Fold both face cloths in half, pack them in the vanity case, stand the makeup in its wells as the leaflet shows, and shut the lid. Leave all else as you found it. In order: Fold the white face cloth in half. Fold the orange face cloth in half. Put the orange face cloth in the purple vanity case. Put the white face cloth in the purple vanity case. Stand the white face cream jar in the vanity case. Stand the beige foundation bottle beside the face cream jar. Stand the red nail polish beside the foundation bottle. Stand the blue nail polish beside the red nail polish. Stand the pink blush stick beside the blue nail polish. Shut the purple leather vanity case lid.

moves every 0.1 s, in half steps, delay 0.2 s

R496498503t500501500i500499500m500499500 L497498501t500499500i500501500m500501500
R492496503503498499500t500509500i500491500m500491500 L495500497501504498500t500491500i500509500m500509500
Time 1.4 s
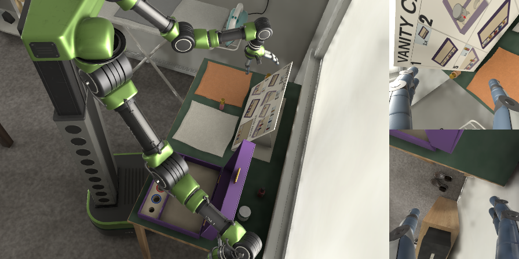C556 R537831320500600500600500508126t500425646i512574647m488574647e492759379 L598806545548588504412548493126t500575645i512426647m488426647e500758537

R486494501505492496500t500512500i500488500m500488500 L492504494502510496500t500488500i500512500m500512500
R469490504509482491500t500511500i500489500m500489500 L484512483505524496500t500489500i500511500m500511500
R449488507513470489500t500510499i500490499m500490499 L476520469508540493500t500489500i500511500m500511500
R428486512514460487500t500511500i500489500m500489500 L465526455513554493500t500489500i500511500m500511500
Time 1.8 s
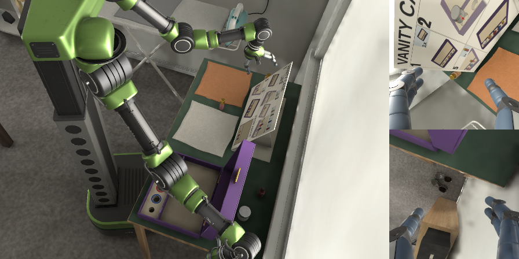C556 R536830320501600502599499510111t500435646i512563647m488563647e491759379 L597806544549587503413549496112t500565646i512436647m488436647e500758537

R413488520510452489500t500511500i500489500m500489500 L456526445515566492500t500489500i500511500m500511500
R405488531505446494500t500512500i500488500m500488500 L449526437516572495500t500489500i500511500m500511500
R405490543498444499500t500511500i500489500m500489500 L446524435517574498500t500489500i500511500m500511500
R413490554495442502500t500511500i500489500m500489500 L444524434519574503500t500489500i500511500m500511500
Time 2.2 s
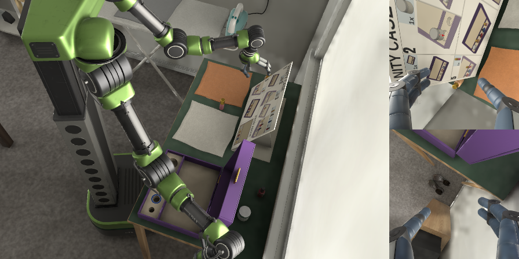C556 R525829322507599510594491532086t500448646i512551647m488551647e480768385 L592810536551586493418551526086t500552646i512449647m488449647e493764534

R424492564493442505500t500511500i500488500m500488500 L444522434518574505500t500489500i500511500m500511500
R439492572493440505500t500512500i500488500m500488500 L441522435518576505500t500489500i500512500m500512500
R454494580495440504500t500504499i500497499m500497499 L440520434518576505500t500497499i500503499m500503499
R471494584498436504500t500513497i500490498m500490498 L438518433519576503500t500488497i500509498m500509498
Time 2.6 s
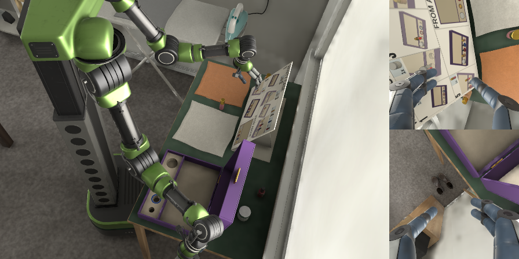C556 R511827331503600509578493562059t500461646i512537647m488537647e467778398 L583814524545587481437546563060t500539646i512462647m488462647e485770530

R486496590502434501500t500503500i500498500m500498500 L440518434519576503500t500497500i500502500m500502500
R503498597504430500500t500511498i500492499m500492499 L440518434519576503500t500488498i500509499m500509499
R515500601508428497500t500497501i500501501m500501501 L441518435518576500500t500501501i500499501m500499501
R525500603509426496500t500497501 L441516435518574500500i500500501m500500501
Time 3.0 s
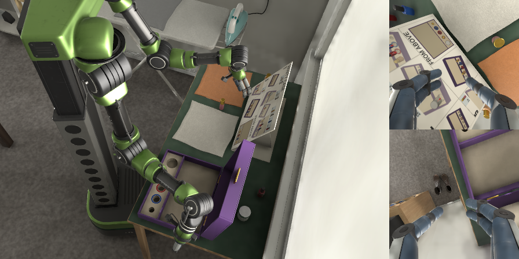C556 R507827345498600508551494586042t500471645i512530646m488530646e455782412 L573818513533591474470536588044t500531645i512469646m488469646e476774526

R533502605509426496500 L440516437519574499500i500498501m500498501
R536504607510426494500 L440516437519576499500
R539504611508426493500 L440516439519576499500
R539504611508426493500 L440516439519576499500
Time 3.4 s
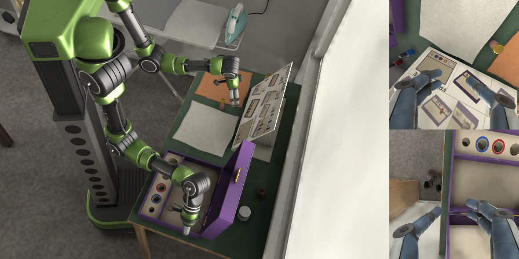C556 R511827362495599511510490599044t500469645i512530647m488530647e446783421 L563821502521594472511526596044t500531645i512469647m488469647e469777524

R538504613506426492500 L440514439519574499500
R537504610504428493500 L440514437519574499500
R537504610502428492500 L440514437519574499500
R535504609500430491500 L439516436519576499500
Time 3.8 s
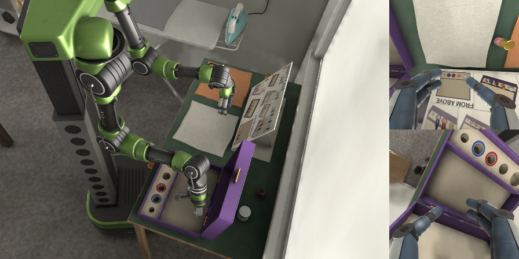C556 R518828380493599512468486594044t500469646i512530647m488530647e439783425 L553824492510597476551515584044t500531645i512469647m488469647e461779522

R535504609498430490500 L439516436519576499500
R533504610497432489500 L439516436519576499500
R534504611495432488500 L439516436519574499500
R532506607492436489500 L442514438517572498500
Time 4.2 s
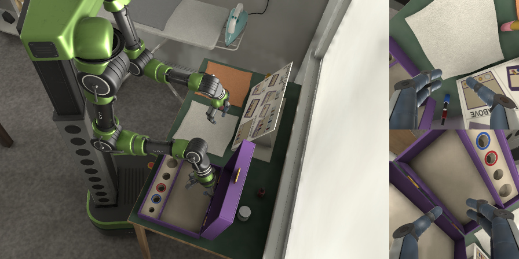C556 R524829398493599508432490573044t500469646i512530647m488530647e433782425 L543827481502599486583507556044t500531645i512469647m488469647e454781522

R530506602494440490500 L444514443515568497500
R524506587494450490500 L453510452514556496500
R517504566497462494500 L464508465511542497500
R510502541498478495500 L477504479505526498500
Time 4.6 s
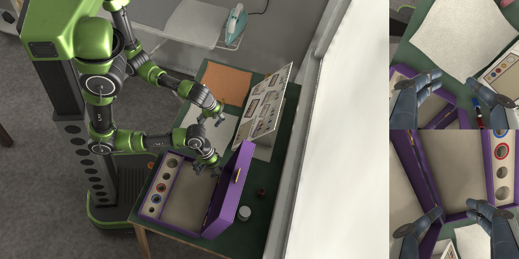C556 R530830415497600502410497544044t500469646i512530647m488530647e429782422 L534829471499600496598502518044t500531645i512469647m488469647e449782522

R505500521 L488502489
R502500510501496498500
hold
R499498502 L497500501500500500500
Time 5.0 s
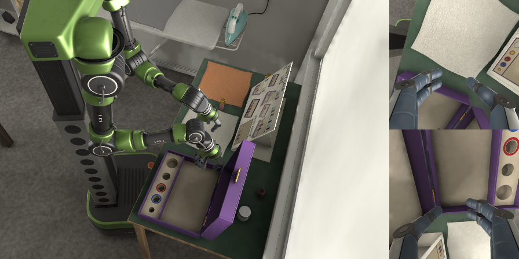C556 R532830422500600500405500532044t500469646i512530647m488530647e429782421 L530830467500600500600500503044t500531645i512469647m488469647e447782523

hold
B500501499
L499498502 B500506496
B501515491
B501526484
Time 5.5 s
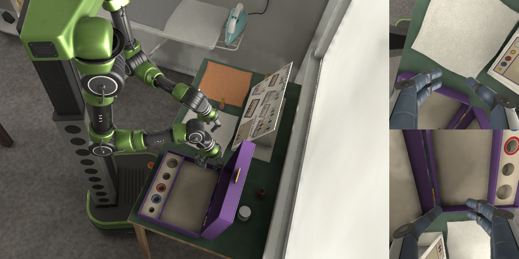C556 R532830422500600500405500531044t500469646i512530647m488530647e429782421 L530830467500600500600500503044t500531645i512469647m488469647e447782523

B502536478
B502545472
B503553467
B503560463
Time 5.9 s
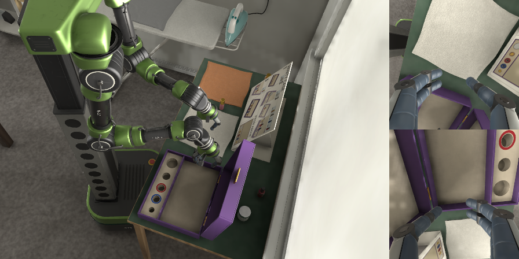C556 R529830427500600501406499535044t500469646i512530647m488530647e427782430 L530830471500600500600500499044t500531645i512469647m488469647e449782531

B504564460
B505567457
B505569456
B505570456
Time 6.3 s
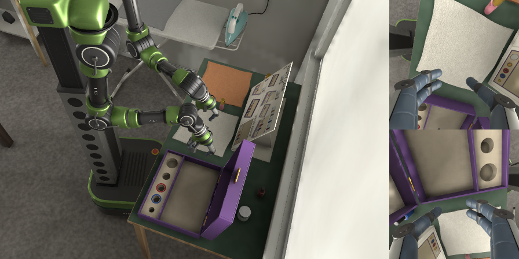C556 R523830441500600500411500545044t500469646i512530647m488530647e422782454 L528830485500600500599500488044t500531645i512469647m488469647e455782552

B505568457
B504565459
B503560462
B503555466
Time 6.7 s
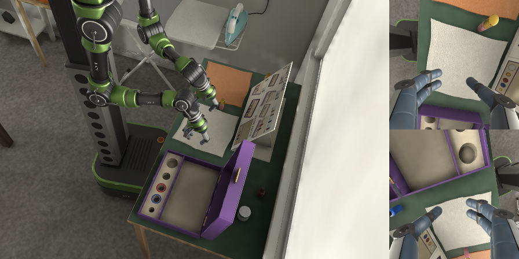C556 R518830457500600500417500556044t500469646i512530647m488530647e420782483 L529830500500600500597500476044t500531645i512469647m488469647e465782576

B503547470
B502538476
B501528482
B501519488
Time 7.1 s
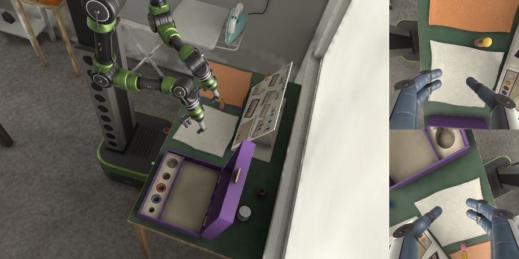C556 R516830471500600500423500564044t500469646i512530647m488530647e420782507 L531830513500600500594500466044t500531645i512469647m488469647e475782595

hold
hold
hold
hold
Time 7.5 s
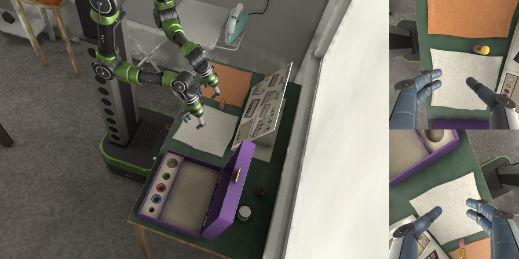C556 R516830476500600500426500567044t500469646i512530647m488530647e421782515 L533830518500600500593500462044t500531645i512469647m488469647e479782601

hold
hold
R505512503 L507512504
R513530498500498500500 L515530497
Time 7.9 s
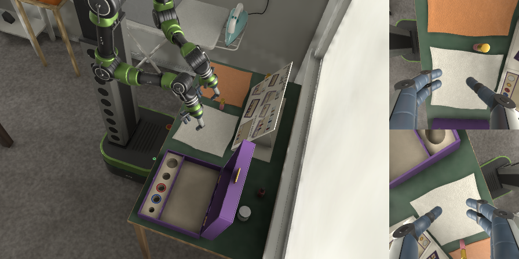C556 R515830475500600501426500567044t500469646i512530647m488530647e421782515 L532830516500600500593500462044t500531645i512469647m488469647e479782601

R525558491500496500500 L528558490
R537580486500494500500 L538580484500502500500
R542594484498494499500 L544596485
R541596486498494499500 L544596485498502499500
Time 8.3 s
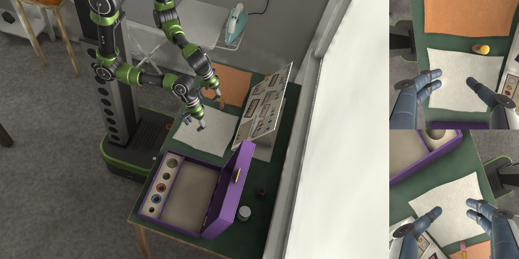C556 R517834475500600500425500566044t500469646i512530647m488530647e423782515 L535834516500600500593500462044t500531645i512469647m488469647e480782600

R532586490 L534586491498502499500
R521570495498496499500 L523570494
R510556498 L510556498
R502546501 L503546499
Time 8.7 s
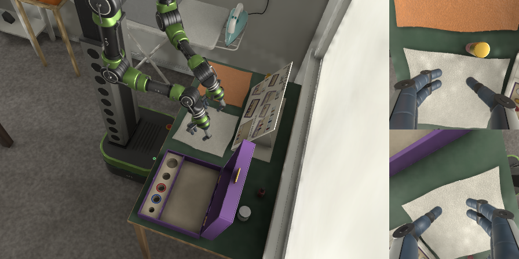C556 R524850472499600500423499564044t500469646i512530647m488530647e430783512 L542850513499600500592501461044t500531645i512469647m488469647e484780594

R499534502 L499536502
R499524502 L499524502
R499514502 L499514502
hold
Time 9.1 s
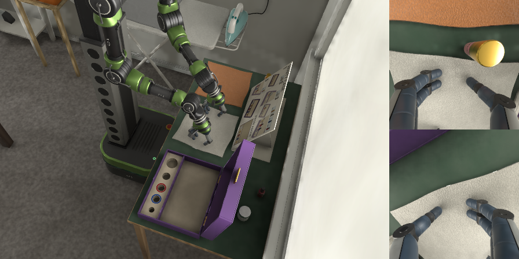C556 R526859471500600499422500563044t500469646i512530647m488530647e433783511 L543859513500600500592500461044t500531645i512469647m488469647e485779592

hold
Lt500501500
hold
Rt500499500
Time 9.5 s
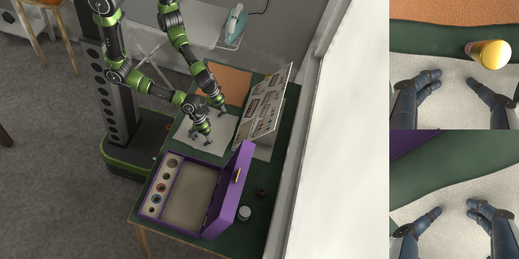C556 R526860471500600499422500563044t500469645i512531646m488531646e434783511 L543860513500600500592500461045t500531645i512469647m488469647e486779591

Lt500501501
Li500501500
R497506501 L499506502
R497502501 L499504502m500501500
Rt500504500i500495500m500495500 L499502502t500495500i500505500m500505500
R499502502
Rt500505500 Lt500494500
Rt500505500i500495500m500495500 Lt500494500i500505500m500505500
Rt500505500i500495500m500495500 Lt500494500i500505500m500505500
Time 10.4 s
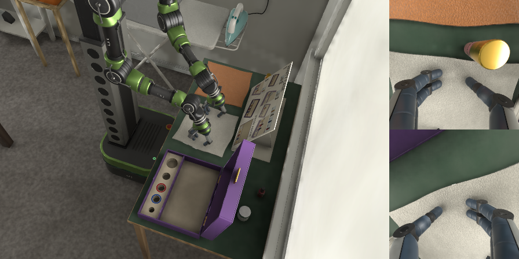C556 R526860471500600499422500563042t500470645i512529647m488529646e433783511 L543860513500600500592500461041t500529646i512471647m488471647e486779591

R497502501t500505500i500495500 Lt500494500i500505500m500505500
Rt500505500i500495500m500495500 Lt500494500i500505500m500505500
Rt500505500i500495500m500495500 Lt500494500i500505500m500505500
Rt500505500i500495500m500495500 Lt500494500i500505500m500506500
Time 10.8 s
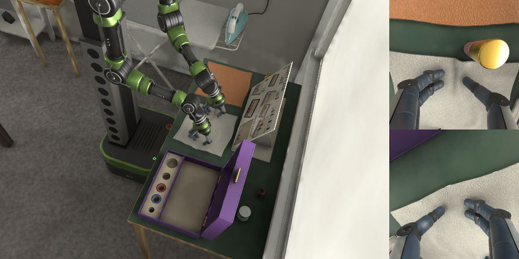C556 R526860471500600499422500563034t500475645i512526647m488526647e433783511 L543860513500600500592500461032t500523646i512475647m488475647e486779591

Rt500505500i500494500m500495500 Lt500493500i500505500m500506500
Rt500505500i500494500m500495500 Lt500493500i500506500m500506500
Rt500505500i500494500m500494500 Lt500493499i500506500m500506500
Rt500506500i500493500m500494500 Lt500493499i500506500m500506500
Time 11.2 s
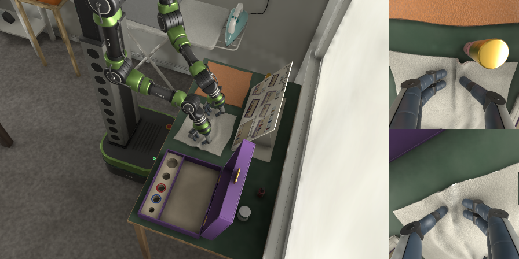C556 R526860471500600499422500563026t500480646i512523647m488523647e433783511 L544860513500600499592500461022t500518646i512479647m488479647e486779591

Rt500506500m500494500 Lt500493499i500506499m500507499
Rt500506499i500493499m500494499 Lt500494499i500506499m500507499
Rt500506499i500492499m500493499 Lt500494500i500506500m500507500
Rt500506500m500493499 Lt500495500i500505500m500506500
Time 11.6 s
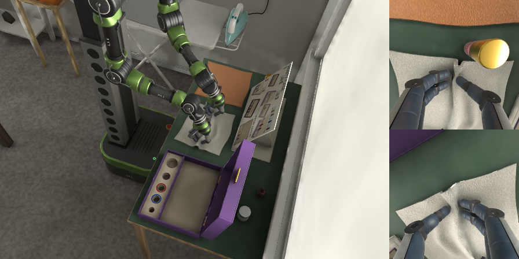C556 R526859471500600499422500563017t500485646i512519648m488519647e433783511 L543859513500600499592500461011t500512646i512483647m488483647e486779591

Ri500493499 Lt500499500i500506500m500506500
Rt500505500i500493499m500495500 Li500507499m500508499
Rt500506500m500495500 Li500507499m500503499
Rt500504500i500494500m500494500 Li500507499
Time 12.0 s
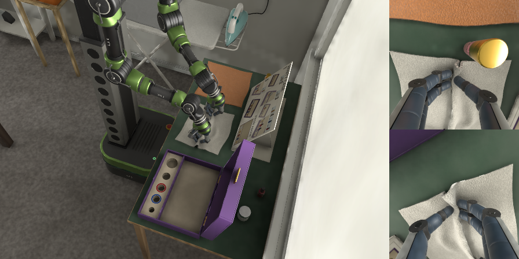C556 R526859472500600499422500563005t500491646i512513647m488513647e433783511 L543859512500600499592500461003t500508647i512487648m488488648e486779591

Rt500501499i500493499m500493499 Lt500497499i500503499m500504499
Rt500503499i500497499m500497499 Lt500488495i500509496m500511496
Rt500513494i500490496m500490496 Lt500480489i500515492m500518492
Rt500522488i500484492m500484492 Lt500474485i500520490m500522489
Rt500527483i500479489m500479489
Rt500526484m500479490 Lt500476486
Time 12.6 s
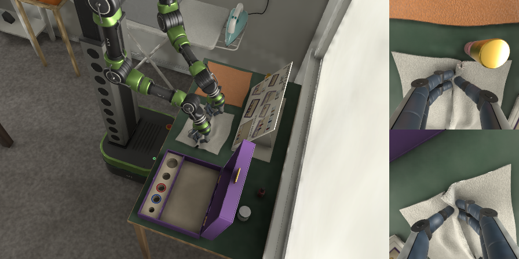C556 R526859472500600499422500563002t500492647i512511648m488511648e433783511 L543859513500600499592500461001t500508646i512491647m488490648e486779591

Rt500525485
Rm500480491
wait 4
R499492497 L499494502
R498480495 L499480497
R499456488 L500458491
R502436483 L501436485
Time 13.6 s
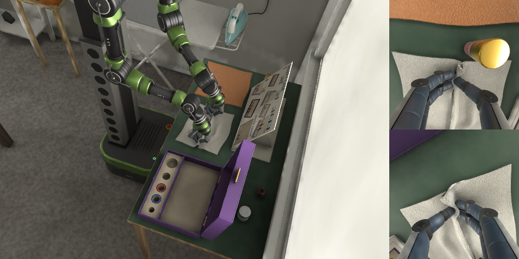C556 R526859472500600499422500563000t500495645i512510647m488510647e433783511 L543859513500600499592500461000t500507645i512492646m488491647e486779591

R504418480 L505418482
R508408480 L509408482
R516402482500500500500 L518402482
R525398482 L524400484
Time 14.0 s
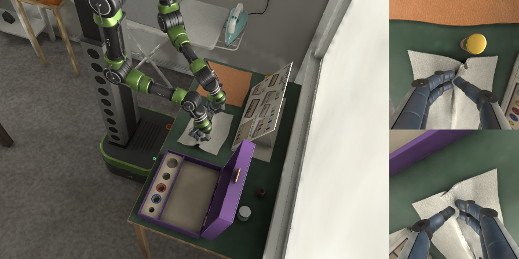C556 R526851469500600500422500563000t500495645i512510647m488510647e433783511 L544851510500600500592500461000t500507645i512492646m488491647e486779591

R532400483 L531400485
R533408485 L533408485
R526440489 L528440490
R514478494499500497500 L515478497499500497500
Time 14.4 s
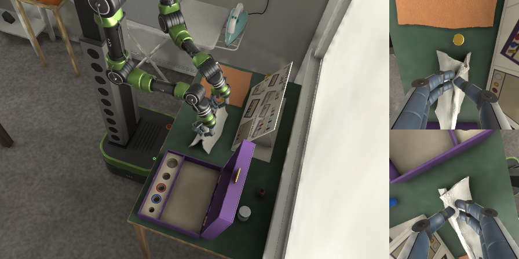C556 R530834466500600500422500563000t500495645i512510647m488510647e436783510 L548835507500600500592500461000t500507645i512492646m488491647e487778589

R495520502498500495500 L495520504497500492500
R477548510496500491500 L477548513495500488500
R458562519494500486500 L458562519493500483500
R447564524491500482500 L448564525492500477500
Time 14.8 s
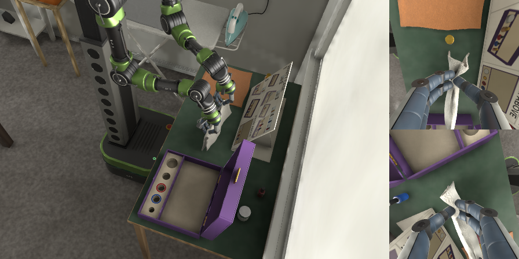C556 R534828464501600500422501563000t500495645i512510647m488510647e440783508 L551828505501600499592499461000t500507645i512493646m488491647e489777587

R440562527491500479500 L440564527489500474500
R439560526491500479500 L439564529487500473500
R439560526491500479500 L438562528489500474500
R439560526491500479500 L438562528488500476500
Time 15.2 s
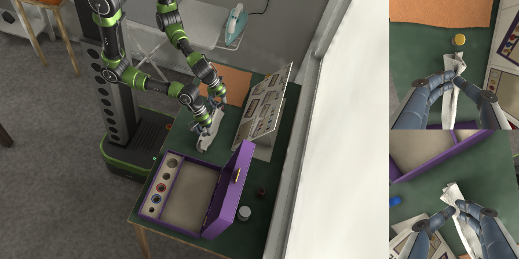C556 R526839467510599496423510563000t500495645i512510647m488510647e427783513 L544839508512599495591487461000t500507645i512493646m488492647e482781595

R440558527492500480500 L440560527490500477500
R441556526491500482500 L440558527490500477500
R445550523493500483500 L444550525491500479500
R448544522494500486500 L448544522491502482500
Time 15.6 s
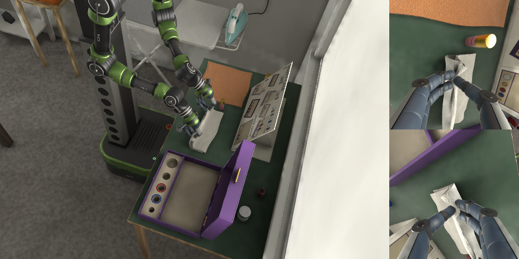C556 R517849471521597491425523562000t500495645i512510647m488510647e413780519 L534849512526596489588471463000t500507645i512493646m488492647e476783605

R458534519495500488500 L460534520494500486500
R470524514 L470524514496500491500
R485512508 L484514509
L492506507499500497500
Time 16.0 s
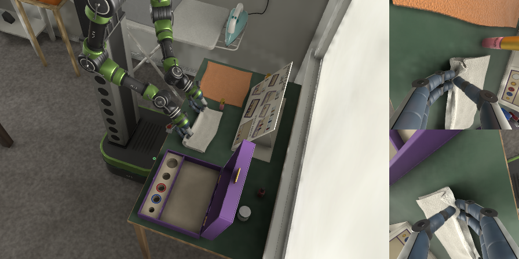C556 R508856475530595487427531561000t500495645i512510647m488510647e405777522 L526856516537592484584460464000t500507645i512493646m488492646e473783610

L498502504
hold
hold
hold
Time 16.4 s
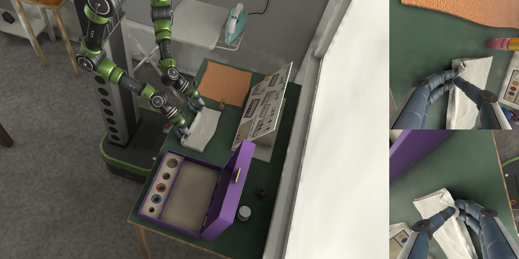C556 R507858476531594486428533561000t500495645i512510647m488510647e403776523 L524858517539591483583458465000t500507645i512493646m488492646e473783611

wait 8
Rt500524486i500481491m500481491 Lt500478487i500516492m500518491
Rt500512492i500490495m500490495 Lt500489493i500507496m500509495
Rt500494498i500504499m500504499 Lt500506498i500493499m500495499
Rt500483500i500512500m500512500 Lt500515500i500486500m500487500
Rt500482501i500514501m500513501 Lt500517501i500484501m500485501
Ri500511501m500511501 Li500489502m500488501
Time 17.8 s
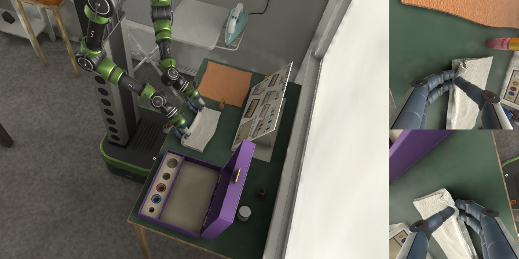C556 R507858475531594486427533561003t500491644i512511646m488511646e403776523 L524858517539591484583458465003t500510644i512490645m488490646e473783611

Rt500495500i500504500m500504500 Lt500505501i500496501m500495501
Lt500500501m500499500
R497498501t500495500i500505500m500505500 L497498501499500502500t500505500i500494500m500494500
R497494501 L497494501501500503500
R497484501503500504500 L499484502503500508500
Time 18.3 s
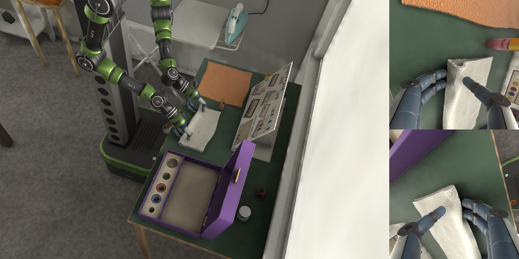C556 R507858475531594486428533561029t500476645i512522647m488523646e403776523 L524858517539591484583458465029t500524646i512478647m488477647e473783611

R497470501505500512500 L498470504506500514500
R500454504507500517500 L500454504509500521500
R505438507508500523500 L503438506511500526500
R512426511511500526500t500497500i500503500m500503500 L511426508513500532500t500502500i500498500m500498500
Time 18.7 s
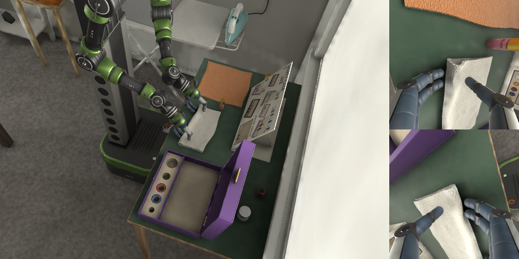C556 R506856475529595487427530561039t500471645i512527647m488527647e403776523 L524856517536592485585461464040t500529645i512472647m488472647e473783612

R524416515513500527500 L523416512514500534500
R534412520513498527500 L534412518515500535500t500502500i500498500
R544416532511496526500 L543416530515500533500
R551428549510494523500 L549428548512496529500
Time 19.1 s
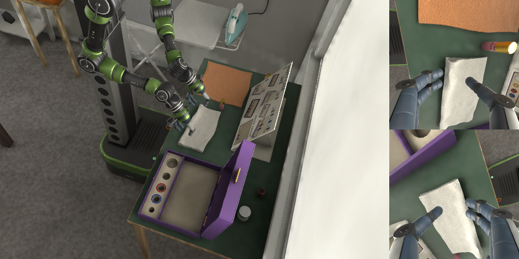C556 R508845477516598493424517563043t500469645i512529647m488529647e406777521 L525845518520598491590479462043t500530645i512471647m488471647e473783612

R559448572507490517500 L557448573508492520500
R566466594505488512500 L561466595505486512500
R570482612502484505500 L564484615503484506500
R571490623501482503500 L565492625501482503500
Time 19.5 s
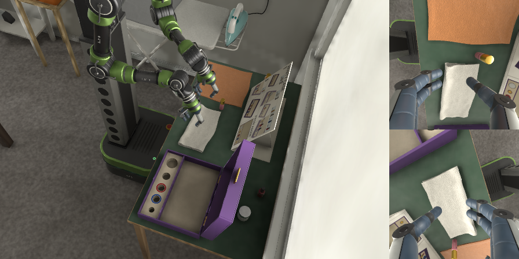C556 R516833484502600499421503561045t500468645i512530647m488530647e416781514 L533833525503600498593497463044t500531645i512470647m488470647e475783609

R573496627500480500500 L568496628502480501500
R575496628503480499500 L568496628501480498500
R575496628503480499500 L570496629501480498500
R575496628503480499500 L568498628501480498500
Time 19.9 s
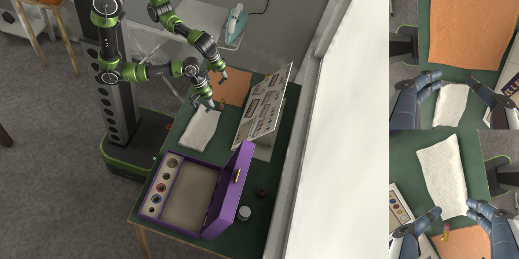C556 R528831503500600499415500553045t500468645i512530647m488530647e427783510 L544831545499600499596501473044t500531645i512470647m488470647e471783615

R573496627500480500500 L568498628501480498500
R573498624500480500500 L566498628503480499500
R569496618500482500500 L563498621503482499500
R560496604503484499500 L557496607501484498500
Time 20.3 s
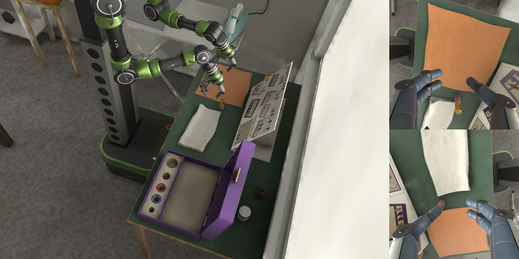C556 R540830524500600499409500542045t500468645i512530647m488530647e441783511 L556830566500600499599500484044t500531645i512470647m488470647e467783618

R546496581503488499500 L543498581501488498500
R530498554503492499500 L527498555501490498500
R515498528 L512498529
hold
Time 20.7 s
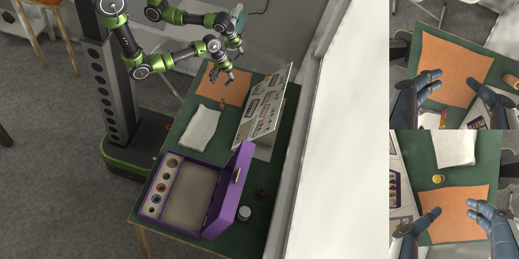C556 R551830542500600499406500534045t500468645i512530647m488530647e454781517 L566830584500600499600500493044t500531645i512470647m488470647e468783616

L499498502
hold
hold
hold
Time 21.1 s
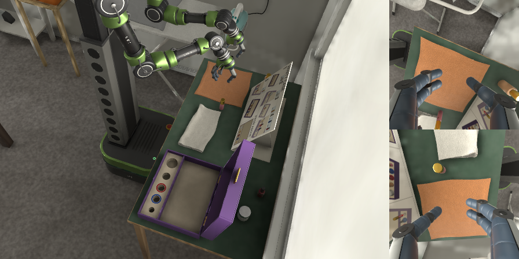C556 R553830546500600500405500532045t500468645i512530647m488530647e457780518 L568830588500600499600500496044t500531645i512470647m488470647e468783616

hold
R496498498 L496498498
L495496497
hold
R496498498
hold
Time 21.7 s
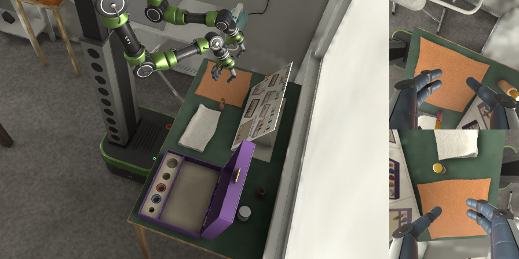C556 R553830545500600500405500532045t500468645i512530647m488530647e457780518 L568830588500600500600500496044t500531645i512470647m488470647e468783616

hold
R497514501 L498514499500498500500
R497532501 L500532500500496500500
R496560500 L500560500500492500500
R496580500500502500500 L500580500500488500500
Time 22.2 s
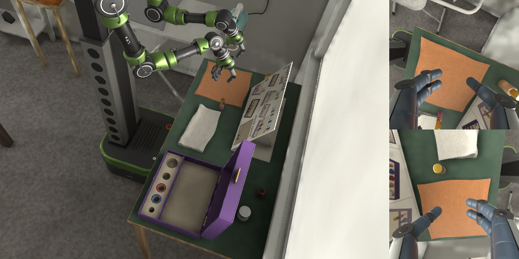C556 R553830545500600500405500532045t500468645i512530647m488530647e457780518 L567830588500600500600500496044t500531645i512470647m488470647e468783616

R495596502 L498594499500486500500
R496598503 L500596500500486500500
R496584503500502500500 L497584501500488500500
R497568501 L497570501
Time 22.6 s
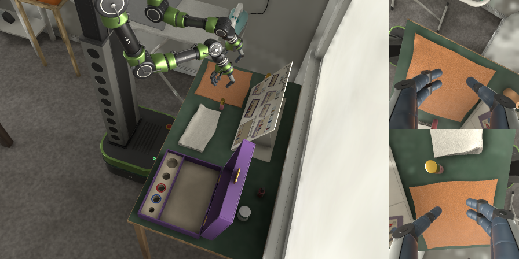C556 R553842545499600500405500533045t500468645i512530647m488530647e457780518 L568842588500600500600500502044t500531645i512470647m488470647e468783616

R496552498 L498554499
R496544498 L498542499
R496532498 L498530499
R498522499 L497522501
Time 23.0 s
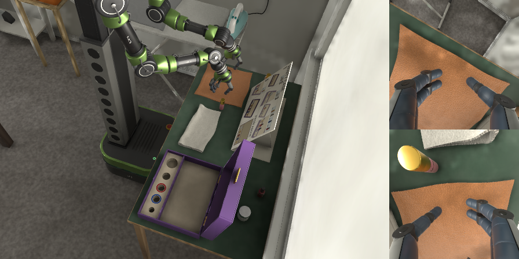C556 R553855546499600500406499533045t500468645i512530647m488530647e459780519 L568855588499600500600501507044t500531645i512470647m488470647e470783615

L497512501
hold
R497502501
Rt500505500i500495500m500495500 Lt500495500i500505500m500505500
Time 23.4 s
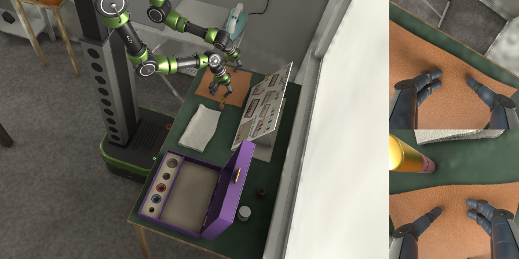C556 R553860546499600500406499533045t500468645i512530647m488531647e460779520 L568860588500600500600500507044t500531645i512470647m488470647e471783615

hold
Ri500495500m500495500
R498502499t500505500i500495500m500495500 Lt500495500i500505500m500505500
Rt500505500i500495500m500495500 Lt500495500i500505500m500505500
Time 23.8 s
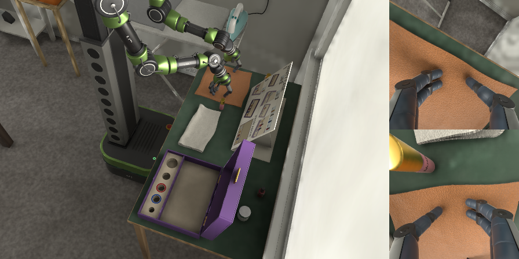C556 R553860546499600500406500533040t500471646i512528647m488528647e460779520 L568860588500600500600500507040t500529645i512471647m488472647e471783615

Rt500505500i500495500m500495500 Lt500495500i500505500m500505500
Rt500505500i500494500m500495500 Lt500495500i500506500m500506500
Rt500505500i500494500m500494500 Lt500495500i500506500m500506500
Rt500505500i500494500m500494500 Lt500495500i500506500m500506500
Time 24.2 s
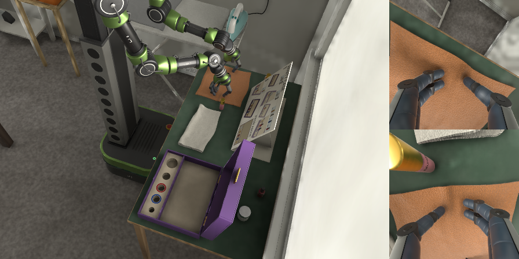C556 R553860546500600500406500533032t500475646i512525647m488525647e460779520 L568860588500600500600500507033t500525646i512474647m488475647e471783615

Rt500506500i500494500m500494500 Lt500494500i500506500m500506500
Rt500506500i500494500m500494500 Lt500494500i500507500m500507500
Rt500506500i500494500m500494500 Lt500494499i500507499m500507499
Rt500506499i500493499m500493499 Lt500494500i500507499m500508499
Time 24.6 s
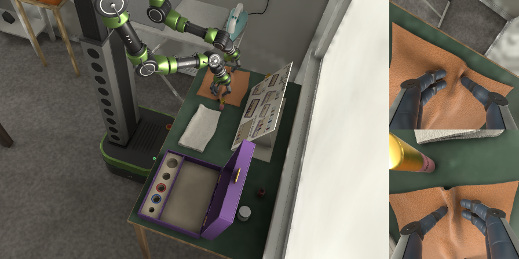C556 R553859546500600500406500533022t500480646i512519647m488520647e460779520 L568860588500600500600501507025t500520646i512478647m488479647e471783615

Rt500506499i500493499m500493499 Lt500494500i500507499m500508499
Rt500506499i500493499m500493499 Lt500495500i500506499
Rt500505500i500494500m500494500 Lt500494500i500506500m500507500
Rt500504500i500495500m500495500 Lt500494500i500506500m500507500
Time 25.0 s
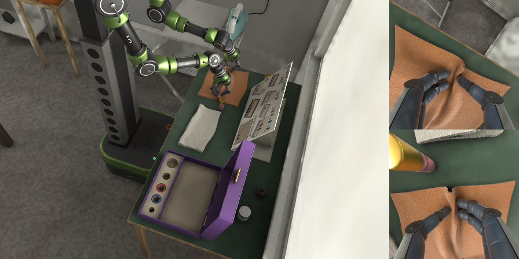C556 R553860546500600500406500533010t500486645i512514647m488514647e460779520 L568860588499600499600501507013t500514646i512483647m488485647e471783615

Rt500505500i500494500m500494500 Lt500494500i500506500m500502499
Rt500506499i500493499m500493499 Lt500493499i500507499
R496504498498500499500t500502499i500493499m500493499 Lt500495499i500508499
Rt500506497i500494497m500494497 Lt500493496i500507497m500508497
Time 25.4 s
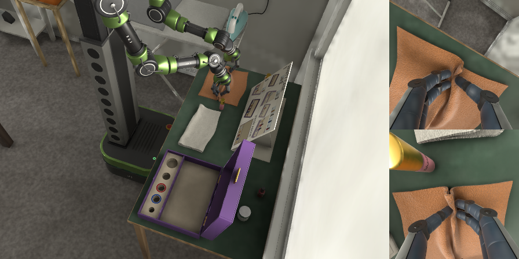C556 R553859546500600500406500533003t500490646i512509647m488510648e460779520 L568859588500600499600500507005t500510647i512486648m488488648e471783615

Rt500516493i500487494m500487494 Lt500485492i500514494m500515495
R499504497500500500500t500524487i500481490m500481490 Lt500477486i500521490m500522491
Rt500526485i500479489m500479489 Lt500476485i500522490m500522490
hold
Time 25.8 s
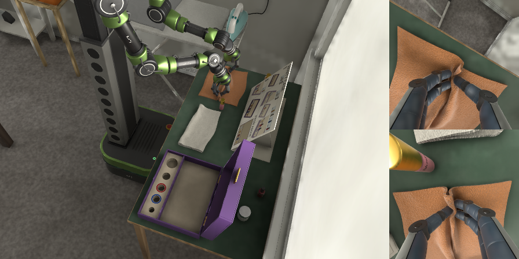C556 R553859546500600500406500533000t500490646i512507647m488508647e460779520 L568860588499600499600501507002t500507646i512487647m488489647e471783615

Ri500480490 Lt500477486
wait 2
R499492497 L500492500
R500478496 L503478499
R505454496 L505456498
R507432495 L508432497
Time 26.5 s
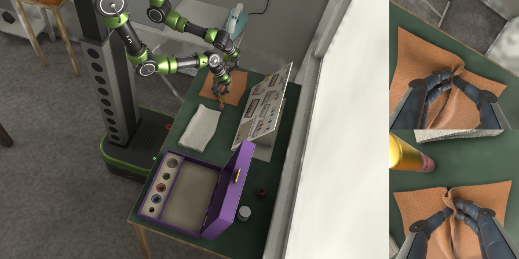C556 R553859546500600500406500533000t500491645i512507647m488508647e460779520 L568859588499600499600501507000t500506645i512488647m488490647e471783615

R510414494 L512414495
R515404492 L516404495
R523398490 L525398491
R532396487 L531394489
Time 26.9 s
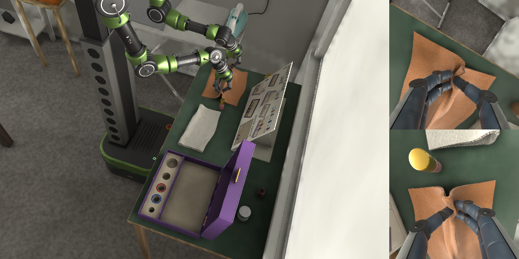C556 R554850545500600500406500533000t500491645i512507647m488508647e459780519 L569850587500600499600500507000t500506645i512488647m488490647e471783615

R534402486 L536400487
R534414486 L533414488
R521454491498500499500 L523452492501500498500
R507494495497500496500 L506494497500500496500
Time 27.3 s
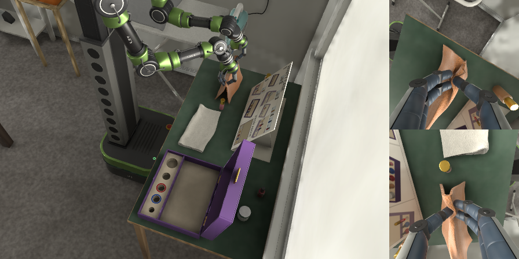C556 R559833544500600500406500533000t500491645i512507647m488508647e461779519 L574834586500600499600500507000t500506645i512488647m488490647e475783613

R485532503496500491500 L485532503497500489500
R466554509495500484500 L467556512495500484500
R449564516493500478500 L450564517493500478500
R440566520491500475500m500480490 L441566521491498475500
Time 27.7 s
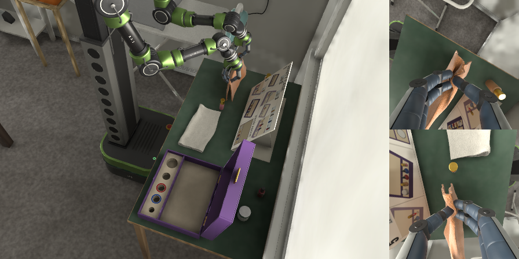C556 R562829543502600499406502533000t500491645i512507647m488508647e463779520 L577830585502600499600498507000t500506645i512489647m488490647e477783613

R435564520492500473500 L435564520489498474500
R434564522492500473500 L436564523490498472500
R434564522492500473500 L436562523490500472500
R434564522492500473500 L436562523492500473500
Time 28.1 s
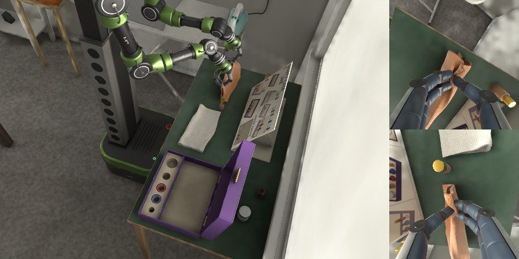C556 R555839545513599495407514533000t500491645i512507647m488508647e451781517 L570839587513599495599488508000t500506645i512489647m488490647e462782618

R435560520491500475500 L437556521492500476500
R439554518492500477500 L440552520493500478500i500519491
R446544517494500481500 L445544519494502481500
R454538514495500484500 L453536516495502484500
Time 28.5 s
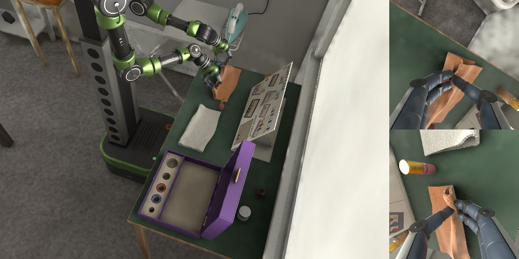C556 R544850549529595489411531532000t500491645i512506647m488507647e442783514 L559851591529595490595472510000t500506645i512489647m488490647e447779623

R465528511497500489500 L465526511495502488500
R477518506497500492500 L477518506
R487510502
L495504502
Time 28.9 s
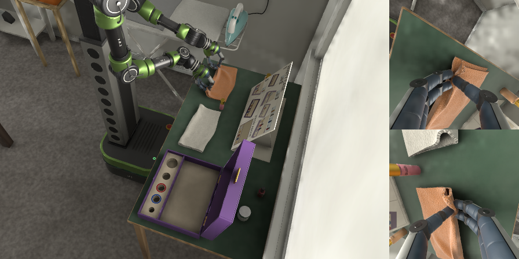C556 R536857552538591486414541531000t500491645i512506647m488507647e439783512 L551857594538591486592463510000t500506645i512489647m488490647e440776626

hold
hold
hold
hold
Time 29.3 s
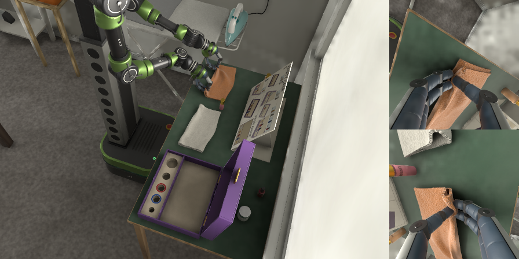C556 R535858552540591486415542530000t500491645i512506647m488507647e438783512 L550858594539591485592462510000t500506645i512490647m488491646e439776626

Rt500521488i500484492m500483492 Lt500481489i500516492m500517492
Rt500508494i500496496m500495496 Lt500495495i500506496m500505496
Rt500492499i500510499m500509499 Lt500511500i500493499m500492499
Rt500486500i500515500m500515500 Lt500517501i500488500m500488500
Rt500484501i500516501m500516501 Lt500518502i500487501m500487501
Rt500490501i500510501m500510501 Lt500511501i500492501m500492501
Rt500497501i500504501m500503501 Lt500503500
Lm500499500
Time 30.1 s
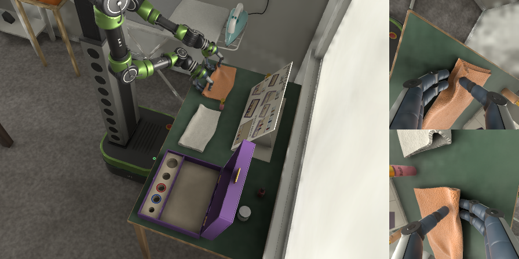C556 R535858552540591486415542530022t500479645i512519646m488519646e438783512 L550858595539591485592462510022t500521645i512481646m488481646e438776626

R497498501t500495500i500505500m500506500 L498498499t500505500i500489501m500494500
R497496501501500503500i500507500m500508500 L498496499t500505500i500488501
R497490501502500505500m500508500 L499490502501498503500i500487501
R498484499503500508500i500505500m500507500 L499484502503498506500i500489501
R498474499503500511500i500502500m500504500 L497476501505498512500i500491501
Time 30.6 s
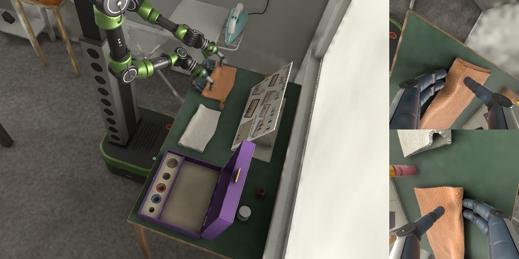C556 R534858552540591486415542530035t500473645i512525646m488525646e438783512 L550858594539591485592462510035t500528645i512476646m488474646e438776626

R497466501506500514500i500499500m500499500 L497466501506500514500i500497501
R497456501508500520500m500497500 L497456501508500520500i500504500
R501446498509500525500 L501446498509500525500i500506500
R506436497510500528500t500498500i500502500m500501500 L507436495509500530500t500503500i500503499m500498500
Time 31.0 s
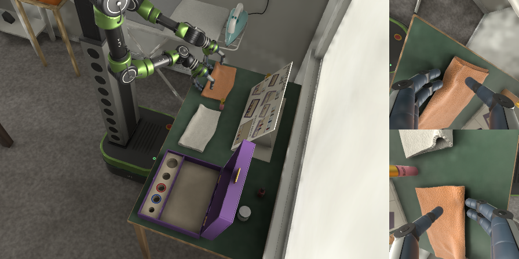C556 R534855552534593488412536531042t500471645i512529647m488531647e437783511 L549855595534593488594467510043t500529645i512466647m488472646e438776626

R514424494511500531500 L514426491510502532500
R519420494512500533500t500498500 L518420491512502533500t500502500i500499500
R522420493512500533500 L521420491512502533500
R519432494510498528500 L518430491510502528500
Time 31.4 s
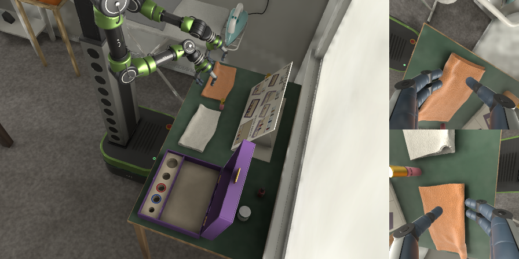C556 R535845552520598493408521533043t500470645i512529647m488530647e438783511 L550845595520598493598481509043t500531645i512470646m488471646e442777625

R514446494507498522500 L513446493507502522500
R509466496 L506466497506500514500
L501482498
R498492499501500503500
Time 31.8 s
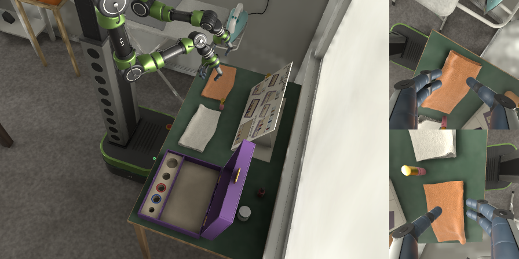C556 R538833551503600499406503533044t500469645i512530647m488530647e445783515 L553833593503600498600497507045t500532645i512469647m488470646e452780621

hold
hold
hold
hold
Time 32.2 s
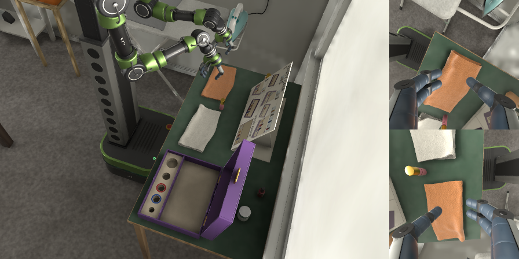C556 R538831551500600500406500533044t500469645i512530647m488530647e446782515 L553831593500600500600500508045t500532645i512469647m488470646e455781620

hold
R495512502500506496500t500501500i500499500m500499500 L495510502499504497500t500499500i500501500m500501500
R492526503499512493500t500507499i500494499m500494499 L492526503497506492500t500493499i500506499m500505499
R487550502498522487500t500503500i500497500m500497500 L486550504498512487500t500497500i500503500m500503500
R485566503498530483500t500506499i500495499m500495499 L481568506496516482500t500494499i500505499m500505499
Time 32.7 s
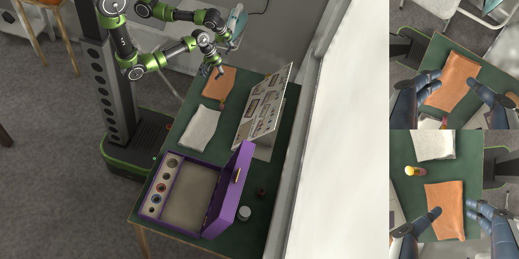C556 R538831551500600500406500534044t500469645i512530647m488530647e446782515 L554832593500600500600500507044t500531645i512469647m488470646e454781621

R480580503497536480500t500514496i500489497m500489497 L478580507495518479500t500486496i500511498m500511498
R481582506496534478500t500503500i500497500m500497500 L477582506494518481500t500497500i500502500m500502500
R484578505496528482500t500496501i500502501m500502501 L480576503495516484500t500504501i500498501m500498501
R489568503498520487500 L486568504496512486500
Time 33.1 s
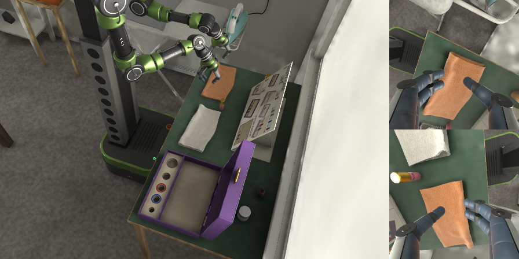C556 R537841551508600498412508548029t500477644i512524645m488524645e444783515 L552842594508600498600492499030t500523644i512476646m488476645e448779622

R493558501499512493500t500495501i500504501 L492558503t500505501m500497501
R496550500 L496550500
R498538499 L498538499
R498526499t500502500i500498500m500498500 L498528499t500498500i500502500m500502500
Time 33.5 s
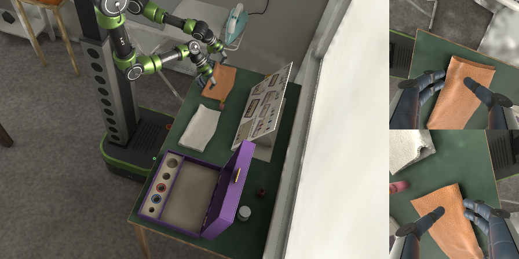C556 R535853552516599494421516559034t500474645i512525646m488525646e444783516 L549854595516599494598484492034t500526645i512475647m488475646e443778623

R501514498t500504499i500496499m500497499 L501514498t500496499i500503499m500504499
R503506499t500502500i500497500m500497500 L504504497t500498500i500503500m500503500
R505500498t500504499i500497499m500497499 L504500497t500498500i500502500m500502500
R505498498t500512497i500490498m500490498 L505498498t500490497i500508498m500508498
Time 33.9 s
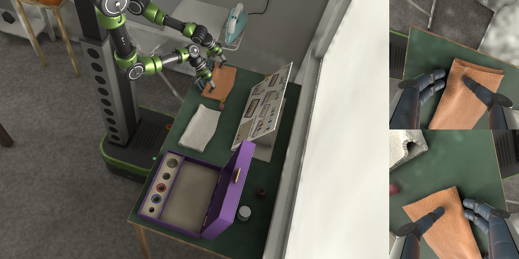C556 R535859552516598494421517559032t500475645i512524646m488524646e445782516 L549859595517598494598483492032t500525645i512476646m488476646e445778622

R506498497t500521492i500484495m500484495 L505498498t500480493i500515495m500515495
R505498496t500521491i500483494m500483494 L506498497t500478491i500518494m500518494
R505498496t500516493i500486495m500486495 L506498497t500484493i500514495m500514495
R505498496t500510496i500490497m500490497 L506498497t500490496i500511497m500511497
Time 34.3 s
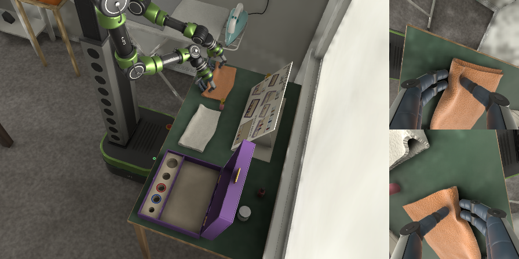C556 R536859552516598494421517559011t500487642i512515644m488515644e446782517 L551859594517598494598483492014t500515642i512484644m488484644e446779622

R506498497t500510497 L505498498t500490496
Rt500510496i500490497m500490497 L505496498t500489496m500511497
R505498498t500511495i500489496 L506496497t500488495i500510497m500511496
R505498498t500512495i500488496m500488496 L506496497i500511496m500512495
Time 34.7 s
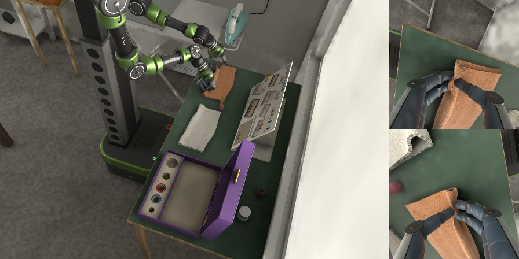C556 R537859551516598494421516559000t500493640i512510643m488509643e446782517 L552859594516598494598483492000t500508640i512491643m488491643e447779622

R506498497 L506498497t500487494
R505498496i500488495 L504498497i500512495m500513495
R504498497t500514493i500487494m500487495
R501498498i500486494 L501498498t500486494
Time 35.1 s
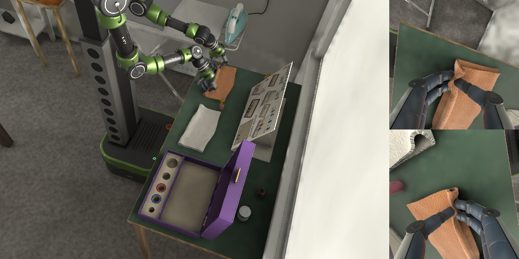C556 R538859551516598494421516559000t500493641i512509644m488509644e447782517 L553859593516598494598483492000t500508641i512492644m488491644e448779621

hold
Lt500486493
Lt500486493i500513495m500514494
hold
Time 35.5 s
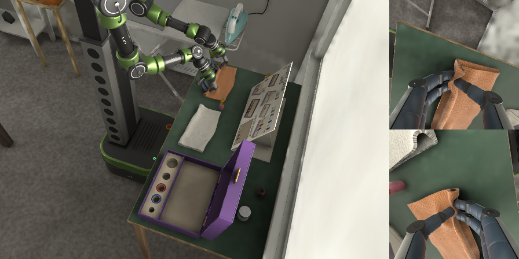C556 R539859551516598494421516559000t500493641i512509644m488508644e448782518 L554859593516598494598483492000t500507641i512491644m488491644e448780621

hold
R503490499 L503492499502500501500t500485492
R506480497501500503500 L506480497501500503500i500513494
R517462493502500505500 L517462493502500505500
R526446489503500508500 L525444491503500508500
R537430486503500511500 L536428487503500511500
R544418485503500511500 L544418485503500511500
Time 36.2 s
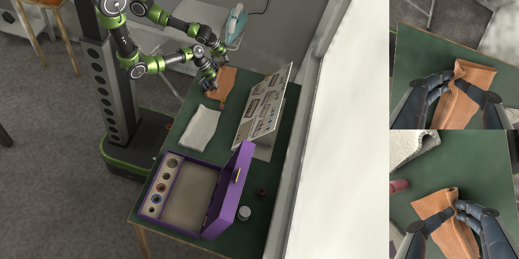C556 R540856550515599495421515559000t500493641i512509644m488508644e448782518 L555856593515599495598484492000t500508642i512492644m488491645e449780621

R553410481m500487494 L553412481503500508500
R561406478502500505500 L561408478502500505500
R568404475 L569404476
R573402473 L572400475
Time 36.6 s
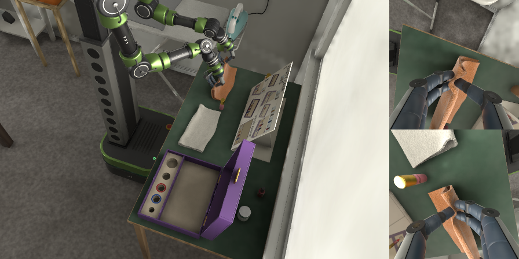C556 R547844548510599497420510560000t500493641i512509644m488508644e452781519 L562844590509599496599490492000t500508642i512492644m488491645e457782619

R569398476498500499500 L569396476501500498500
R561394478497500496500 L561392478499500497500
R548392482497500494500 L548392482498500495500m500514494
R534398486497500492500 L534398486497500494500
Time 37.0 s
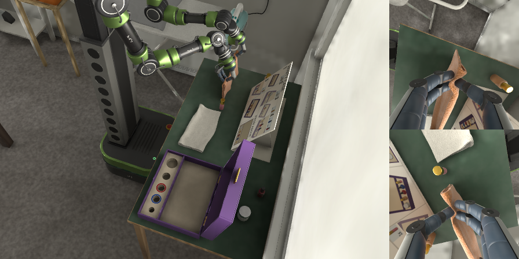C556 R559828544508600497420508560000t500493641i512509645m488508644e462779521 L574828586508600497599491492000t500507642i512492644m488491645e469783615

R521416491 L521416491497500492500
R510440494498500495500 L512438495
R505464496 L505464498
R501484498
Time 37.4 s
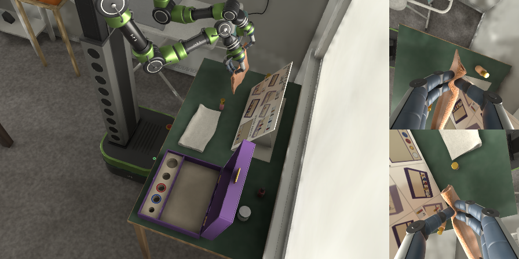C556 R566811541512599496421512560000t500493641i512509644m488508644e468777523 L581811584512599495599488492000t500508642i512492644m488491645e478783612

hold
L498498499
hold
hold
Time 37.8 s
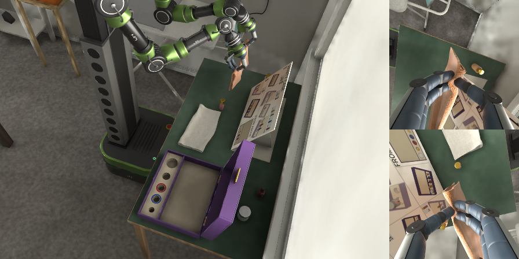C556 R567807541513599495421513559000t500493641i512509644m488508644e469776523 L582807584513599495599487492000t500508642i512492644m488491645e479783612

hold
hold
hold
hold
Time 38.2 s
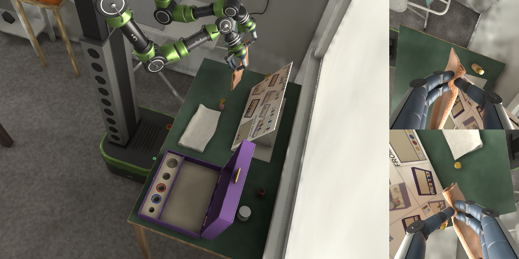C556 R567807541513599495421513559000t500493641i512509644m488508644e469776523 L582807584513599495599487492000t500508642i512492644m488491645e479783612

hold
hold
hold
hold
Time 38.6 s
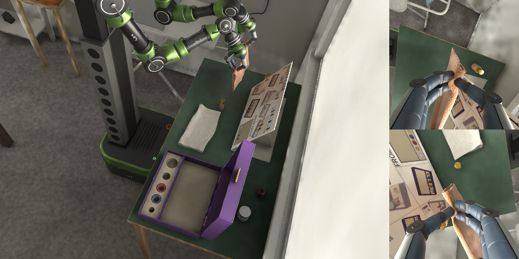C556 R567807541513599495421513559000t500493641i512509644m488508644e469776523 L582807584513599495599487492000t500508642i512492644m488491645e479783612

hold
hold
hold
hold
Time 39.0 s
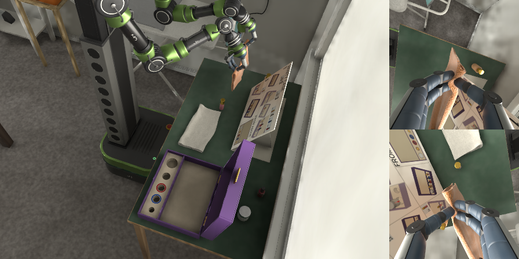C556 R567807541513599495421513559000t500493641i512509644m488508644e469776523 L582807584513599495599487492000t500508642i512492644m488491645e479783612

hold
hold
hold
hold
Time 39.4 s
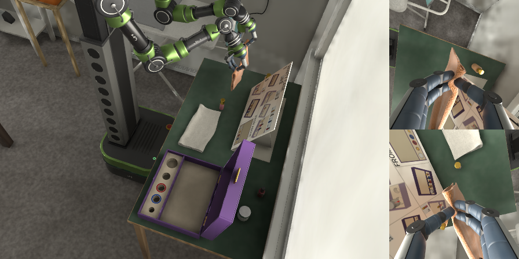C556 R567807541513599495421513559000t500493641i512509644m488508644e469776523 L582807584513599495599487492000t500508642i512492644m488491645e479783612

hold
B500499500
B500495500
B500486500
B500475500
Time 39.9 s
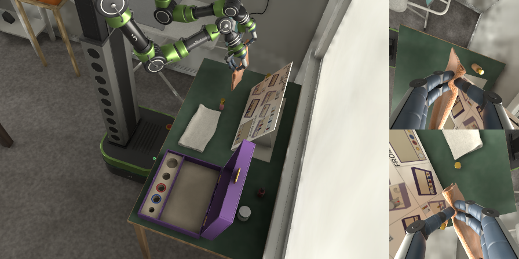C556 R567807541513599495421513559000t500493641i512509644m488508644e469776523 L582807584513599495599487492000t500508642i512492644m488491645e479783612

B501464501
B501454501
B501446500
B501440500
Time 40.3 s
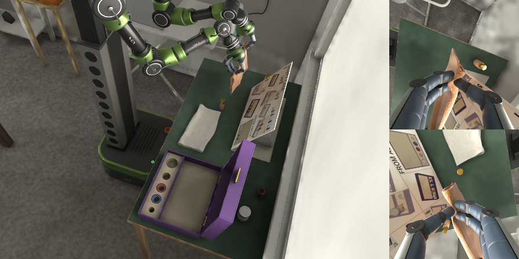C556 R565807533513599495421513559000t500493641i512509644m488508644e465776514 L579807576513599495599487492000t500508642i512492644m488491645e476783603

B501435501
B501432501
B501430501
B501431501
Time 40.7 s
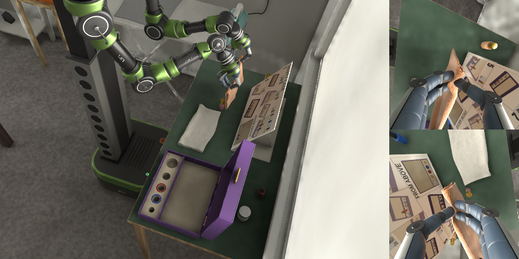C556 R557807509513599495420513559000t500493641i512509644m488508644e458776491 L571807552513599495599487492000t500508642i512492644m488491645e469783580

B501433501
B501437500
B501443500
B501450501
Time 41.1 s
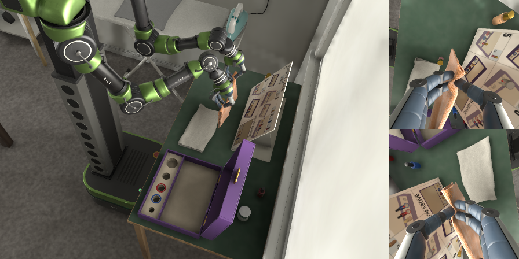C556 R548807482513599496420513559000t500493641i512509644m488508644e449776463 L562807524513599495599487492000t500508642i512492644m488491645e459783552

B501459501
B500469500
B500480500
B500490500
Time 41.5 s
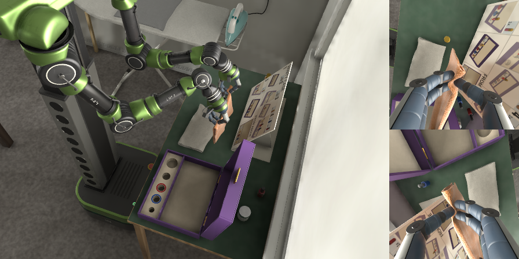C556 R541807461513599496420513559000t500493641i512509644m488508644e443776443 L555807503513599496599487493000t500508642i512492644m488491645e453783532

hold
hold
hold
hold
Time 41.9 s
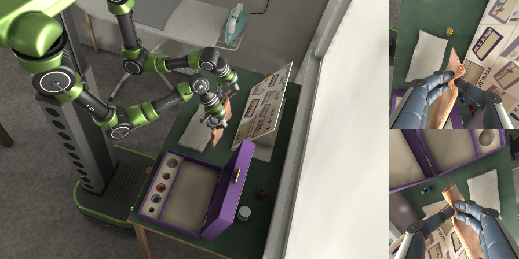C556 R539807456513599496420513559000t500493641i512509644m488508644e441776438 L554807498513599496599487492000t500508642i512492644m488491645e451783527

hold
hold
hold
hold
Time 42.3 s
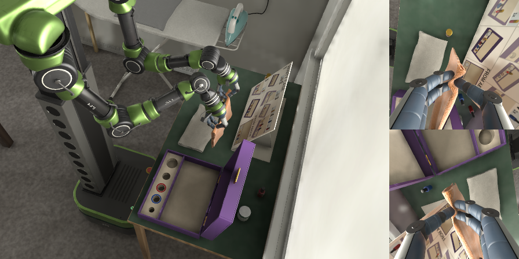C556 R540807457513599495420513559000t500493641i512509644m488508644e441776438 L554807499513599495599487493000t500508642i512492644m488491645e451783527

hold
hold
hold
hold
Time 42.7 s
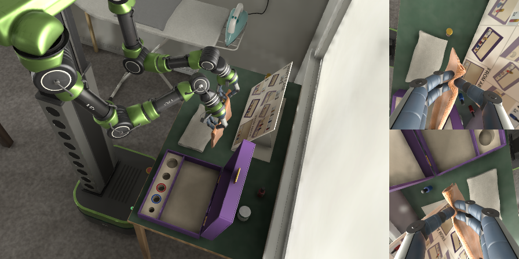C556 R540807456513599495420513559000t500493641i512509644m488508644e441776438 L554807499513599495599487492000t500508642i512492644m488491645e451783527

R494498486 L494498486
R489500469 L489500469
R481502438 L481500438
R474502412 L474502412
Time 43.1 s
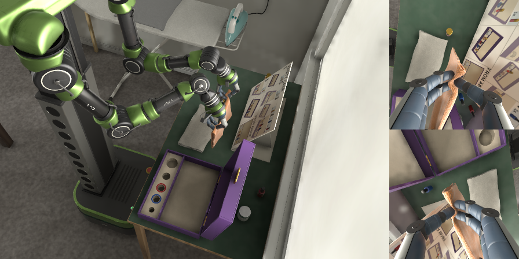C556 R539807456513599495420513559000t500493641i512509644m488508644e441776438 L554807498513599495599487493000t500508642i512492644m488491645e451783527

R468502386499502497500 L468502386499500497500
R463504372 L463502372
R461506364 L463502365
R461504364499500497500 L462502362499502497500
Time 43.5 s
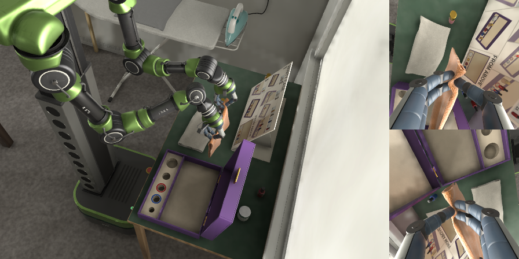C556 R536807441513599495421514559000t500493641i512509644m488508644e435779433 L550808484514599495599486493000t500508642i512492644m488491645e452783525

R461504364 L461504364
R461504364 L463504365
R461504364498502499500 L463504365
R461504364 L463504365498500499500
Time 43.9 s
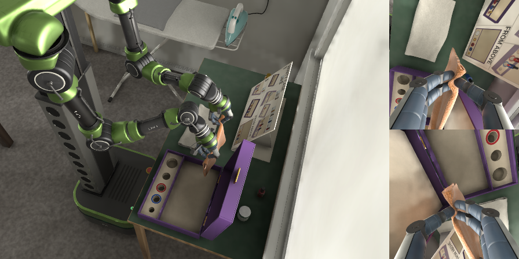C556 R530808418515599495421514559000t500493641i512509644m488508644e426781426 L544808461515599495599485492000t500508642i512492644m488491645e455782520

R461504364497502496500 L461504364
R461504364 L463504365
R462508369 L464506370498502499500
R467512379 L467510379
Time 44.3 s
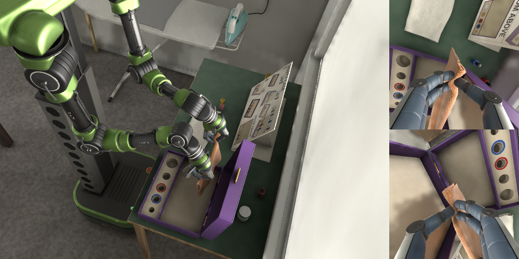C556 R523809396515599495421515560000t500493641i512509644m488508644e420782423 L538809438515599495598484492000t500508642i512492644m488491645e460780510

R478524400499502502500 L478522400499502502500
R488538424502502505500 L490536425502500505500
R503554452502500510500 L504554454503500508500
R513566475502500510500 L513568475503500511500
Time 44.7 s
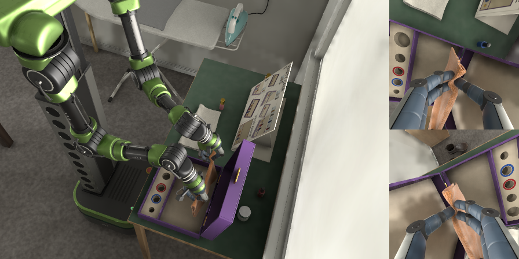C556 R519812376515599495422515560000t500493641i512509644m488508644e418782421 L533812418515599495598484491000t500508642i512492644m488492645e463775497

R519572490502500510500 L519574490
R518574496 L518574496
R506570501500500500500 L506570501
R490568506497500494500 L490568506498500495500
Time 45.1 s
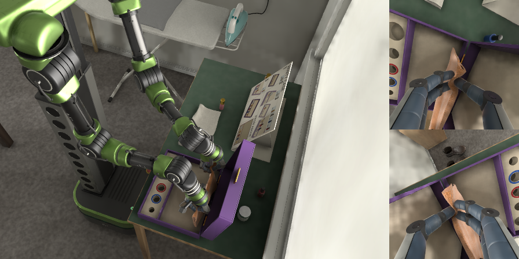C556 R521823371510599497421510560000t500493641i512509644m488508644e422782418 L535823413510599497599490491000t500508642i512492644m488492645e467772491

R469564511495500488500 L470564514497500489500
R452562518494500486500 L454560519494500486500
R443556522494500481500 L443558522491500482500
R440554525492500480500 L440556525492500480500
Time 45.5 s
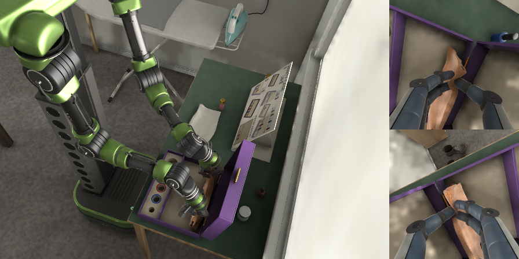C556 R519835371513599495421513560000t500493641i512509644m488508644e420782419 L534835414513599496599487491000t500508642i512492644m488492645e466772491

R438554524493500478500 L438554524492500480500
R438552524492500480500 L440550525492500480500
R441546521493500483500 L443546522493500483500
R449538520494500486500 L449538520494500486500
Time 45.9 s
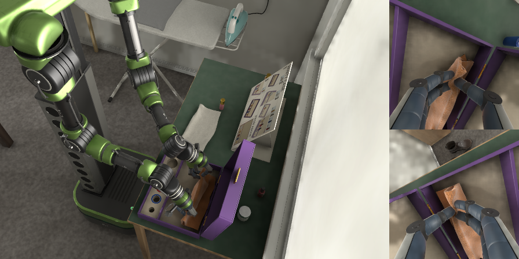C556 R510844375524597492423524560000t500493641i512509644m488508644e407783425 L524844417524597492597476492000t500508642i512492644m488492645e459777499

R460528515497500489500t500515493 L460528515497500489500
R471518512497500492500 L471518512
Ri500486494 L483510507
Rm500487494 L493504505499500497500
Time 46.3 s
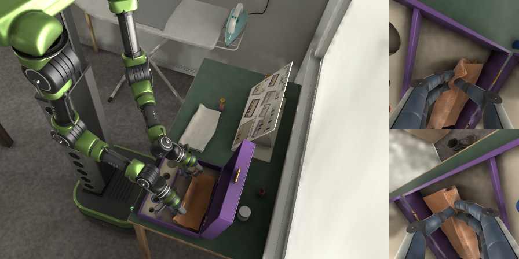C556 R502851378531594489425532559000t500493642i512509644m488508644e396782430 L516850420531594489594468493000t500508642i512492644m488492645e453779505

R497500501t500515492
Rm500486494
hold
hold
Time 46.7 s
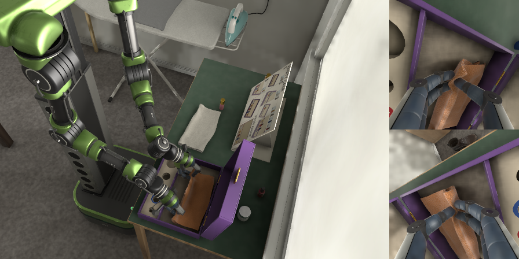C556 R500852378533594489426533559000t500493642i512509645m488508644e394782431 L515851420533594489594466493000t500508642i512492644m488492645e452780506

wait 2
R500498504 L499498506
R501498507
hold
L500498504
hold
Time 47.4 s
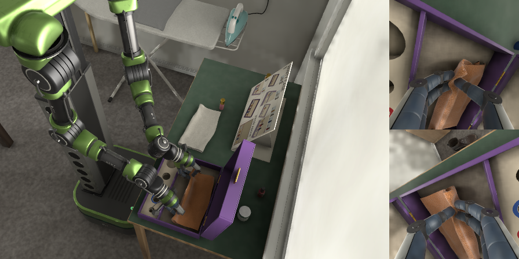C556 R501852378533594489426533559000t500493642i512509645m488508645e394782431 L515851421533594489594466493000t500508642i512492644m488492645e452780506

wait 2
Rt500515493m500487494 Lt500485493i500512495m500513494
Rt500507497i500493497m500494497 Lt500493497i500505498m500506497
Rt500494502i500504501m500505501 Lt500505502i500495501m500496501
Rt500487504i500510502m500510502 Lt500512503i500489502m500490502
Rt500486504i500511502m500511502 Lt500513504i500488502m500489502
Rt500490502i500508501
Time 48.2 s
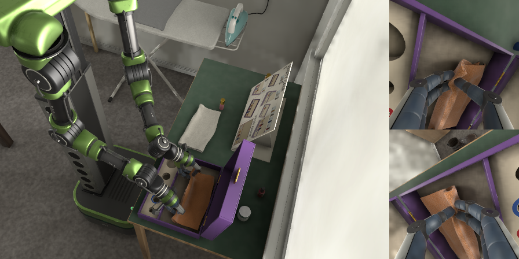C556 R501852379533594489426533559000t500492642i512510645m488509645e394782431 L515851421533594489594466493001t500508642i512491645m488490645e452780506

Rt500497500i500503500m500503500 Lt500503501i500497501m500497501
hold
R499496502502500501500t500495500i500505500m500505500 L499496502499500502500t500505500i500495500m500495500
R499488502501500503500t500493500i500507500m500507500 L499490502501500503500t500507500i500494500m500493500
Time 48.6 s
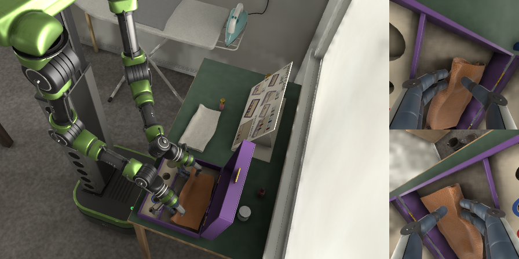C556 R501852379533594489426533559023t500479646i512519647m488519647e394782431 L515851421533594489594466493023t500521646i512480647m488480647e452780506

R500476500502500505500t500494500 L499478502502500505500i500494500
R502458501503500511500 L501458503503500511500
R506438505506500514500 L505440507506500514500
R508422515508500520500 L509422514508500520500
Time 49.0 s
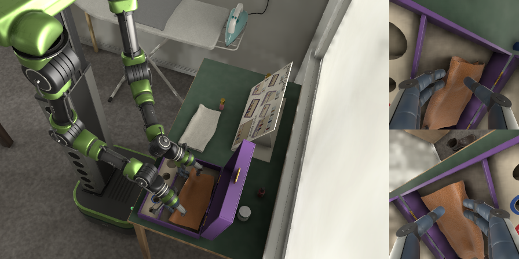C556 R501850378531595489425531559035t500473646i512525647m488525647e394782431 L515849421531595490595468493035t500527646i512475647m488474647e452780507

R511414526508500523500 L512414524508500524500
R513412543509500525500 L515412540508500527500
R515420562509500525500 L518422561508500524500
R514440589508500520500 L518442586506500519500
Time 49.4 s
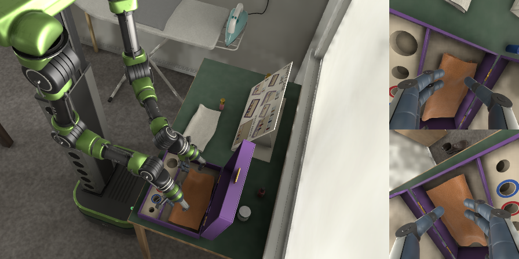C556 R502837381520598493423520560036t500473646i512526647m488526647e397782429 L517837423520598493598480492036t500527646i512474647m488474647e453780507

R512462610504502514500 L515462609504498514500
R508482631503502508500 L513484629
R509494642 L511496642501496503500
R508504649502502501500 L512504649
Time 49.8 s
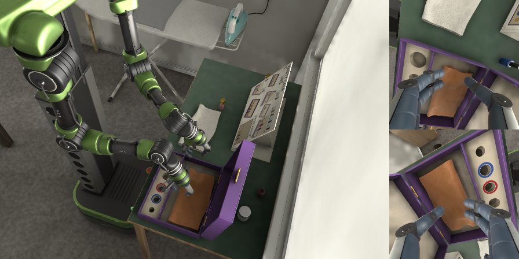C556 R504829393510599497421510561036t500473646i512526647m488526647e401783426 L519828435509599496599490492036t500527646i512474647m488474647e453781513

R509506650500504500500 L512506649500496500500
R509508650 L515506648
R509506650500504500500 L513508647500496500500
R509506650 L512508649501496498500
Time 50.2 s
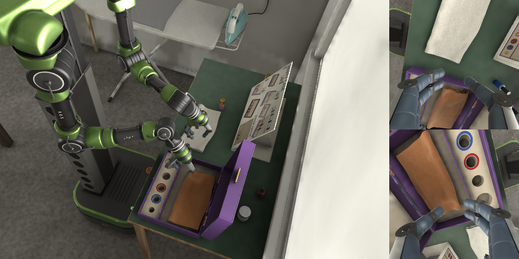C556 R506828420508600497422509562036t500473646i512526647m488526647e401783424 L522828462508600496599492494036t500527646i512474647m488474647e445783528

R507506650502504501500 L510508648501496498500
R507506650 L510506648501496498500
R506506648503504499500 L512506644500496500500
R508506640 L511506637500496500500
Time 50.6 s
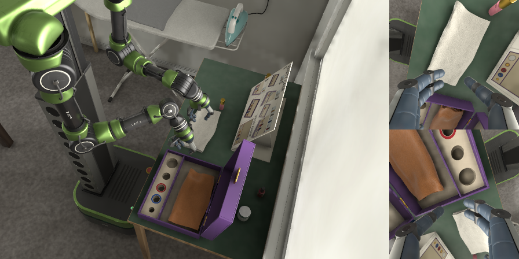C556 R508830445508600496424509564036t500473646i512526647m488526647e409783424 L524830486508600496600492495036t500527646i512474647m488474647e433782537

R507504624 L511504621
R504502595502502501500 L507504594501496498500
R502502564 L502502564
R498500533 L500500534
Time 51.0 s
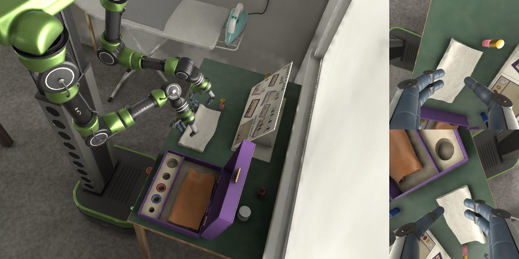C556 R509831467509600496425509565036t500473646i512526647m488526647e419782431 L526831509508600496600492497036t500527646i512474647m488474647e422780536

L500498513503500499500
hold
hold
hold
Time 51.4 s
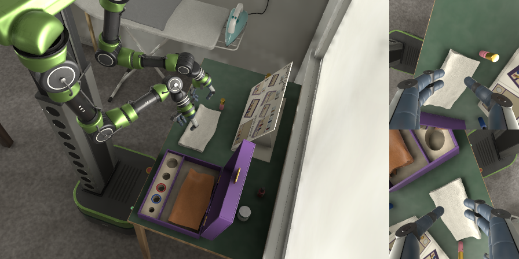C556 R509831474508600497425508566036t500473646i512526647m488526647e423781435 L527831515508600496600492498036t500527646i512474647m488474647e420780533

R498500499
hold
L497498496
hold
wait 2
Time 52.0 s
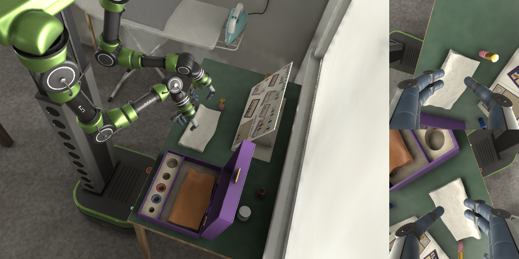C556 R509831474508600497425508566036t500473646i512526647m488526647e423781435 L527831515508600497600492498036t500527646i512474647m488474647e420780534

R495514502499500497500 L495516502499500497500
R491536504498500495500 L492536503497498496500
R486568509496500491500 L487568507495498493500
R484592509495500488500 L484592509494496490500
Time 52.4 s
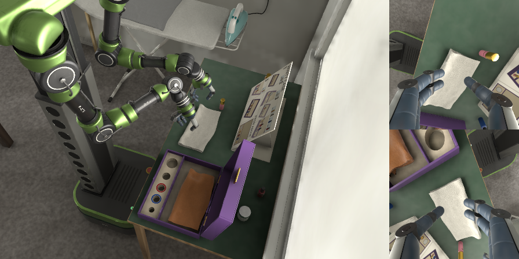C556 R509832474508600497425508566036t500473646i512526647m488526647e423781435 L527831515508600497600491498036t500527646i512474647m488474647e420780534

R483602511495502488500 L483602511495496488500
R484598509 L485598510497496489500
R490580506498500495500 L490580506
R494564503 L494564503
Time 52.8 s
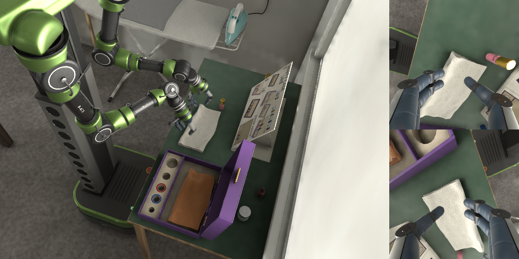C556 R507845475513599494426514566036t500473646i512526647m488526647e421782435 L525845516513599494599487500036t500527646i512474647m488474647e417779534

R498544499 L498544499
R498530499 L498532499t500499500i500501500m500502500
R501516498t500505499i500496499m500496499 L499516497t500495499i500504499m500504499
R502506496t500503500i500497500m500497500 L502506496t500496500i500504500m500505500
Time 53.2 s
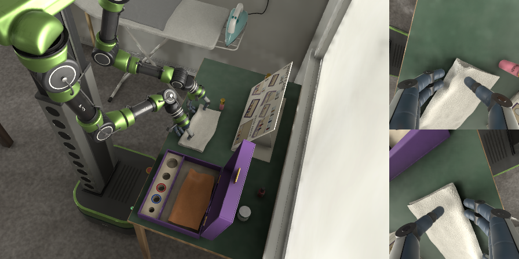C556 R507857476516599493426516565036t500473646i512526647m488526647e422781437 L524857517516599494599484501036t500527646i512474647m488474647e417779533

R505500496t500501500i500499500m500499500 L504500497t500494498i500504499m500505498
R505498496t500509497i500493498m500493498 L506498497t500486495i500511497m500512496
R506498497t500518493i500486496m500486496 L506498497t500477490i500518494m500518493
R506498497t500523490i500482494m500482494 L506496497t500479491i500517494m500517494
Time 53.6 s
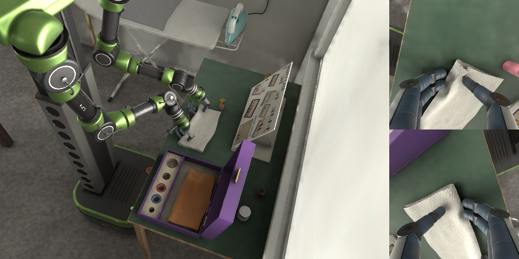C556 R507859476516599493426516565031t500476645i512524646m488524646e423781437 L525859517516599494599484501028t500523645i512478646m488478647e418779533

R506498497t500518493i500485495m500485495 L505496496t500486494i500512496m500512496
R504498497i500489497m500489497 L505496496i500510497m500510497
R504498497t500509498m500491498 L505498496t500490496
R505496496t500510497i500490497m500490497 L505498496t500489496i500510497m500511497
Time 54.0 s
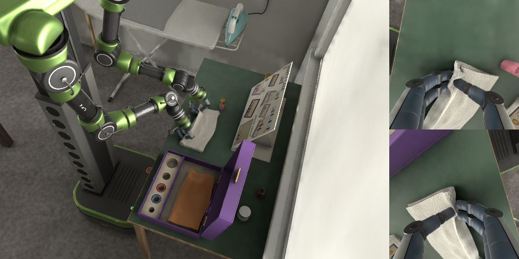C556 R508859475516599493426516565000t500494638i512510642m488510642e424781437 L526859516516599494599484501000t500507639i512490643m488490642e419779533

R506498497t500511495i500489496m500489496 L504498497i500510496
R506498497t500512495i500487496m500488496 L506496497t500488495i500511496m500512496
R505498496i500487495 L506496497t500487494i500512495
R505498496i500487495m500488495 L506498497m500513495
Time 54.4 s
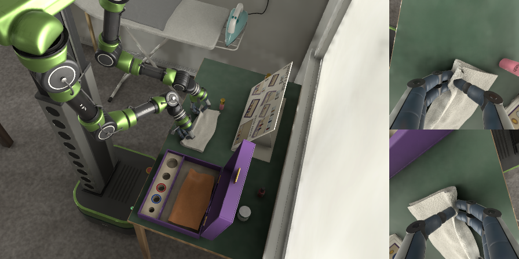C556 R509859475516599493426516565000t500494640i512510644m488510644e424781437 L527859515516599494599484501000t500507641i512490644m488491644e420780533

Rt500514493i500486494m500487494
Lt500486493i500513495
hold
hold
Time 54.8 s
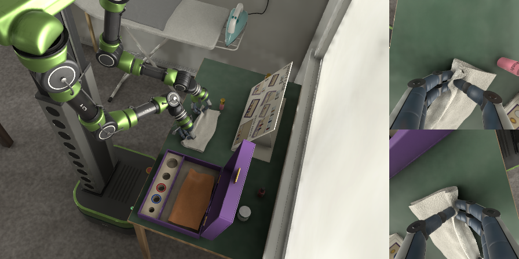C556 R511858474516599493426516565000t500494641i512510645m488509644e425781438 L528859515516599494599484501000t500507641i512490644m488491644e421780533

Lm500514494
hold
R497500496 L498498499
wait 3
R502492496 L503490499
R507482495501500503500 L507480495501500503500
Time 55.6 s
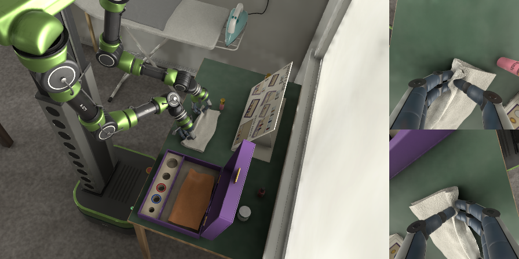C556 R511858474516599493426516565000t500494641i512510645m488509644e425781437 L528858515516599494599484501000t500507641i512491644m488491644e421780533

R516462491502500505500 L518460491502500505500
R525444486504500509500 L525444486503500508500
R534428482504500509500 L535428485504500509500
R542418479504500509500 L542418479504500509500
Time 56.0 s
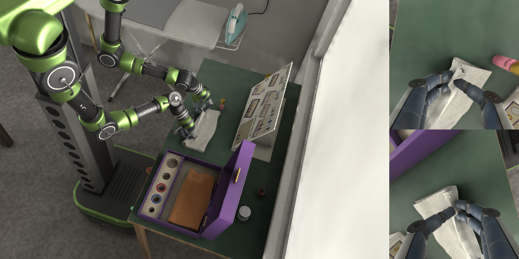C556 R512855473514599494426514565000t500494641i512510645m488509644e425781437 L530855514514599494599486501000t500507641i512491644m488491644e422780533

R553410476503500506500 L553410476504500509500
R562406472 L561406471i500513494
R569402468501500503500 L569402468
R569402464 L571400465
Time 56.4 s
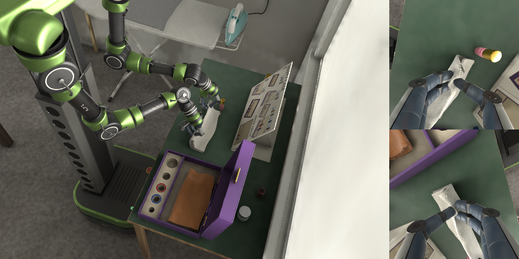C556 R520842470509600497425509566000t500494641i512510645m488509644e428780437 L538842511509600496600491501000t500507641i512491644m488491644e430782532

R563398458498500499500 L564398459499500497500
R553398451499500497500 L552396453
R534400439498500495500 L531398442498500495500
R518404428497500492500 L515402429497500494500
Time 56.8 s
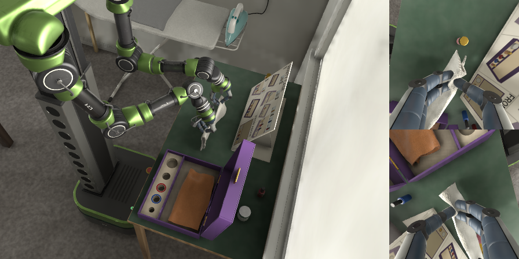C556 R531825464508600497425508566000t500494641i512510645m488509644e436778438 L549825505509600496600491501000t500507641i512491644m488491644e443783529

R497422410497500492500 L496420412497500494500
R485442395497500494500 L482440396497498494500
R474466378497498496500 L470466380t500485493
R469486366497496496500 L463484368499496497500
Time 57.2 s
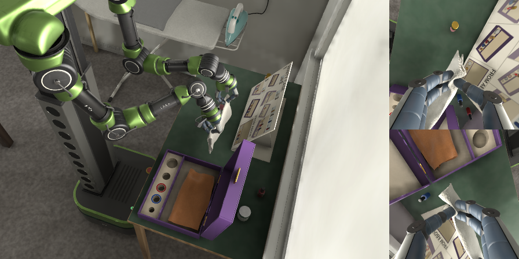C556 R535810452512599496425512566000t500494641i512510645m488509644e437778436 L552810493512599495599488501000t500507641i512491644m488491644e451783526

R464498359 L460498361499496497500
R461502355 L457502358
R461502355498498499500 L456502357498496499500
R461502355496496498500 L456502357498496499500i500514494
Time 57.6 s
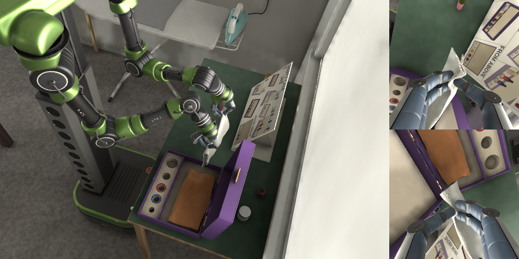C556 R530808430514599495425514564000t500494641i512510645m488509644e429781429 L547808471514599495599486503000t500507642i512491644m488491645e454782522

R463504356497496496500 L456504360498496499500
R461504355497496496500 L456504360498496499500
R460504357499496497500 L456502360498496499500t500485492
R462504358 L456504360498496499500m500515494
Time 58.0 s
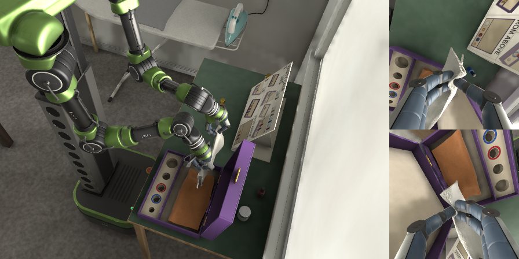C556 R524809405515599495423515563000t500494641i512510645m488509644e421782424 L540808447515599495599485506000t500507642i512491645m488491645e459780513

R467510370500496500500 L462510371
R475520385499498502500 L469520387499498502500
R488536415499498506500 L485536417502498505500
R500552444502498510500 L500552444502498510500
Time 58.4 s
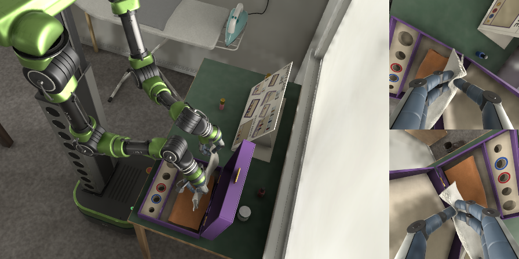C556 R518810382515599496422515561000t500494641i512510645m488509644e417783422 L533810424516599495599485508000t500507642i512491645m488491645e463776499

R511566470502500510500 L511566470502500510500
R514572487503500508500 L514572487502500510500
R503574499499500502500 L503574499501500503500
R487570507497500496500 L487570507497500496500
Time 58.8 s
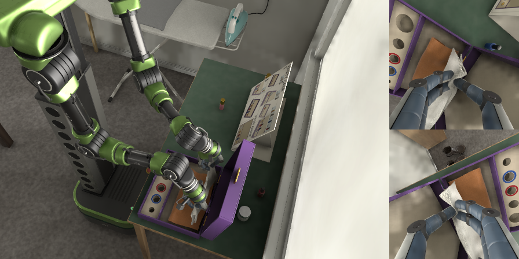C556 R518819372511599497421510560000t500494641i512510645m488509644e421782419 L533819414511599497599489508000t500507642i512491645m488491645e466772490

R466566514497500489500 L465568515495500488500
R450562519495500484500 L449564520494500486500
R438560524494500481500 L440558525493500483500t500484492
R434558526492500480500 L437556526492500480500
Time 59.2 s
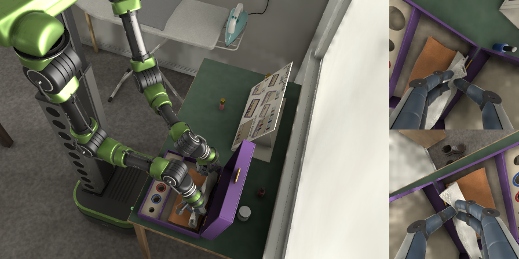C556 R517831372513599496421512560000t500494641i512510645m488509644e418782420 L531831415513599496599487508000t500507642i512491645m488491645e465772491

R434554526492500480500 L434556526492500480500
R435552525492500480500 L434554526492500480500m500515493
R438546524493500483500 L438546524493500483500
R443540522494500486500 L445538523494500486500
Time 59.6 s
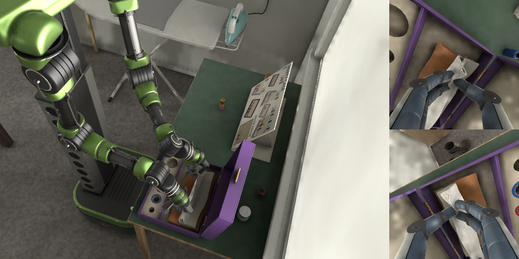C556 R506841376523597492423523560000t500494641i512510645m488509644e403783427 L521840419524597492597477509000t500507642i512491645m488491645e458777499

R455528517495500488500 L457528518497500489500
R469518511 L470518514
R483508507i500486494 L483510507499500497500
hold
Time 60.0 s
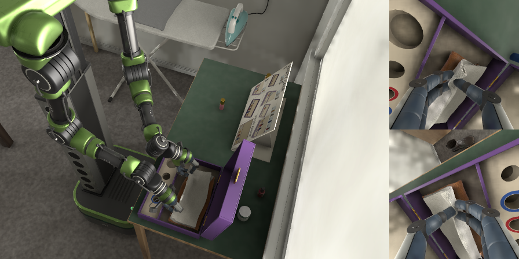C556 R497847379531594489425531559000t500494641i512510645m488509644e392781432 L512847422532594489595469510000t500507642i512491645m488491645e452780506

hold
hold
hold
hold
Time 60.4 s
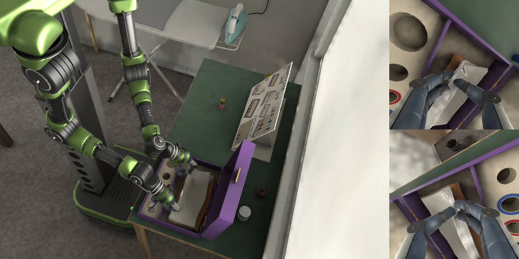C556 R496848380532594489426532559000t500494641i512509645m488509644e390781433 L511848422532594489595469510000t500507642i512491645m488491645e451780506

hold
L500498504
R500498504
hold
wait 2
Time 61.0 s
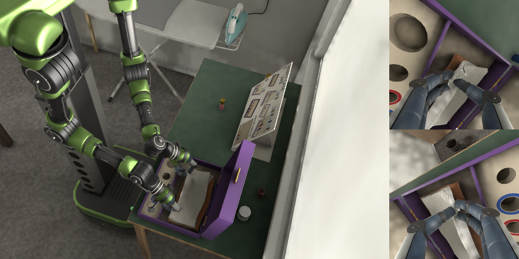C556 R496848380532594489426532559000t500494641i512509645m488509644e390781434 L511848422532594489595469510000t500507642i512491645m488491645e451780507

hold
Rt500511495i500488495m500489496 Lt500486493i500512495m500513494
Rt500502499i500496498m500497499 Lt500496498i500503498m500504498
Rt500490503i500506501m500507501 Lt500509502i500493501m500494501
Rt500486504i500509502m500510502 Lt500513503i500490501m500490501
Rt500485504i500510502m500511502 Lt500514504i500490502m500490502
Rt500492502i500506501m500506501 Lt500508502i500494501m500493501
Rt500498500 Lt500502501i500498501m500498501
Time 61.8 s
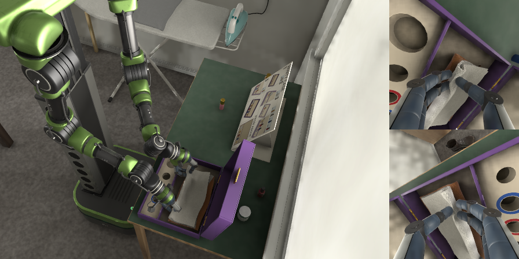C556 R496848380532594489426532559010t500487644i512514646m488514645e390781433 L511848422532594489595469510010t500514644i512486645m488487646e451780507

Rt500501500
R499494502t500494500i500507500m500507500 L499494502t500506500i500493500m500493500
R499488502501500503500 L499488502501500503500
R500474500502500505500 L499474502502500505500
R502458501503500511500 L502458501503500511500
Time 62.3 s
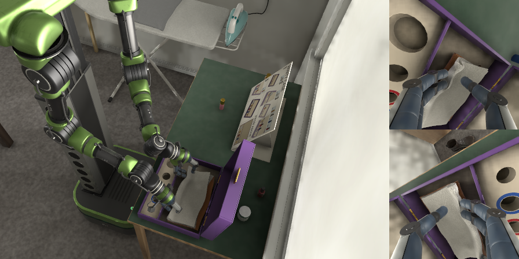C556 R496848380532594489426532559025t500479645i512521647m488521646e390781433 L511848422532594489595469510025t500522646i512480647m488480647e451780507

R504442500505500516500 L504442500505500516500
R506430501508500523500 L507430499507500522500
R508424497509500525500 L510426498508500524500
R511424497509500525500 L510426498509500525500
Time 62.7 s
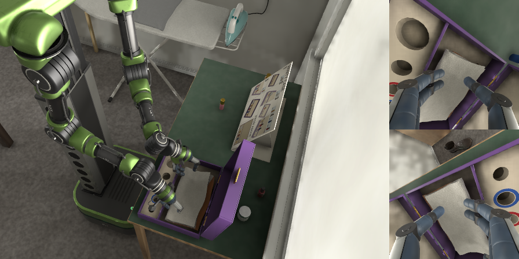C556 R497842380527596491424527559036t500473645i512526647m488526646e391781433 L511842422527596491596474509036t500527646i512474647m488474647e452780507

R508434497508500523500 L510436498508500523500
R507448499506500519500 L505448498507500517500
R504466502 L504466500505500512500
R501482503
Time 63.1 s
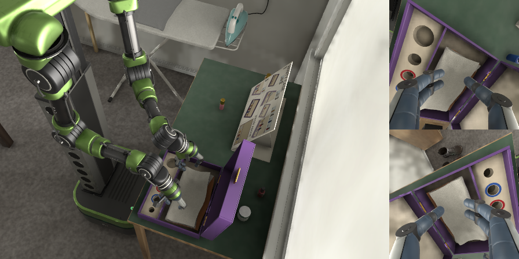C556 R498832379515599495422515560036t500473645i512526647m488526646e398782429 L513832422515599495599485509036t500527646i512474647m488474647e455779503

R498492504501500503500
hold
R499498502
hold
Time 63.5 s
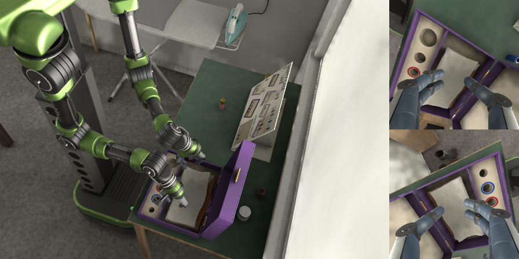C556 R498826379509600497421509561036t500473645i512526647m488526646e402783428 L513826422508600497599492508036t500527646i512474647m488474647e456778501

hold
hold
R489492499502506501500 L503492508497500501500t500499500i500501500m500501500
R474484493504516502500 L510482515495502502500
R450472487505530503500 L520464526494502503500
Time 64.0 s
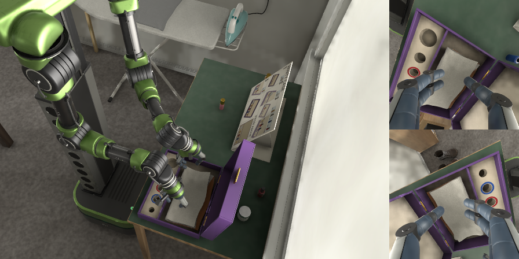C556 R498826379508600498421508561036t500473645i512526647m488526646e402783427 L513826422508600497599492508036t500527646i512474647m488474647e456778501

R429460481506546505500 L531448535
R411450476508558506500 L539434538
R401444473509566509500 L543424538502498501500
R397442473509570509500 L543418538504498500500
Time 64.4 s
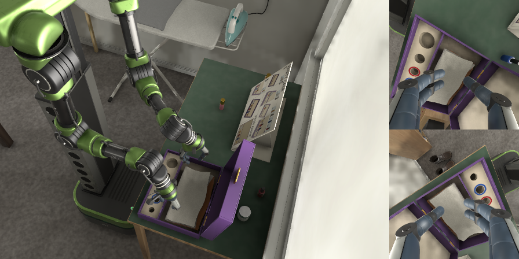C556 R490822377506600500433504574036t500473645i512526647m488526646e400783429 L517820425507600494600494508034t500526646i512475647m488474647e457779503

R396442475507572508500 L544414537506498501500
R398442478505572507500 L545414539504498500500
R400444479503572506500 L545414539
R401446482501574507500 L544414541501498498500
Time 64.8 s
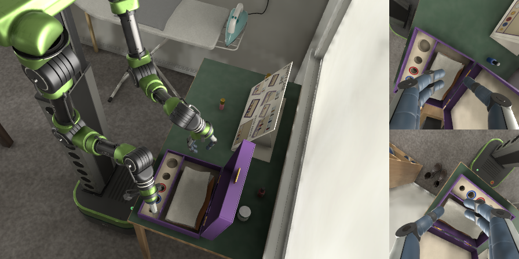C556 R474813372503600503467498594036t500473645i512526647m488526646e397782432 L525807431506600497599494508034t500526646i512475647m488474647e460778503

R402446485499574506500 L543414543
R404446485499574506500 L543416543502500496500
R407448487498572504500 L545416544
R413452488498568504500 L541422542501502498500
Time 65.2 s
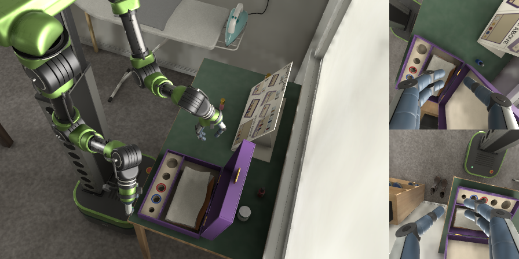C556 R457804369501600503508497600036t500473645i512526647m488526646e396782434 L532793438507600497599494509034t500526646i512475647m488474647e464776501

R421456490495562504500 L539428538
R437466494495550504500 L529444531
R454476496498536504500 L520458522
R473486499499520502500 L509476514
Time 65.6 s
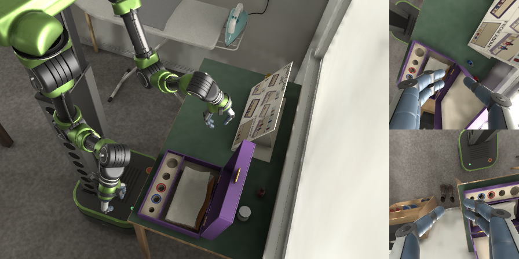C556 R443796366501600501545498589036t500473645i512526647m488526646e398782435 L539780444508600497599493508034t500526646i512475647m488474647e470774499

hold
L500496504499500497500
L499498502
hold
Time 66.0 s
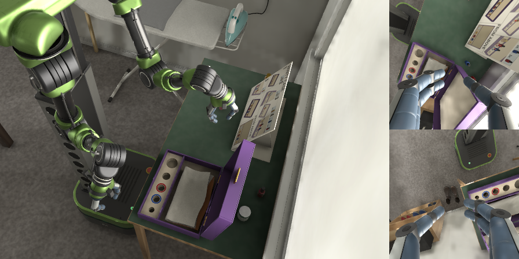C556 R439794366500600501556499583036t500473645i512526647m488526646e399782435 L541776446508600497599493508034t500526646i512475647m488474647e473773498

L499498502500500500500
B500501498
B500504491
B501507480
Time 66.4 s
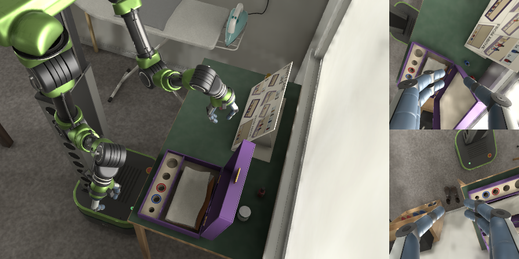C556 R439794366500600500556500583036t500473645i512526647m488526646e399782435 L541776446509600497599492508034t500526646i512475647m488474647e472773498

B501510468
B502514458
B502517450
B502520442
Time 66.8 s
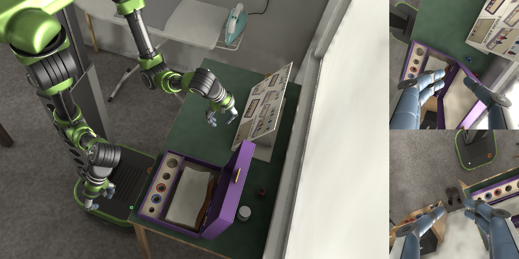C556 R432794367500600501561499579036t500473645i512526647m488526646e397782438 L540776440508600497600492501034t500526646i512475647m488474647e474773497

B503521434
B503524427
B504525423
B504526420
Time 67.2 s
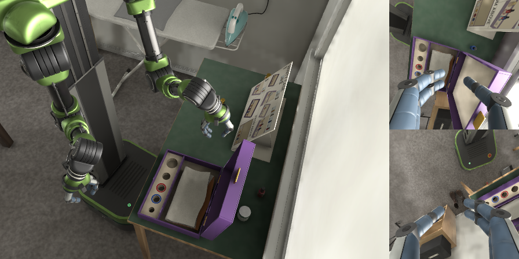C556 R415794372500600500574499567036t500473645i512526647m488526646e394782447 L534776425507600495598492484034t500526646i512475647m488474647e479773493

B504527418
B504527417
B504527418
B504526421
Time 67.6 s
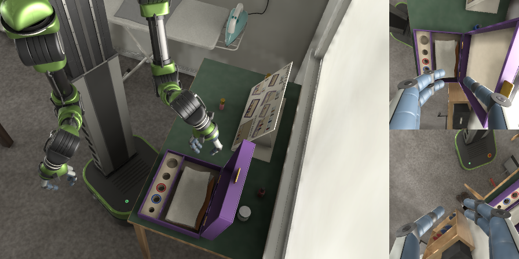C556 R395794383500600500588499548036t500473645i512526647m488526646e391782461 L523776407506600494592492461034t500526646i512475647m488474647e485773485

B503524425
B503522430
B503520437
B503518445
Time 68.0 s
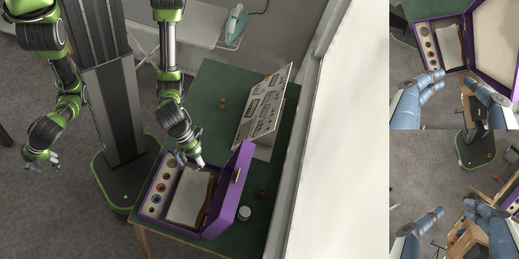C556 R378794398500600500596499527036t500473645i512526647m488526646e392782475 L508776392505600493581492442034t500526646i512475647m488474647e489773477

B502515454
B501512464
B501509474
B500505485
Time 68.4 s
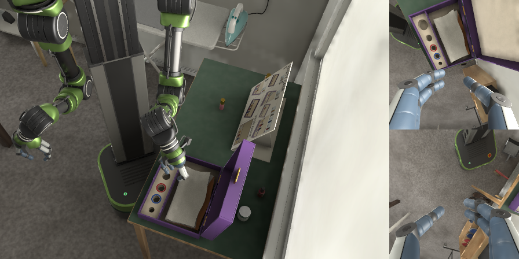C556 R368794410500600500599499512036t500473645i512526647m488526646e394782484 L496776384503600492571492430034t500526646i512475647m488474647e490773470

hold
hold
hold
hold
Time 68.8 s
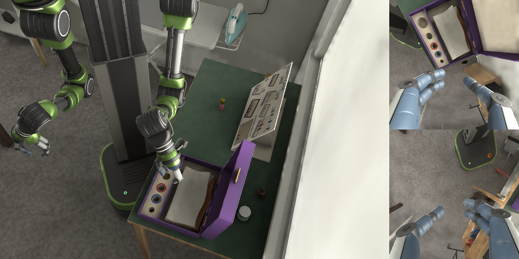C556 R366794413500600500600500508036t500473645i512526647m488526646e396782488 L493776383503600492568492427034t500526646i512475647m488474647e490773469

hold
L503500504
hold
hold
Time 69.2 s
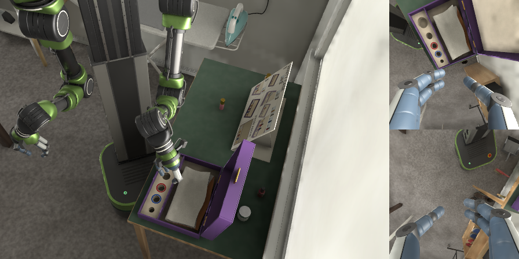C556 R366794413501600500600499508036t500473645i512526647m488526646e395782488 L493776382503600492568492427034t500526646i512475647m488474647e490773469

hold
L514498503500496500500
L531496505501492498500
L560492507499486497500
L587488507498480495500
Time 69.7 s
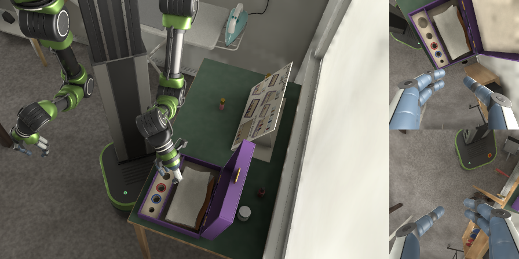C556 R366794413500600500600499508036t500473645i512526647m488526646e395782488 L493776383503600492568492428034t500526646i512475647m488474647e490773469

L613486510498474495500
L627486512498470495500
L633484514499468493500
L636484513499466493500
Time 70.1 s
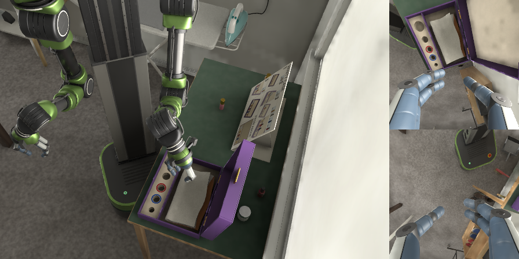C556 R366794413501600500600499508036t500473645i512526647m488526646e395782488 L503775383506600492574490433034t500526646i512475647m488474647e494773468

L634482512497468492500
L633484514497468492500
L624486513497470492500
L612488514498472495500
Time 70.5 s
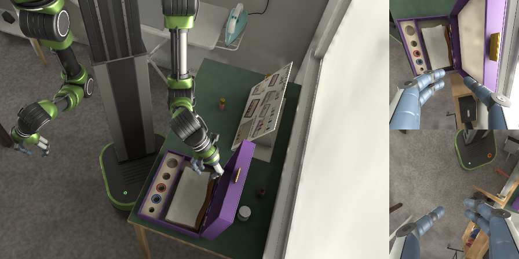C556 R366794413500600500600499508036t500473645i512526647m488526646e396782488 L525773385510599493585488448034t500526646i512475647m488475647e501772466

L587492512498478495500
L561496509499486497500
L533498506499492497500
hold
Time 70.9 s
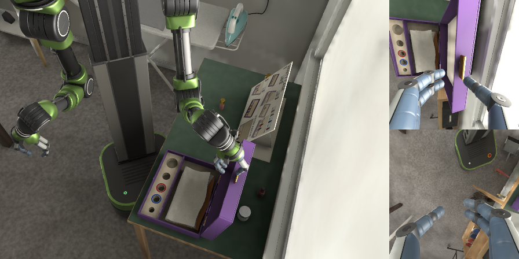C556 R366794413500600500600500508036t500473645i512526647m488526646e396782488 L547770387515599494592484465034t500526646i512475647m488475647e508770464

hold
hold
hold
hold
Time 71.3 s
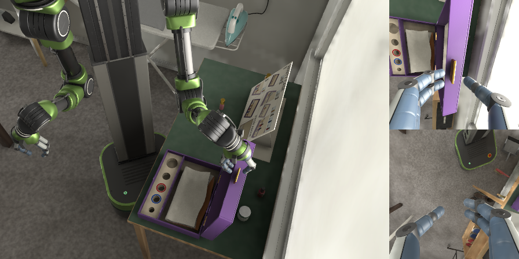C556 R366794413500600500600500508036t500473645i512526647m488526646e396782488 L552770387516599494593483468034t500526646i512475647m488475647e509770463

hold
L499500502
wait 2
L499504502t500498500m500502500
L501512503t500492498i500505499m500506499
L502526501t500496500i500503500m500504500
L502536501499500497500t500494498i500505499m500505499
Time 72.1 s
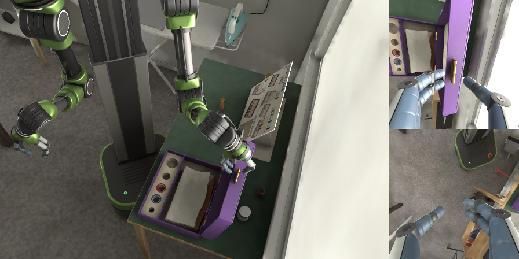C556 R366794413500600500600500508036t500473645i512526647m488526646e396782488 L552771387516598494593483468033t500525646i512475647m488475647e509770463

L495538504497500496500t500488496i500510498m500510497
L485532508497500494500t500497500i500503500m500504500
L471518512496500491500t500500502i500503501m500502501
L459506517495500488500t500503502i500499501m500498501
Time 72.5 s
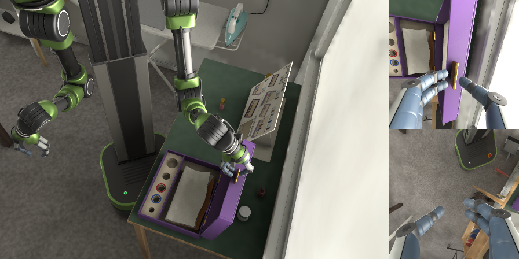C556 R366794413500600500600500508036t500473645i512526647m488526646e396782488 L551777387518598494593481468014t500515643i512483645m488484645e508771466

L449500520496500486500t500494499i500505499m500504499
L443500522497500485500t500486495i500509497m500510497
L435502525496500482500t500485495i500509497m500510497
L427508527494500481500t500490496
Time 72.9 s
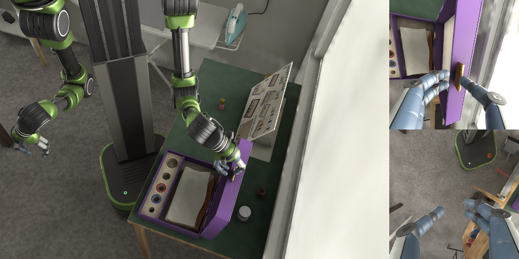C556 R366794413500600500600500508036t500473645i512526647m488526646e396782488 L546777389524597491592475469017t500518645i512483646m488484646e504774471

L418512531493500478500t500509504i500494502m500493502
L413516533493500478500t500514506i500493503m500491503
L410522534494500477500t500514506
L411526532494500477500t500508503m500497501
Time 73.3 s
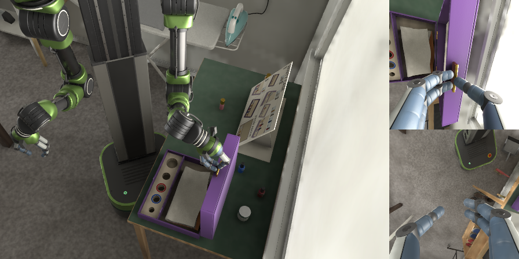C556 R366794413500600500600500508036t500473645i512526647m488526646e395782487 L535776393535593487588463470001t500508641i512490644m488491644e498777478

L416528530493500478500
L424530528493500478500t500498500
L435530525494500481500t500495500
L443530522495500484500t500493499
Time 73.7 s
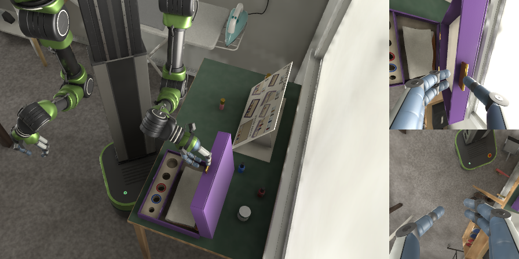C556 R366794413500600500600500508036t500473645i512526647m488526646e395782487 L519779398549585483581448473024t500526647i512485646m488484647e493780487

L450530519496500486500t500492499
L455530517497500489500t500491499
L466528514497500492500t500492499
L477522508500500496500t500493499
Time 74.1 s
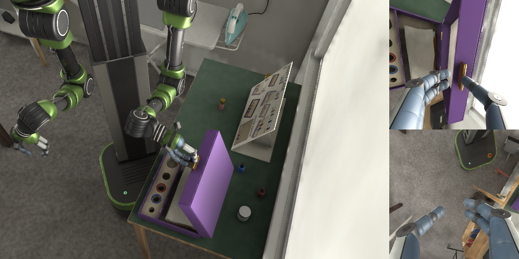C556 R366794413501600500600499508036t500473645i512526647m488526646e395782487 L509782402558579479574438475020t500521647i512484646m488484647e491781492

L491518504t500495499
hold
Lt500499500
hold
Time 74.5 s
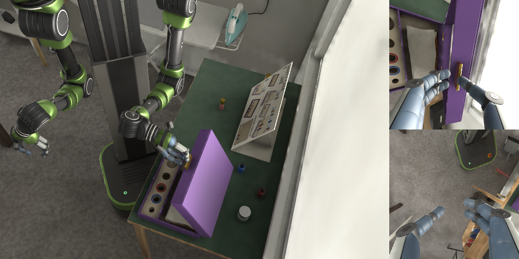C556 R366794413501600500600499508036t500473645i512526647m488526646e395782487 L504784403562576478572435476013t500514645i512484646m488484647e490781494

Lt500501501
Lt500502501
L505508498t500506501i500497500m500497500
L502504501t500507502
L494492503t500509502i500496500m500497500
L480474508t500507501m500498500
L473462513492496507500t500506501
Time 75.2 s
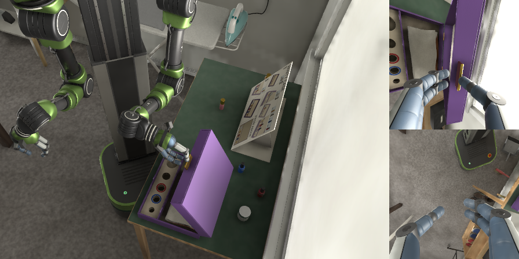C556 R366794413501600500600499508036t500473645i512526647m488526646e395782487 L504784403561576479572435475019t500518645i512482646m488482647e490781494

L472460515479488518500t500501500
L480468512465478529500t500498499
L494478503454470537500t500497499
L508484489447464540500t500507500i500491500m500491500
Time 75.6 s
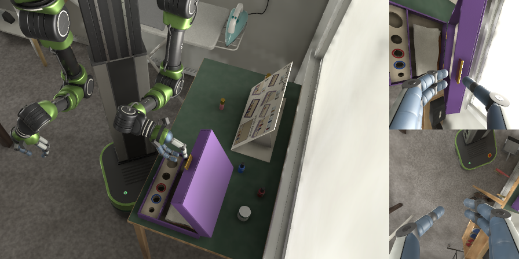C556 R366794413500600500600500508036t500473645i512526647m488526646e395782487 L500779405557578476577438482026t500524646i512480646m488480647e489781493

L522488475446462542500t500516500i500483500m500482500
L533490463446460539500t500519500i500481500m500481500
L545490454446458537500
L554492445446458535500
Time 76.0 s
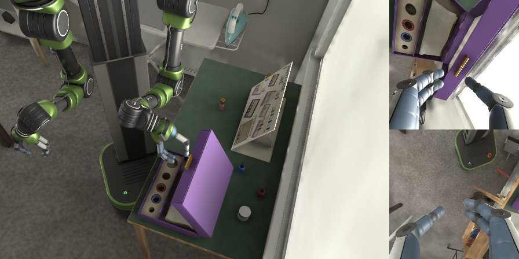C556 R366794413500600500600499508036t500473645i512526647m488526646e395782487 L501776402545581463589457514046t500532646i512470647m488469647e489781491

L564492439447456533500t500502500
L575496435445456532500
L582498435447454533500
L588502436447452531500
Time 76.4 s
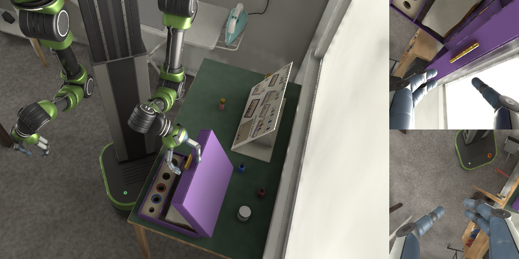C556 R366794413501600500600499508036t500473645i512526647m488526646e395782487 L508775393540577450589481542064t500542645i512460646m488460647e490780486

L589506438449450532500
L588510445451450533500
L584516452453450534500
L580522461455448535500
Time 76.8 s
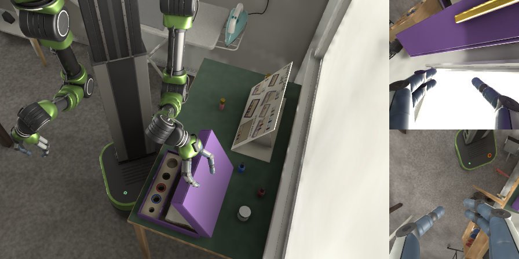C556 R366794413500600500600499508036t500473645i512526647m488526646e395782487 L524776380543566439571517568064t500542645i512460646m488460647e494778479

L576526468456446536500
L570532474460444538500
L565536480463442537500
L559542486467440537500
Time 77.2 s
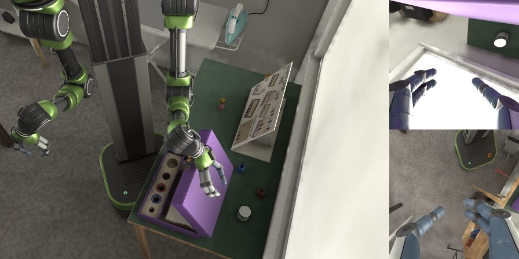C556 R366794413500600500600499508036t500473645i512526647m488526646e395782488 L537779373549559436542548577065t500542645i512460646m488460647e498776474

L554546492471438539500
L550550495473438538500
L547554500476436537500
L545556501479436536500
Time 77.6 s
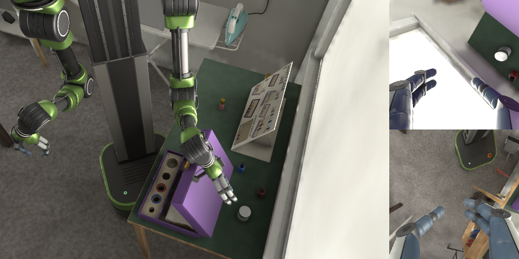C556 R366794413500600500600500508036t500473645i512526647m488526646e395782488 L546786370557559442508566575065t500542645i512460646m488460647e503774469

L543558504480434537500
L539558507483434536500
L538558509486432535500
L537556511488432536500
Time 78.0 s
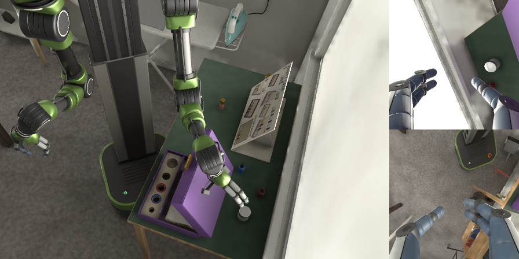C556 R366794413500600500600500508036t500473645i512526647m488526646e396782488 L555797370563566459463572558065t500542645i512460646m488460647e507771465

L537554511489432535500
L537552511489430535500
L536552512489430533500
L534550513489430533500
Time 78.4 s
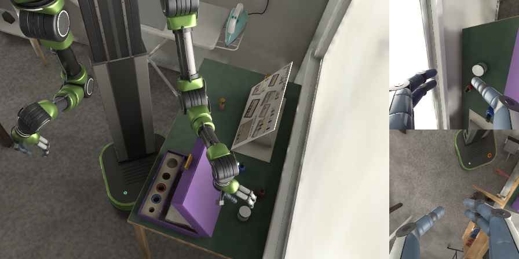C556 R366794413500600500600500508036t500473645i512526647m488526646e396782488 L561807372561576479431565532065t500542645i512460646m488460647e513767460

L531550514489430533500
L527550512489432533500
L525548513489432533500
L520548513489432533500
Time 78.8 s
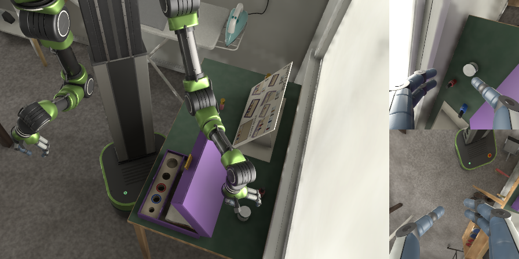C556 R366794413500600500600500508036t500473645i512526647m488526646e396782488 L567816374551586497414551496065t500542645i512460646m488460647e519763457

L519546512488430532500
L514548512485432533500
L512548511483432532500
L509550509481430533500
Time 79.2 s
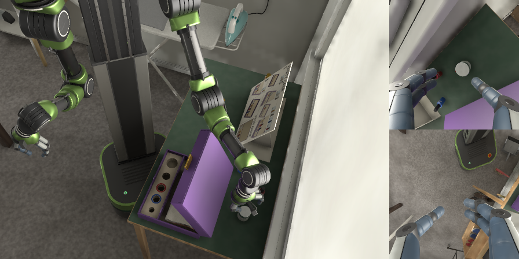C556 R366794413500600500600500508036t500473645i512526647m488526646e396782488 L570824376532594508415533459065t500542645i512460646m488460647e526760455

L507552508478428534500
L505552507477434531500
L505550507481446524500
L502542505487464516500
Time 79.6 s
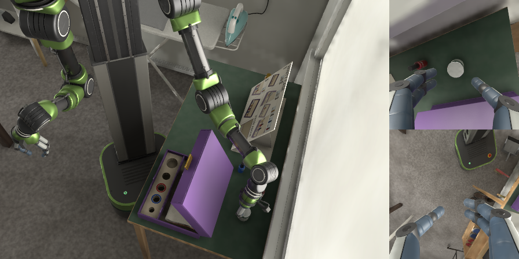C556 R366794413500600500600500508036t500473645i512526647m488526646e396782488 L571833377510599507435512425065t500542645i512460646m488460647e530760458

L500532504491480509500
L499518502
hold
L499502502
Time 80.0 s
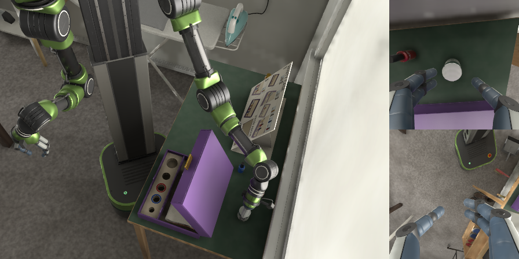C556 R367794413500600500600500508036t500473645i512526647m488526646e396782488 L571840378500600500451500413065t500542645i512460646m488460647e532762461

hold
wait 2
L497510505
L496522507
L495540509
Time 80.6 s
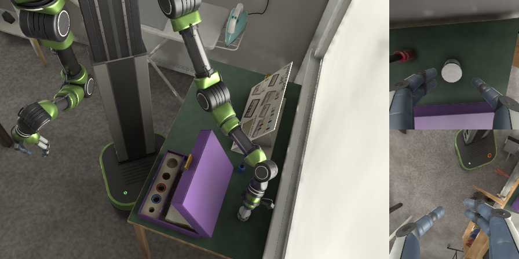C556 R367794413500600500600500508036t500473645i512526647m488526646e396782488 L571841378500600499452499412065t500542645i512460646m488460647e532762462

L495548509
L496544507
L497534505
L498518504
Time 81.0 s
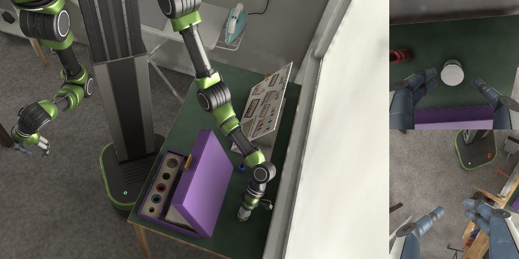C556 R366794413500600500600500508036t500473645i512526647m488526646e396782488 L571846379500600499452499413065t500542645i512460646m488460647e532761461

L499508502
hold
hold
hold
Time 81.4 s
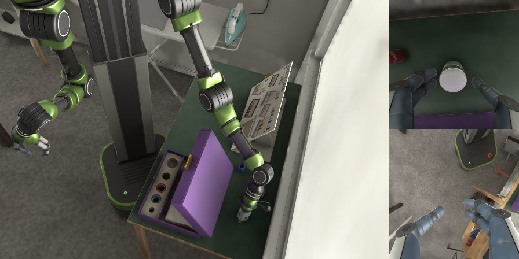C556 R367794413500600500600500508036t500473645i512526647m488526646e396782488 L571851379500600499451499413065t500542645i512460646m488460647e534759459

Lt500496500i500504500m500504500
Lt500495500i500505500m500505500
Lt500495500i500505500m500505500
Lt500495500i500505500m500505500
Lt500495500i500505500m500505500
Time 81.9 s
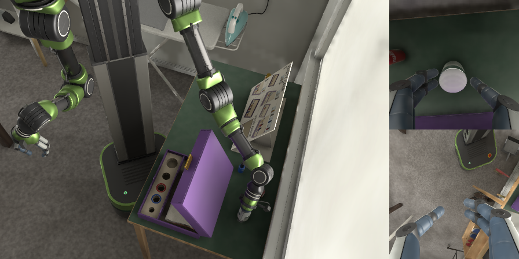C556 R367794413500600500600500508036t500473645i512526647m488526646e396782488 L571851379500600499452499413058t500538646i512463646m488463647e534759459

Lt500495500i500505500m500505500
Lt500495500i500505500m500505500
Lt500495500i500505500m500505500
Lt500495500i500499500m500505500
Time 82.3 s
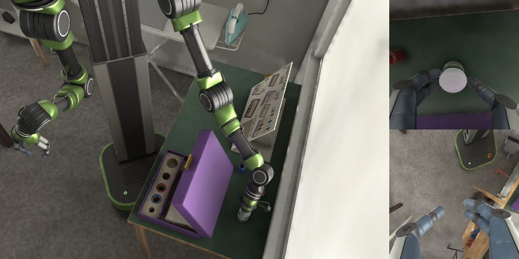C556 R367794413500600500600500508036t500473645i512526647m488526646e396782488 L571851379500600499452499413047t500533646i512468647m488468647e534759459

Lt500498500i500502500m500502500
Lt500494498i500505499m500505499
Lt500490497i500509498m500508498
Lt500489497i500509498m500509498
Lt500489497i500510498m500509498
hold
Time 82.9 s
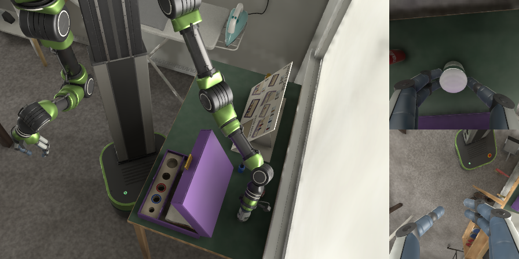C556 R367794413500600500600500508036t500473645i512526647m488526646e396782488 L571851379500600499452499413042t500530645i512470647m488471647e534759459

hold
hold
hold
L498496504
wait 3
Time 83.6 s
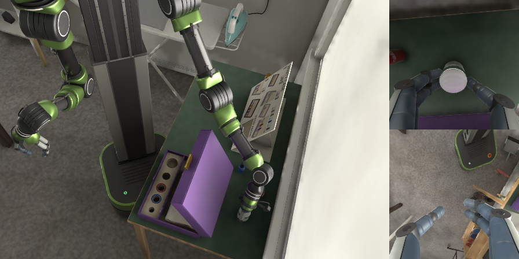C556 R367794413500600500600500508036t500473645i512526647m488526646e396782488 L571851379500600499452499413042t500529645i512470646m488471647e534759459

L499488502
L498478504
L496458503
L493436501503500499500
L482402500504502500500
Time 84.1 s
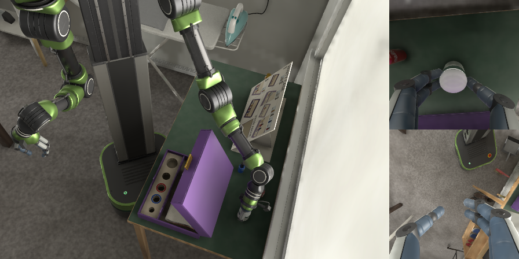C556 R367794413500600500600500508036t500473645i512526647m488526646e396782488 L571850379500600499452499412042t500529645i512470646m488471647e533760460

L471374499
L459362501504506502500
L450360501504508502500
L443364501504510502500
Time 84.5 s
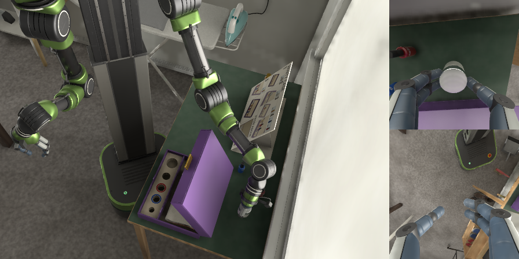C556 R367794413500600500600500508036t500473645i512526647m488526646e396782488 L569837379500600501451501413041t500529645i512470646m488471647e529765464

L437368503504512502500
L431370502504514502500
L424372503502516501500
L417372504502518501500
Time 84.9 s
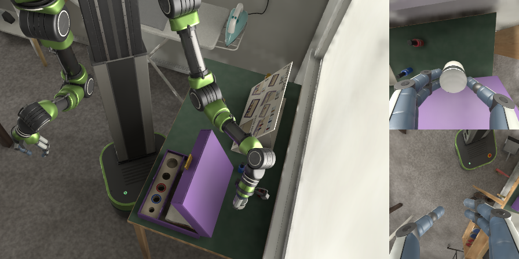C556 R366794413500600500600500508036t500473645i512526647m488526646e396782488 L560814379500600502447502415041t500529645i512470646m488471647e524767466

L410374504500520500500
L402378505498520499500
L397382507496518500500
L391390510493512501500
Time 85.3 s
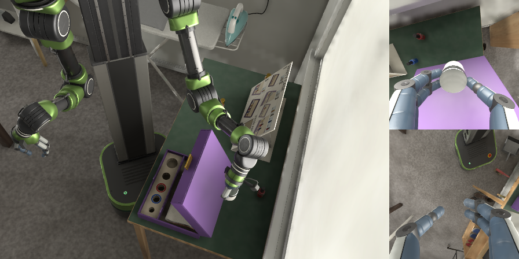C556 R367794413500600500600500508036t500473645i512526647m488526646e396782488 L547793379500600503439502421041t500529645i512470646m488471647e521767464

L384400514492508503500
L377416519489504503500
L372432523488498505500
L370456533487494507500
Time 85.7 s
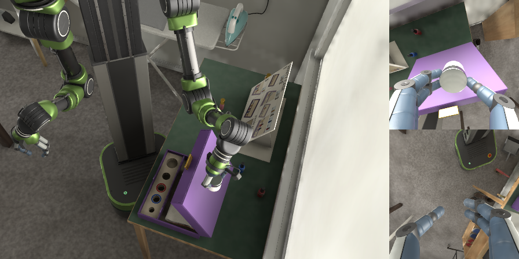C556 R366794413500600500600500508036t500473645i512526647m488526646e396782488 L529775380501600499433500426041t500529645i512470646m488471647e516767461

L371478543489490508500
L379508558493488510500
L391534569496486507500
L410560581501486503500
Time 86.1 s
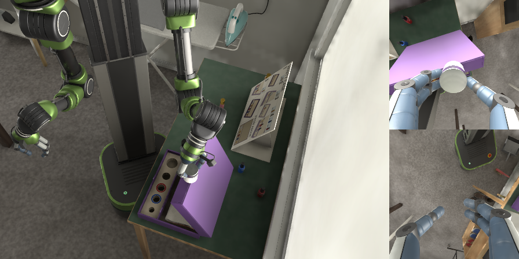C556 R366794413500600500600500508036t500473645i512526647m488526646e395782488 L508766385498600492434493425041t500529645i512470646m488471647e507770464

L429578592504488500500
L449592602509488496500
L466602608513488493500
L481608610514490491500
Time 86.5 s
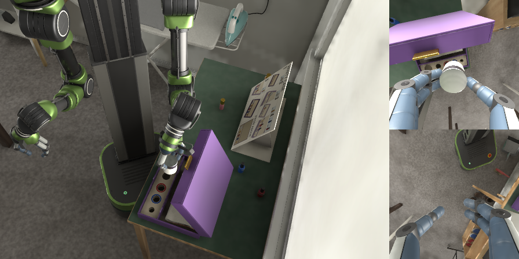C556 R366794413500600500600500508036t500473645i512526647m488526646e395782488 L491774397496600491441491420041t500529645i512470646m488471647e499778480

L491610608512490490500
L502614603512490490500
L510616598510488489500
L515620587508486493500
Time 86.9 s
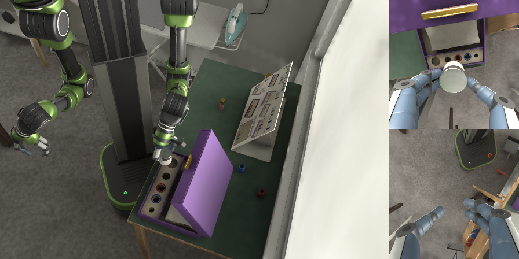C556 R366794413500600500600500508036t500473645i512526647m488526646e395782487 L487792414501600498446499416041t500529645i512470646m488471647e497783503

L518620577505484496500
L519624567499480502500t500490498m500510497
L520628556495476504500
L519620542494476508500
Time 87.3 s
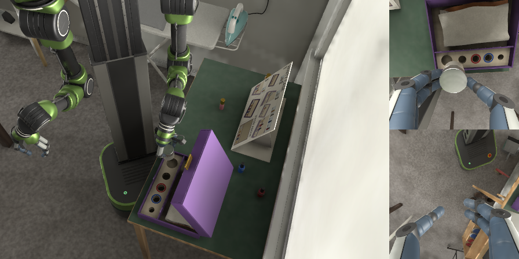C556 R366794413500600500600500508036t500473645i512526647m488526646e395782487 L489812429505600504452506412041t500529645i512470646m488471647e498782525

L515602528494478508500
L509572514495486506500
L503542506
L501518503
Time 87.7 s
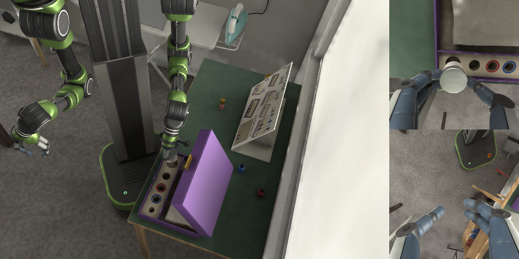C556 R366794413500600500600500508036t500473645i512526647m488526646e395782487 L492832437501600502464502407041t500530645i512470646m488471646e497779538

hold
hold
hold
hold
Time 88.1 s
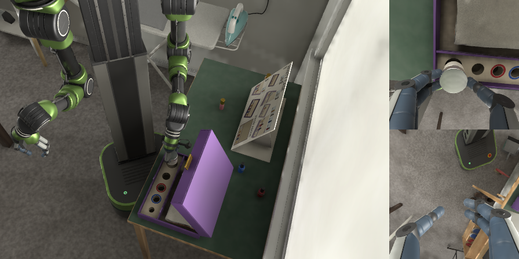C556 R366794413500600500600500508036t500473645i512526647m488526646e395782487 L492838437500600500467500406041t500530645i512470646m488471646e497778540

hold
L500500500
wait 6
L500498500
hold
hold
L502504501
L502510501
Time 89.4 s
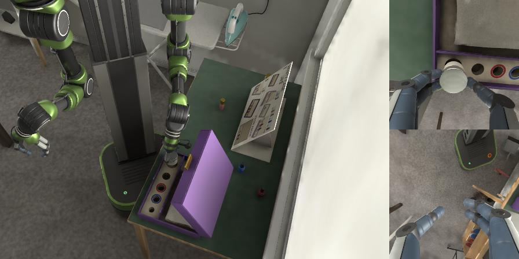C556 R366794413500600500600500508036t500473645i512526647m488526646e395782487 L492838437500600500467500406041t500530645i512470646m488471646e497778540

L502514501
L499518502
L499518502
L499518502
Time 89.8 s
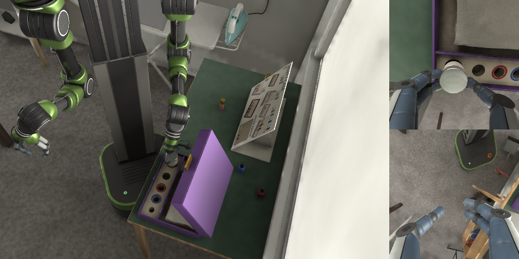C556 R366794413500600500600500508036t500473645i512526647m488526646e395782487 L493840437500600500467500406041t500530645i512470646m488471646e497778540

L499516502
L500514500
L499514502
L501514503
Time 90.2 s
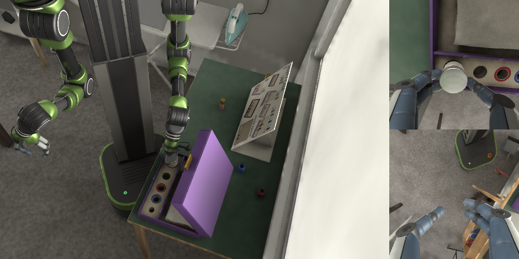C556 R366794413500600500600500508036t500473645i512526647m488526646e395782487 L493843437500600500467500406041t500530645i512470646m488471646e497778540

L501520503
L501526503
L500526500
L500522500
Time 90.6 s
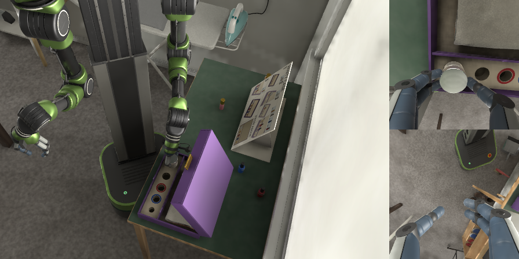C556 R366794413500600500600500508036t500473645i512526647m488526646e395782487 L493846437500600500467500406041t500530645i512470646m488471646e497778539

L500514500
hold
hold
hold
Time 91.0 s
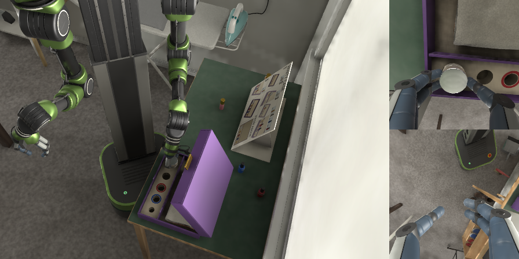C556 R366794413500600500600500508036t500473645i512526647m488526646e395782487 L493850437500600500467500406041t500530645i512470646m488471646e497779539

Lt500495499i500505499m500504499
Lt500499500i500501500m500501500
Lt500502500i500498500m500499500
Lt500503500i500497500m500497500
Lt500504500i500496500m500496500
L499502502t500504500i500496500m500496500
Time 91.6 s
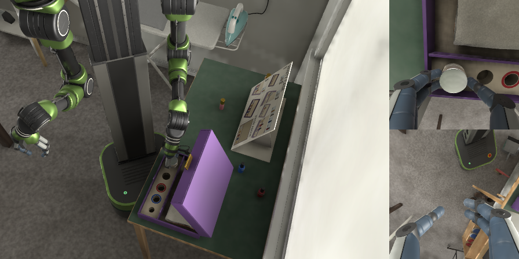C556 R366794413500600500600500508036t500473645i512526647m488526646e395782487 L493850437500600500467500406045t500531645i512469647m488470646e497779539

hold
Lt500502500
L501494503
L501486503t500501500m500499500
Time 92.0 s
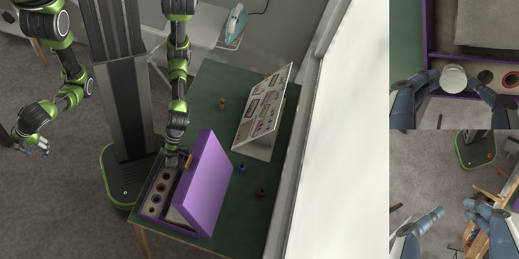C556 R366794413500600500600500508036t500473645i512526647m488526646e395782487 L493850437500600500467500406053t500535645i512465647m488466646e497779539

L502476501
L500466500
L495436506498504499500t500495500i500505500m500505500
L486394518496514498500
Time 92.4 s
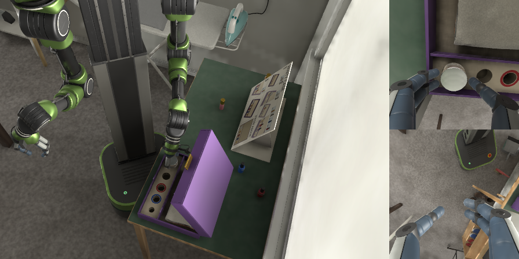C556 R366794413500600500600500508036t500473645i512526647m488526646e395782487 L493848437500600500467500406054t500536645i512465647m488465646e497778539

L486360527497518501500t500495500i500505500
L489348533500516504500t500499500i500501500m500501500
L502352535506506514500t500496499i500503499m500503499
L514360537510494523500t500498500i500503500m500502500
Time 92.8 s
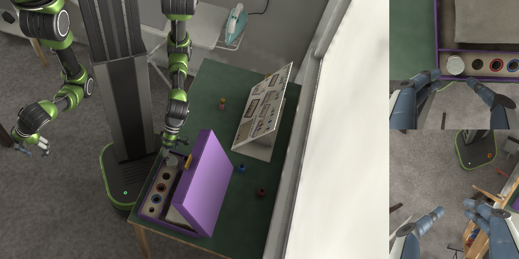C556 R366794413500600500600500508036t500473645i512526647m488526646e395782487 L491830440500600499461499408045t500531645i512469647m488469646e497777543

L533366536513482532500t500496500i500503500m500503500
L553374537515472540500t500500501i500501501m500501501
L575384537514464541500
L595398543513460541500t500501500
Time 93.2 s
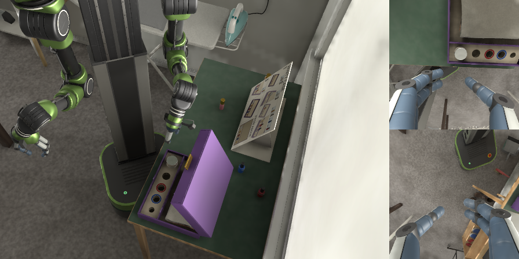C556 R366794413500600500600500508036t500473645i512526647m488526646e395782487 L493807446487599503465498407039t500528645i512472646m488472646e492777542

L612414550510456537500
L623432558507452529500
L627450567507450522500
L628468574507446513500
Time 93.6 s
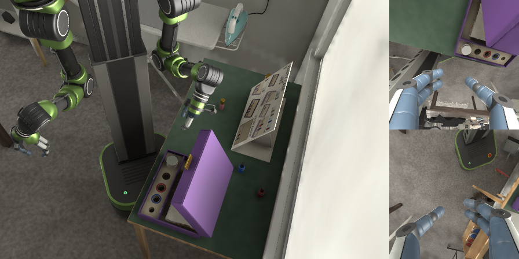C556 R366794413500600500600499508036t500473645i512526647m488526646e395782487 L508790453464593503487498401040t500529645i512472647m488472647e484780529

L624486581506444505500
L622504587507442499500
L617518591510440494500
L612530593513440489500
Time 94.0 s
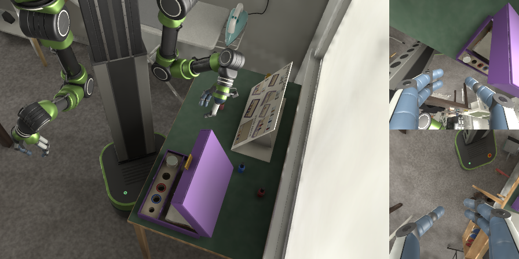C556 R366794413500600500600500508036t500473645i512526647m488526646e395782487 L529785464457590493518501402040t500529645i512472647m488472647e484782517

L607538597515440485500
L603544600518442482500
L602548603520444483500
L600550607521446482500
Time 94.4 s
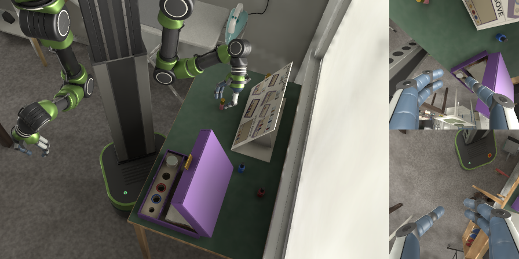C556 R366794413500600500600500508036t500473645i512526647m488526646e395782487 L547790479466593485550505414040t500529645i512472647m488472647e485782512

L599550613521448482500
L597550617524450481500
L597548621523452483500
L596544623520454483500
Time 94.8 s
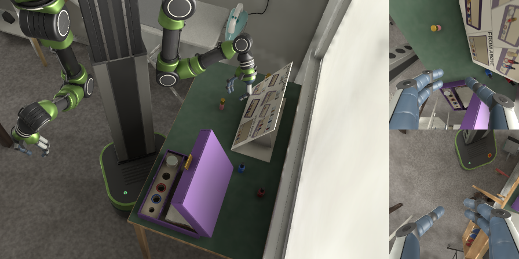C556 R366794413500600500600500508036t500473645i512526647m488526646e395782487 L564798496479597487574507434040t500529645i512472647m488472647e486782509

L598538624517456484500
L597534625516456486500
L598532626514458487500
L598530628512458486500
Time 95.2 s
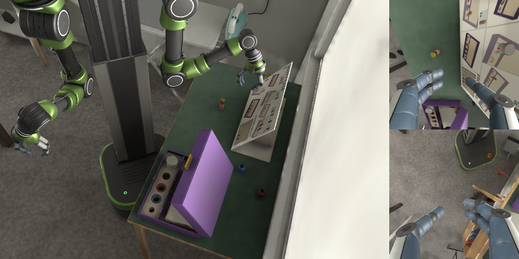C556 R366794413500600500600500508036t500473645i512526647m488526646e395782487 L580805516490599493589506456040t500529645i512472647m488472647e492783509

L597530630509458487500
L593532628508458489500
L590536624505460491500
L585540617504460493500
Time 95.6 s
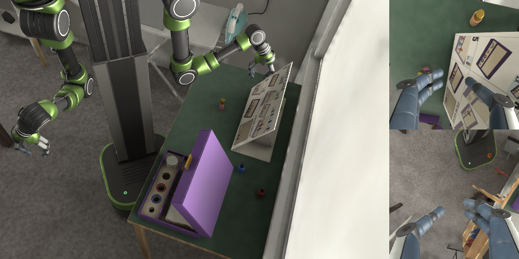C556 R367794413500600500600500508036t500473645i512526647m488526646e395782487 L596810537497600498598502478040t500529645i512472647m488472647e503783512

L581552613503460495500
L576570605502460496500
L565584591501462498500
L548594568502468501500
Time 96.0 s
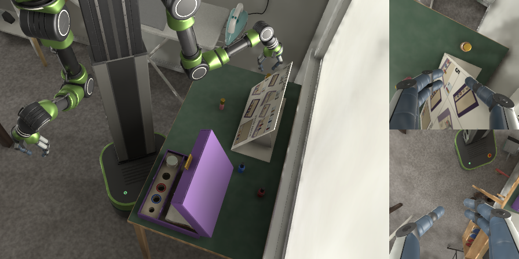C556 R367794413500600500600500508036t500473645i512526647m488526646e395782487 L610817556501600499600499501040t500529645i512472647m488472647e515781518

L530582541504478502500
L515560519
L505532507
hold
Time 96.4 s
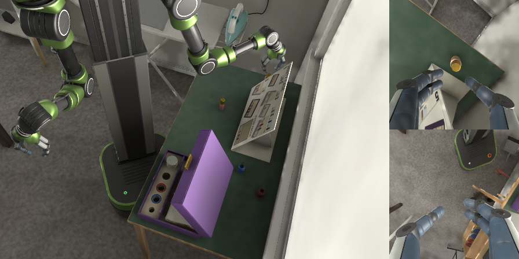C556 R367793413500600500600500508036t500473645i512526647m488526646e395782487 L618831566500600499598500518040t500529645i512472647m488472647e524778524

hold
L497500501
hold
hold
hold
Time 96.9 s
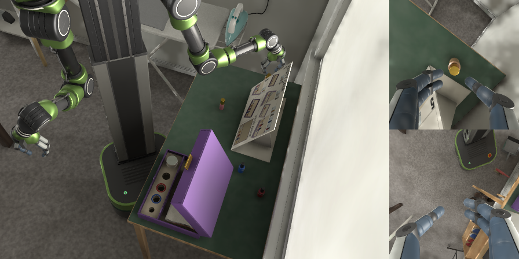C556 R367794413500600500600500508036t500473645i512526647m488526646e395782487 L619834567500600500598500519040t500529645i512472647m488472647e525778524

hold
hold
L496498500
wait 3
L499508502
L499520502
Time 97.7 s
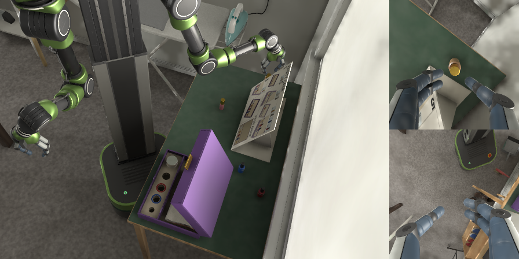C556 R367794413500600500600500508036t500473645i512526647m488526646e395782487 L618834567500600500598500519040t500529645i512472647m488472647e524778524

L498534504
L498542504
L498544504
L499542502
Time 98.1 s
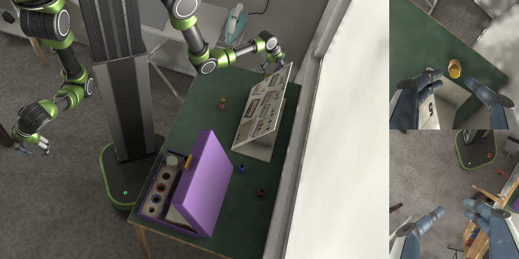C556 R367794413500600500600500508036t500473645i512526647m488526646e395782487 L618838567500600500598500519040t500529645i512472647m488472647e524778524

L497534501
L497526501
L497516501
hold
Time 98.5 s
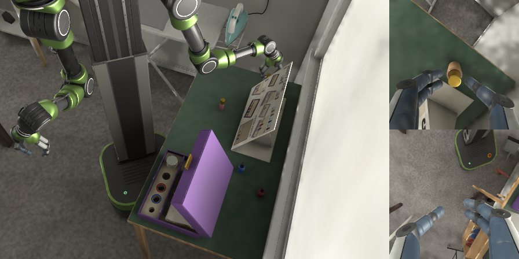C556 R367793413500600500600500508036t500473645i512526647m488526646e395782487 L618845567500600500598500519040t500529645i512472647m488472647e525778525

hold
hold
Lt500496500i500505500m500505500
Lt500495500i500506500m500506500
Lt500495500i500506500
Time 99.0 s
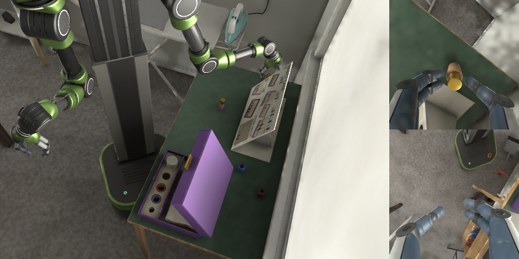C556 R367794413500600500600500508036t500473645i512526647m488526646e395782487 L618847567500600500598500519040t500529645i512472647m488472647e525777525

Lt500495500i500506499m500506499
Lt500495500i500506500m500506500
Lt500495500i500506500m500505500
Lt500495500i500505500m500505500
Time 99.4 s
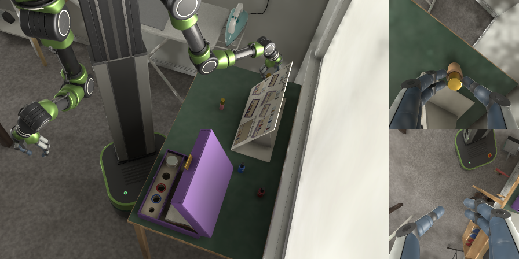C556 R367794413500600500600500508036t500473645i512526647m488526646e395782487 L618847567500600500598500519026t500523645i512479647m488479647e525778525

Lt500495500i500506500m500505500
Lt500501500i500506500m500505500
Lt500501500i500501499m500505500
Lt500497499i500503499m500501500
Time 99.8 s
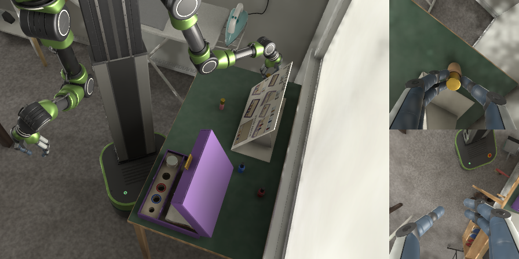C556 R367794413500600500600500508036t500473645i512526647m488526646e395782487 L618847567500600500598500519017t500519646i512484647m488484647e525778525

Lt500490497i500504498m500503498
Lt500488496i500506498m500504498
Lt500490497m500506498
Lt500492497i500508497
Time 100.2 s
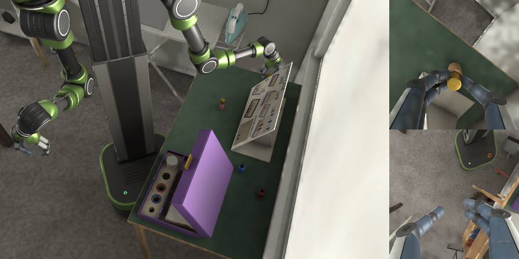C556 R367794413500600500600500508036t500473645i512526647m488526646e395782487 L618846567500600500598500519016t500518646i512485647m488485647e525777525

Lm500507497
hold
hold
L500490500t500491497
L498480499
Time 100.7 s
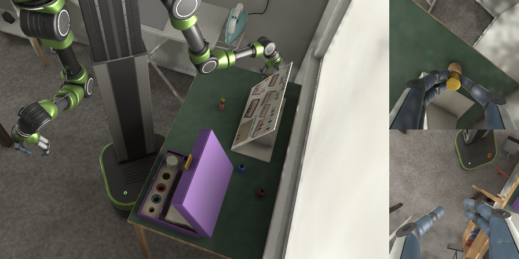C556 R367794413500600500600500508036t500473645i512526647m488526646e395782487 L618846567500600500598500519015t500518645i512485647m488485647e525777525

L495456502500502500500m500507497
L488432501503508499500i500509497
L471398491508520502500t500491497m500508497
L452376475512530504500t500490496
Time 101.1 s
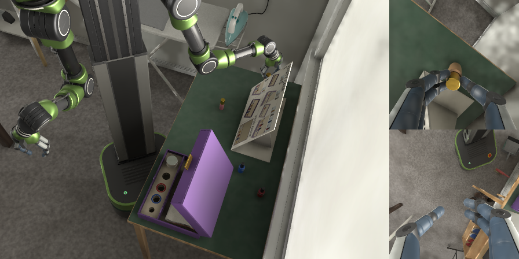C556 R367793413500600500600500508036t500473645i512526647m488526646e395782487 L618844567500600500598500518015t500517645i512485647m488486646e525778524

L439376452511536506500t500489496i500510497m500509497
L434388432510538507500
L435408414505540507500
L435420400503540508500
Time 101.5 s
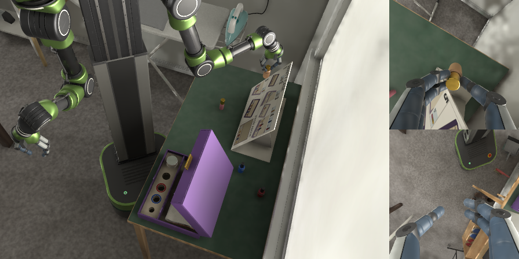C556 R367793413500600500600500508036t500473645i512526647m488526646e395782487 L612826564499600506600501505015t500517645i512485647m488486646e519780521

L433428388500542509500
L431432378498542508500
L430436371496544507500
L432440367494544508500
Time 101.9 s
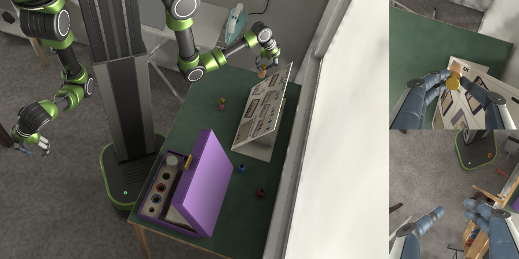C556 R367794413500600500600500508036t500473645i512526647m488526646e395782487 L602812549497600509598505482014t500517645i512485647m488486646e510782516

L433440365492544507500
L436440364490544506500
L438440365488544505500
L440440365485546503500
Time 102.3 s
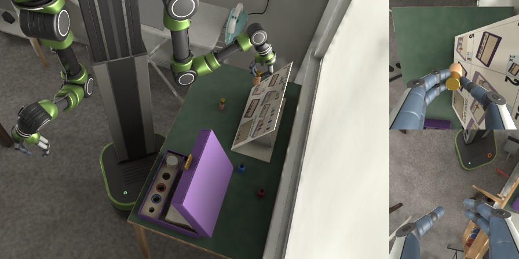C556 R367794413500600500600500508036t500473645i512526647m488526646e395782487 L591802527495600508591508459014t500517645i512485647m488486646e502783511

L445436365483546502500
L447434364481546501500
L449430365481548501500
L449430365479548500500
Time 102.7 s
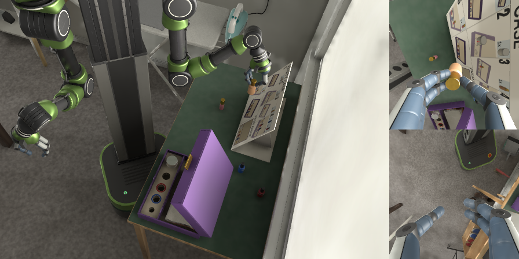C556 R367794413500600500600500508036t500473645i512526647m488526646e395782487 L581791505495600503577505436014t500517645i512485647m488486646e499783510

L446430366479548500500
L443430368479550500500
L436432369480550503500
L429434372480552503500
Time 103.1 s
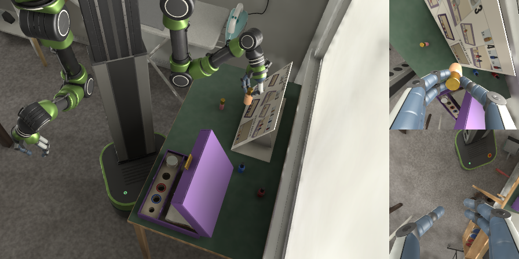C556 R367794413500600500600500508036t500473645i512526647m488526646e395782487 L573780482495600494557498418014t500517645i512485647m488486646e502783509

L421438375482552504500
L412442379485552503500
L401448383487552502500
L391456389487552502500
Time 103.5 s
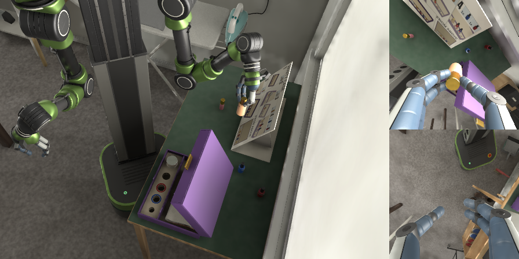C556 R367794413500600500600500508036t500473645i512526647m488526646e395782487 L562769461492599486531490406014t500517645i512485647m488486646e509782505

L382468397490554502500
L373480406495552502500
L367496418498552499500
L364510433502550496500
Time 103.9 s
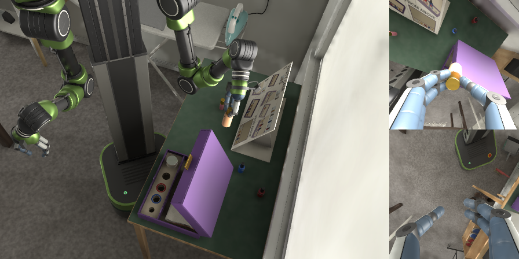C556 R367794413500600500600500508036t500473645i512526647m488526646e395782487 L545762442487598484503484401014t500517645i512485647m488486646e513781498

L363530446505548494500
L365546460506546492500
L368564471508544489500
L374580481508544484500
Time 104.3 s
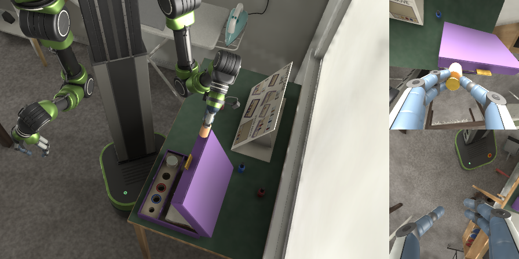C556 R366794413500600500600500508036t500473645i512526647m488526646e395782487 L523763430485598489474486405014t500517645i512485647m488486646e508781494

L385598487508544481500
L396612491508544480500
L413628493506542480500t500490497i500511496
L429638492505540482500
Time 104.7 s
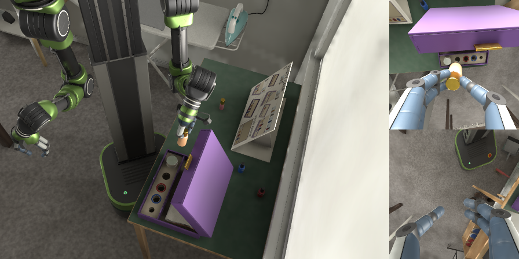C556 R366794413500600500600500508036t500473645i512526647m488526646e395782487 L503775426492600498450494414014t500517645i512485647m488486646e500782500

L446646492502534488500
L458648489499528493500
L471654487498520499500
L479658484497514505500
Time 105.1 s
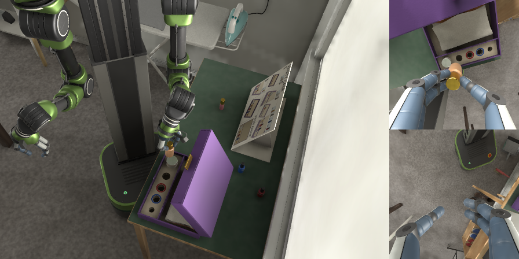C556 R366794413500600500600500508036t500473645i512526647m488526646e395782487 L490797424503600502431504427014t500517645i512485647m488486646e497783510

L487644486496508507500
L494618490496504507500
L498580495497500505500
L501546498
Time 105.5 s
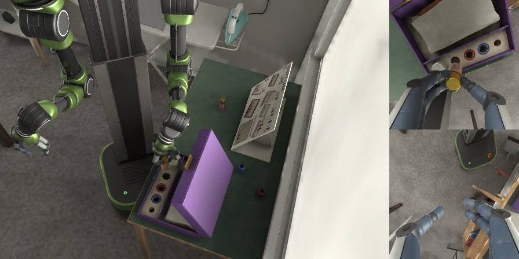C556 R366794413500600500600500508036t500473645i512526647m488526646e395782487 L486822421502600501425503434014t500517645i512485647m488486646e497783517

L501522503
hold
hold
L499498502
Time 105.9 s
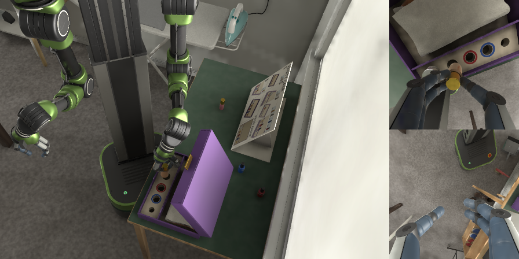C556 R366794413500600500600500508036t500473645i512526647m488526646e395782487 L486832420500600500425500434014t500517645i512485647m488486646e497783518

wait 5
L501500503
hold
hold
L503502504501500498500
L502508505502500496500
L503514506504500493500
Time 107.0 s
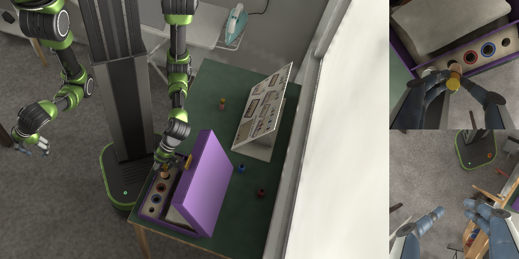C556 R366794413500600500600500508036t500473645i512526647m488526646e395782487 L486833420500600500425500434014t500517645i512485647m488486646e497783518

L503516506504500493500
L504518505504500493500
L503518504
L501518503
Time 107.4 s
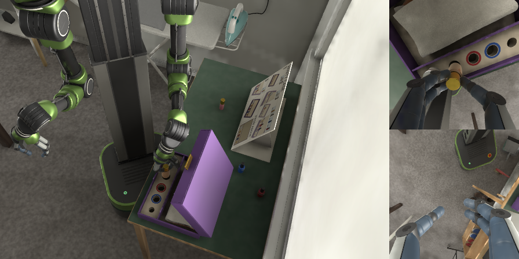C556 R366794413500600500600500508036t500473645i512526647m488526646e395782487 L487835421504600502425504434014t500517645i512485647m488486646e497783518

L501516503
L501514503
L501516503
L499520502
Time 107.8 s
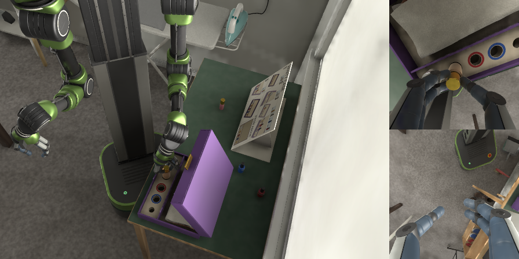C556 R366794413500600500600500508036t500473645i512526647m488526646e395782487 L487839421505600503425506434014t500517645i512485647m488486646e497783517

L499524502
L499526502
L501524503
hold
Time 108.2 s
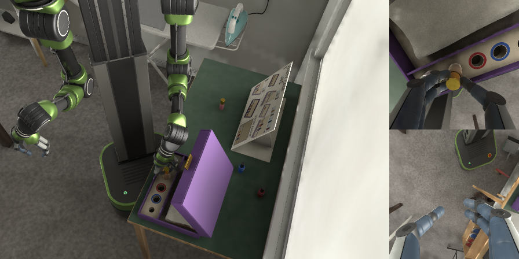C556 R366794413500600500600500508036t500473645i512526647m488526646e395782487 L487842421505600503425506434014t500517645i512485647m488486646e497783517

hold
L499500502
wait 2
Lt500495499i500505498m500504499
Lt500499500i500501500m500501500
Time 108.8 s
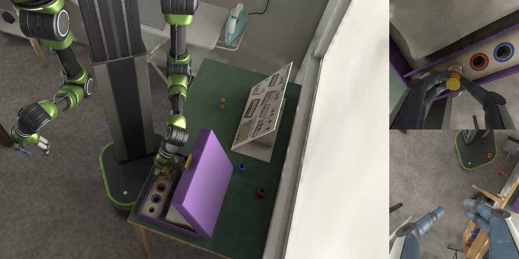C556 R366794413500600500600500508036t500473645i512526647m488526646e395782487 L487845421505600503425506434014t500517645i512485647m488486646e497783517

Lt500501500i500498500m500498500
Lt500503500i500497500m500497500
L501500503t500504500i500496500m500496500
Lt500504500i500496500m500496500
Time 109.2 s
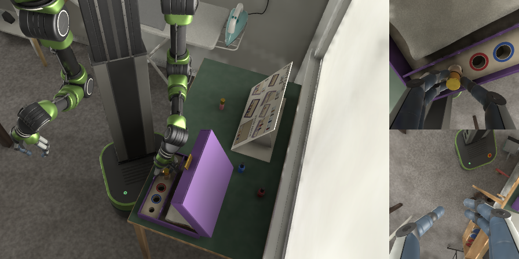C556 R366794413500600500600500508036t500473645i512526647m488526646e395782487 L487845421505600503425506434018t500519646i512484647m488485647e497783517

Lt500502500i500495500m500496500
Li500497500
Lm500498500
Li500500499
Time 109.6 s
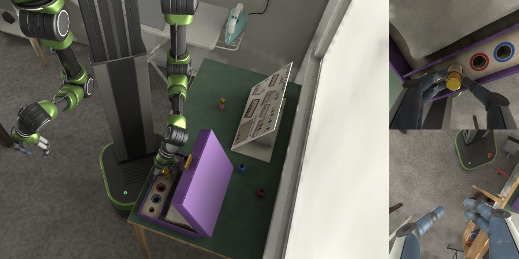C556 R366794413500600500600500508036t500473645i512526647m488526646e395782487 L487845421505600503425506434026t500523646i512479647m488480647e497783517

L499494502
L499486502
L499474502
L501460503
L500436504496508495500
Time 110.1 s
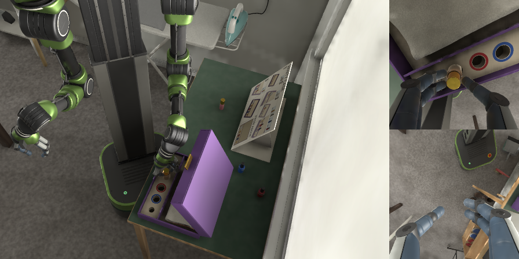C556 R366794413500600500600500508036t500473645i512526647m488526646e395782487 L487844421505600503425506434027t500523646i512479646m488479647e497783517

L501404507487524491500
L501378512479538484500
L507362513473548479500
L516354513468550474500t500502500i500498500m500497500
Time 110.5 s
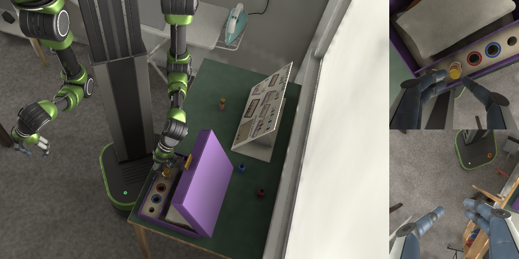C556 R366794413500600500600500508036t500473645i512526647m488526646e395782487 L487832421508600498420505440027t500523646i512479646m488479647e497783518

L528352510466552471500
L542356506468550467500
L554362501467548464500m500499500
L566374494470542462500
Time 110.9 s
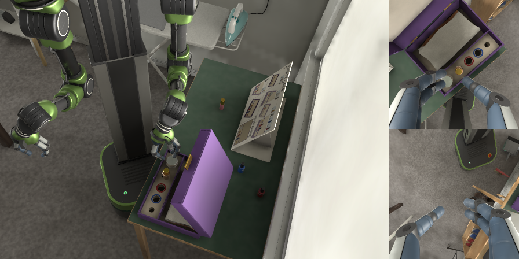C556 R366794413500600500600500508036t500473645i512526647m488526646e395782487 L490808423519595476407509464030t500524646i512477646m488477647e497782523

L576386488472540458500
L587400480474536455500
L594412475477536454500
L603428471480536451500
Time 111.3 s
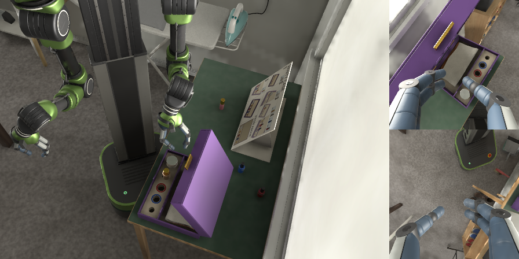C556 R366794413500600500600500508036t500473645i512526647m488526646e395782487 L502787421530584454405526485031t500525646i512477646m488476647e496782522

L607444468486536450500
L608464466490536450500
L605480467494536452500
L603496468500538453500
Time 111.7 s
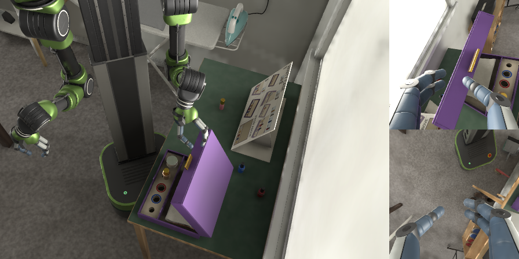C556 R366794413500600500600500508036t500473645i512526647m488526646e395782487 L516776416538570440412547498031t500525646i512477646m488476647e496783515

L596510472504540454500
L593524474509542457500
L589536477512542461500
L587546480515544463500
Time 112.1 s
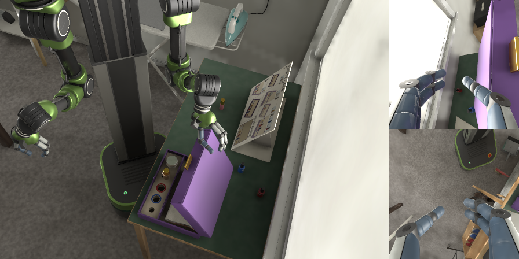C556 R366794413500600500600500508036t500473645i512526647m488526646e395782487 L536774409541557429432571518031t500525646i512477646m488476647e498783509

L584556483519546465500
L582564487522548466500
L579572492525548470500
L579578496528550472500
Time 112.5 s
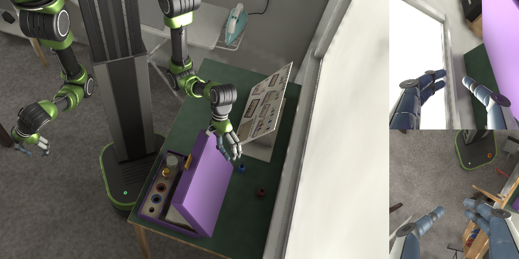C556 R366794413500600500600500508036t500473645i512526647m488526646e395782487 L550782405534556424455580539031t500525646i512477646m488476647e501783504

L579584501532552474500
L580584503535554476500
L580584506541556478500
L579580508545556479500
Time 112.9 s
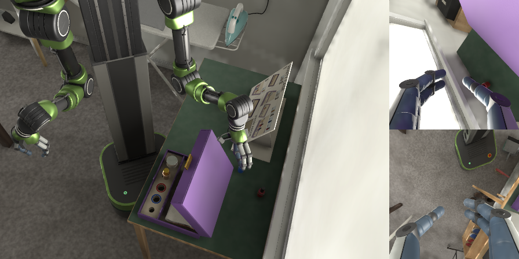C556 R366794413500600500600500508036t500473645i512526647m488526646e395782487 L564796404521564426483577561031t500525646i512477646m488476647e506782498

L579576508549554480500
L576570506552552482500
L573564502553552485500
L568558500555550486500
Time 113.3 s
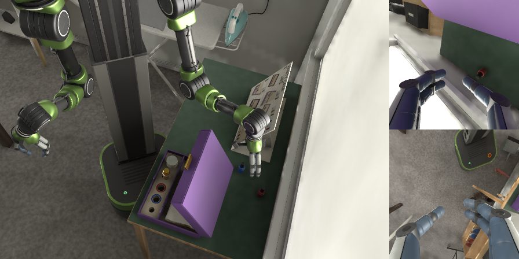C556 R367794413500600500600500508036t500473645i512526647m488526646e395782487 L577810405507579439514559579031t500525646i512477646m488476647e515779490

L560556498556550489500
L549558497557550487500
L537562495558554488500
L525562495553550489500
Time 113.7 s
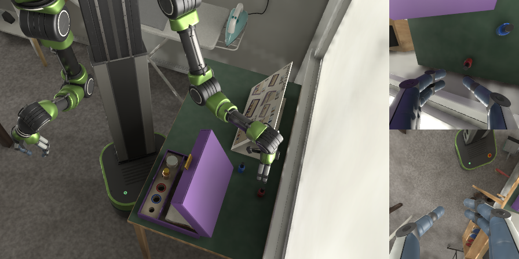C556 R367794413500600500600500508036t500473645i512526647m488526646e395782488 L588821406499594466542531585031t500525646i512477646m488476647e525773477

L513560498543544491500
L504550500530530495500
L499536502515518497500
L497520501
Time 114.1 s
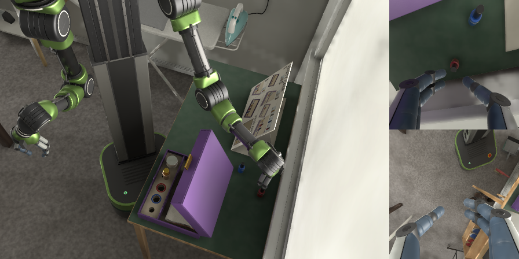C556 R367794413500600500600500508036t500473645i512526647m488526646e396782488 L593832405499600495566504575031t500525646i512477646m488476647e531765465

L499510502501502498500
L499502502
hold
hold
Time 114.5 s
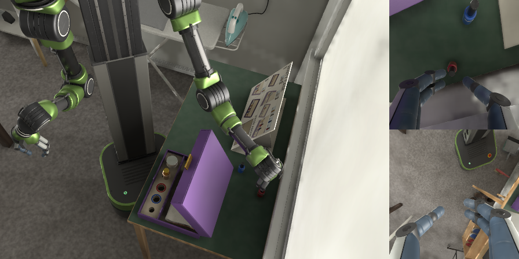C556 R367794413500600500600500508036t500473645i512526647m488526646e396782488 L593836405500600500570500572031t500525646i512477646m488476647e531762462

hold
L500508500
L501518498
L502532496
L503540495
L502544496
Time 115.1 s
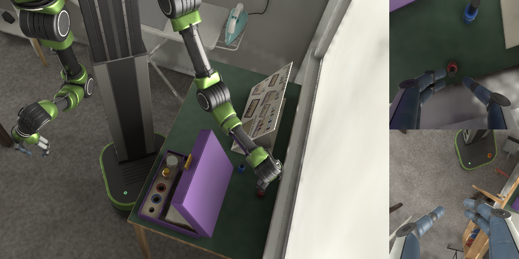C556 R366794413500600500600500508036t500473645i512526647m488526646e396782488 L593838405500600500570500572031t500525646i512477646m488476647e532762461

L500542500
L499534502
L498524504
L499512502
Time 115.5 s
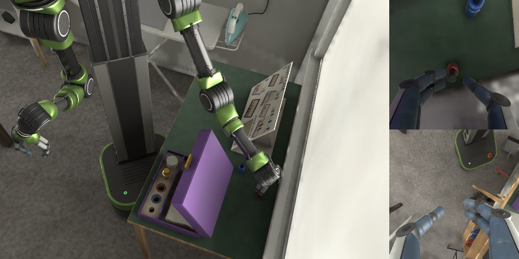C556 R367794413500600500600500508036t500473645i512526647m488526646e396782488 L593845404500600500570500572031t500525646i512477646m488476647e534758458

hold
L499500502
hold
hold
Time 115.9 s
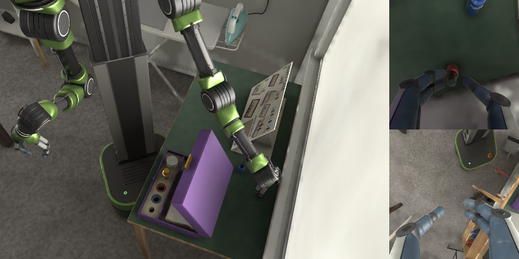C556 R367794413500600500600500508036t500473645i512526647m488526646e396782488 L593848404500600500570500572031t500525646i512477646m488476647e535756456

Lt500495500i500504500m500504500
Lt500494500i500505500m500505500
Lt500494500m500505500
Lt500494500i500505500m500505500
Lt500494500i500505500m500505500
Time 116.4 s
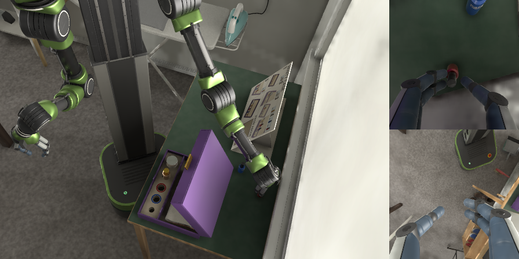C556 R367794413500600500600500508036t500473645i512526647m488526646e396782488 L594848404500600500570500572023t500520646i512480646m488480647e536756456

Lt500494500i500505500m500505500
Lt500494500i500505500m500505500
Lt500494500i500505500m500505500
Lt500496500i500501500m500505500
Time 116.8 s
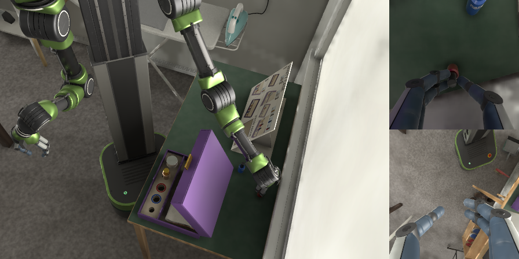C556 R367794413500600500600500508036t500473645i512526647m488526646e396782488 L594848404500600500570500572011t500513646i512485647m488485647e536756456

Lt500498499i500501499m500501499
Lt500494497i500505498m500503498
Lt500491495i500508497m500506497
Lt500492496
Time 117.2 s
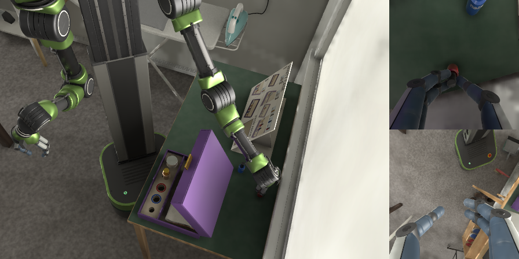C556 R367794413500600500600500508036t500473645i512526647m488526646e396782488 L593848404500600500570500572007t500511646i512486647m488487647e536756456

hold
hold
hold
L499490502
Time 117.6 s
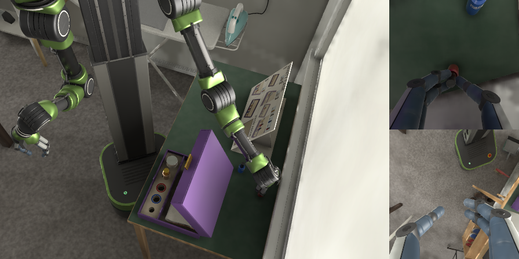C556 R367794413500600500600500508036t500473645i512526647m488526646e396782488 L594848404500600500570500572005t500509645i512486647m488488646e536756456

L497478501
L495458497
L488436493503504499500
L472408476504510500500
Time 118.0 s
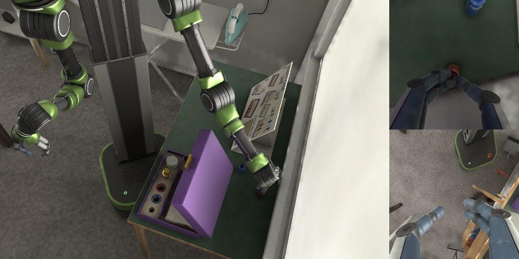C556 R367794413500600500600500508036t500473645i512526647m488526646e396782488 L594846404500600500570500572005t500509645i512486647m488488646e535757457

L455386456504516500500
L435384434504518502500t500493497i500509497m500506498
L424394421502520501500t500491497i500510497m500507498
L414408410502522501500t500490496i500511496m500508497
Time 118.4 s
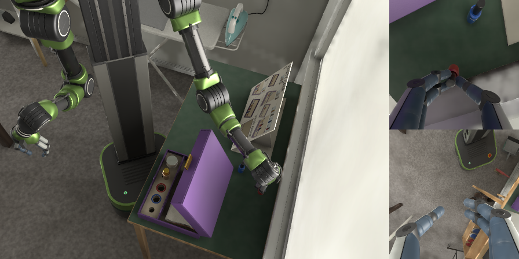C556 R367794413500600500600500508036t500473645i512526647m488526646e396782488 L589831399500600502574499568005t500509645i512486647m488488646e531760459

L409418402499524502500i500510496
L402424399497524501500
L395430399496524500500
L390434404496524500500
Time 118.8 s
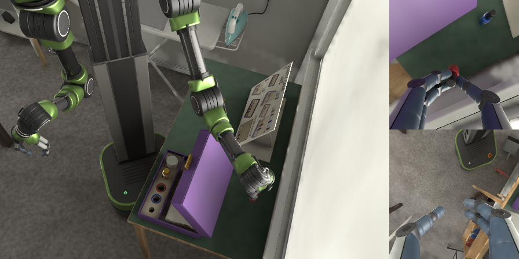C556 R366794413500600500600500508036t500473645i512526647m488526646e395782488 L575816384500600502582499558004t500510645i512487647m488489646e525758452

L386434408496524500500
L380436414496524500500
L377434420494526499500
L373432428494526499500
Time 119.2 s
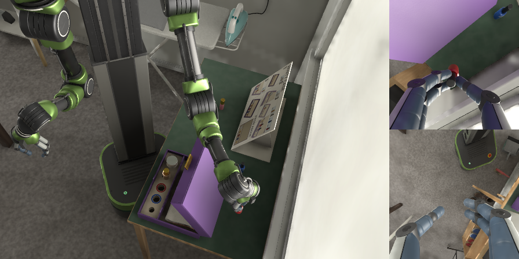C556 R366794413500600500600500508036t500473645i512526647m488526646e396782488 L557805368500600500589500546004t500510645i512487647m488489646e518753444

L368432437494526499500
L364432449494526499500
L363436460494528499500
L365440474494528499500
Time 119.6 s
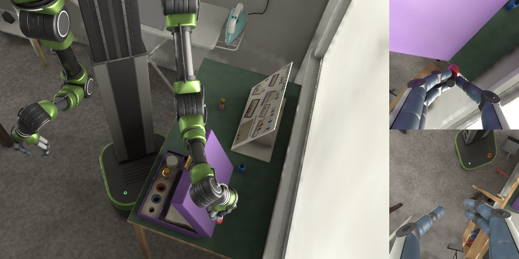C556 R366794413500600500600500508036t500473645i512526647m488526646e396782488 L536794355501600497595500532004t500510645i512487647m488489646e508748437

L365446486494528499500
L363456503496526500500
L362466518497528501500
L364482539497528501500
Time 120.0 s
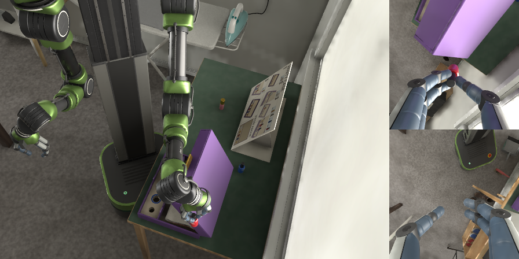C556 R366794413500600500600500508036t500473645i512526647m488526646e396782488 L513785350502600493599500517004t500510645i512487647m488489646e497747436

L373500560500530500500
L392524581503528499500
L414544599504526500500
L439564612507522499500
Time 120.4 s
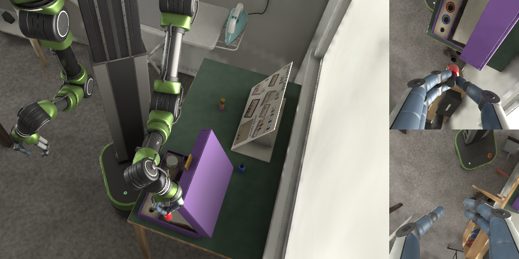C556 R366794413500600500600499508036t500473645i512526647m488526646e396782488 L490782356501600492600500500004t500510645i512487647m488489646e487752441

L460576619509520500500
L478586624510518498500
L490592626510518498500
L503600624508518497500
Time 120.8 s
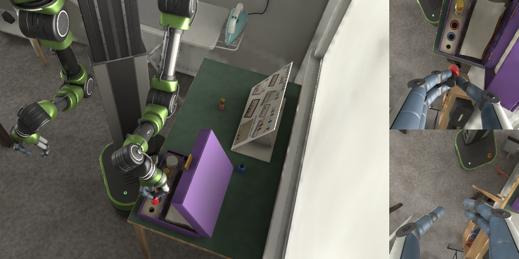C556 R366794413501600500600499508036t500473645i512526647m488526646e395782488 L480793374500600495599499487004t500510645i512487647m488489646e483764456

L510606618507518499500
L517618609505518498500
L519628596504518500500
L516626572501516503500
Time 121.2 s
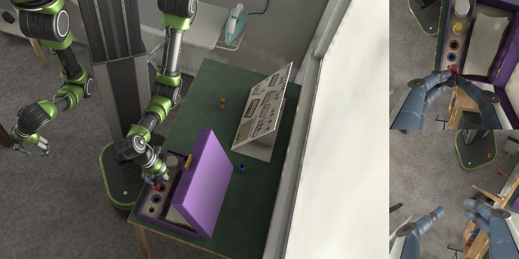C556 R366794413501600500600499508036t500473645i512526647m488526646e395782488 L480810394501600500597499477004t500510645i512487647m488489646e486776475

L511612549498512504500
L507580526
L502548513
hold
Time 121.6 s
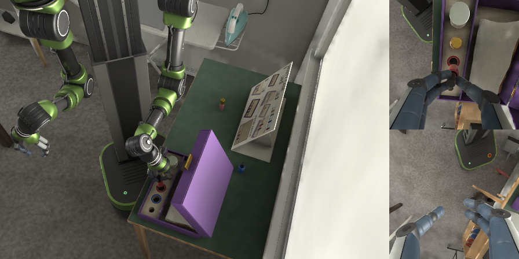C556 R366794413500600500600500508036t500473645i512526647m488526646e395782487 L482830406500600500595500468004t500510645i512487647m488489646e491781492

L501506503
hold
hold
hold
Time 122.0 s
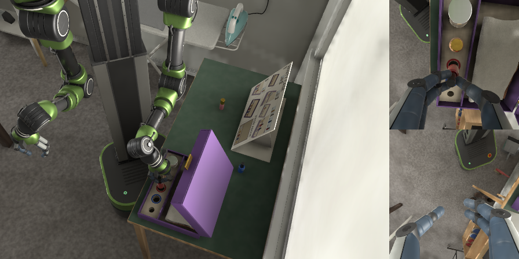C556 R366794413500600500600500508036t500473645i512526647m488526646e395782487 L482834406500600500595500468004t500510645i512487647m488489646e492782494

hold
Lt500491496i500511495
hold
hold
L502504501499502502500
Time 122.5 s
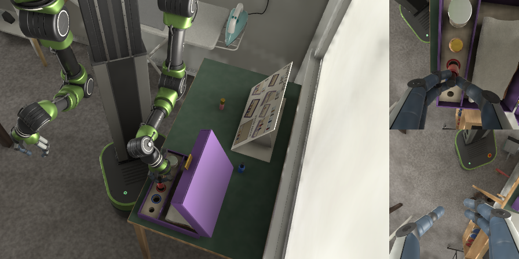C556 R366794413500600500600500508036t500473645i512526647m488526646e395782487 L482834406500600500595500468004t500510645i512487646m488489646e492782494

L502508501501502503500
L504514502502500505500
L504518502502500505500
L504520502502500505500
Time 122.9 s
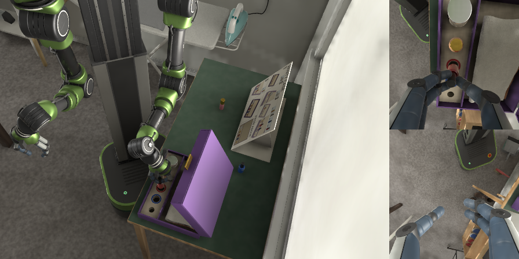C556 R366794413500600500600500508036t500473645i512526647m488526646e395782487 L482835406499600500594501467004t500510645i512487646m488489646e492782494

L504518502
L504516502
L501514503
L501514503
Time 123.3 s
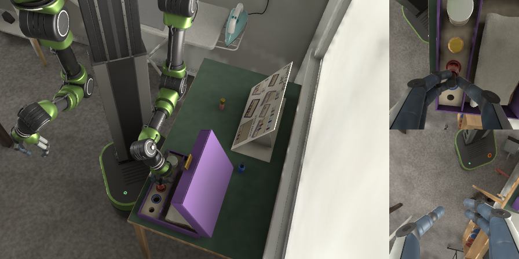C556 R366794413500600500600500508036t500473645i512526647m488526646e395782487 L483839406497600501594504467004t500510645i512487646m488489646e492782494

L501516503
L501520503
L499524502
L499526502
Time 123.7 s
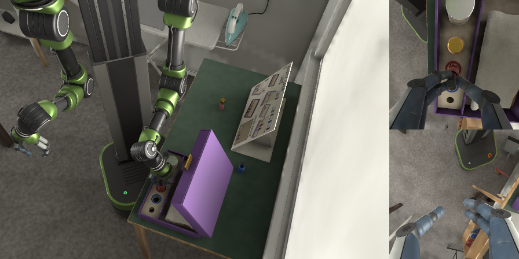C556 R366794413500600500600500508036t500473645i512526647m488526646e395782487 L483841406497600501594504467004t500510645i512487646m488489646e493782494

L499524502
hold
hold
L501500503
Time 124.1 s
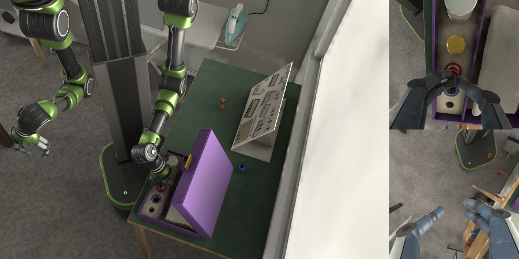C556 R366794413500600500600500508036t500473645i512526647m488526646e395782487 L483846406497600501594504467004t500510645i512487646m488489646e492782494

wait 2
Lt500495498i500505498m500503499
Lt500499500i500501500m500501500
Lt500502500i500499500m500498500
Lt500503500i500498500m500497500
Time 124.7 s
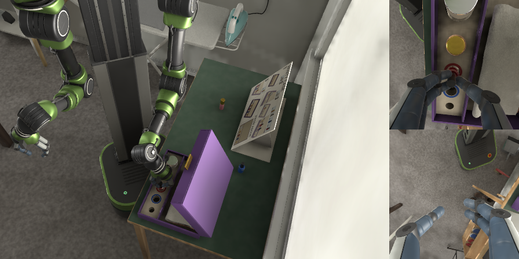C556 R366794413500600500600500508036t500473645i512526647m488526646e395782487 L483846406497600501594504467005t500510645i512487646m488489646e492782494

Lt500504500i500496500m500496500
Lt500504500i500496500m500496500
Lm500497500
Lt500503500i500499500m500499500
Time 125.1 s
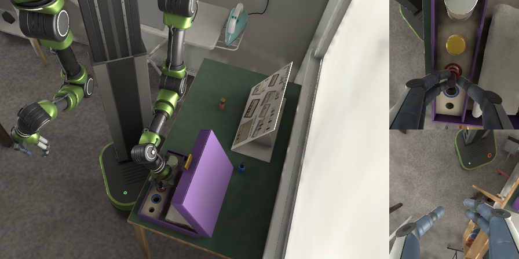C556 R366794413500600500600500508036t500473645i512526647m488526646e395782487 L483846406497600501594504467011t500513646i512484647m488486646e492782494

Li500501500
Lt500502500
L501494503
L501486503
L501474503
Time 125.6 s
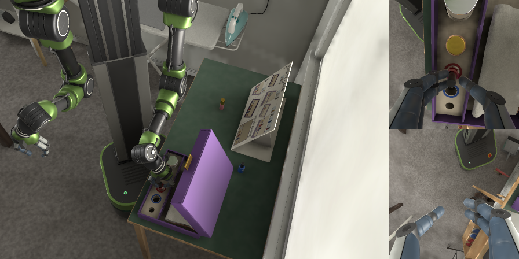C556 R366794413500600500600500508036t500473645i512526647m488526646e395782487 L483846406497600501594504467017t500518646i512483647m488483646e492782494

L502458501m500499500
L499430502494488503500
L497394501482468513500
L496366500471452521500t500507500i500493500m500493500
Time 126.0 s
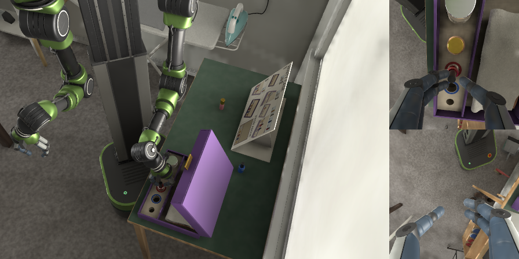C556 R366794413500600500600500508036t500473645i512526647m488526646e395782487 L483841406496600501594504467018t500518646i512483647m488483646e493782494

L496354495465444529500
L497352489460444533500
L499354484457448538500
L507356479456450540500
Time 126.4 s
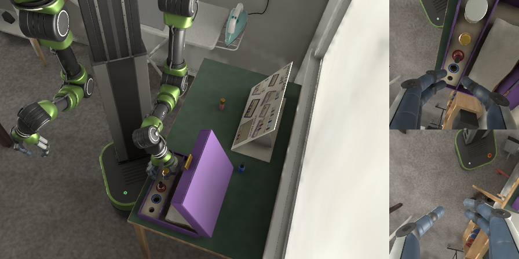C556 R366794413500600500600499508036t500473645i512526647m488526646e395782487 L482820405487598483599512491029t500524646i512478647m488478646e494782497

L512360473457454543500
L520366470459454544500
L528376467458454546500
L540388471461452545500
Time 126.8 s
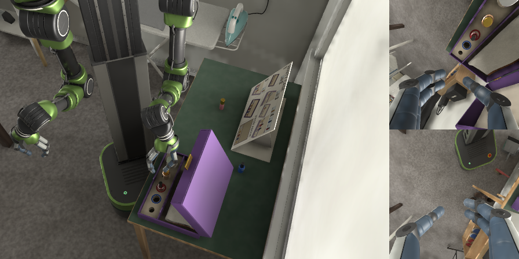C556 R366794413500600500600500508036t500473645i512526647m488526646e395782487 L483796400474585454593535514031t500525646i512476647m488476647e495782499

L552402475464448547500
L562418481470446545500
L573434486476442546500
L582452491480440546500
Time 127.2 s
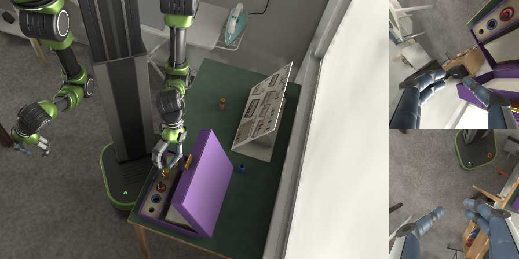C556 R366794413500600500600499508036t500473645i512526647m488526646e395782487 L488779395471567432577559525031t500525646i512476647m488476647e496782498

L590466497485438546500
L593482504488438544500
L596492510491436543500
L597504517496436543500
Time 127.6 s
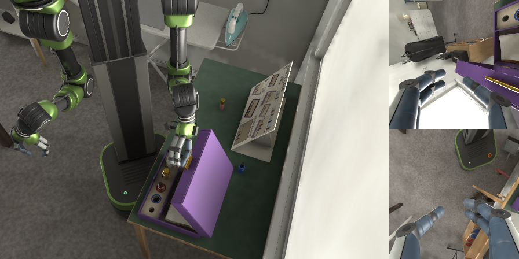C556 R366794413500600500600499508036t500473645i512526647m488526646e395782487 L503769392484549415543582539031t500525646i512476647m488476647e498782499

L599512523498434542500
L597522526501434541500
L597528531502432539500
L578526528501444532500
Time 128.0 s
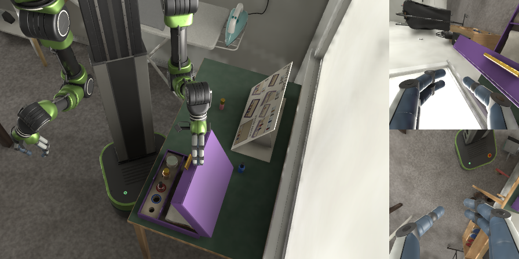C556 R366794413500600500600500508036t500473645i512526647m488526646e395782487 L520770394505546411505589546031t500525646i512476647m488476647e499783501

L549518519500464521500
hold
hold
hold
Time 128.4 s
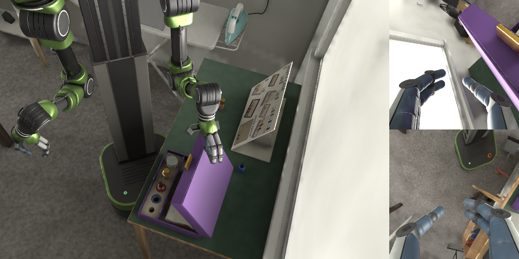C556 R366794413500600500600500508036t500473645i512526647m488526646e395782487 L532774398522549415477587544031t500525646i512476647m488476647e500783503

hold
L527512517501478512500
L557528530503458524500
L577542543505440534500
L581548547505434537500
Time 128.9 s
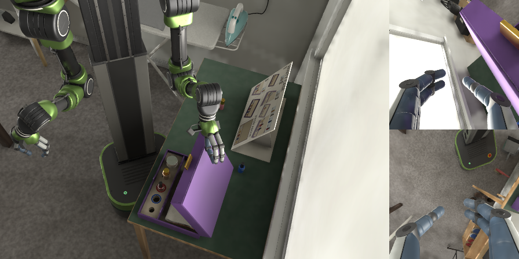C556 R366794413500600500600500508036t500473645i512526647m488526646e395782487 L535775399526550417471586542031t500525646i512476647m488476647e500783503

L575552551505430537500
L571554553505430537500
L565558552506430535500
L561560552506430535500
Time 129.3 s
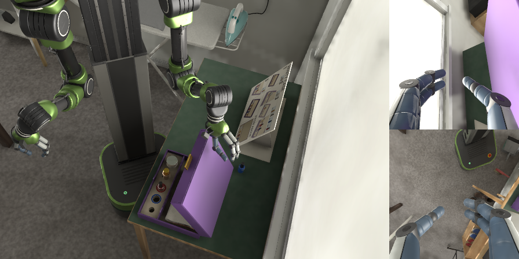C556 R366794413500600500600500508036t500473645i512526647m488526646e395782487 L548783407543559432440575528031t500525646i512476647m488476647e500783504

L554562551506430535500
L550562551506432535500
L546566549506432535500
L541568546505432537500
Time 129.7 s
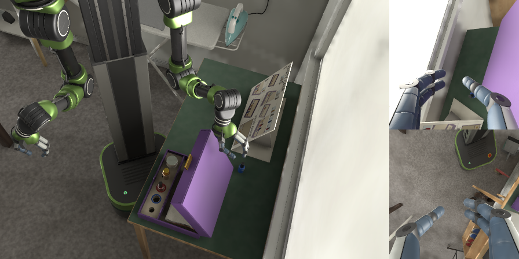C556 R366794413500600500600500508036t500473645i512526647m488526646e395782487 L559794416553572454420560501031t500525646i512476647m488476647e500783505

L536572544505432537500
L531574539505434539500
L527576535504434540500
L524576531503436542500
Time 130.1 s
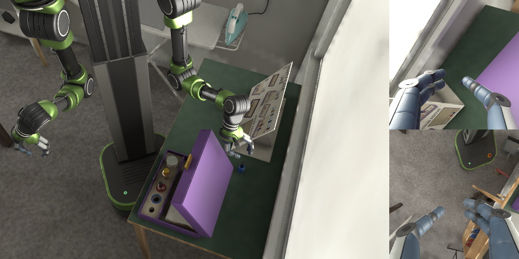C556 R366794413500600500600500508036t500473645i512526647m488526646e395782487 L566806424550584477415543470031t500525646i512476647m488476647e502783504

L522574527502436544500
L518574525501436546500
L518572521499434549500
L518572518496436550500
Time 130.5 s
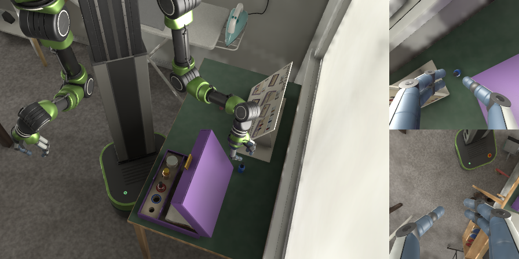C556 R366794413500600500600500508036t500473645i512526647m488526646e395782487 L569819429533594495423523440031t500525646i512476647m488476647e505782502

L513564514496446546500
L508554511496460534500
L503538506499476520500
L500526504498488508500
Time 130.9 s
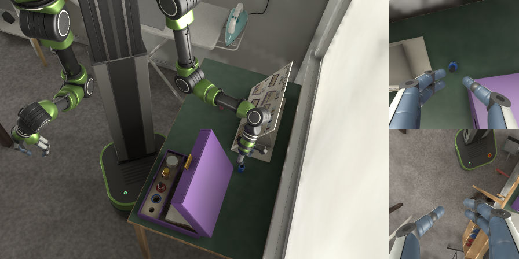C556 R367794413500600500600500508036t500473645i512526647m488526646e395782487 L572831432506600500445504416031t500525646i512476647m488476647e510782500

hold
hold
L499500502
hold
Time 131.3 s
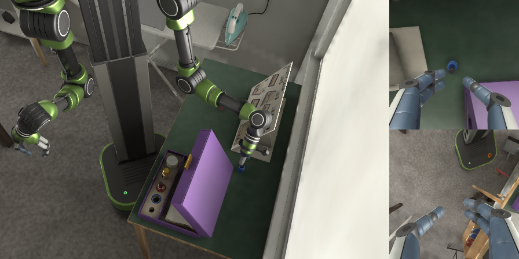C556 R367794413500600500600500508036t500473645i512526647m488526646e395782487 L572836432500600500452500412031t500525646i512476647m488476647e511781500

hold
L499512502
L497528501
L497546501
L496556500
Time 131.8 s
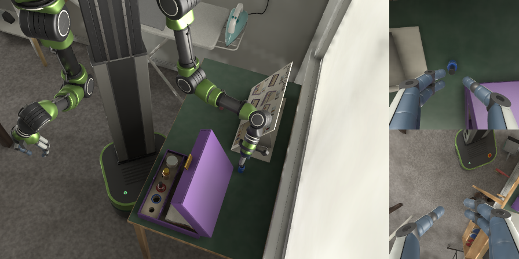C556 R367794413500600500600500508036t500473645i512526647m488526646e395782487 L572837432500600500452500412031t500525646i512476647m488476647e511781500

L497552501
L497542501
L499524502
hold
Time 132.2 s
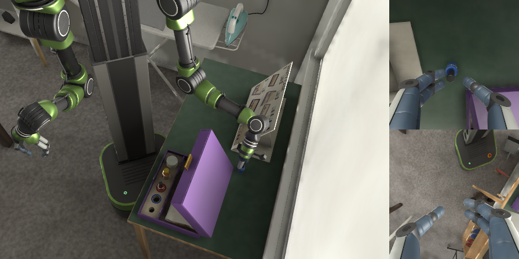C556 R367794413500600500600500508036t500473645i512526647m488526646e395782487 L571845432500600500452500412031t500525646i512476647m488476647e511781499

hold
hold
Lt500495500i500504500m500504500
Li500505500m500505500
Lt500495500i500505500
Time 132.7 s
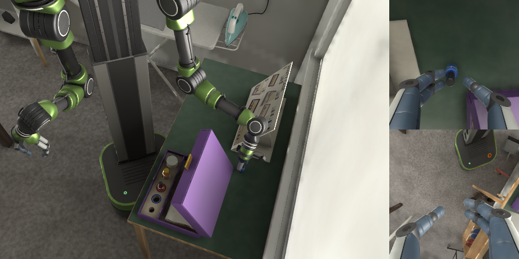C556 R366794413500600500600500508036t500473645i512526647m488526646e395782487 L571848432500600500452500412031t500525646i512476647m488476647e511781499

Lt500495500i500505500m500505500
Lt500495500i500505500m500505500
Lt500495500i500505500m500505500
Lt500495500i500505500m500505500
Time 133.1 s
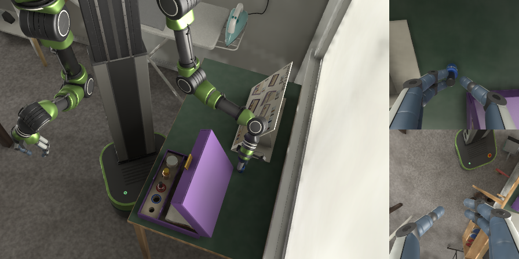C556 R367794413500600500600500508036t500473645i512526647m488526646e395782487 L571848432500600500452500412019t500518646i512482647m488482647e511781499

Lt500495500i500505500m500505500
Lt500495500i500506500m500505500
Lt500499500i500501500m500505500
Lm500502500
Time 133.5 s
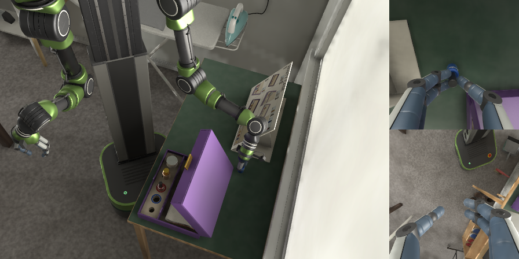C556 R367794413500600500600500508036t500473645i512526647m488526646e395782487 L571848432500600500452500412008t500513646i512486647m488488647e511781499

Lt500494498i500505498m500503499
Lt500490496i500508497m500505498
hold
Li500509497m500506497
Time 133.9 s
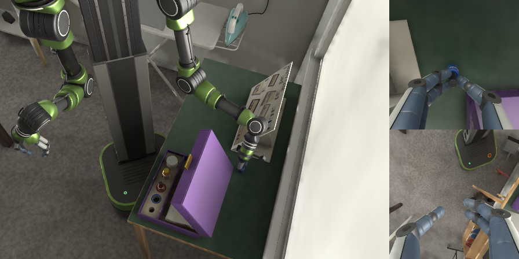C556 R367794413500600500600500508036t500473645i512526647m488526646e395782487 L571848432500600500452500412007t500512646i512487647m488489647e511781499

hold
hold
L499490502m500505498
L499480502
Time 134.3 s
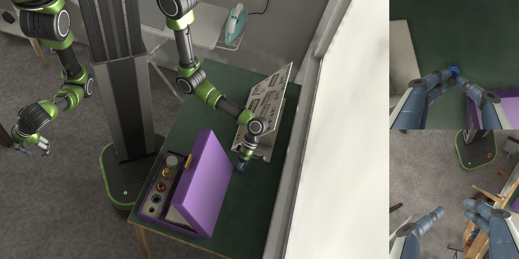C556 R367794413500600500600500508036t500473645i512526647m488526646e395782487 L571848432500600500452500412005t500511645i512487647m488490646e511781499

L497456501
L495430497501502498500
L486398488
L475374475502506496500
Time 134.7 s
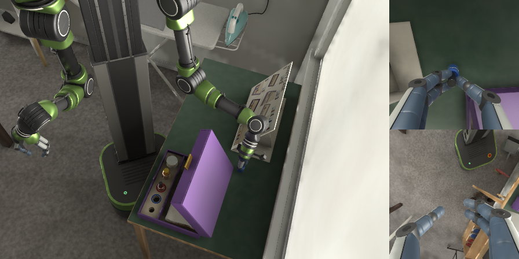C556 R367794413500600500600500508036t500473645i512526647m488526646e395782487 L571844432500600500452500412005t500511645i512487647m488490646e511781500

L462366464501508498500t500491496i500510496
L451370456503508499500t500490496m500506498
L442376447501510503500t500489495i500511495m500507497
L432380440501512503500
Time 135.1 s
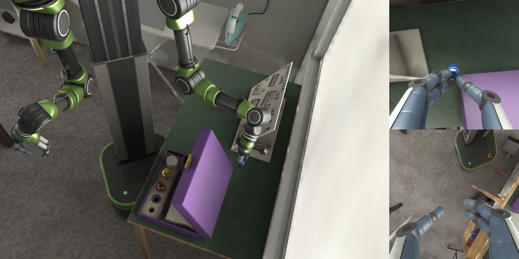C556 R367794413500600500600500508036t500473645i512526647m488526646e395782487 L567824428502600500449501414004t500510645i512487647m488490646e510781499

L425382436498512504500
L422384434498512504500t500490496
L417384434498512504500
L416386433499512502500
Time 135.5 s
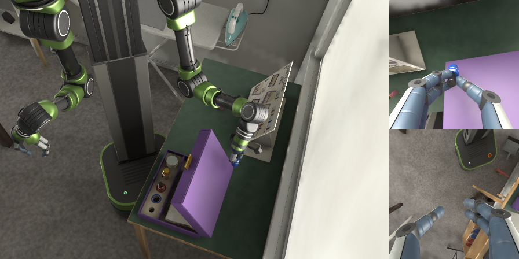C556 R367794413500600500600500508036t500473645i512526647m488526646e395782487 L556804418501600501444501417004t500510645i512487647m488490646e513780493

L413386434499512502500
L409388436497510501500
L406390439497508501500
L401396443497506501500
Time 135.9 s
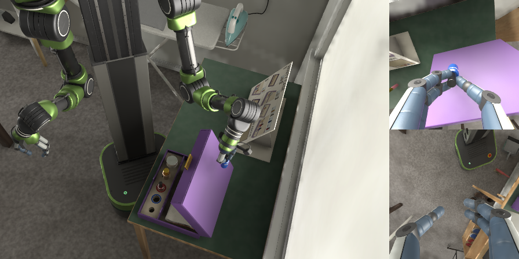C556 R366794413500600500600500508036t500473645i512526647m488526646e395782488 L542785406500600500438500421004t500510645i512487647m488490646e515777483

L395406447497504501500
L388420450495504502500
L380442453
L375466459496502503500
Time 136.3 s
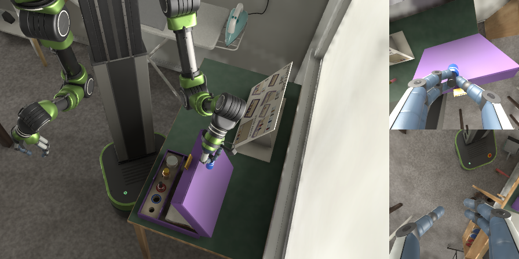C556 R366794413500600500600500508036t500473645i512526647m488526646e395782488 L526768396500600499435499424004t500510645i512487647m488490646e514773470

L375502468498502504500
L377534476499504502500
L386568490t500492497i500510497m500506498
L397592498502504501500t500493498i500509497m500505498
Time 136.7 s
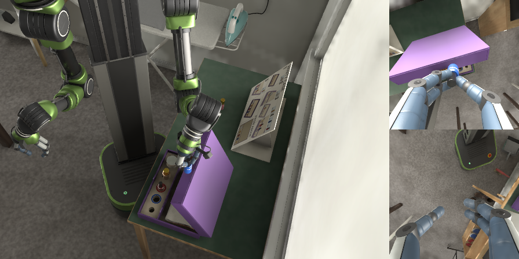C556 R366794413500600500600500508036t500473645i512526647m488526646e395782488 L505764389499600497434497425004t500510645i512488647m488490646e507770463

L410612507503506499500t500492497i500510497
L421626513504506497500t500492497
L433636519502506496500t500491496i500510496m500506497
L444642520502506496500t500490495i500511495m500507497
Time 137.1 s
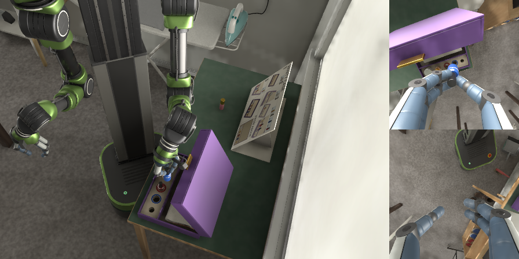C556 R366794413500600500600500508036t500473645i512526647m488526646e395782488 L488779388500600499432499426005t500511646i512488647m488490646e499774470

L457644522
L466644521501504498500
L476646519t500490496
L485644515
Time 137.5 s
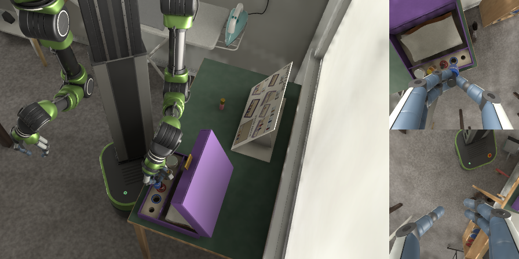C556 R366794413500600500600500508036t500473645i512526647m488526646e395782488 L479803391502600500430501429004t500510645i512488647m488490646e496779482

L493630510498498504500
L498608504
L502572501498496504500
L502542501
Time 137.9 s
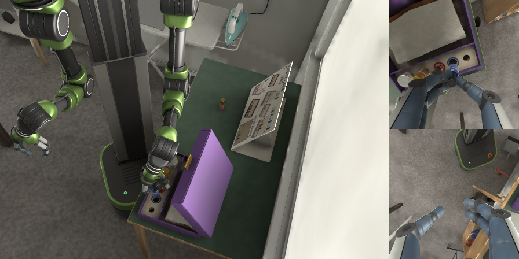C556 R366794413500600500600500508036t500473645i512526647m488526646e395782487 L476827393501600501430501429004t500510645i512488647m488490646e495781490

L501518503
Lt500493498i500509497m500504499
hold
hold
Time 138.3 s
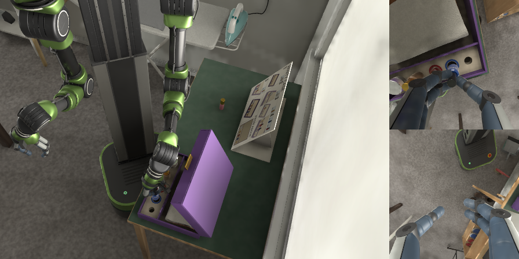C556 R366794413500600500600500508036t500473645i512526647m488526646e395782487 L476834393500600500431500428004t500510645i512488647m488490646e496781491

Lm500505498
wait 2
L501504503
L501508503
L502514505
L502516505
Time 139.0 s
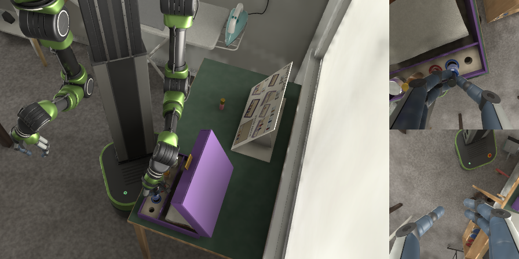C556 R366794413500600500600500508036t500473645i512526647m488526646e395782487 L476834393500600500431500428005t500511646i512488647m488490646e496781492

L502518505
L503518504
L501518503
L501516503
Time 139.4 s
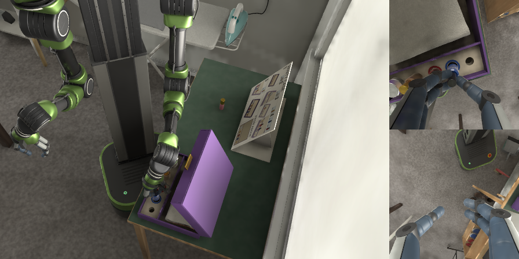C556 R366794413500600500600500508036t500473645i512526647m488526646e395782487 L477837393500600500431500428005t500511646i512488647m488490646e496781492

L499514502
L501514503
L501520503
L501524503
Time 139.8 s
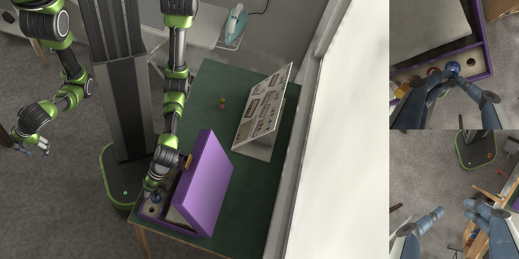C556 R366794413500600500600500508036t500473645i512526647m488526646e395782487 L477840393500600500431500428005t500511646i512488647m488490646e496781492

L501526503
L499524502
hold
hold
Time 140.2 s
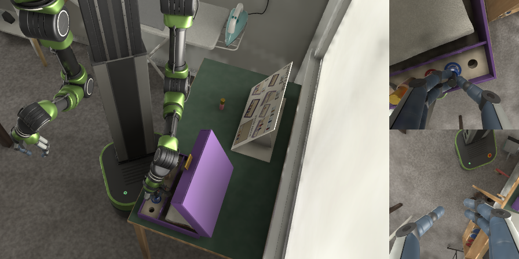C556 R366794413500600500600500508036t500473645i512526647m488526646e395782487 L477844393500600500431500428005t500511646i512488647m488490646e496781492

L501500503
hold
hold
hold
Lt500495498i500507497m500503498
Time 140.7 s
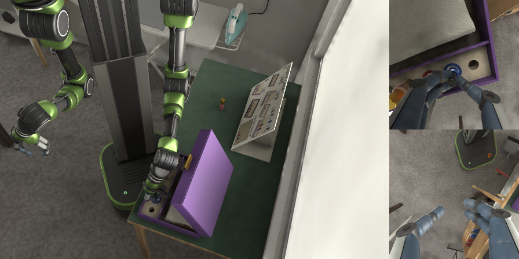C556 R366794413500600500600500508036t500473645i512526647m488526646e395782487 L477846393500600500431500428005t500511646i512488647m488490646e496781492

Lt500498499i500502499m500501499
Lt500501500i500499500m500499500
Lt500502500i500498500m500498500
Lt500503500i500497500m500497500
Lt500504500i500496500m500495500
Lt500504500m500495501
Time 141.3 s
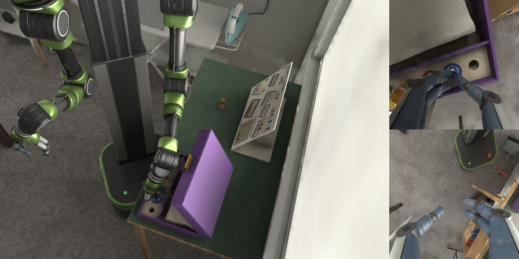C556 R366794413500600500600500508036t500473645i512526647m488526646e395782487 L477846393500600500431500428008t500512646i512486647m488489646e496781492

Li500500499m500497500
Lm500499500
L499490502
L499480502
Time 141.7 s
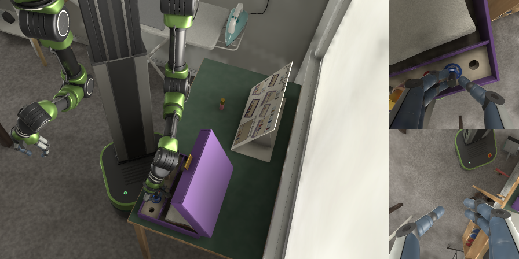C556 R366794413500600500600500508036t500473645i512526647m488526646e395782487 L477846393500600500431500428016t500517646i512483647m488484647e496781492

L499466502
L501450503
L502418513496504495500
L506388523492504494500
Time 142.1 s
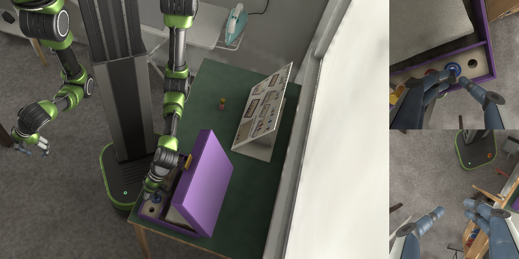C556 R366794413500600500600500508036t500473645i512526647m488526646e395782487 L477843393500600500431500428016t500517646i512484646m488484646e496781492

L511368535490504493500
L520362544491500495500t500504500i500496500m500496500
L528366553494496499500t500511500i500489500m500489500
L536372560496494503500
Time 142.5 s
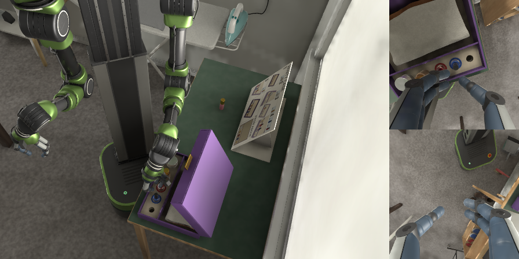C556 R366794413500600500600499508036t500473645i512526647m488526646e395782487 L478825397503600495429499429016t500517646i512484646m488484646e496782496

L547378565500490509500
L557384573501488512500
L568390581501486516500
L576398587501486519500
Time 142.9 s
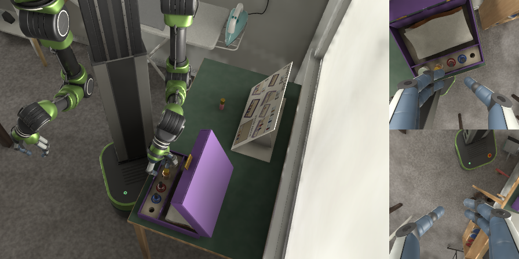C556 R366794413500600500600499508036t500473645i512526647m488526646e395782487 L484804406501600493432496427037t500528646i512474647m488474647e497783502

L586410595503484520500
L593422599503482520500
L602438603501480519500
L609454602500480518500
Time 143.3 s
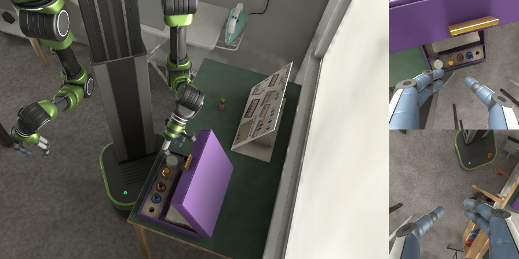C556 R366794413501600500600499508036t500473645i512526647m488526646e395782487 L496787420491599493440489421038t500528646i512473647m488473647e498783507

L613474603499476515500
L615490599497472514500
L614508596496468512500
L614520592497466510500
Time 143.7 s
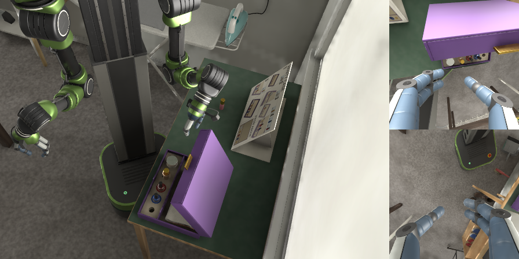C556 R366794413500600500600499508036t500473645i512526647m488526646e395782487 L514779437482598490451482414038t500528646i512473647m488473647e496783512

L610532592498464508500
L607540593497460505500
L602548599500458504500
L598554606500456504500
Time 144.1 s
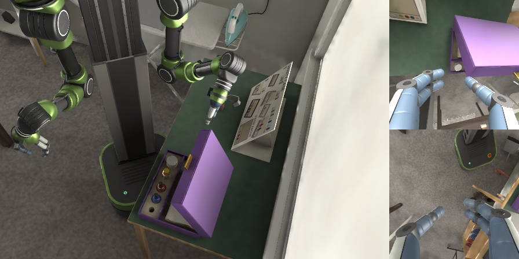C556 R366794413500600500600499508036t500473645i512526647m488526646e395782487 L532783452478596484470478407038t500528646i512473647m488473647e491783514

L588558612503454504500
L579560616506454505500
L566562619509456505500
L556562622512458504500
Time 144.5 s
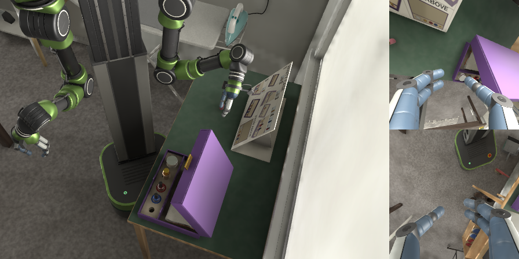C556 R366794413500600500600500508036t500473645i512526647m488526646e395782487 L548791469480596478495477403038t500528646i512473647m488473647e486782513

L544564623512460504500
L533566626514464503500
L520570626517468502500
L509576625518472500500
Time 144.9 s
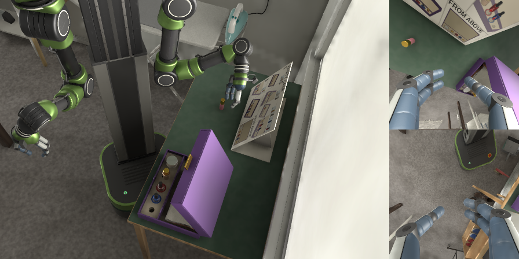C556 R366794413500600500600500508036t500473645i512526647m488526646e395782487 L557801488482596479519482403038t500528646i512473647m488473647e484782509

L498584619518480496500
L489590612520490492500
L481596596522504484500
L474600579522516480500
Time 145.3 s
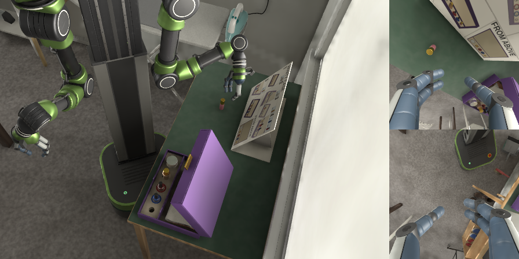C556 R366794413500600500600500508036t500473645i512526647m488526646e395782487 L559814508485598485533490406038t500528646i512473647m488473647e483782505

L475594552518522478500
L481580533515524481500
L488556514510516485500
L495536506
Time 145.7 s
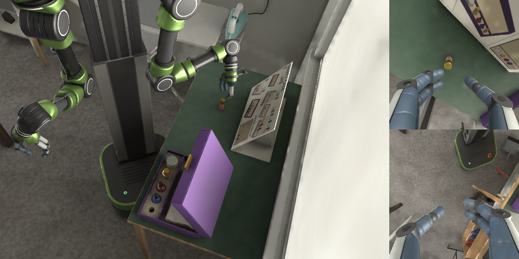C556 R366794413500600500600500508036t500473645i512526647m488526646e395782487 L555829521495600496525497403038t500528646i512473647m488473647e478781500

hold
hold
hold
hold
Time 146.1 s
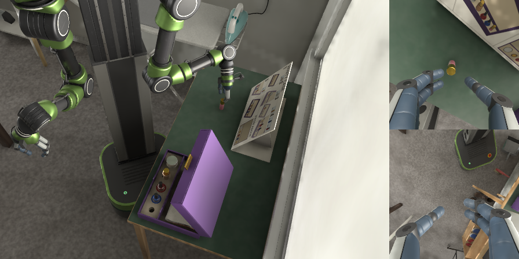C556 R366794413500600500600500508036t500473645i512526647m488526646e395782487 L554835522500600500519500402038t500528646i512473647m488473647e476780498

hold
L498514504
L497530505
L498548508
L498556508
L499552506
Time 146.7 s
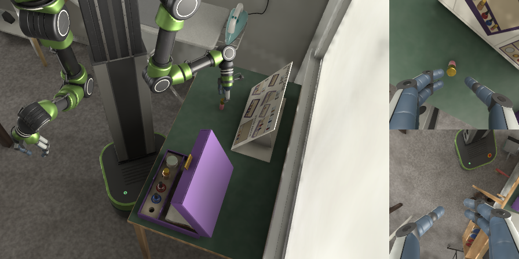C556 R366794413500600500600500508036t500473645i512526647m488526646e395782487 L554837522500600500519500402038t500528646i512473647m488473647e476780498

L498540504
L499524502
hold
hold
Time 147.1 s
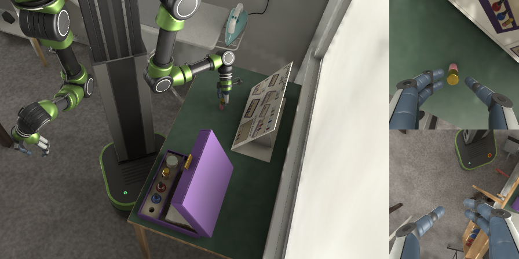C556 R366794413500600500600500508036t500473645i512526647m488526646e395782487 L554845523500600500519500402038t500528646i512473647m488473647e476780498

hold
Lt500495500i500504500m500504500
Lt500494500i500505500m500505500
Lt500494500i500505500
Lt500494500i500505500m500505500
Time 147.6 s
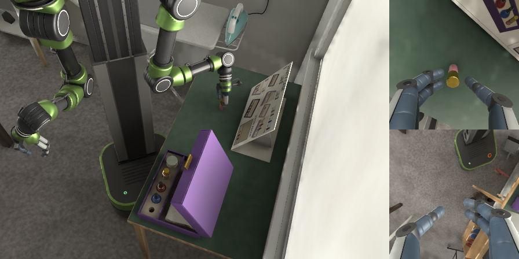C556 R366794413500600500600500508036t500473645i512526647m488526646e395782487 L554847523500600500519500402036t500527646i512474647m488474646e477780498

Lt500494500i500505500m500505500
Lt500494500i500505500m500505500
Lt500494500i500505500m500505500
Lt500494500i500505500m500505500
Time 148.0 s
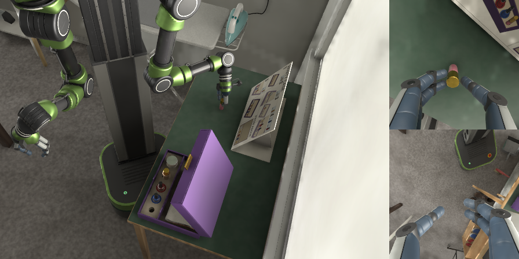C556 R366794413500600500600500508036t500473645i512526647m488526646e395782487 L554847523500600500519500402022t500519646i512480647m488480647e476780498

Lt500499499i500500499m500505500
Lt500500499i500500499m500505500
Lt500496499i500502499m500501500
Lt500492498i500506499m500502499
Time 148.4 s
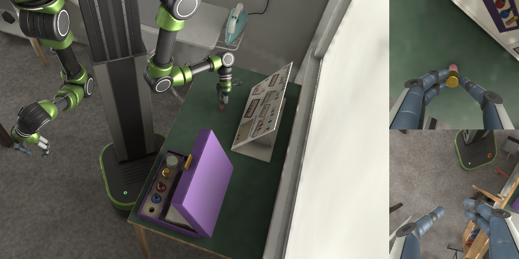C556 R366794413500600500600500508036t500473645i512526647m488526646e395782487 L554847523500600500519500402014t500515646i512482647m488485647e476780498

Lt500489496i500508498m500504498
Lm500505498
Lt500492497i500509498m500506498
hold
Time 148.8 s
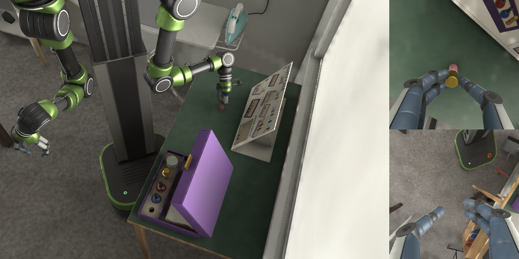C556 R366794413500600500600500508036t500473645i512526647m488526646e395782487 L554847523500600500519500402013t500514646i512482647m488486647e476780498

Lt500492497i500510497
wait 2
L500492500t500491497
L500482500
L506466497501502503500m500507497
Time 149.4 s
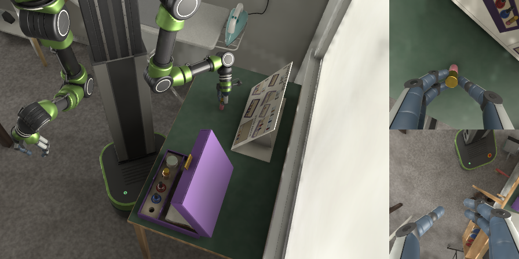C556 R366794413500600500600500508036t500473645i512526647m488526646e395782487 L554847523500600500519500402012t500513645i512482647m488486647e476780498

L515452490499502506500
L535428469500506513500t500490496i500510496
L551410441499508520500
L556402414500514521500
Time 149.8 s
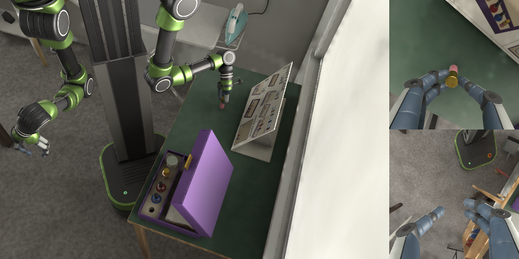C556 R366794413500600500600500508036t500473645i512526647m488526646e395782487 L555843523499600500519500402012t500513646i512482647m488487646e477780499

L551404398501516519500i500511496
L535408383501520514500t500489496
L521414371499524511500
L505420362497528505500
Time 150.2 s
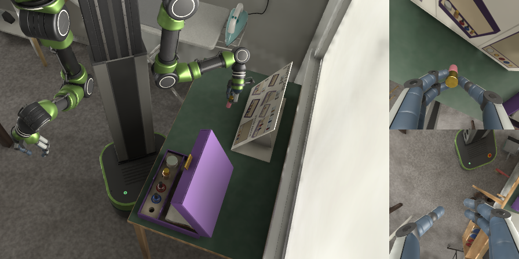C556 R366794413500600500600500508036t500473645i512526647m488526646e395782487 L563828511489599501512503401011t500513646i512482647m488487646e484782507

L491426358496530500500
L477430355493532496500
L468434354490534493500
L460436357488536489500
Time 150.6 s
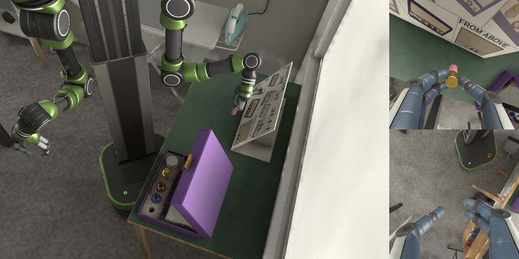C556 R367794413500600500600500508036t500473645i512526647m488526646e395782487 L565814489485599504497503400011t500513646i512482647m488487646e492783510

L455438359487538486500
L448436362485538485500
L446432366484536483500
L445426369484534483500
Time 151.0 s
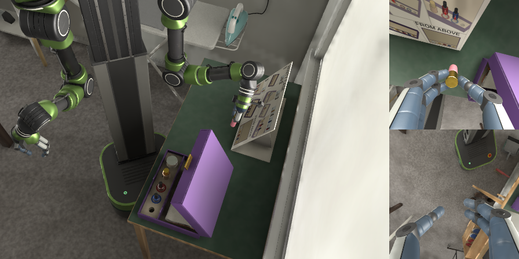C556 R367794413500600500600500508036t500473645i512526647m488526646e395782487 L560803465491600502477500403011t500513646i512482647m488487646e496783510

L442424374484532483500
L439420380483530484500
L436420385483528484500
L431418387482526486500
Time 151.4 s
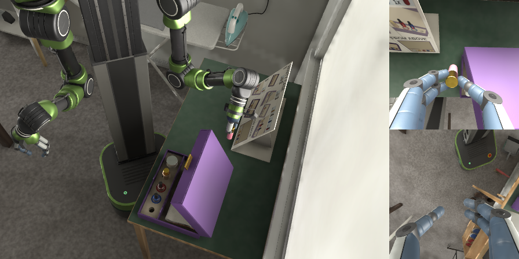C556 R366794413500600500600500508036t500473645i512526647m488526646e395782487 L553793445500600496460496408011t500513646i512482647m488487646e502783506

L423416389482524486500
L415418392483524489500
L407422397482522491500
L400430402485522494500
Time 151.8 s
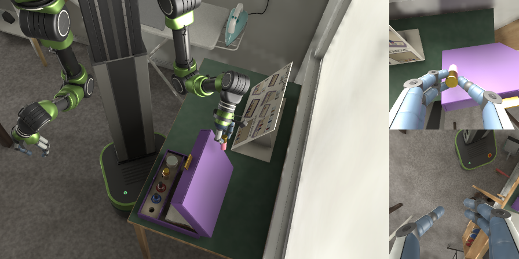C556 R367794413500600500600500508036t500473645i512526647m488526646e395782487 L541779422508599486444493417011t500513646i512482647m488487646e507782497

L393440407488520496500
L386456413494520499500
L382474420497518501500
L379502429503516504500
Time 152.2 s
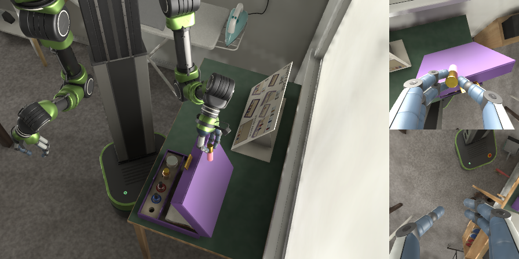C556 R366794413500600500600500508036t500473645i512526647m488526646e395782487 L525767405511597477434490426011t500513646i512482647m488487646e508779484

L380526439509514505500
L386552451513514505500
L393574462518512505500
L402594471518512505500
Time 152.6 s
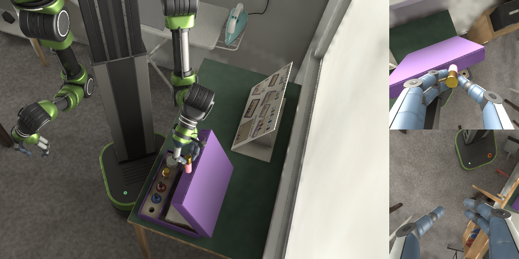C556 R366794413500600500600500508036t500473645i512526647m488526646e395782488 L505765392508597477427490432011t500513646i512482647m488487646e503776475

L411610476520510506500
L419624482519510503500
L428636487519508503500
L438644490517508502500
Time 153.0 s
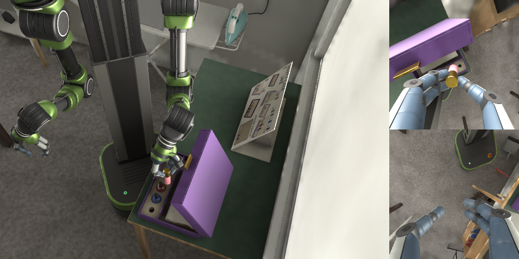C556 R366794413500600500600500508036t500473645i512526647m488526646e395782488 L488780386504599488423495437011t500513646i512482647m488487646e498776474

L447650493514506503500
L459656492509506505500
L469658490504504505500
L482644491
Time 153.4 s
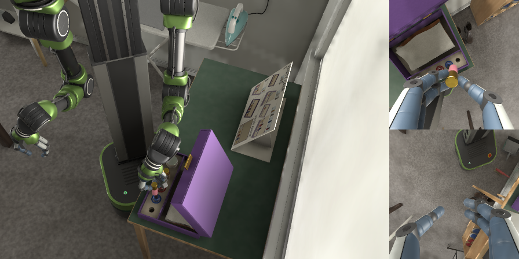C556 R366794413500600500600500508036t500473645i512526647m488526646e395782488 L476803384503600499420501440011t500513646i512482647m488487646e495777476

L491620491498500504500
L498580495
L501546498
L502520501
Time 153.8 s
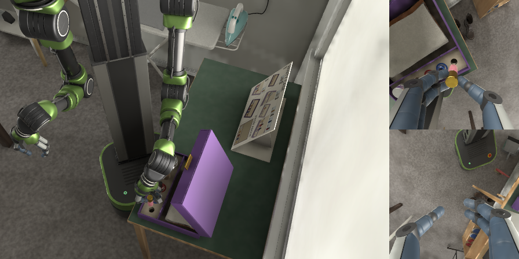C556 R366794413500600500600500508036t500473645i512526647m488526646e395782488 L472828382501600501419501441011t500513646i512482647m488487646e494777477

hold
hold
hold
hold
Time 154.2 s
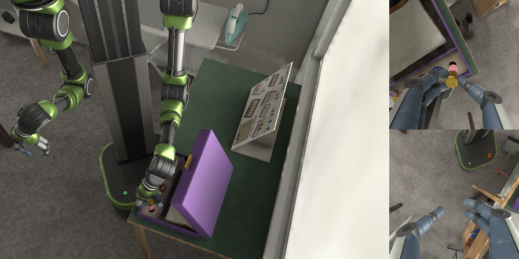C556 R366794413500600500600500508036t500473645i512526647m488526646e395782488 L472834381500600500419500441011t500513646i512482647m488487646e494777478

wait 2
L501504503498500499500
L501510503499500497500
L501516503
L501520503502500496500
L501520503
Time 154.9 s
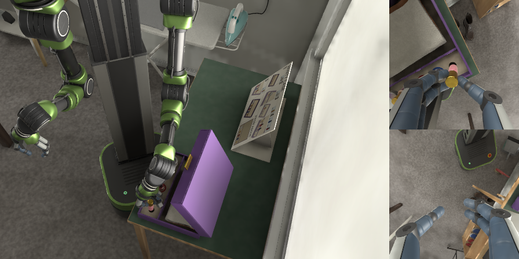C556 R366794413500600500600500508036t500473645i512526647m488526646e395782488 L472835381501600500419500441011t500513646i512482647m488487646e494777478

L501520503
L501518503
L501518503
L501520503t500490496m500508497
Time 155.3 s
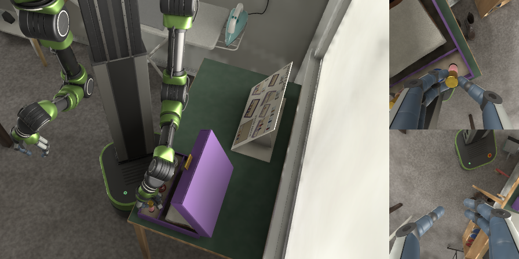C556 R366794413500600500600500508036t500473645i512526647m488526646e395782488 L472839381502600501419502441011t500513646i512482647m488487646e494777477

L501526503
L501528503
L501526503
L502518501
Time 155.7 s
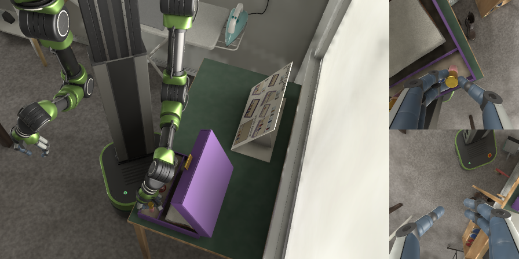C556 R366794413500600500600500508036t500473645i512526647m488526646e395782488 L472843381502600501419502441011t500513646i512482647m488487646e494777477

hold
hold
hold
Lt500493497i500509497m500506497
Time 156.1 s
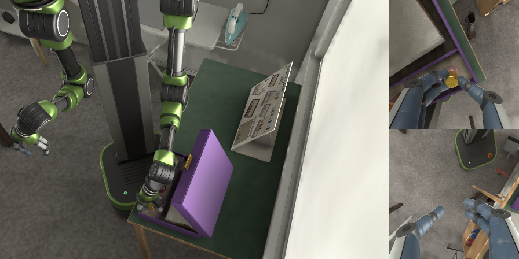C556 R366794413500600500600500508036t500473645i512526647m488526646e395782488 L472846381502600501419502441011t500513646i512482647m488487646e494777476

Lt500497499i500503499m500502499
Lt500501500i500499500m500499500
Lt500502500i500498500m500498500
Lt500503500i500497500m500497500
Lt500504500i500496500m500495500
Lt500506500i500496500
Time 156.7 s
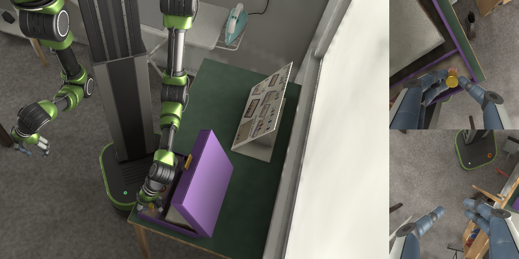C556 R366794413500600500600500508036t500473645i512526647m488526646e395782488 L472846381502600501419502441015t500515646i512480647m488485646e494777476

Lt500504500i500499500
L501496503i500503500
L501492503
L499484502
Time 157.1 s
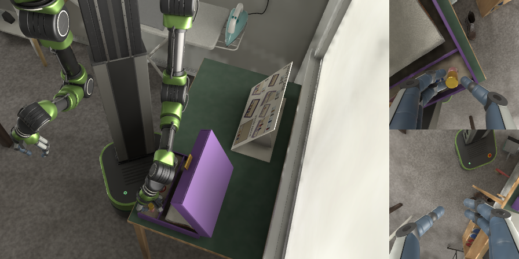C556 R366794413500600500600500508036t500473645i512526647m488526646e395782488 L472846381502600501419502441024t500521646i512477647m488481646e494777476

L499472502
L499462502
L501462503
L501470503
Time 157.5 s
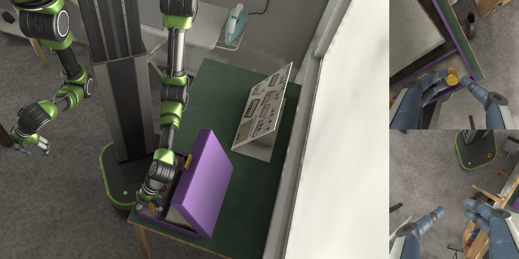C556 R366794413500600500600500508036t500473645i512526647m488526646e395782488 L472843381502600501419502441023t500521646i512480647m488481646e494777477

L501482503
L501490503
hold
hold
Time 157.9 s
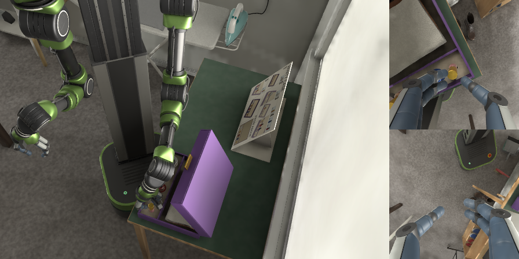C556 R366794413500600500600500508036t500473645i512526647m488526646e395782488 L472838381502600501419502441023t500521646i512480647m488481646e494777477

hold
R511498501499494502500t500502500i500498500m500499500 L502488505496502498500
R525498500499486502500t500506498i500496499m500496499 L503472508494504499500
R548496494498474504500t500502500i500498500m500499500 L504442514488504498500
R568494491497462505500t500499500i500501500 L507414517483506498500
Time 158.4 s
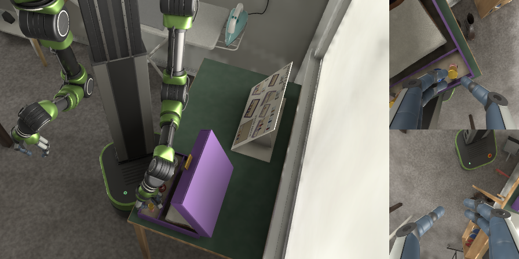C556 R367794413500600500600500510035t500474645i512525647m488526646e395782488 L472837381502600500419502442023t500521646i512480647m488481646e494777478

R588494488496452507500t500497501 L509384521478504500500
R600494487495446509500i500501500 L514364521475502500500
R604492487494442508500 L522354518475496505500
R606492488492442507500 L528350515475492509500
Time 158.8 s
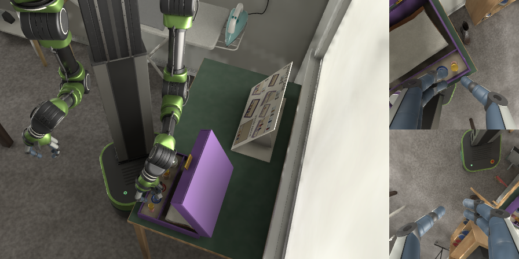C556 R378793411497600499595504531033t500474645i512525646m488525646e393781491 L473823384503599490417497444023t500521646i512480647m488481646e494779484

R606490488490442506500 L538352513475490514500
R607490491490442506500 L548354512476488515500
R606490492490442506500 L561362516477486517500
R605490494487442507500 L575370521479484518500
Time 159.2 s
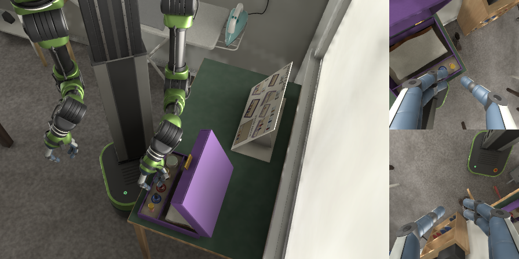C556 R396792408493599492579510560034t500474645i512525646m488525646e386781492 L478798385498597475420484442023t500521646i512480647m488481646e496781489

R605488494487442507500 L591386534480482517500
R606488497486442506500 L603404545482482513500
R605486499486442506500 L612428561486482509500
R604486500485442508500 L618450576490482506500
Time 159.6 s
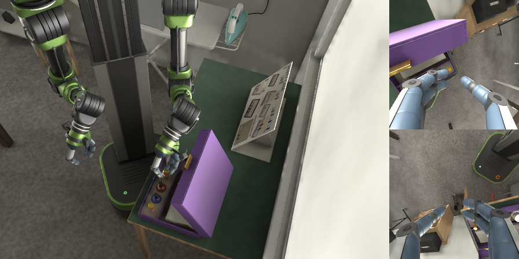C556 R413790406492598483554518582034t500474645i512525646m488525646e381781490 L491777389492592463428468438023t500521646i512480647m488481646e499781490

R603486502483442507500 L618472589496480503500
R603486502483442507500 L616486597499478502500
R604484505481442506500 L610502605504476500500
R604484505481444506500 L605512610507474499500
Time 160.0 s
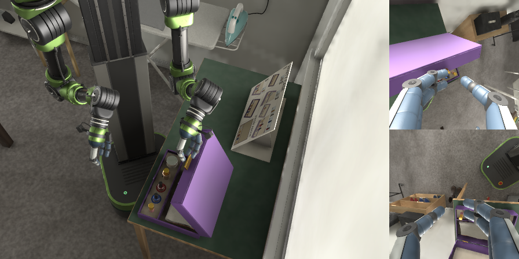C556 R431788406495596472524528593034t500474645i512525646m488525646e379781485 L510769401493590457437462433023t500521646i512480647m488481646e502782496

R605484506478444507500 L598522615513472500500
R605486506478444507500 L591528618517468502500
R607486507477446508500 L583534621521464507500
R606486508476446508500 L577540624527460510500
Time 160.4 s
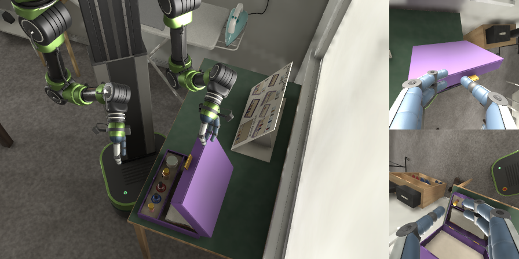C556 R448785406501592461492539592034t500474645i512525646m488525646e379782481 L528770419498591459448464423023t500521646i512480647m488481646e500783506

R608486509475446509500 L572544626529456513500
R608486509473446508500 L566548628531454514500
R610488510471448507500 L560552631532454512500
R610488510471448507500 L554552633532454512500
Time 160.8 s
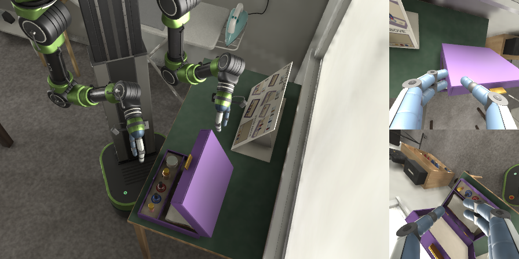C556 R467783406510586450462549578034t500474645i512525646m488525646e383782477 L541777439500596472469474409023t500521646i512480647m488481646e495783512

R612488511469450508500 L548554632531458510500
R610488510469450508500 L541552628529462506500
R605488510469454507500 L533550617524470501500
R595490509472458506500 L525544603519478499500
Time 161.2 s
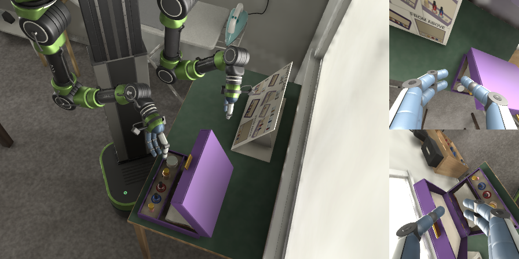C556 R486781408521578441439558554034t500474645i512525646m488525646e388783475 L550786461498599488495488401023t500521646i512480647m488481646e489783514

R572492509478468504500 L516534576514486499500
R550494508484478501500 L509522552510492498500
R527496505491488500500 L504510527
hold
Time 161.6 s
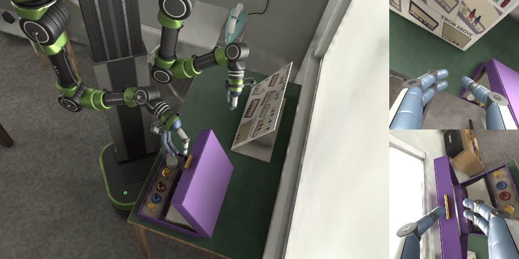C556 R500780409531570436428562532034t500474645i512525646m488525646e393783473 L554792476499600497506497400023t500521646i512480647m488481646e483782514

L498500504503500499500
hold
hold
hold
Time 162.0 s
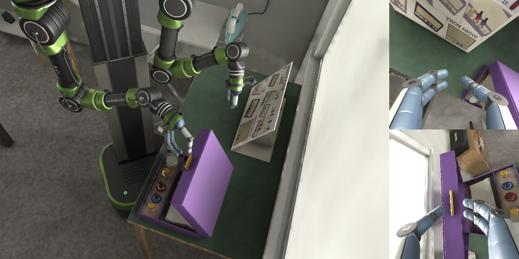C556 R504779409535567435426563526034t500474645i512525646m488525646e394783473 L555793480500600500508500400023t500521646i512480647m488481646e482782513

hold
hold
R495500502
hold
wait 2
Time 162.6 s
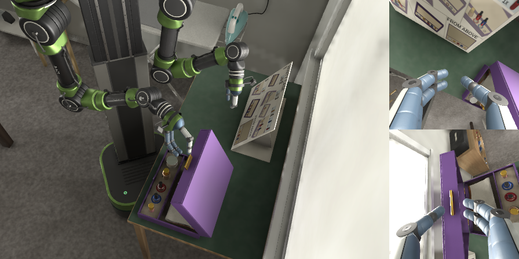C556 R504779409535567435427563526034t500474645i512525646m488525646e394783473 L555793480500600500508500400023t500521646i512480647m488481646e482782513

R497498501
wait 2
R500502496t500501500
R505508491t500507498i500495499m500495499
R511516483t500503500i500497500m500497500
R515524476t500506498i500496499m500496499
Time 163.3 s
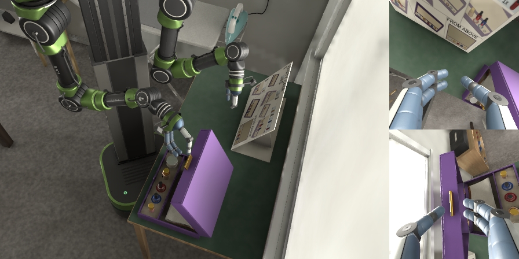C556 R504779409535567435427563526034t500474645i512525646m488525646e394783473 L555793480500600500508500400023t500521646i512480647m488481646e482782513

R510528476t500513495i500490497m500490497
R501530480499500497500t500501500i500499500m500499500
R483528493498500495500t500505499i500495499m500495499
R469528504497500494500t500493503i500499502m500500502
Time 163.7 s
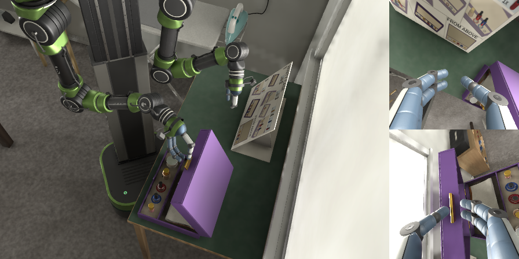C556 R506783405535568435427563526015t500485642i512517645m488517645e396783472 L555793480500600500508500400023t500521646i512480647m488481646e482782513

R455528512497498494500m500499502
R448532518497498492500t500502500i500499500m500499500
R441540521496500491500t500514496i500492497m500491497
R439546522497500489500t500523490i500485493m500485493
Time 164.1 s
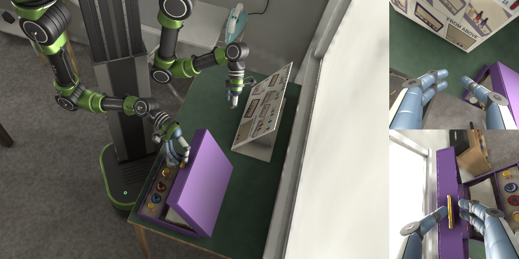C556 R502788405537565434429565525019t500480645i512516646m488517646e390783474 L555793480500600500508500400023t500521646i512480647m488481646e482782513

R438550524497500489500t500517492i500488495m500487495
R441550521497500489500t500508497i500496499m500489496 L499500502
R447548519496500491500t500501501i500502502m500493499
R452546518496500491500t500500501i500502502m500494499
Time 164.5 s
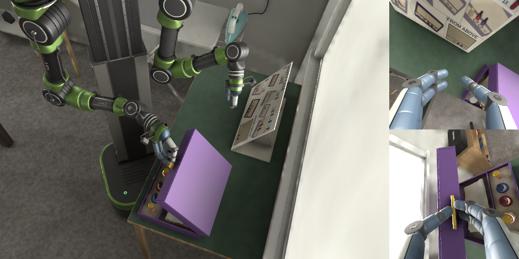C556 R492796408541562433432570524005t500490642i512508642m488516646e378782479 L555793480500600500508500400023t500521646i512480647m488481646e482782513

R458546516496500491500t500499501i500501501m500501501
R461546514497500492500t500499501m500502501
R464548513497500492500t500498502i500501501
R467548512497500492500i500502501m500502501
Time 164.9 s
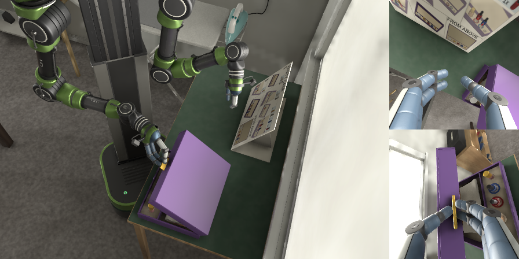C556 R484804411544558432436574522004t500489643i512511645m488511645e368779482 L555793480500600500508500400023t500521646i512480647m488481646e482782513

R466554514497500492500i500502501
R466558514496500491500t500495501i500505502m500504501
R463566514497500489500
R464574513495500488500i500504501
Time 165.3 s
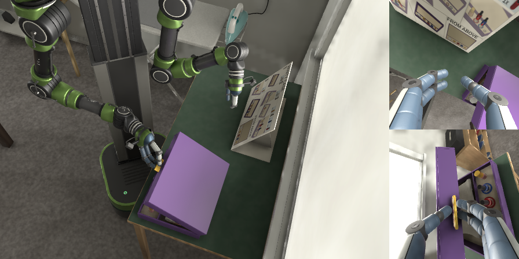C556 R478812413546555431439577521008t500487645i512513646m488513646e363777484 L555793480500600500508500400023t500521646i512480647m488481646e482782513

R466582514496500486500
R468586513496500486500
R474584511498498487500i500499499
R479580509497498489500i500498499
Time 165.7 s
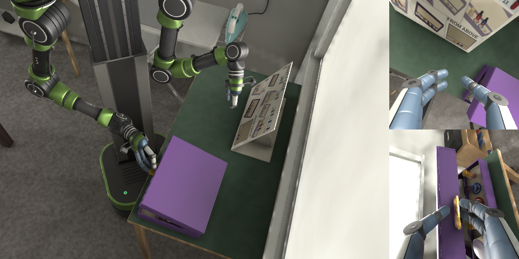C556 R472825415550550429445581519016t500483645i512518647m488516647e361776485 L555793480500600500508500400023t500521646i512480647m488481646e482782513

R486570506497500492500
R491558504497500492500
R494548503i500499500
R496542503498500495500m500498499
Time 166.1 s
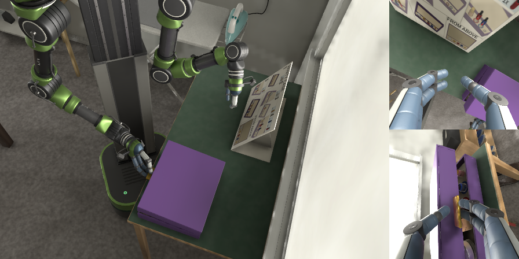C556 R468838416553546429450585517016t500484645i512517647m488517647e363778484 L555793480500600500508500400023t500521646i512480647m488481646e482782513

R497538501t500498500m500497499
R497536501498500495500
R498528499t500497501
R500520500
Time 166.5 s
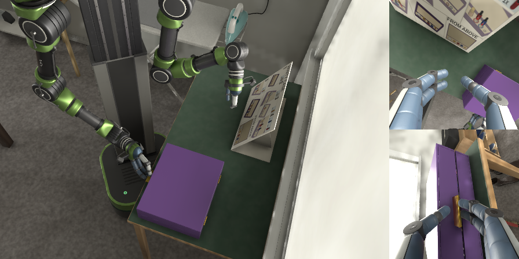C556 R467844417555543428452587516016t500484645i512516647m488518647e368779482 L555793480500600500508500400023t500521646i512480647m488481646e482782513

R500512500m500501500
hold
hold
hold
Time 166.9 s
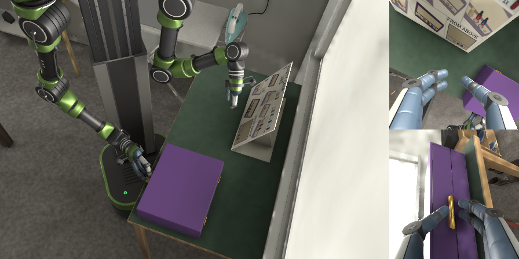C556 R467848417556542428454588516016t500482646i512516647m488515646e371780481 L555793480500600500508500400023t500521646i512480647m488481646e482782513

R499498502t500495500i500504500m500504500
R496496507
R488488519t500495500
R478480529
R466474543t500499500
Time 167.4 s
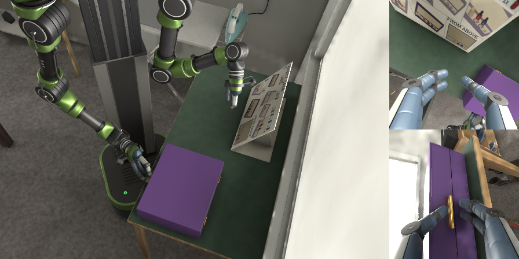C556 R467848417555542428454587516022t500479645i512519647m488519646e370780481 L555793480500600500508500400023t500521646i512480647m488481646e482782513

R460468551t500502500
R460458551
R465448545
R475436530
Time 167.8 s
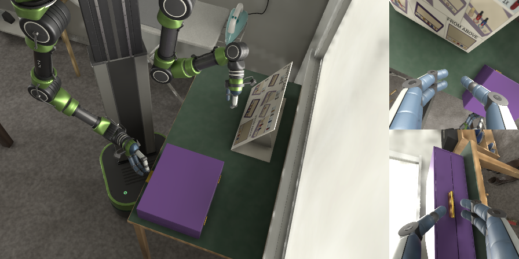C556 R463845423555542428454587516026t500477646i512520647m488520646e362777480 L555793480500600500508500400023t500521646i512480647m488481646e482782513

R487430516
R496436507
R500450504
R499470502
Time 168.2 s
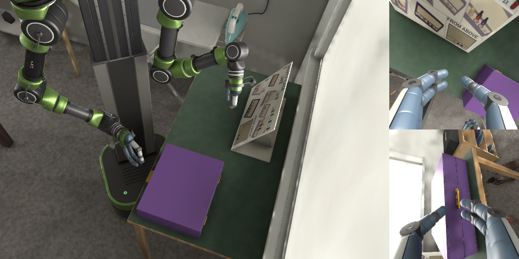C556 R458835429555542428454587516024t500479646i512520647m488520646e351773474 L555793480500600500508500400023t500521646i512480647m488481646e482782513

hold
hold
hold
hold
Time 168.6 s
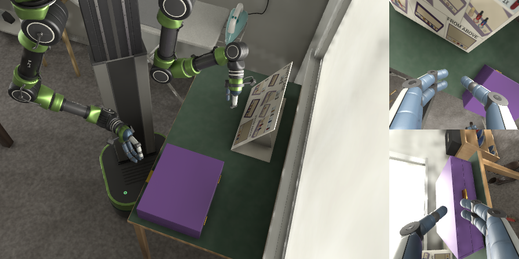C556 R458829429555542428454587516024t500479646i512520647m488520646e348771474 L555793480500600500508500400023t500521646i512480647m488481646e482782513

hold
hold
R502500501
hold
hold
R502500501
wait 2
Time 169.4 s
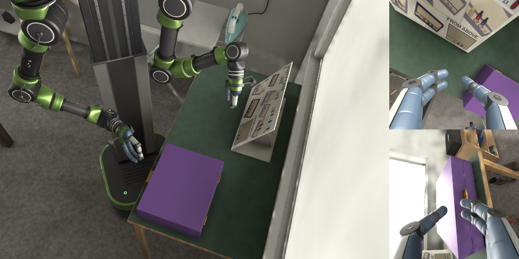C556 R458829429555542428454587516024t500479646i512520647m488520646e348772474 L555793480500600500508500400023t500521646i512480647m488481646e482782513

hold
R499500502
hold
hold
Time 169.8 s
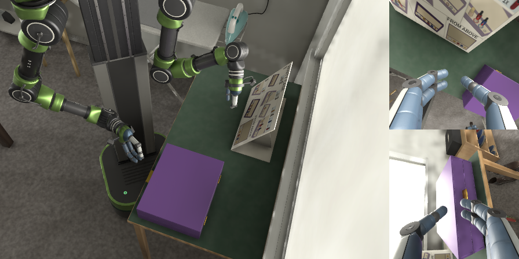C556 R458829429555542428454587516024t500479646i512520647m488520646e348772474 L555793480500600500508500400023t500521646i512480647m488481646e482782513

hold
hold
hold
hold
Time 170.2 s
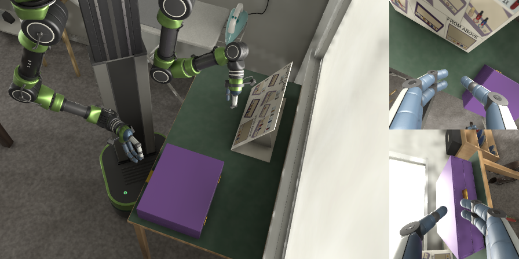C556 R458829429555542428454587516024t500479646i512520647m488520646e348772474 L555793480500600500508500400023t500521646i512480647m488481646e482782513

done
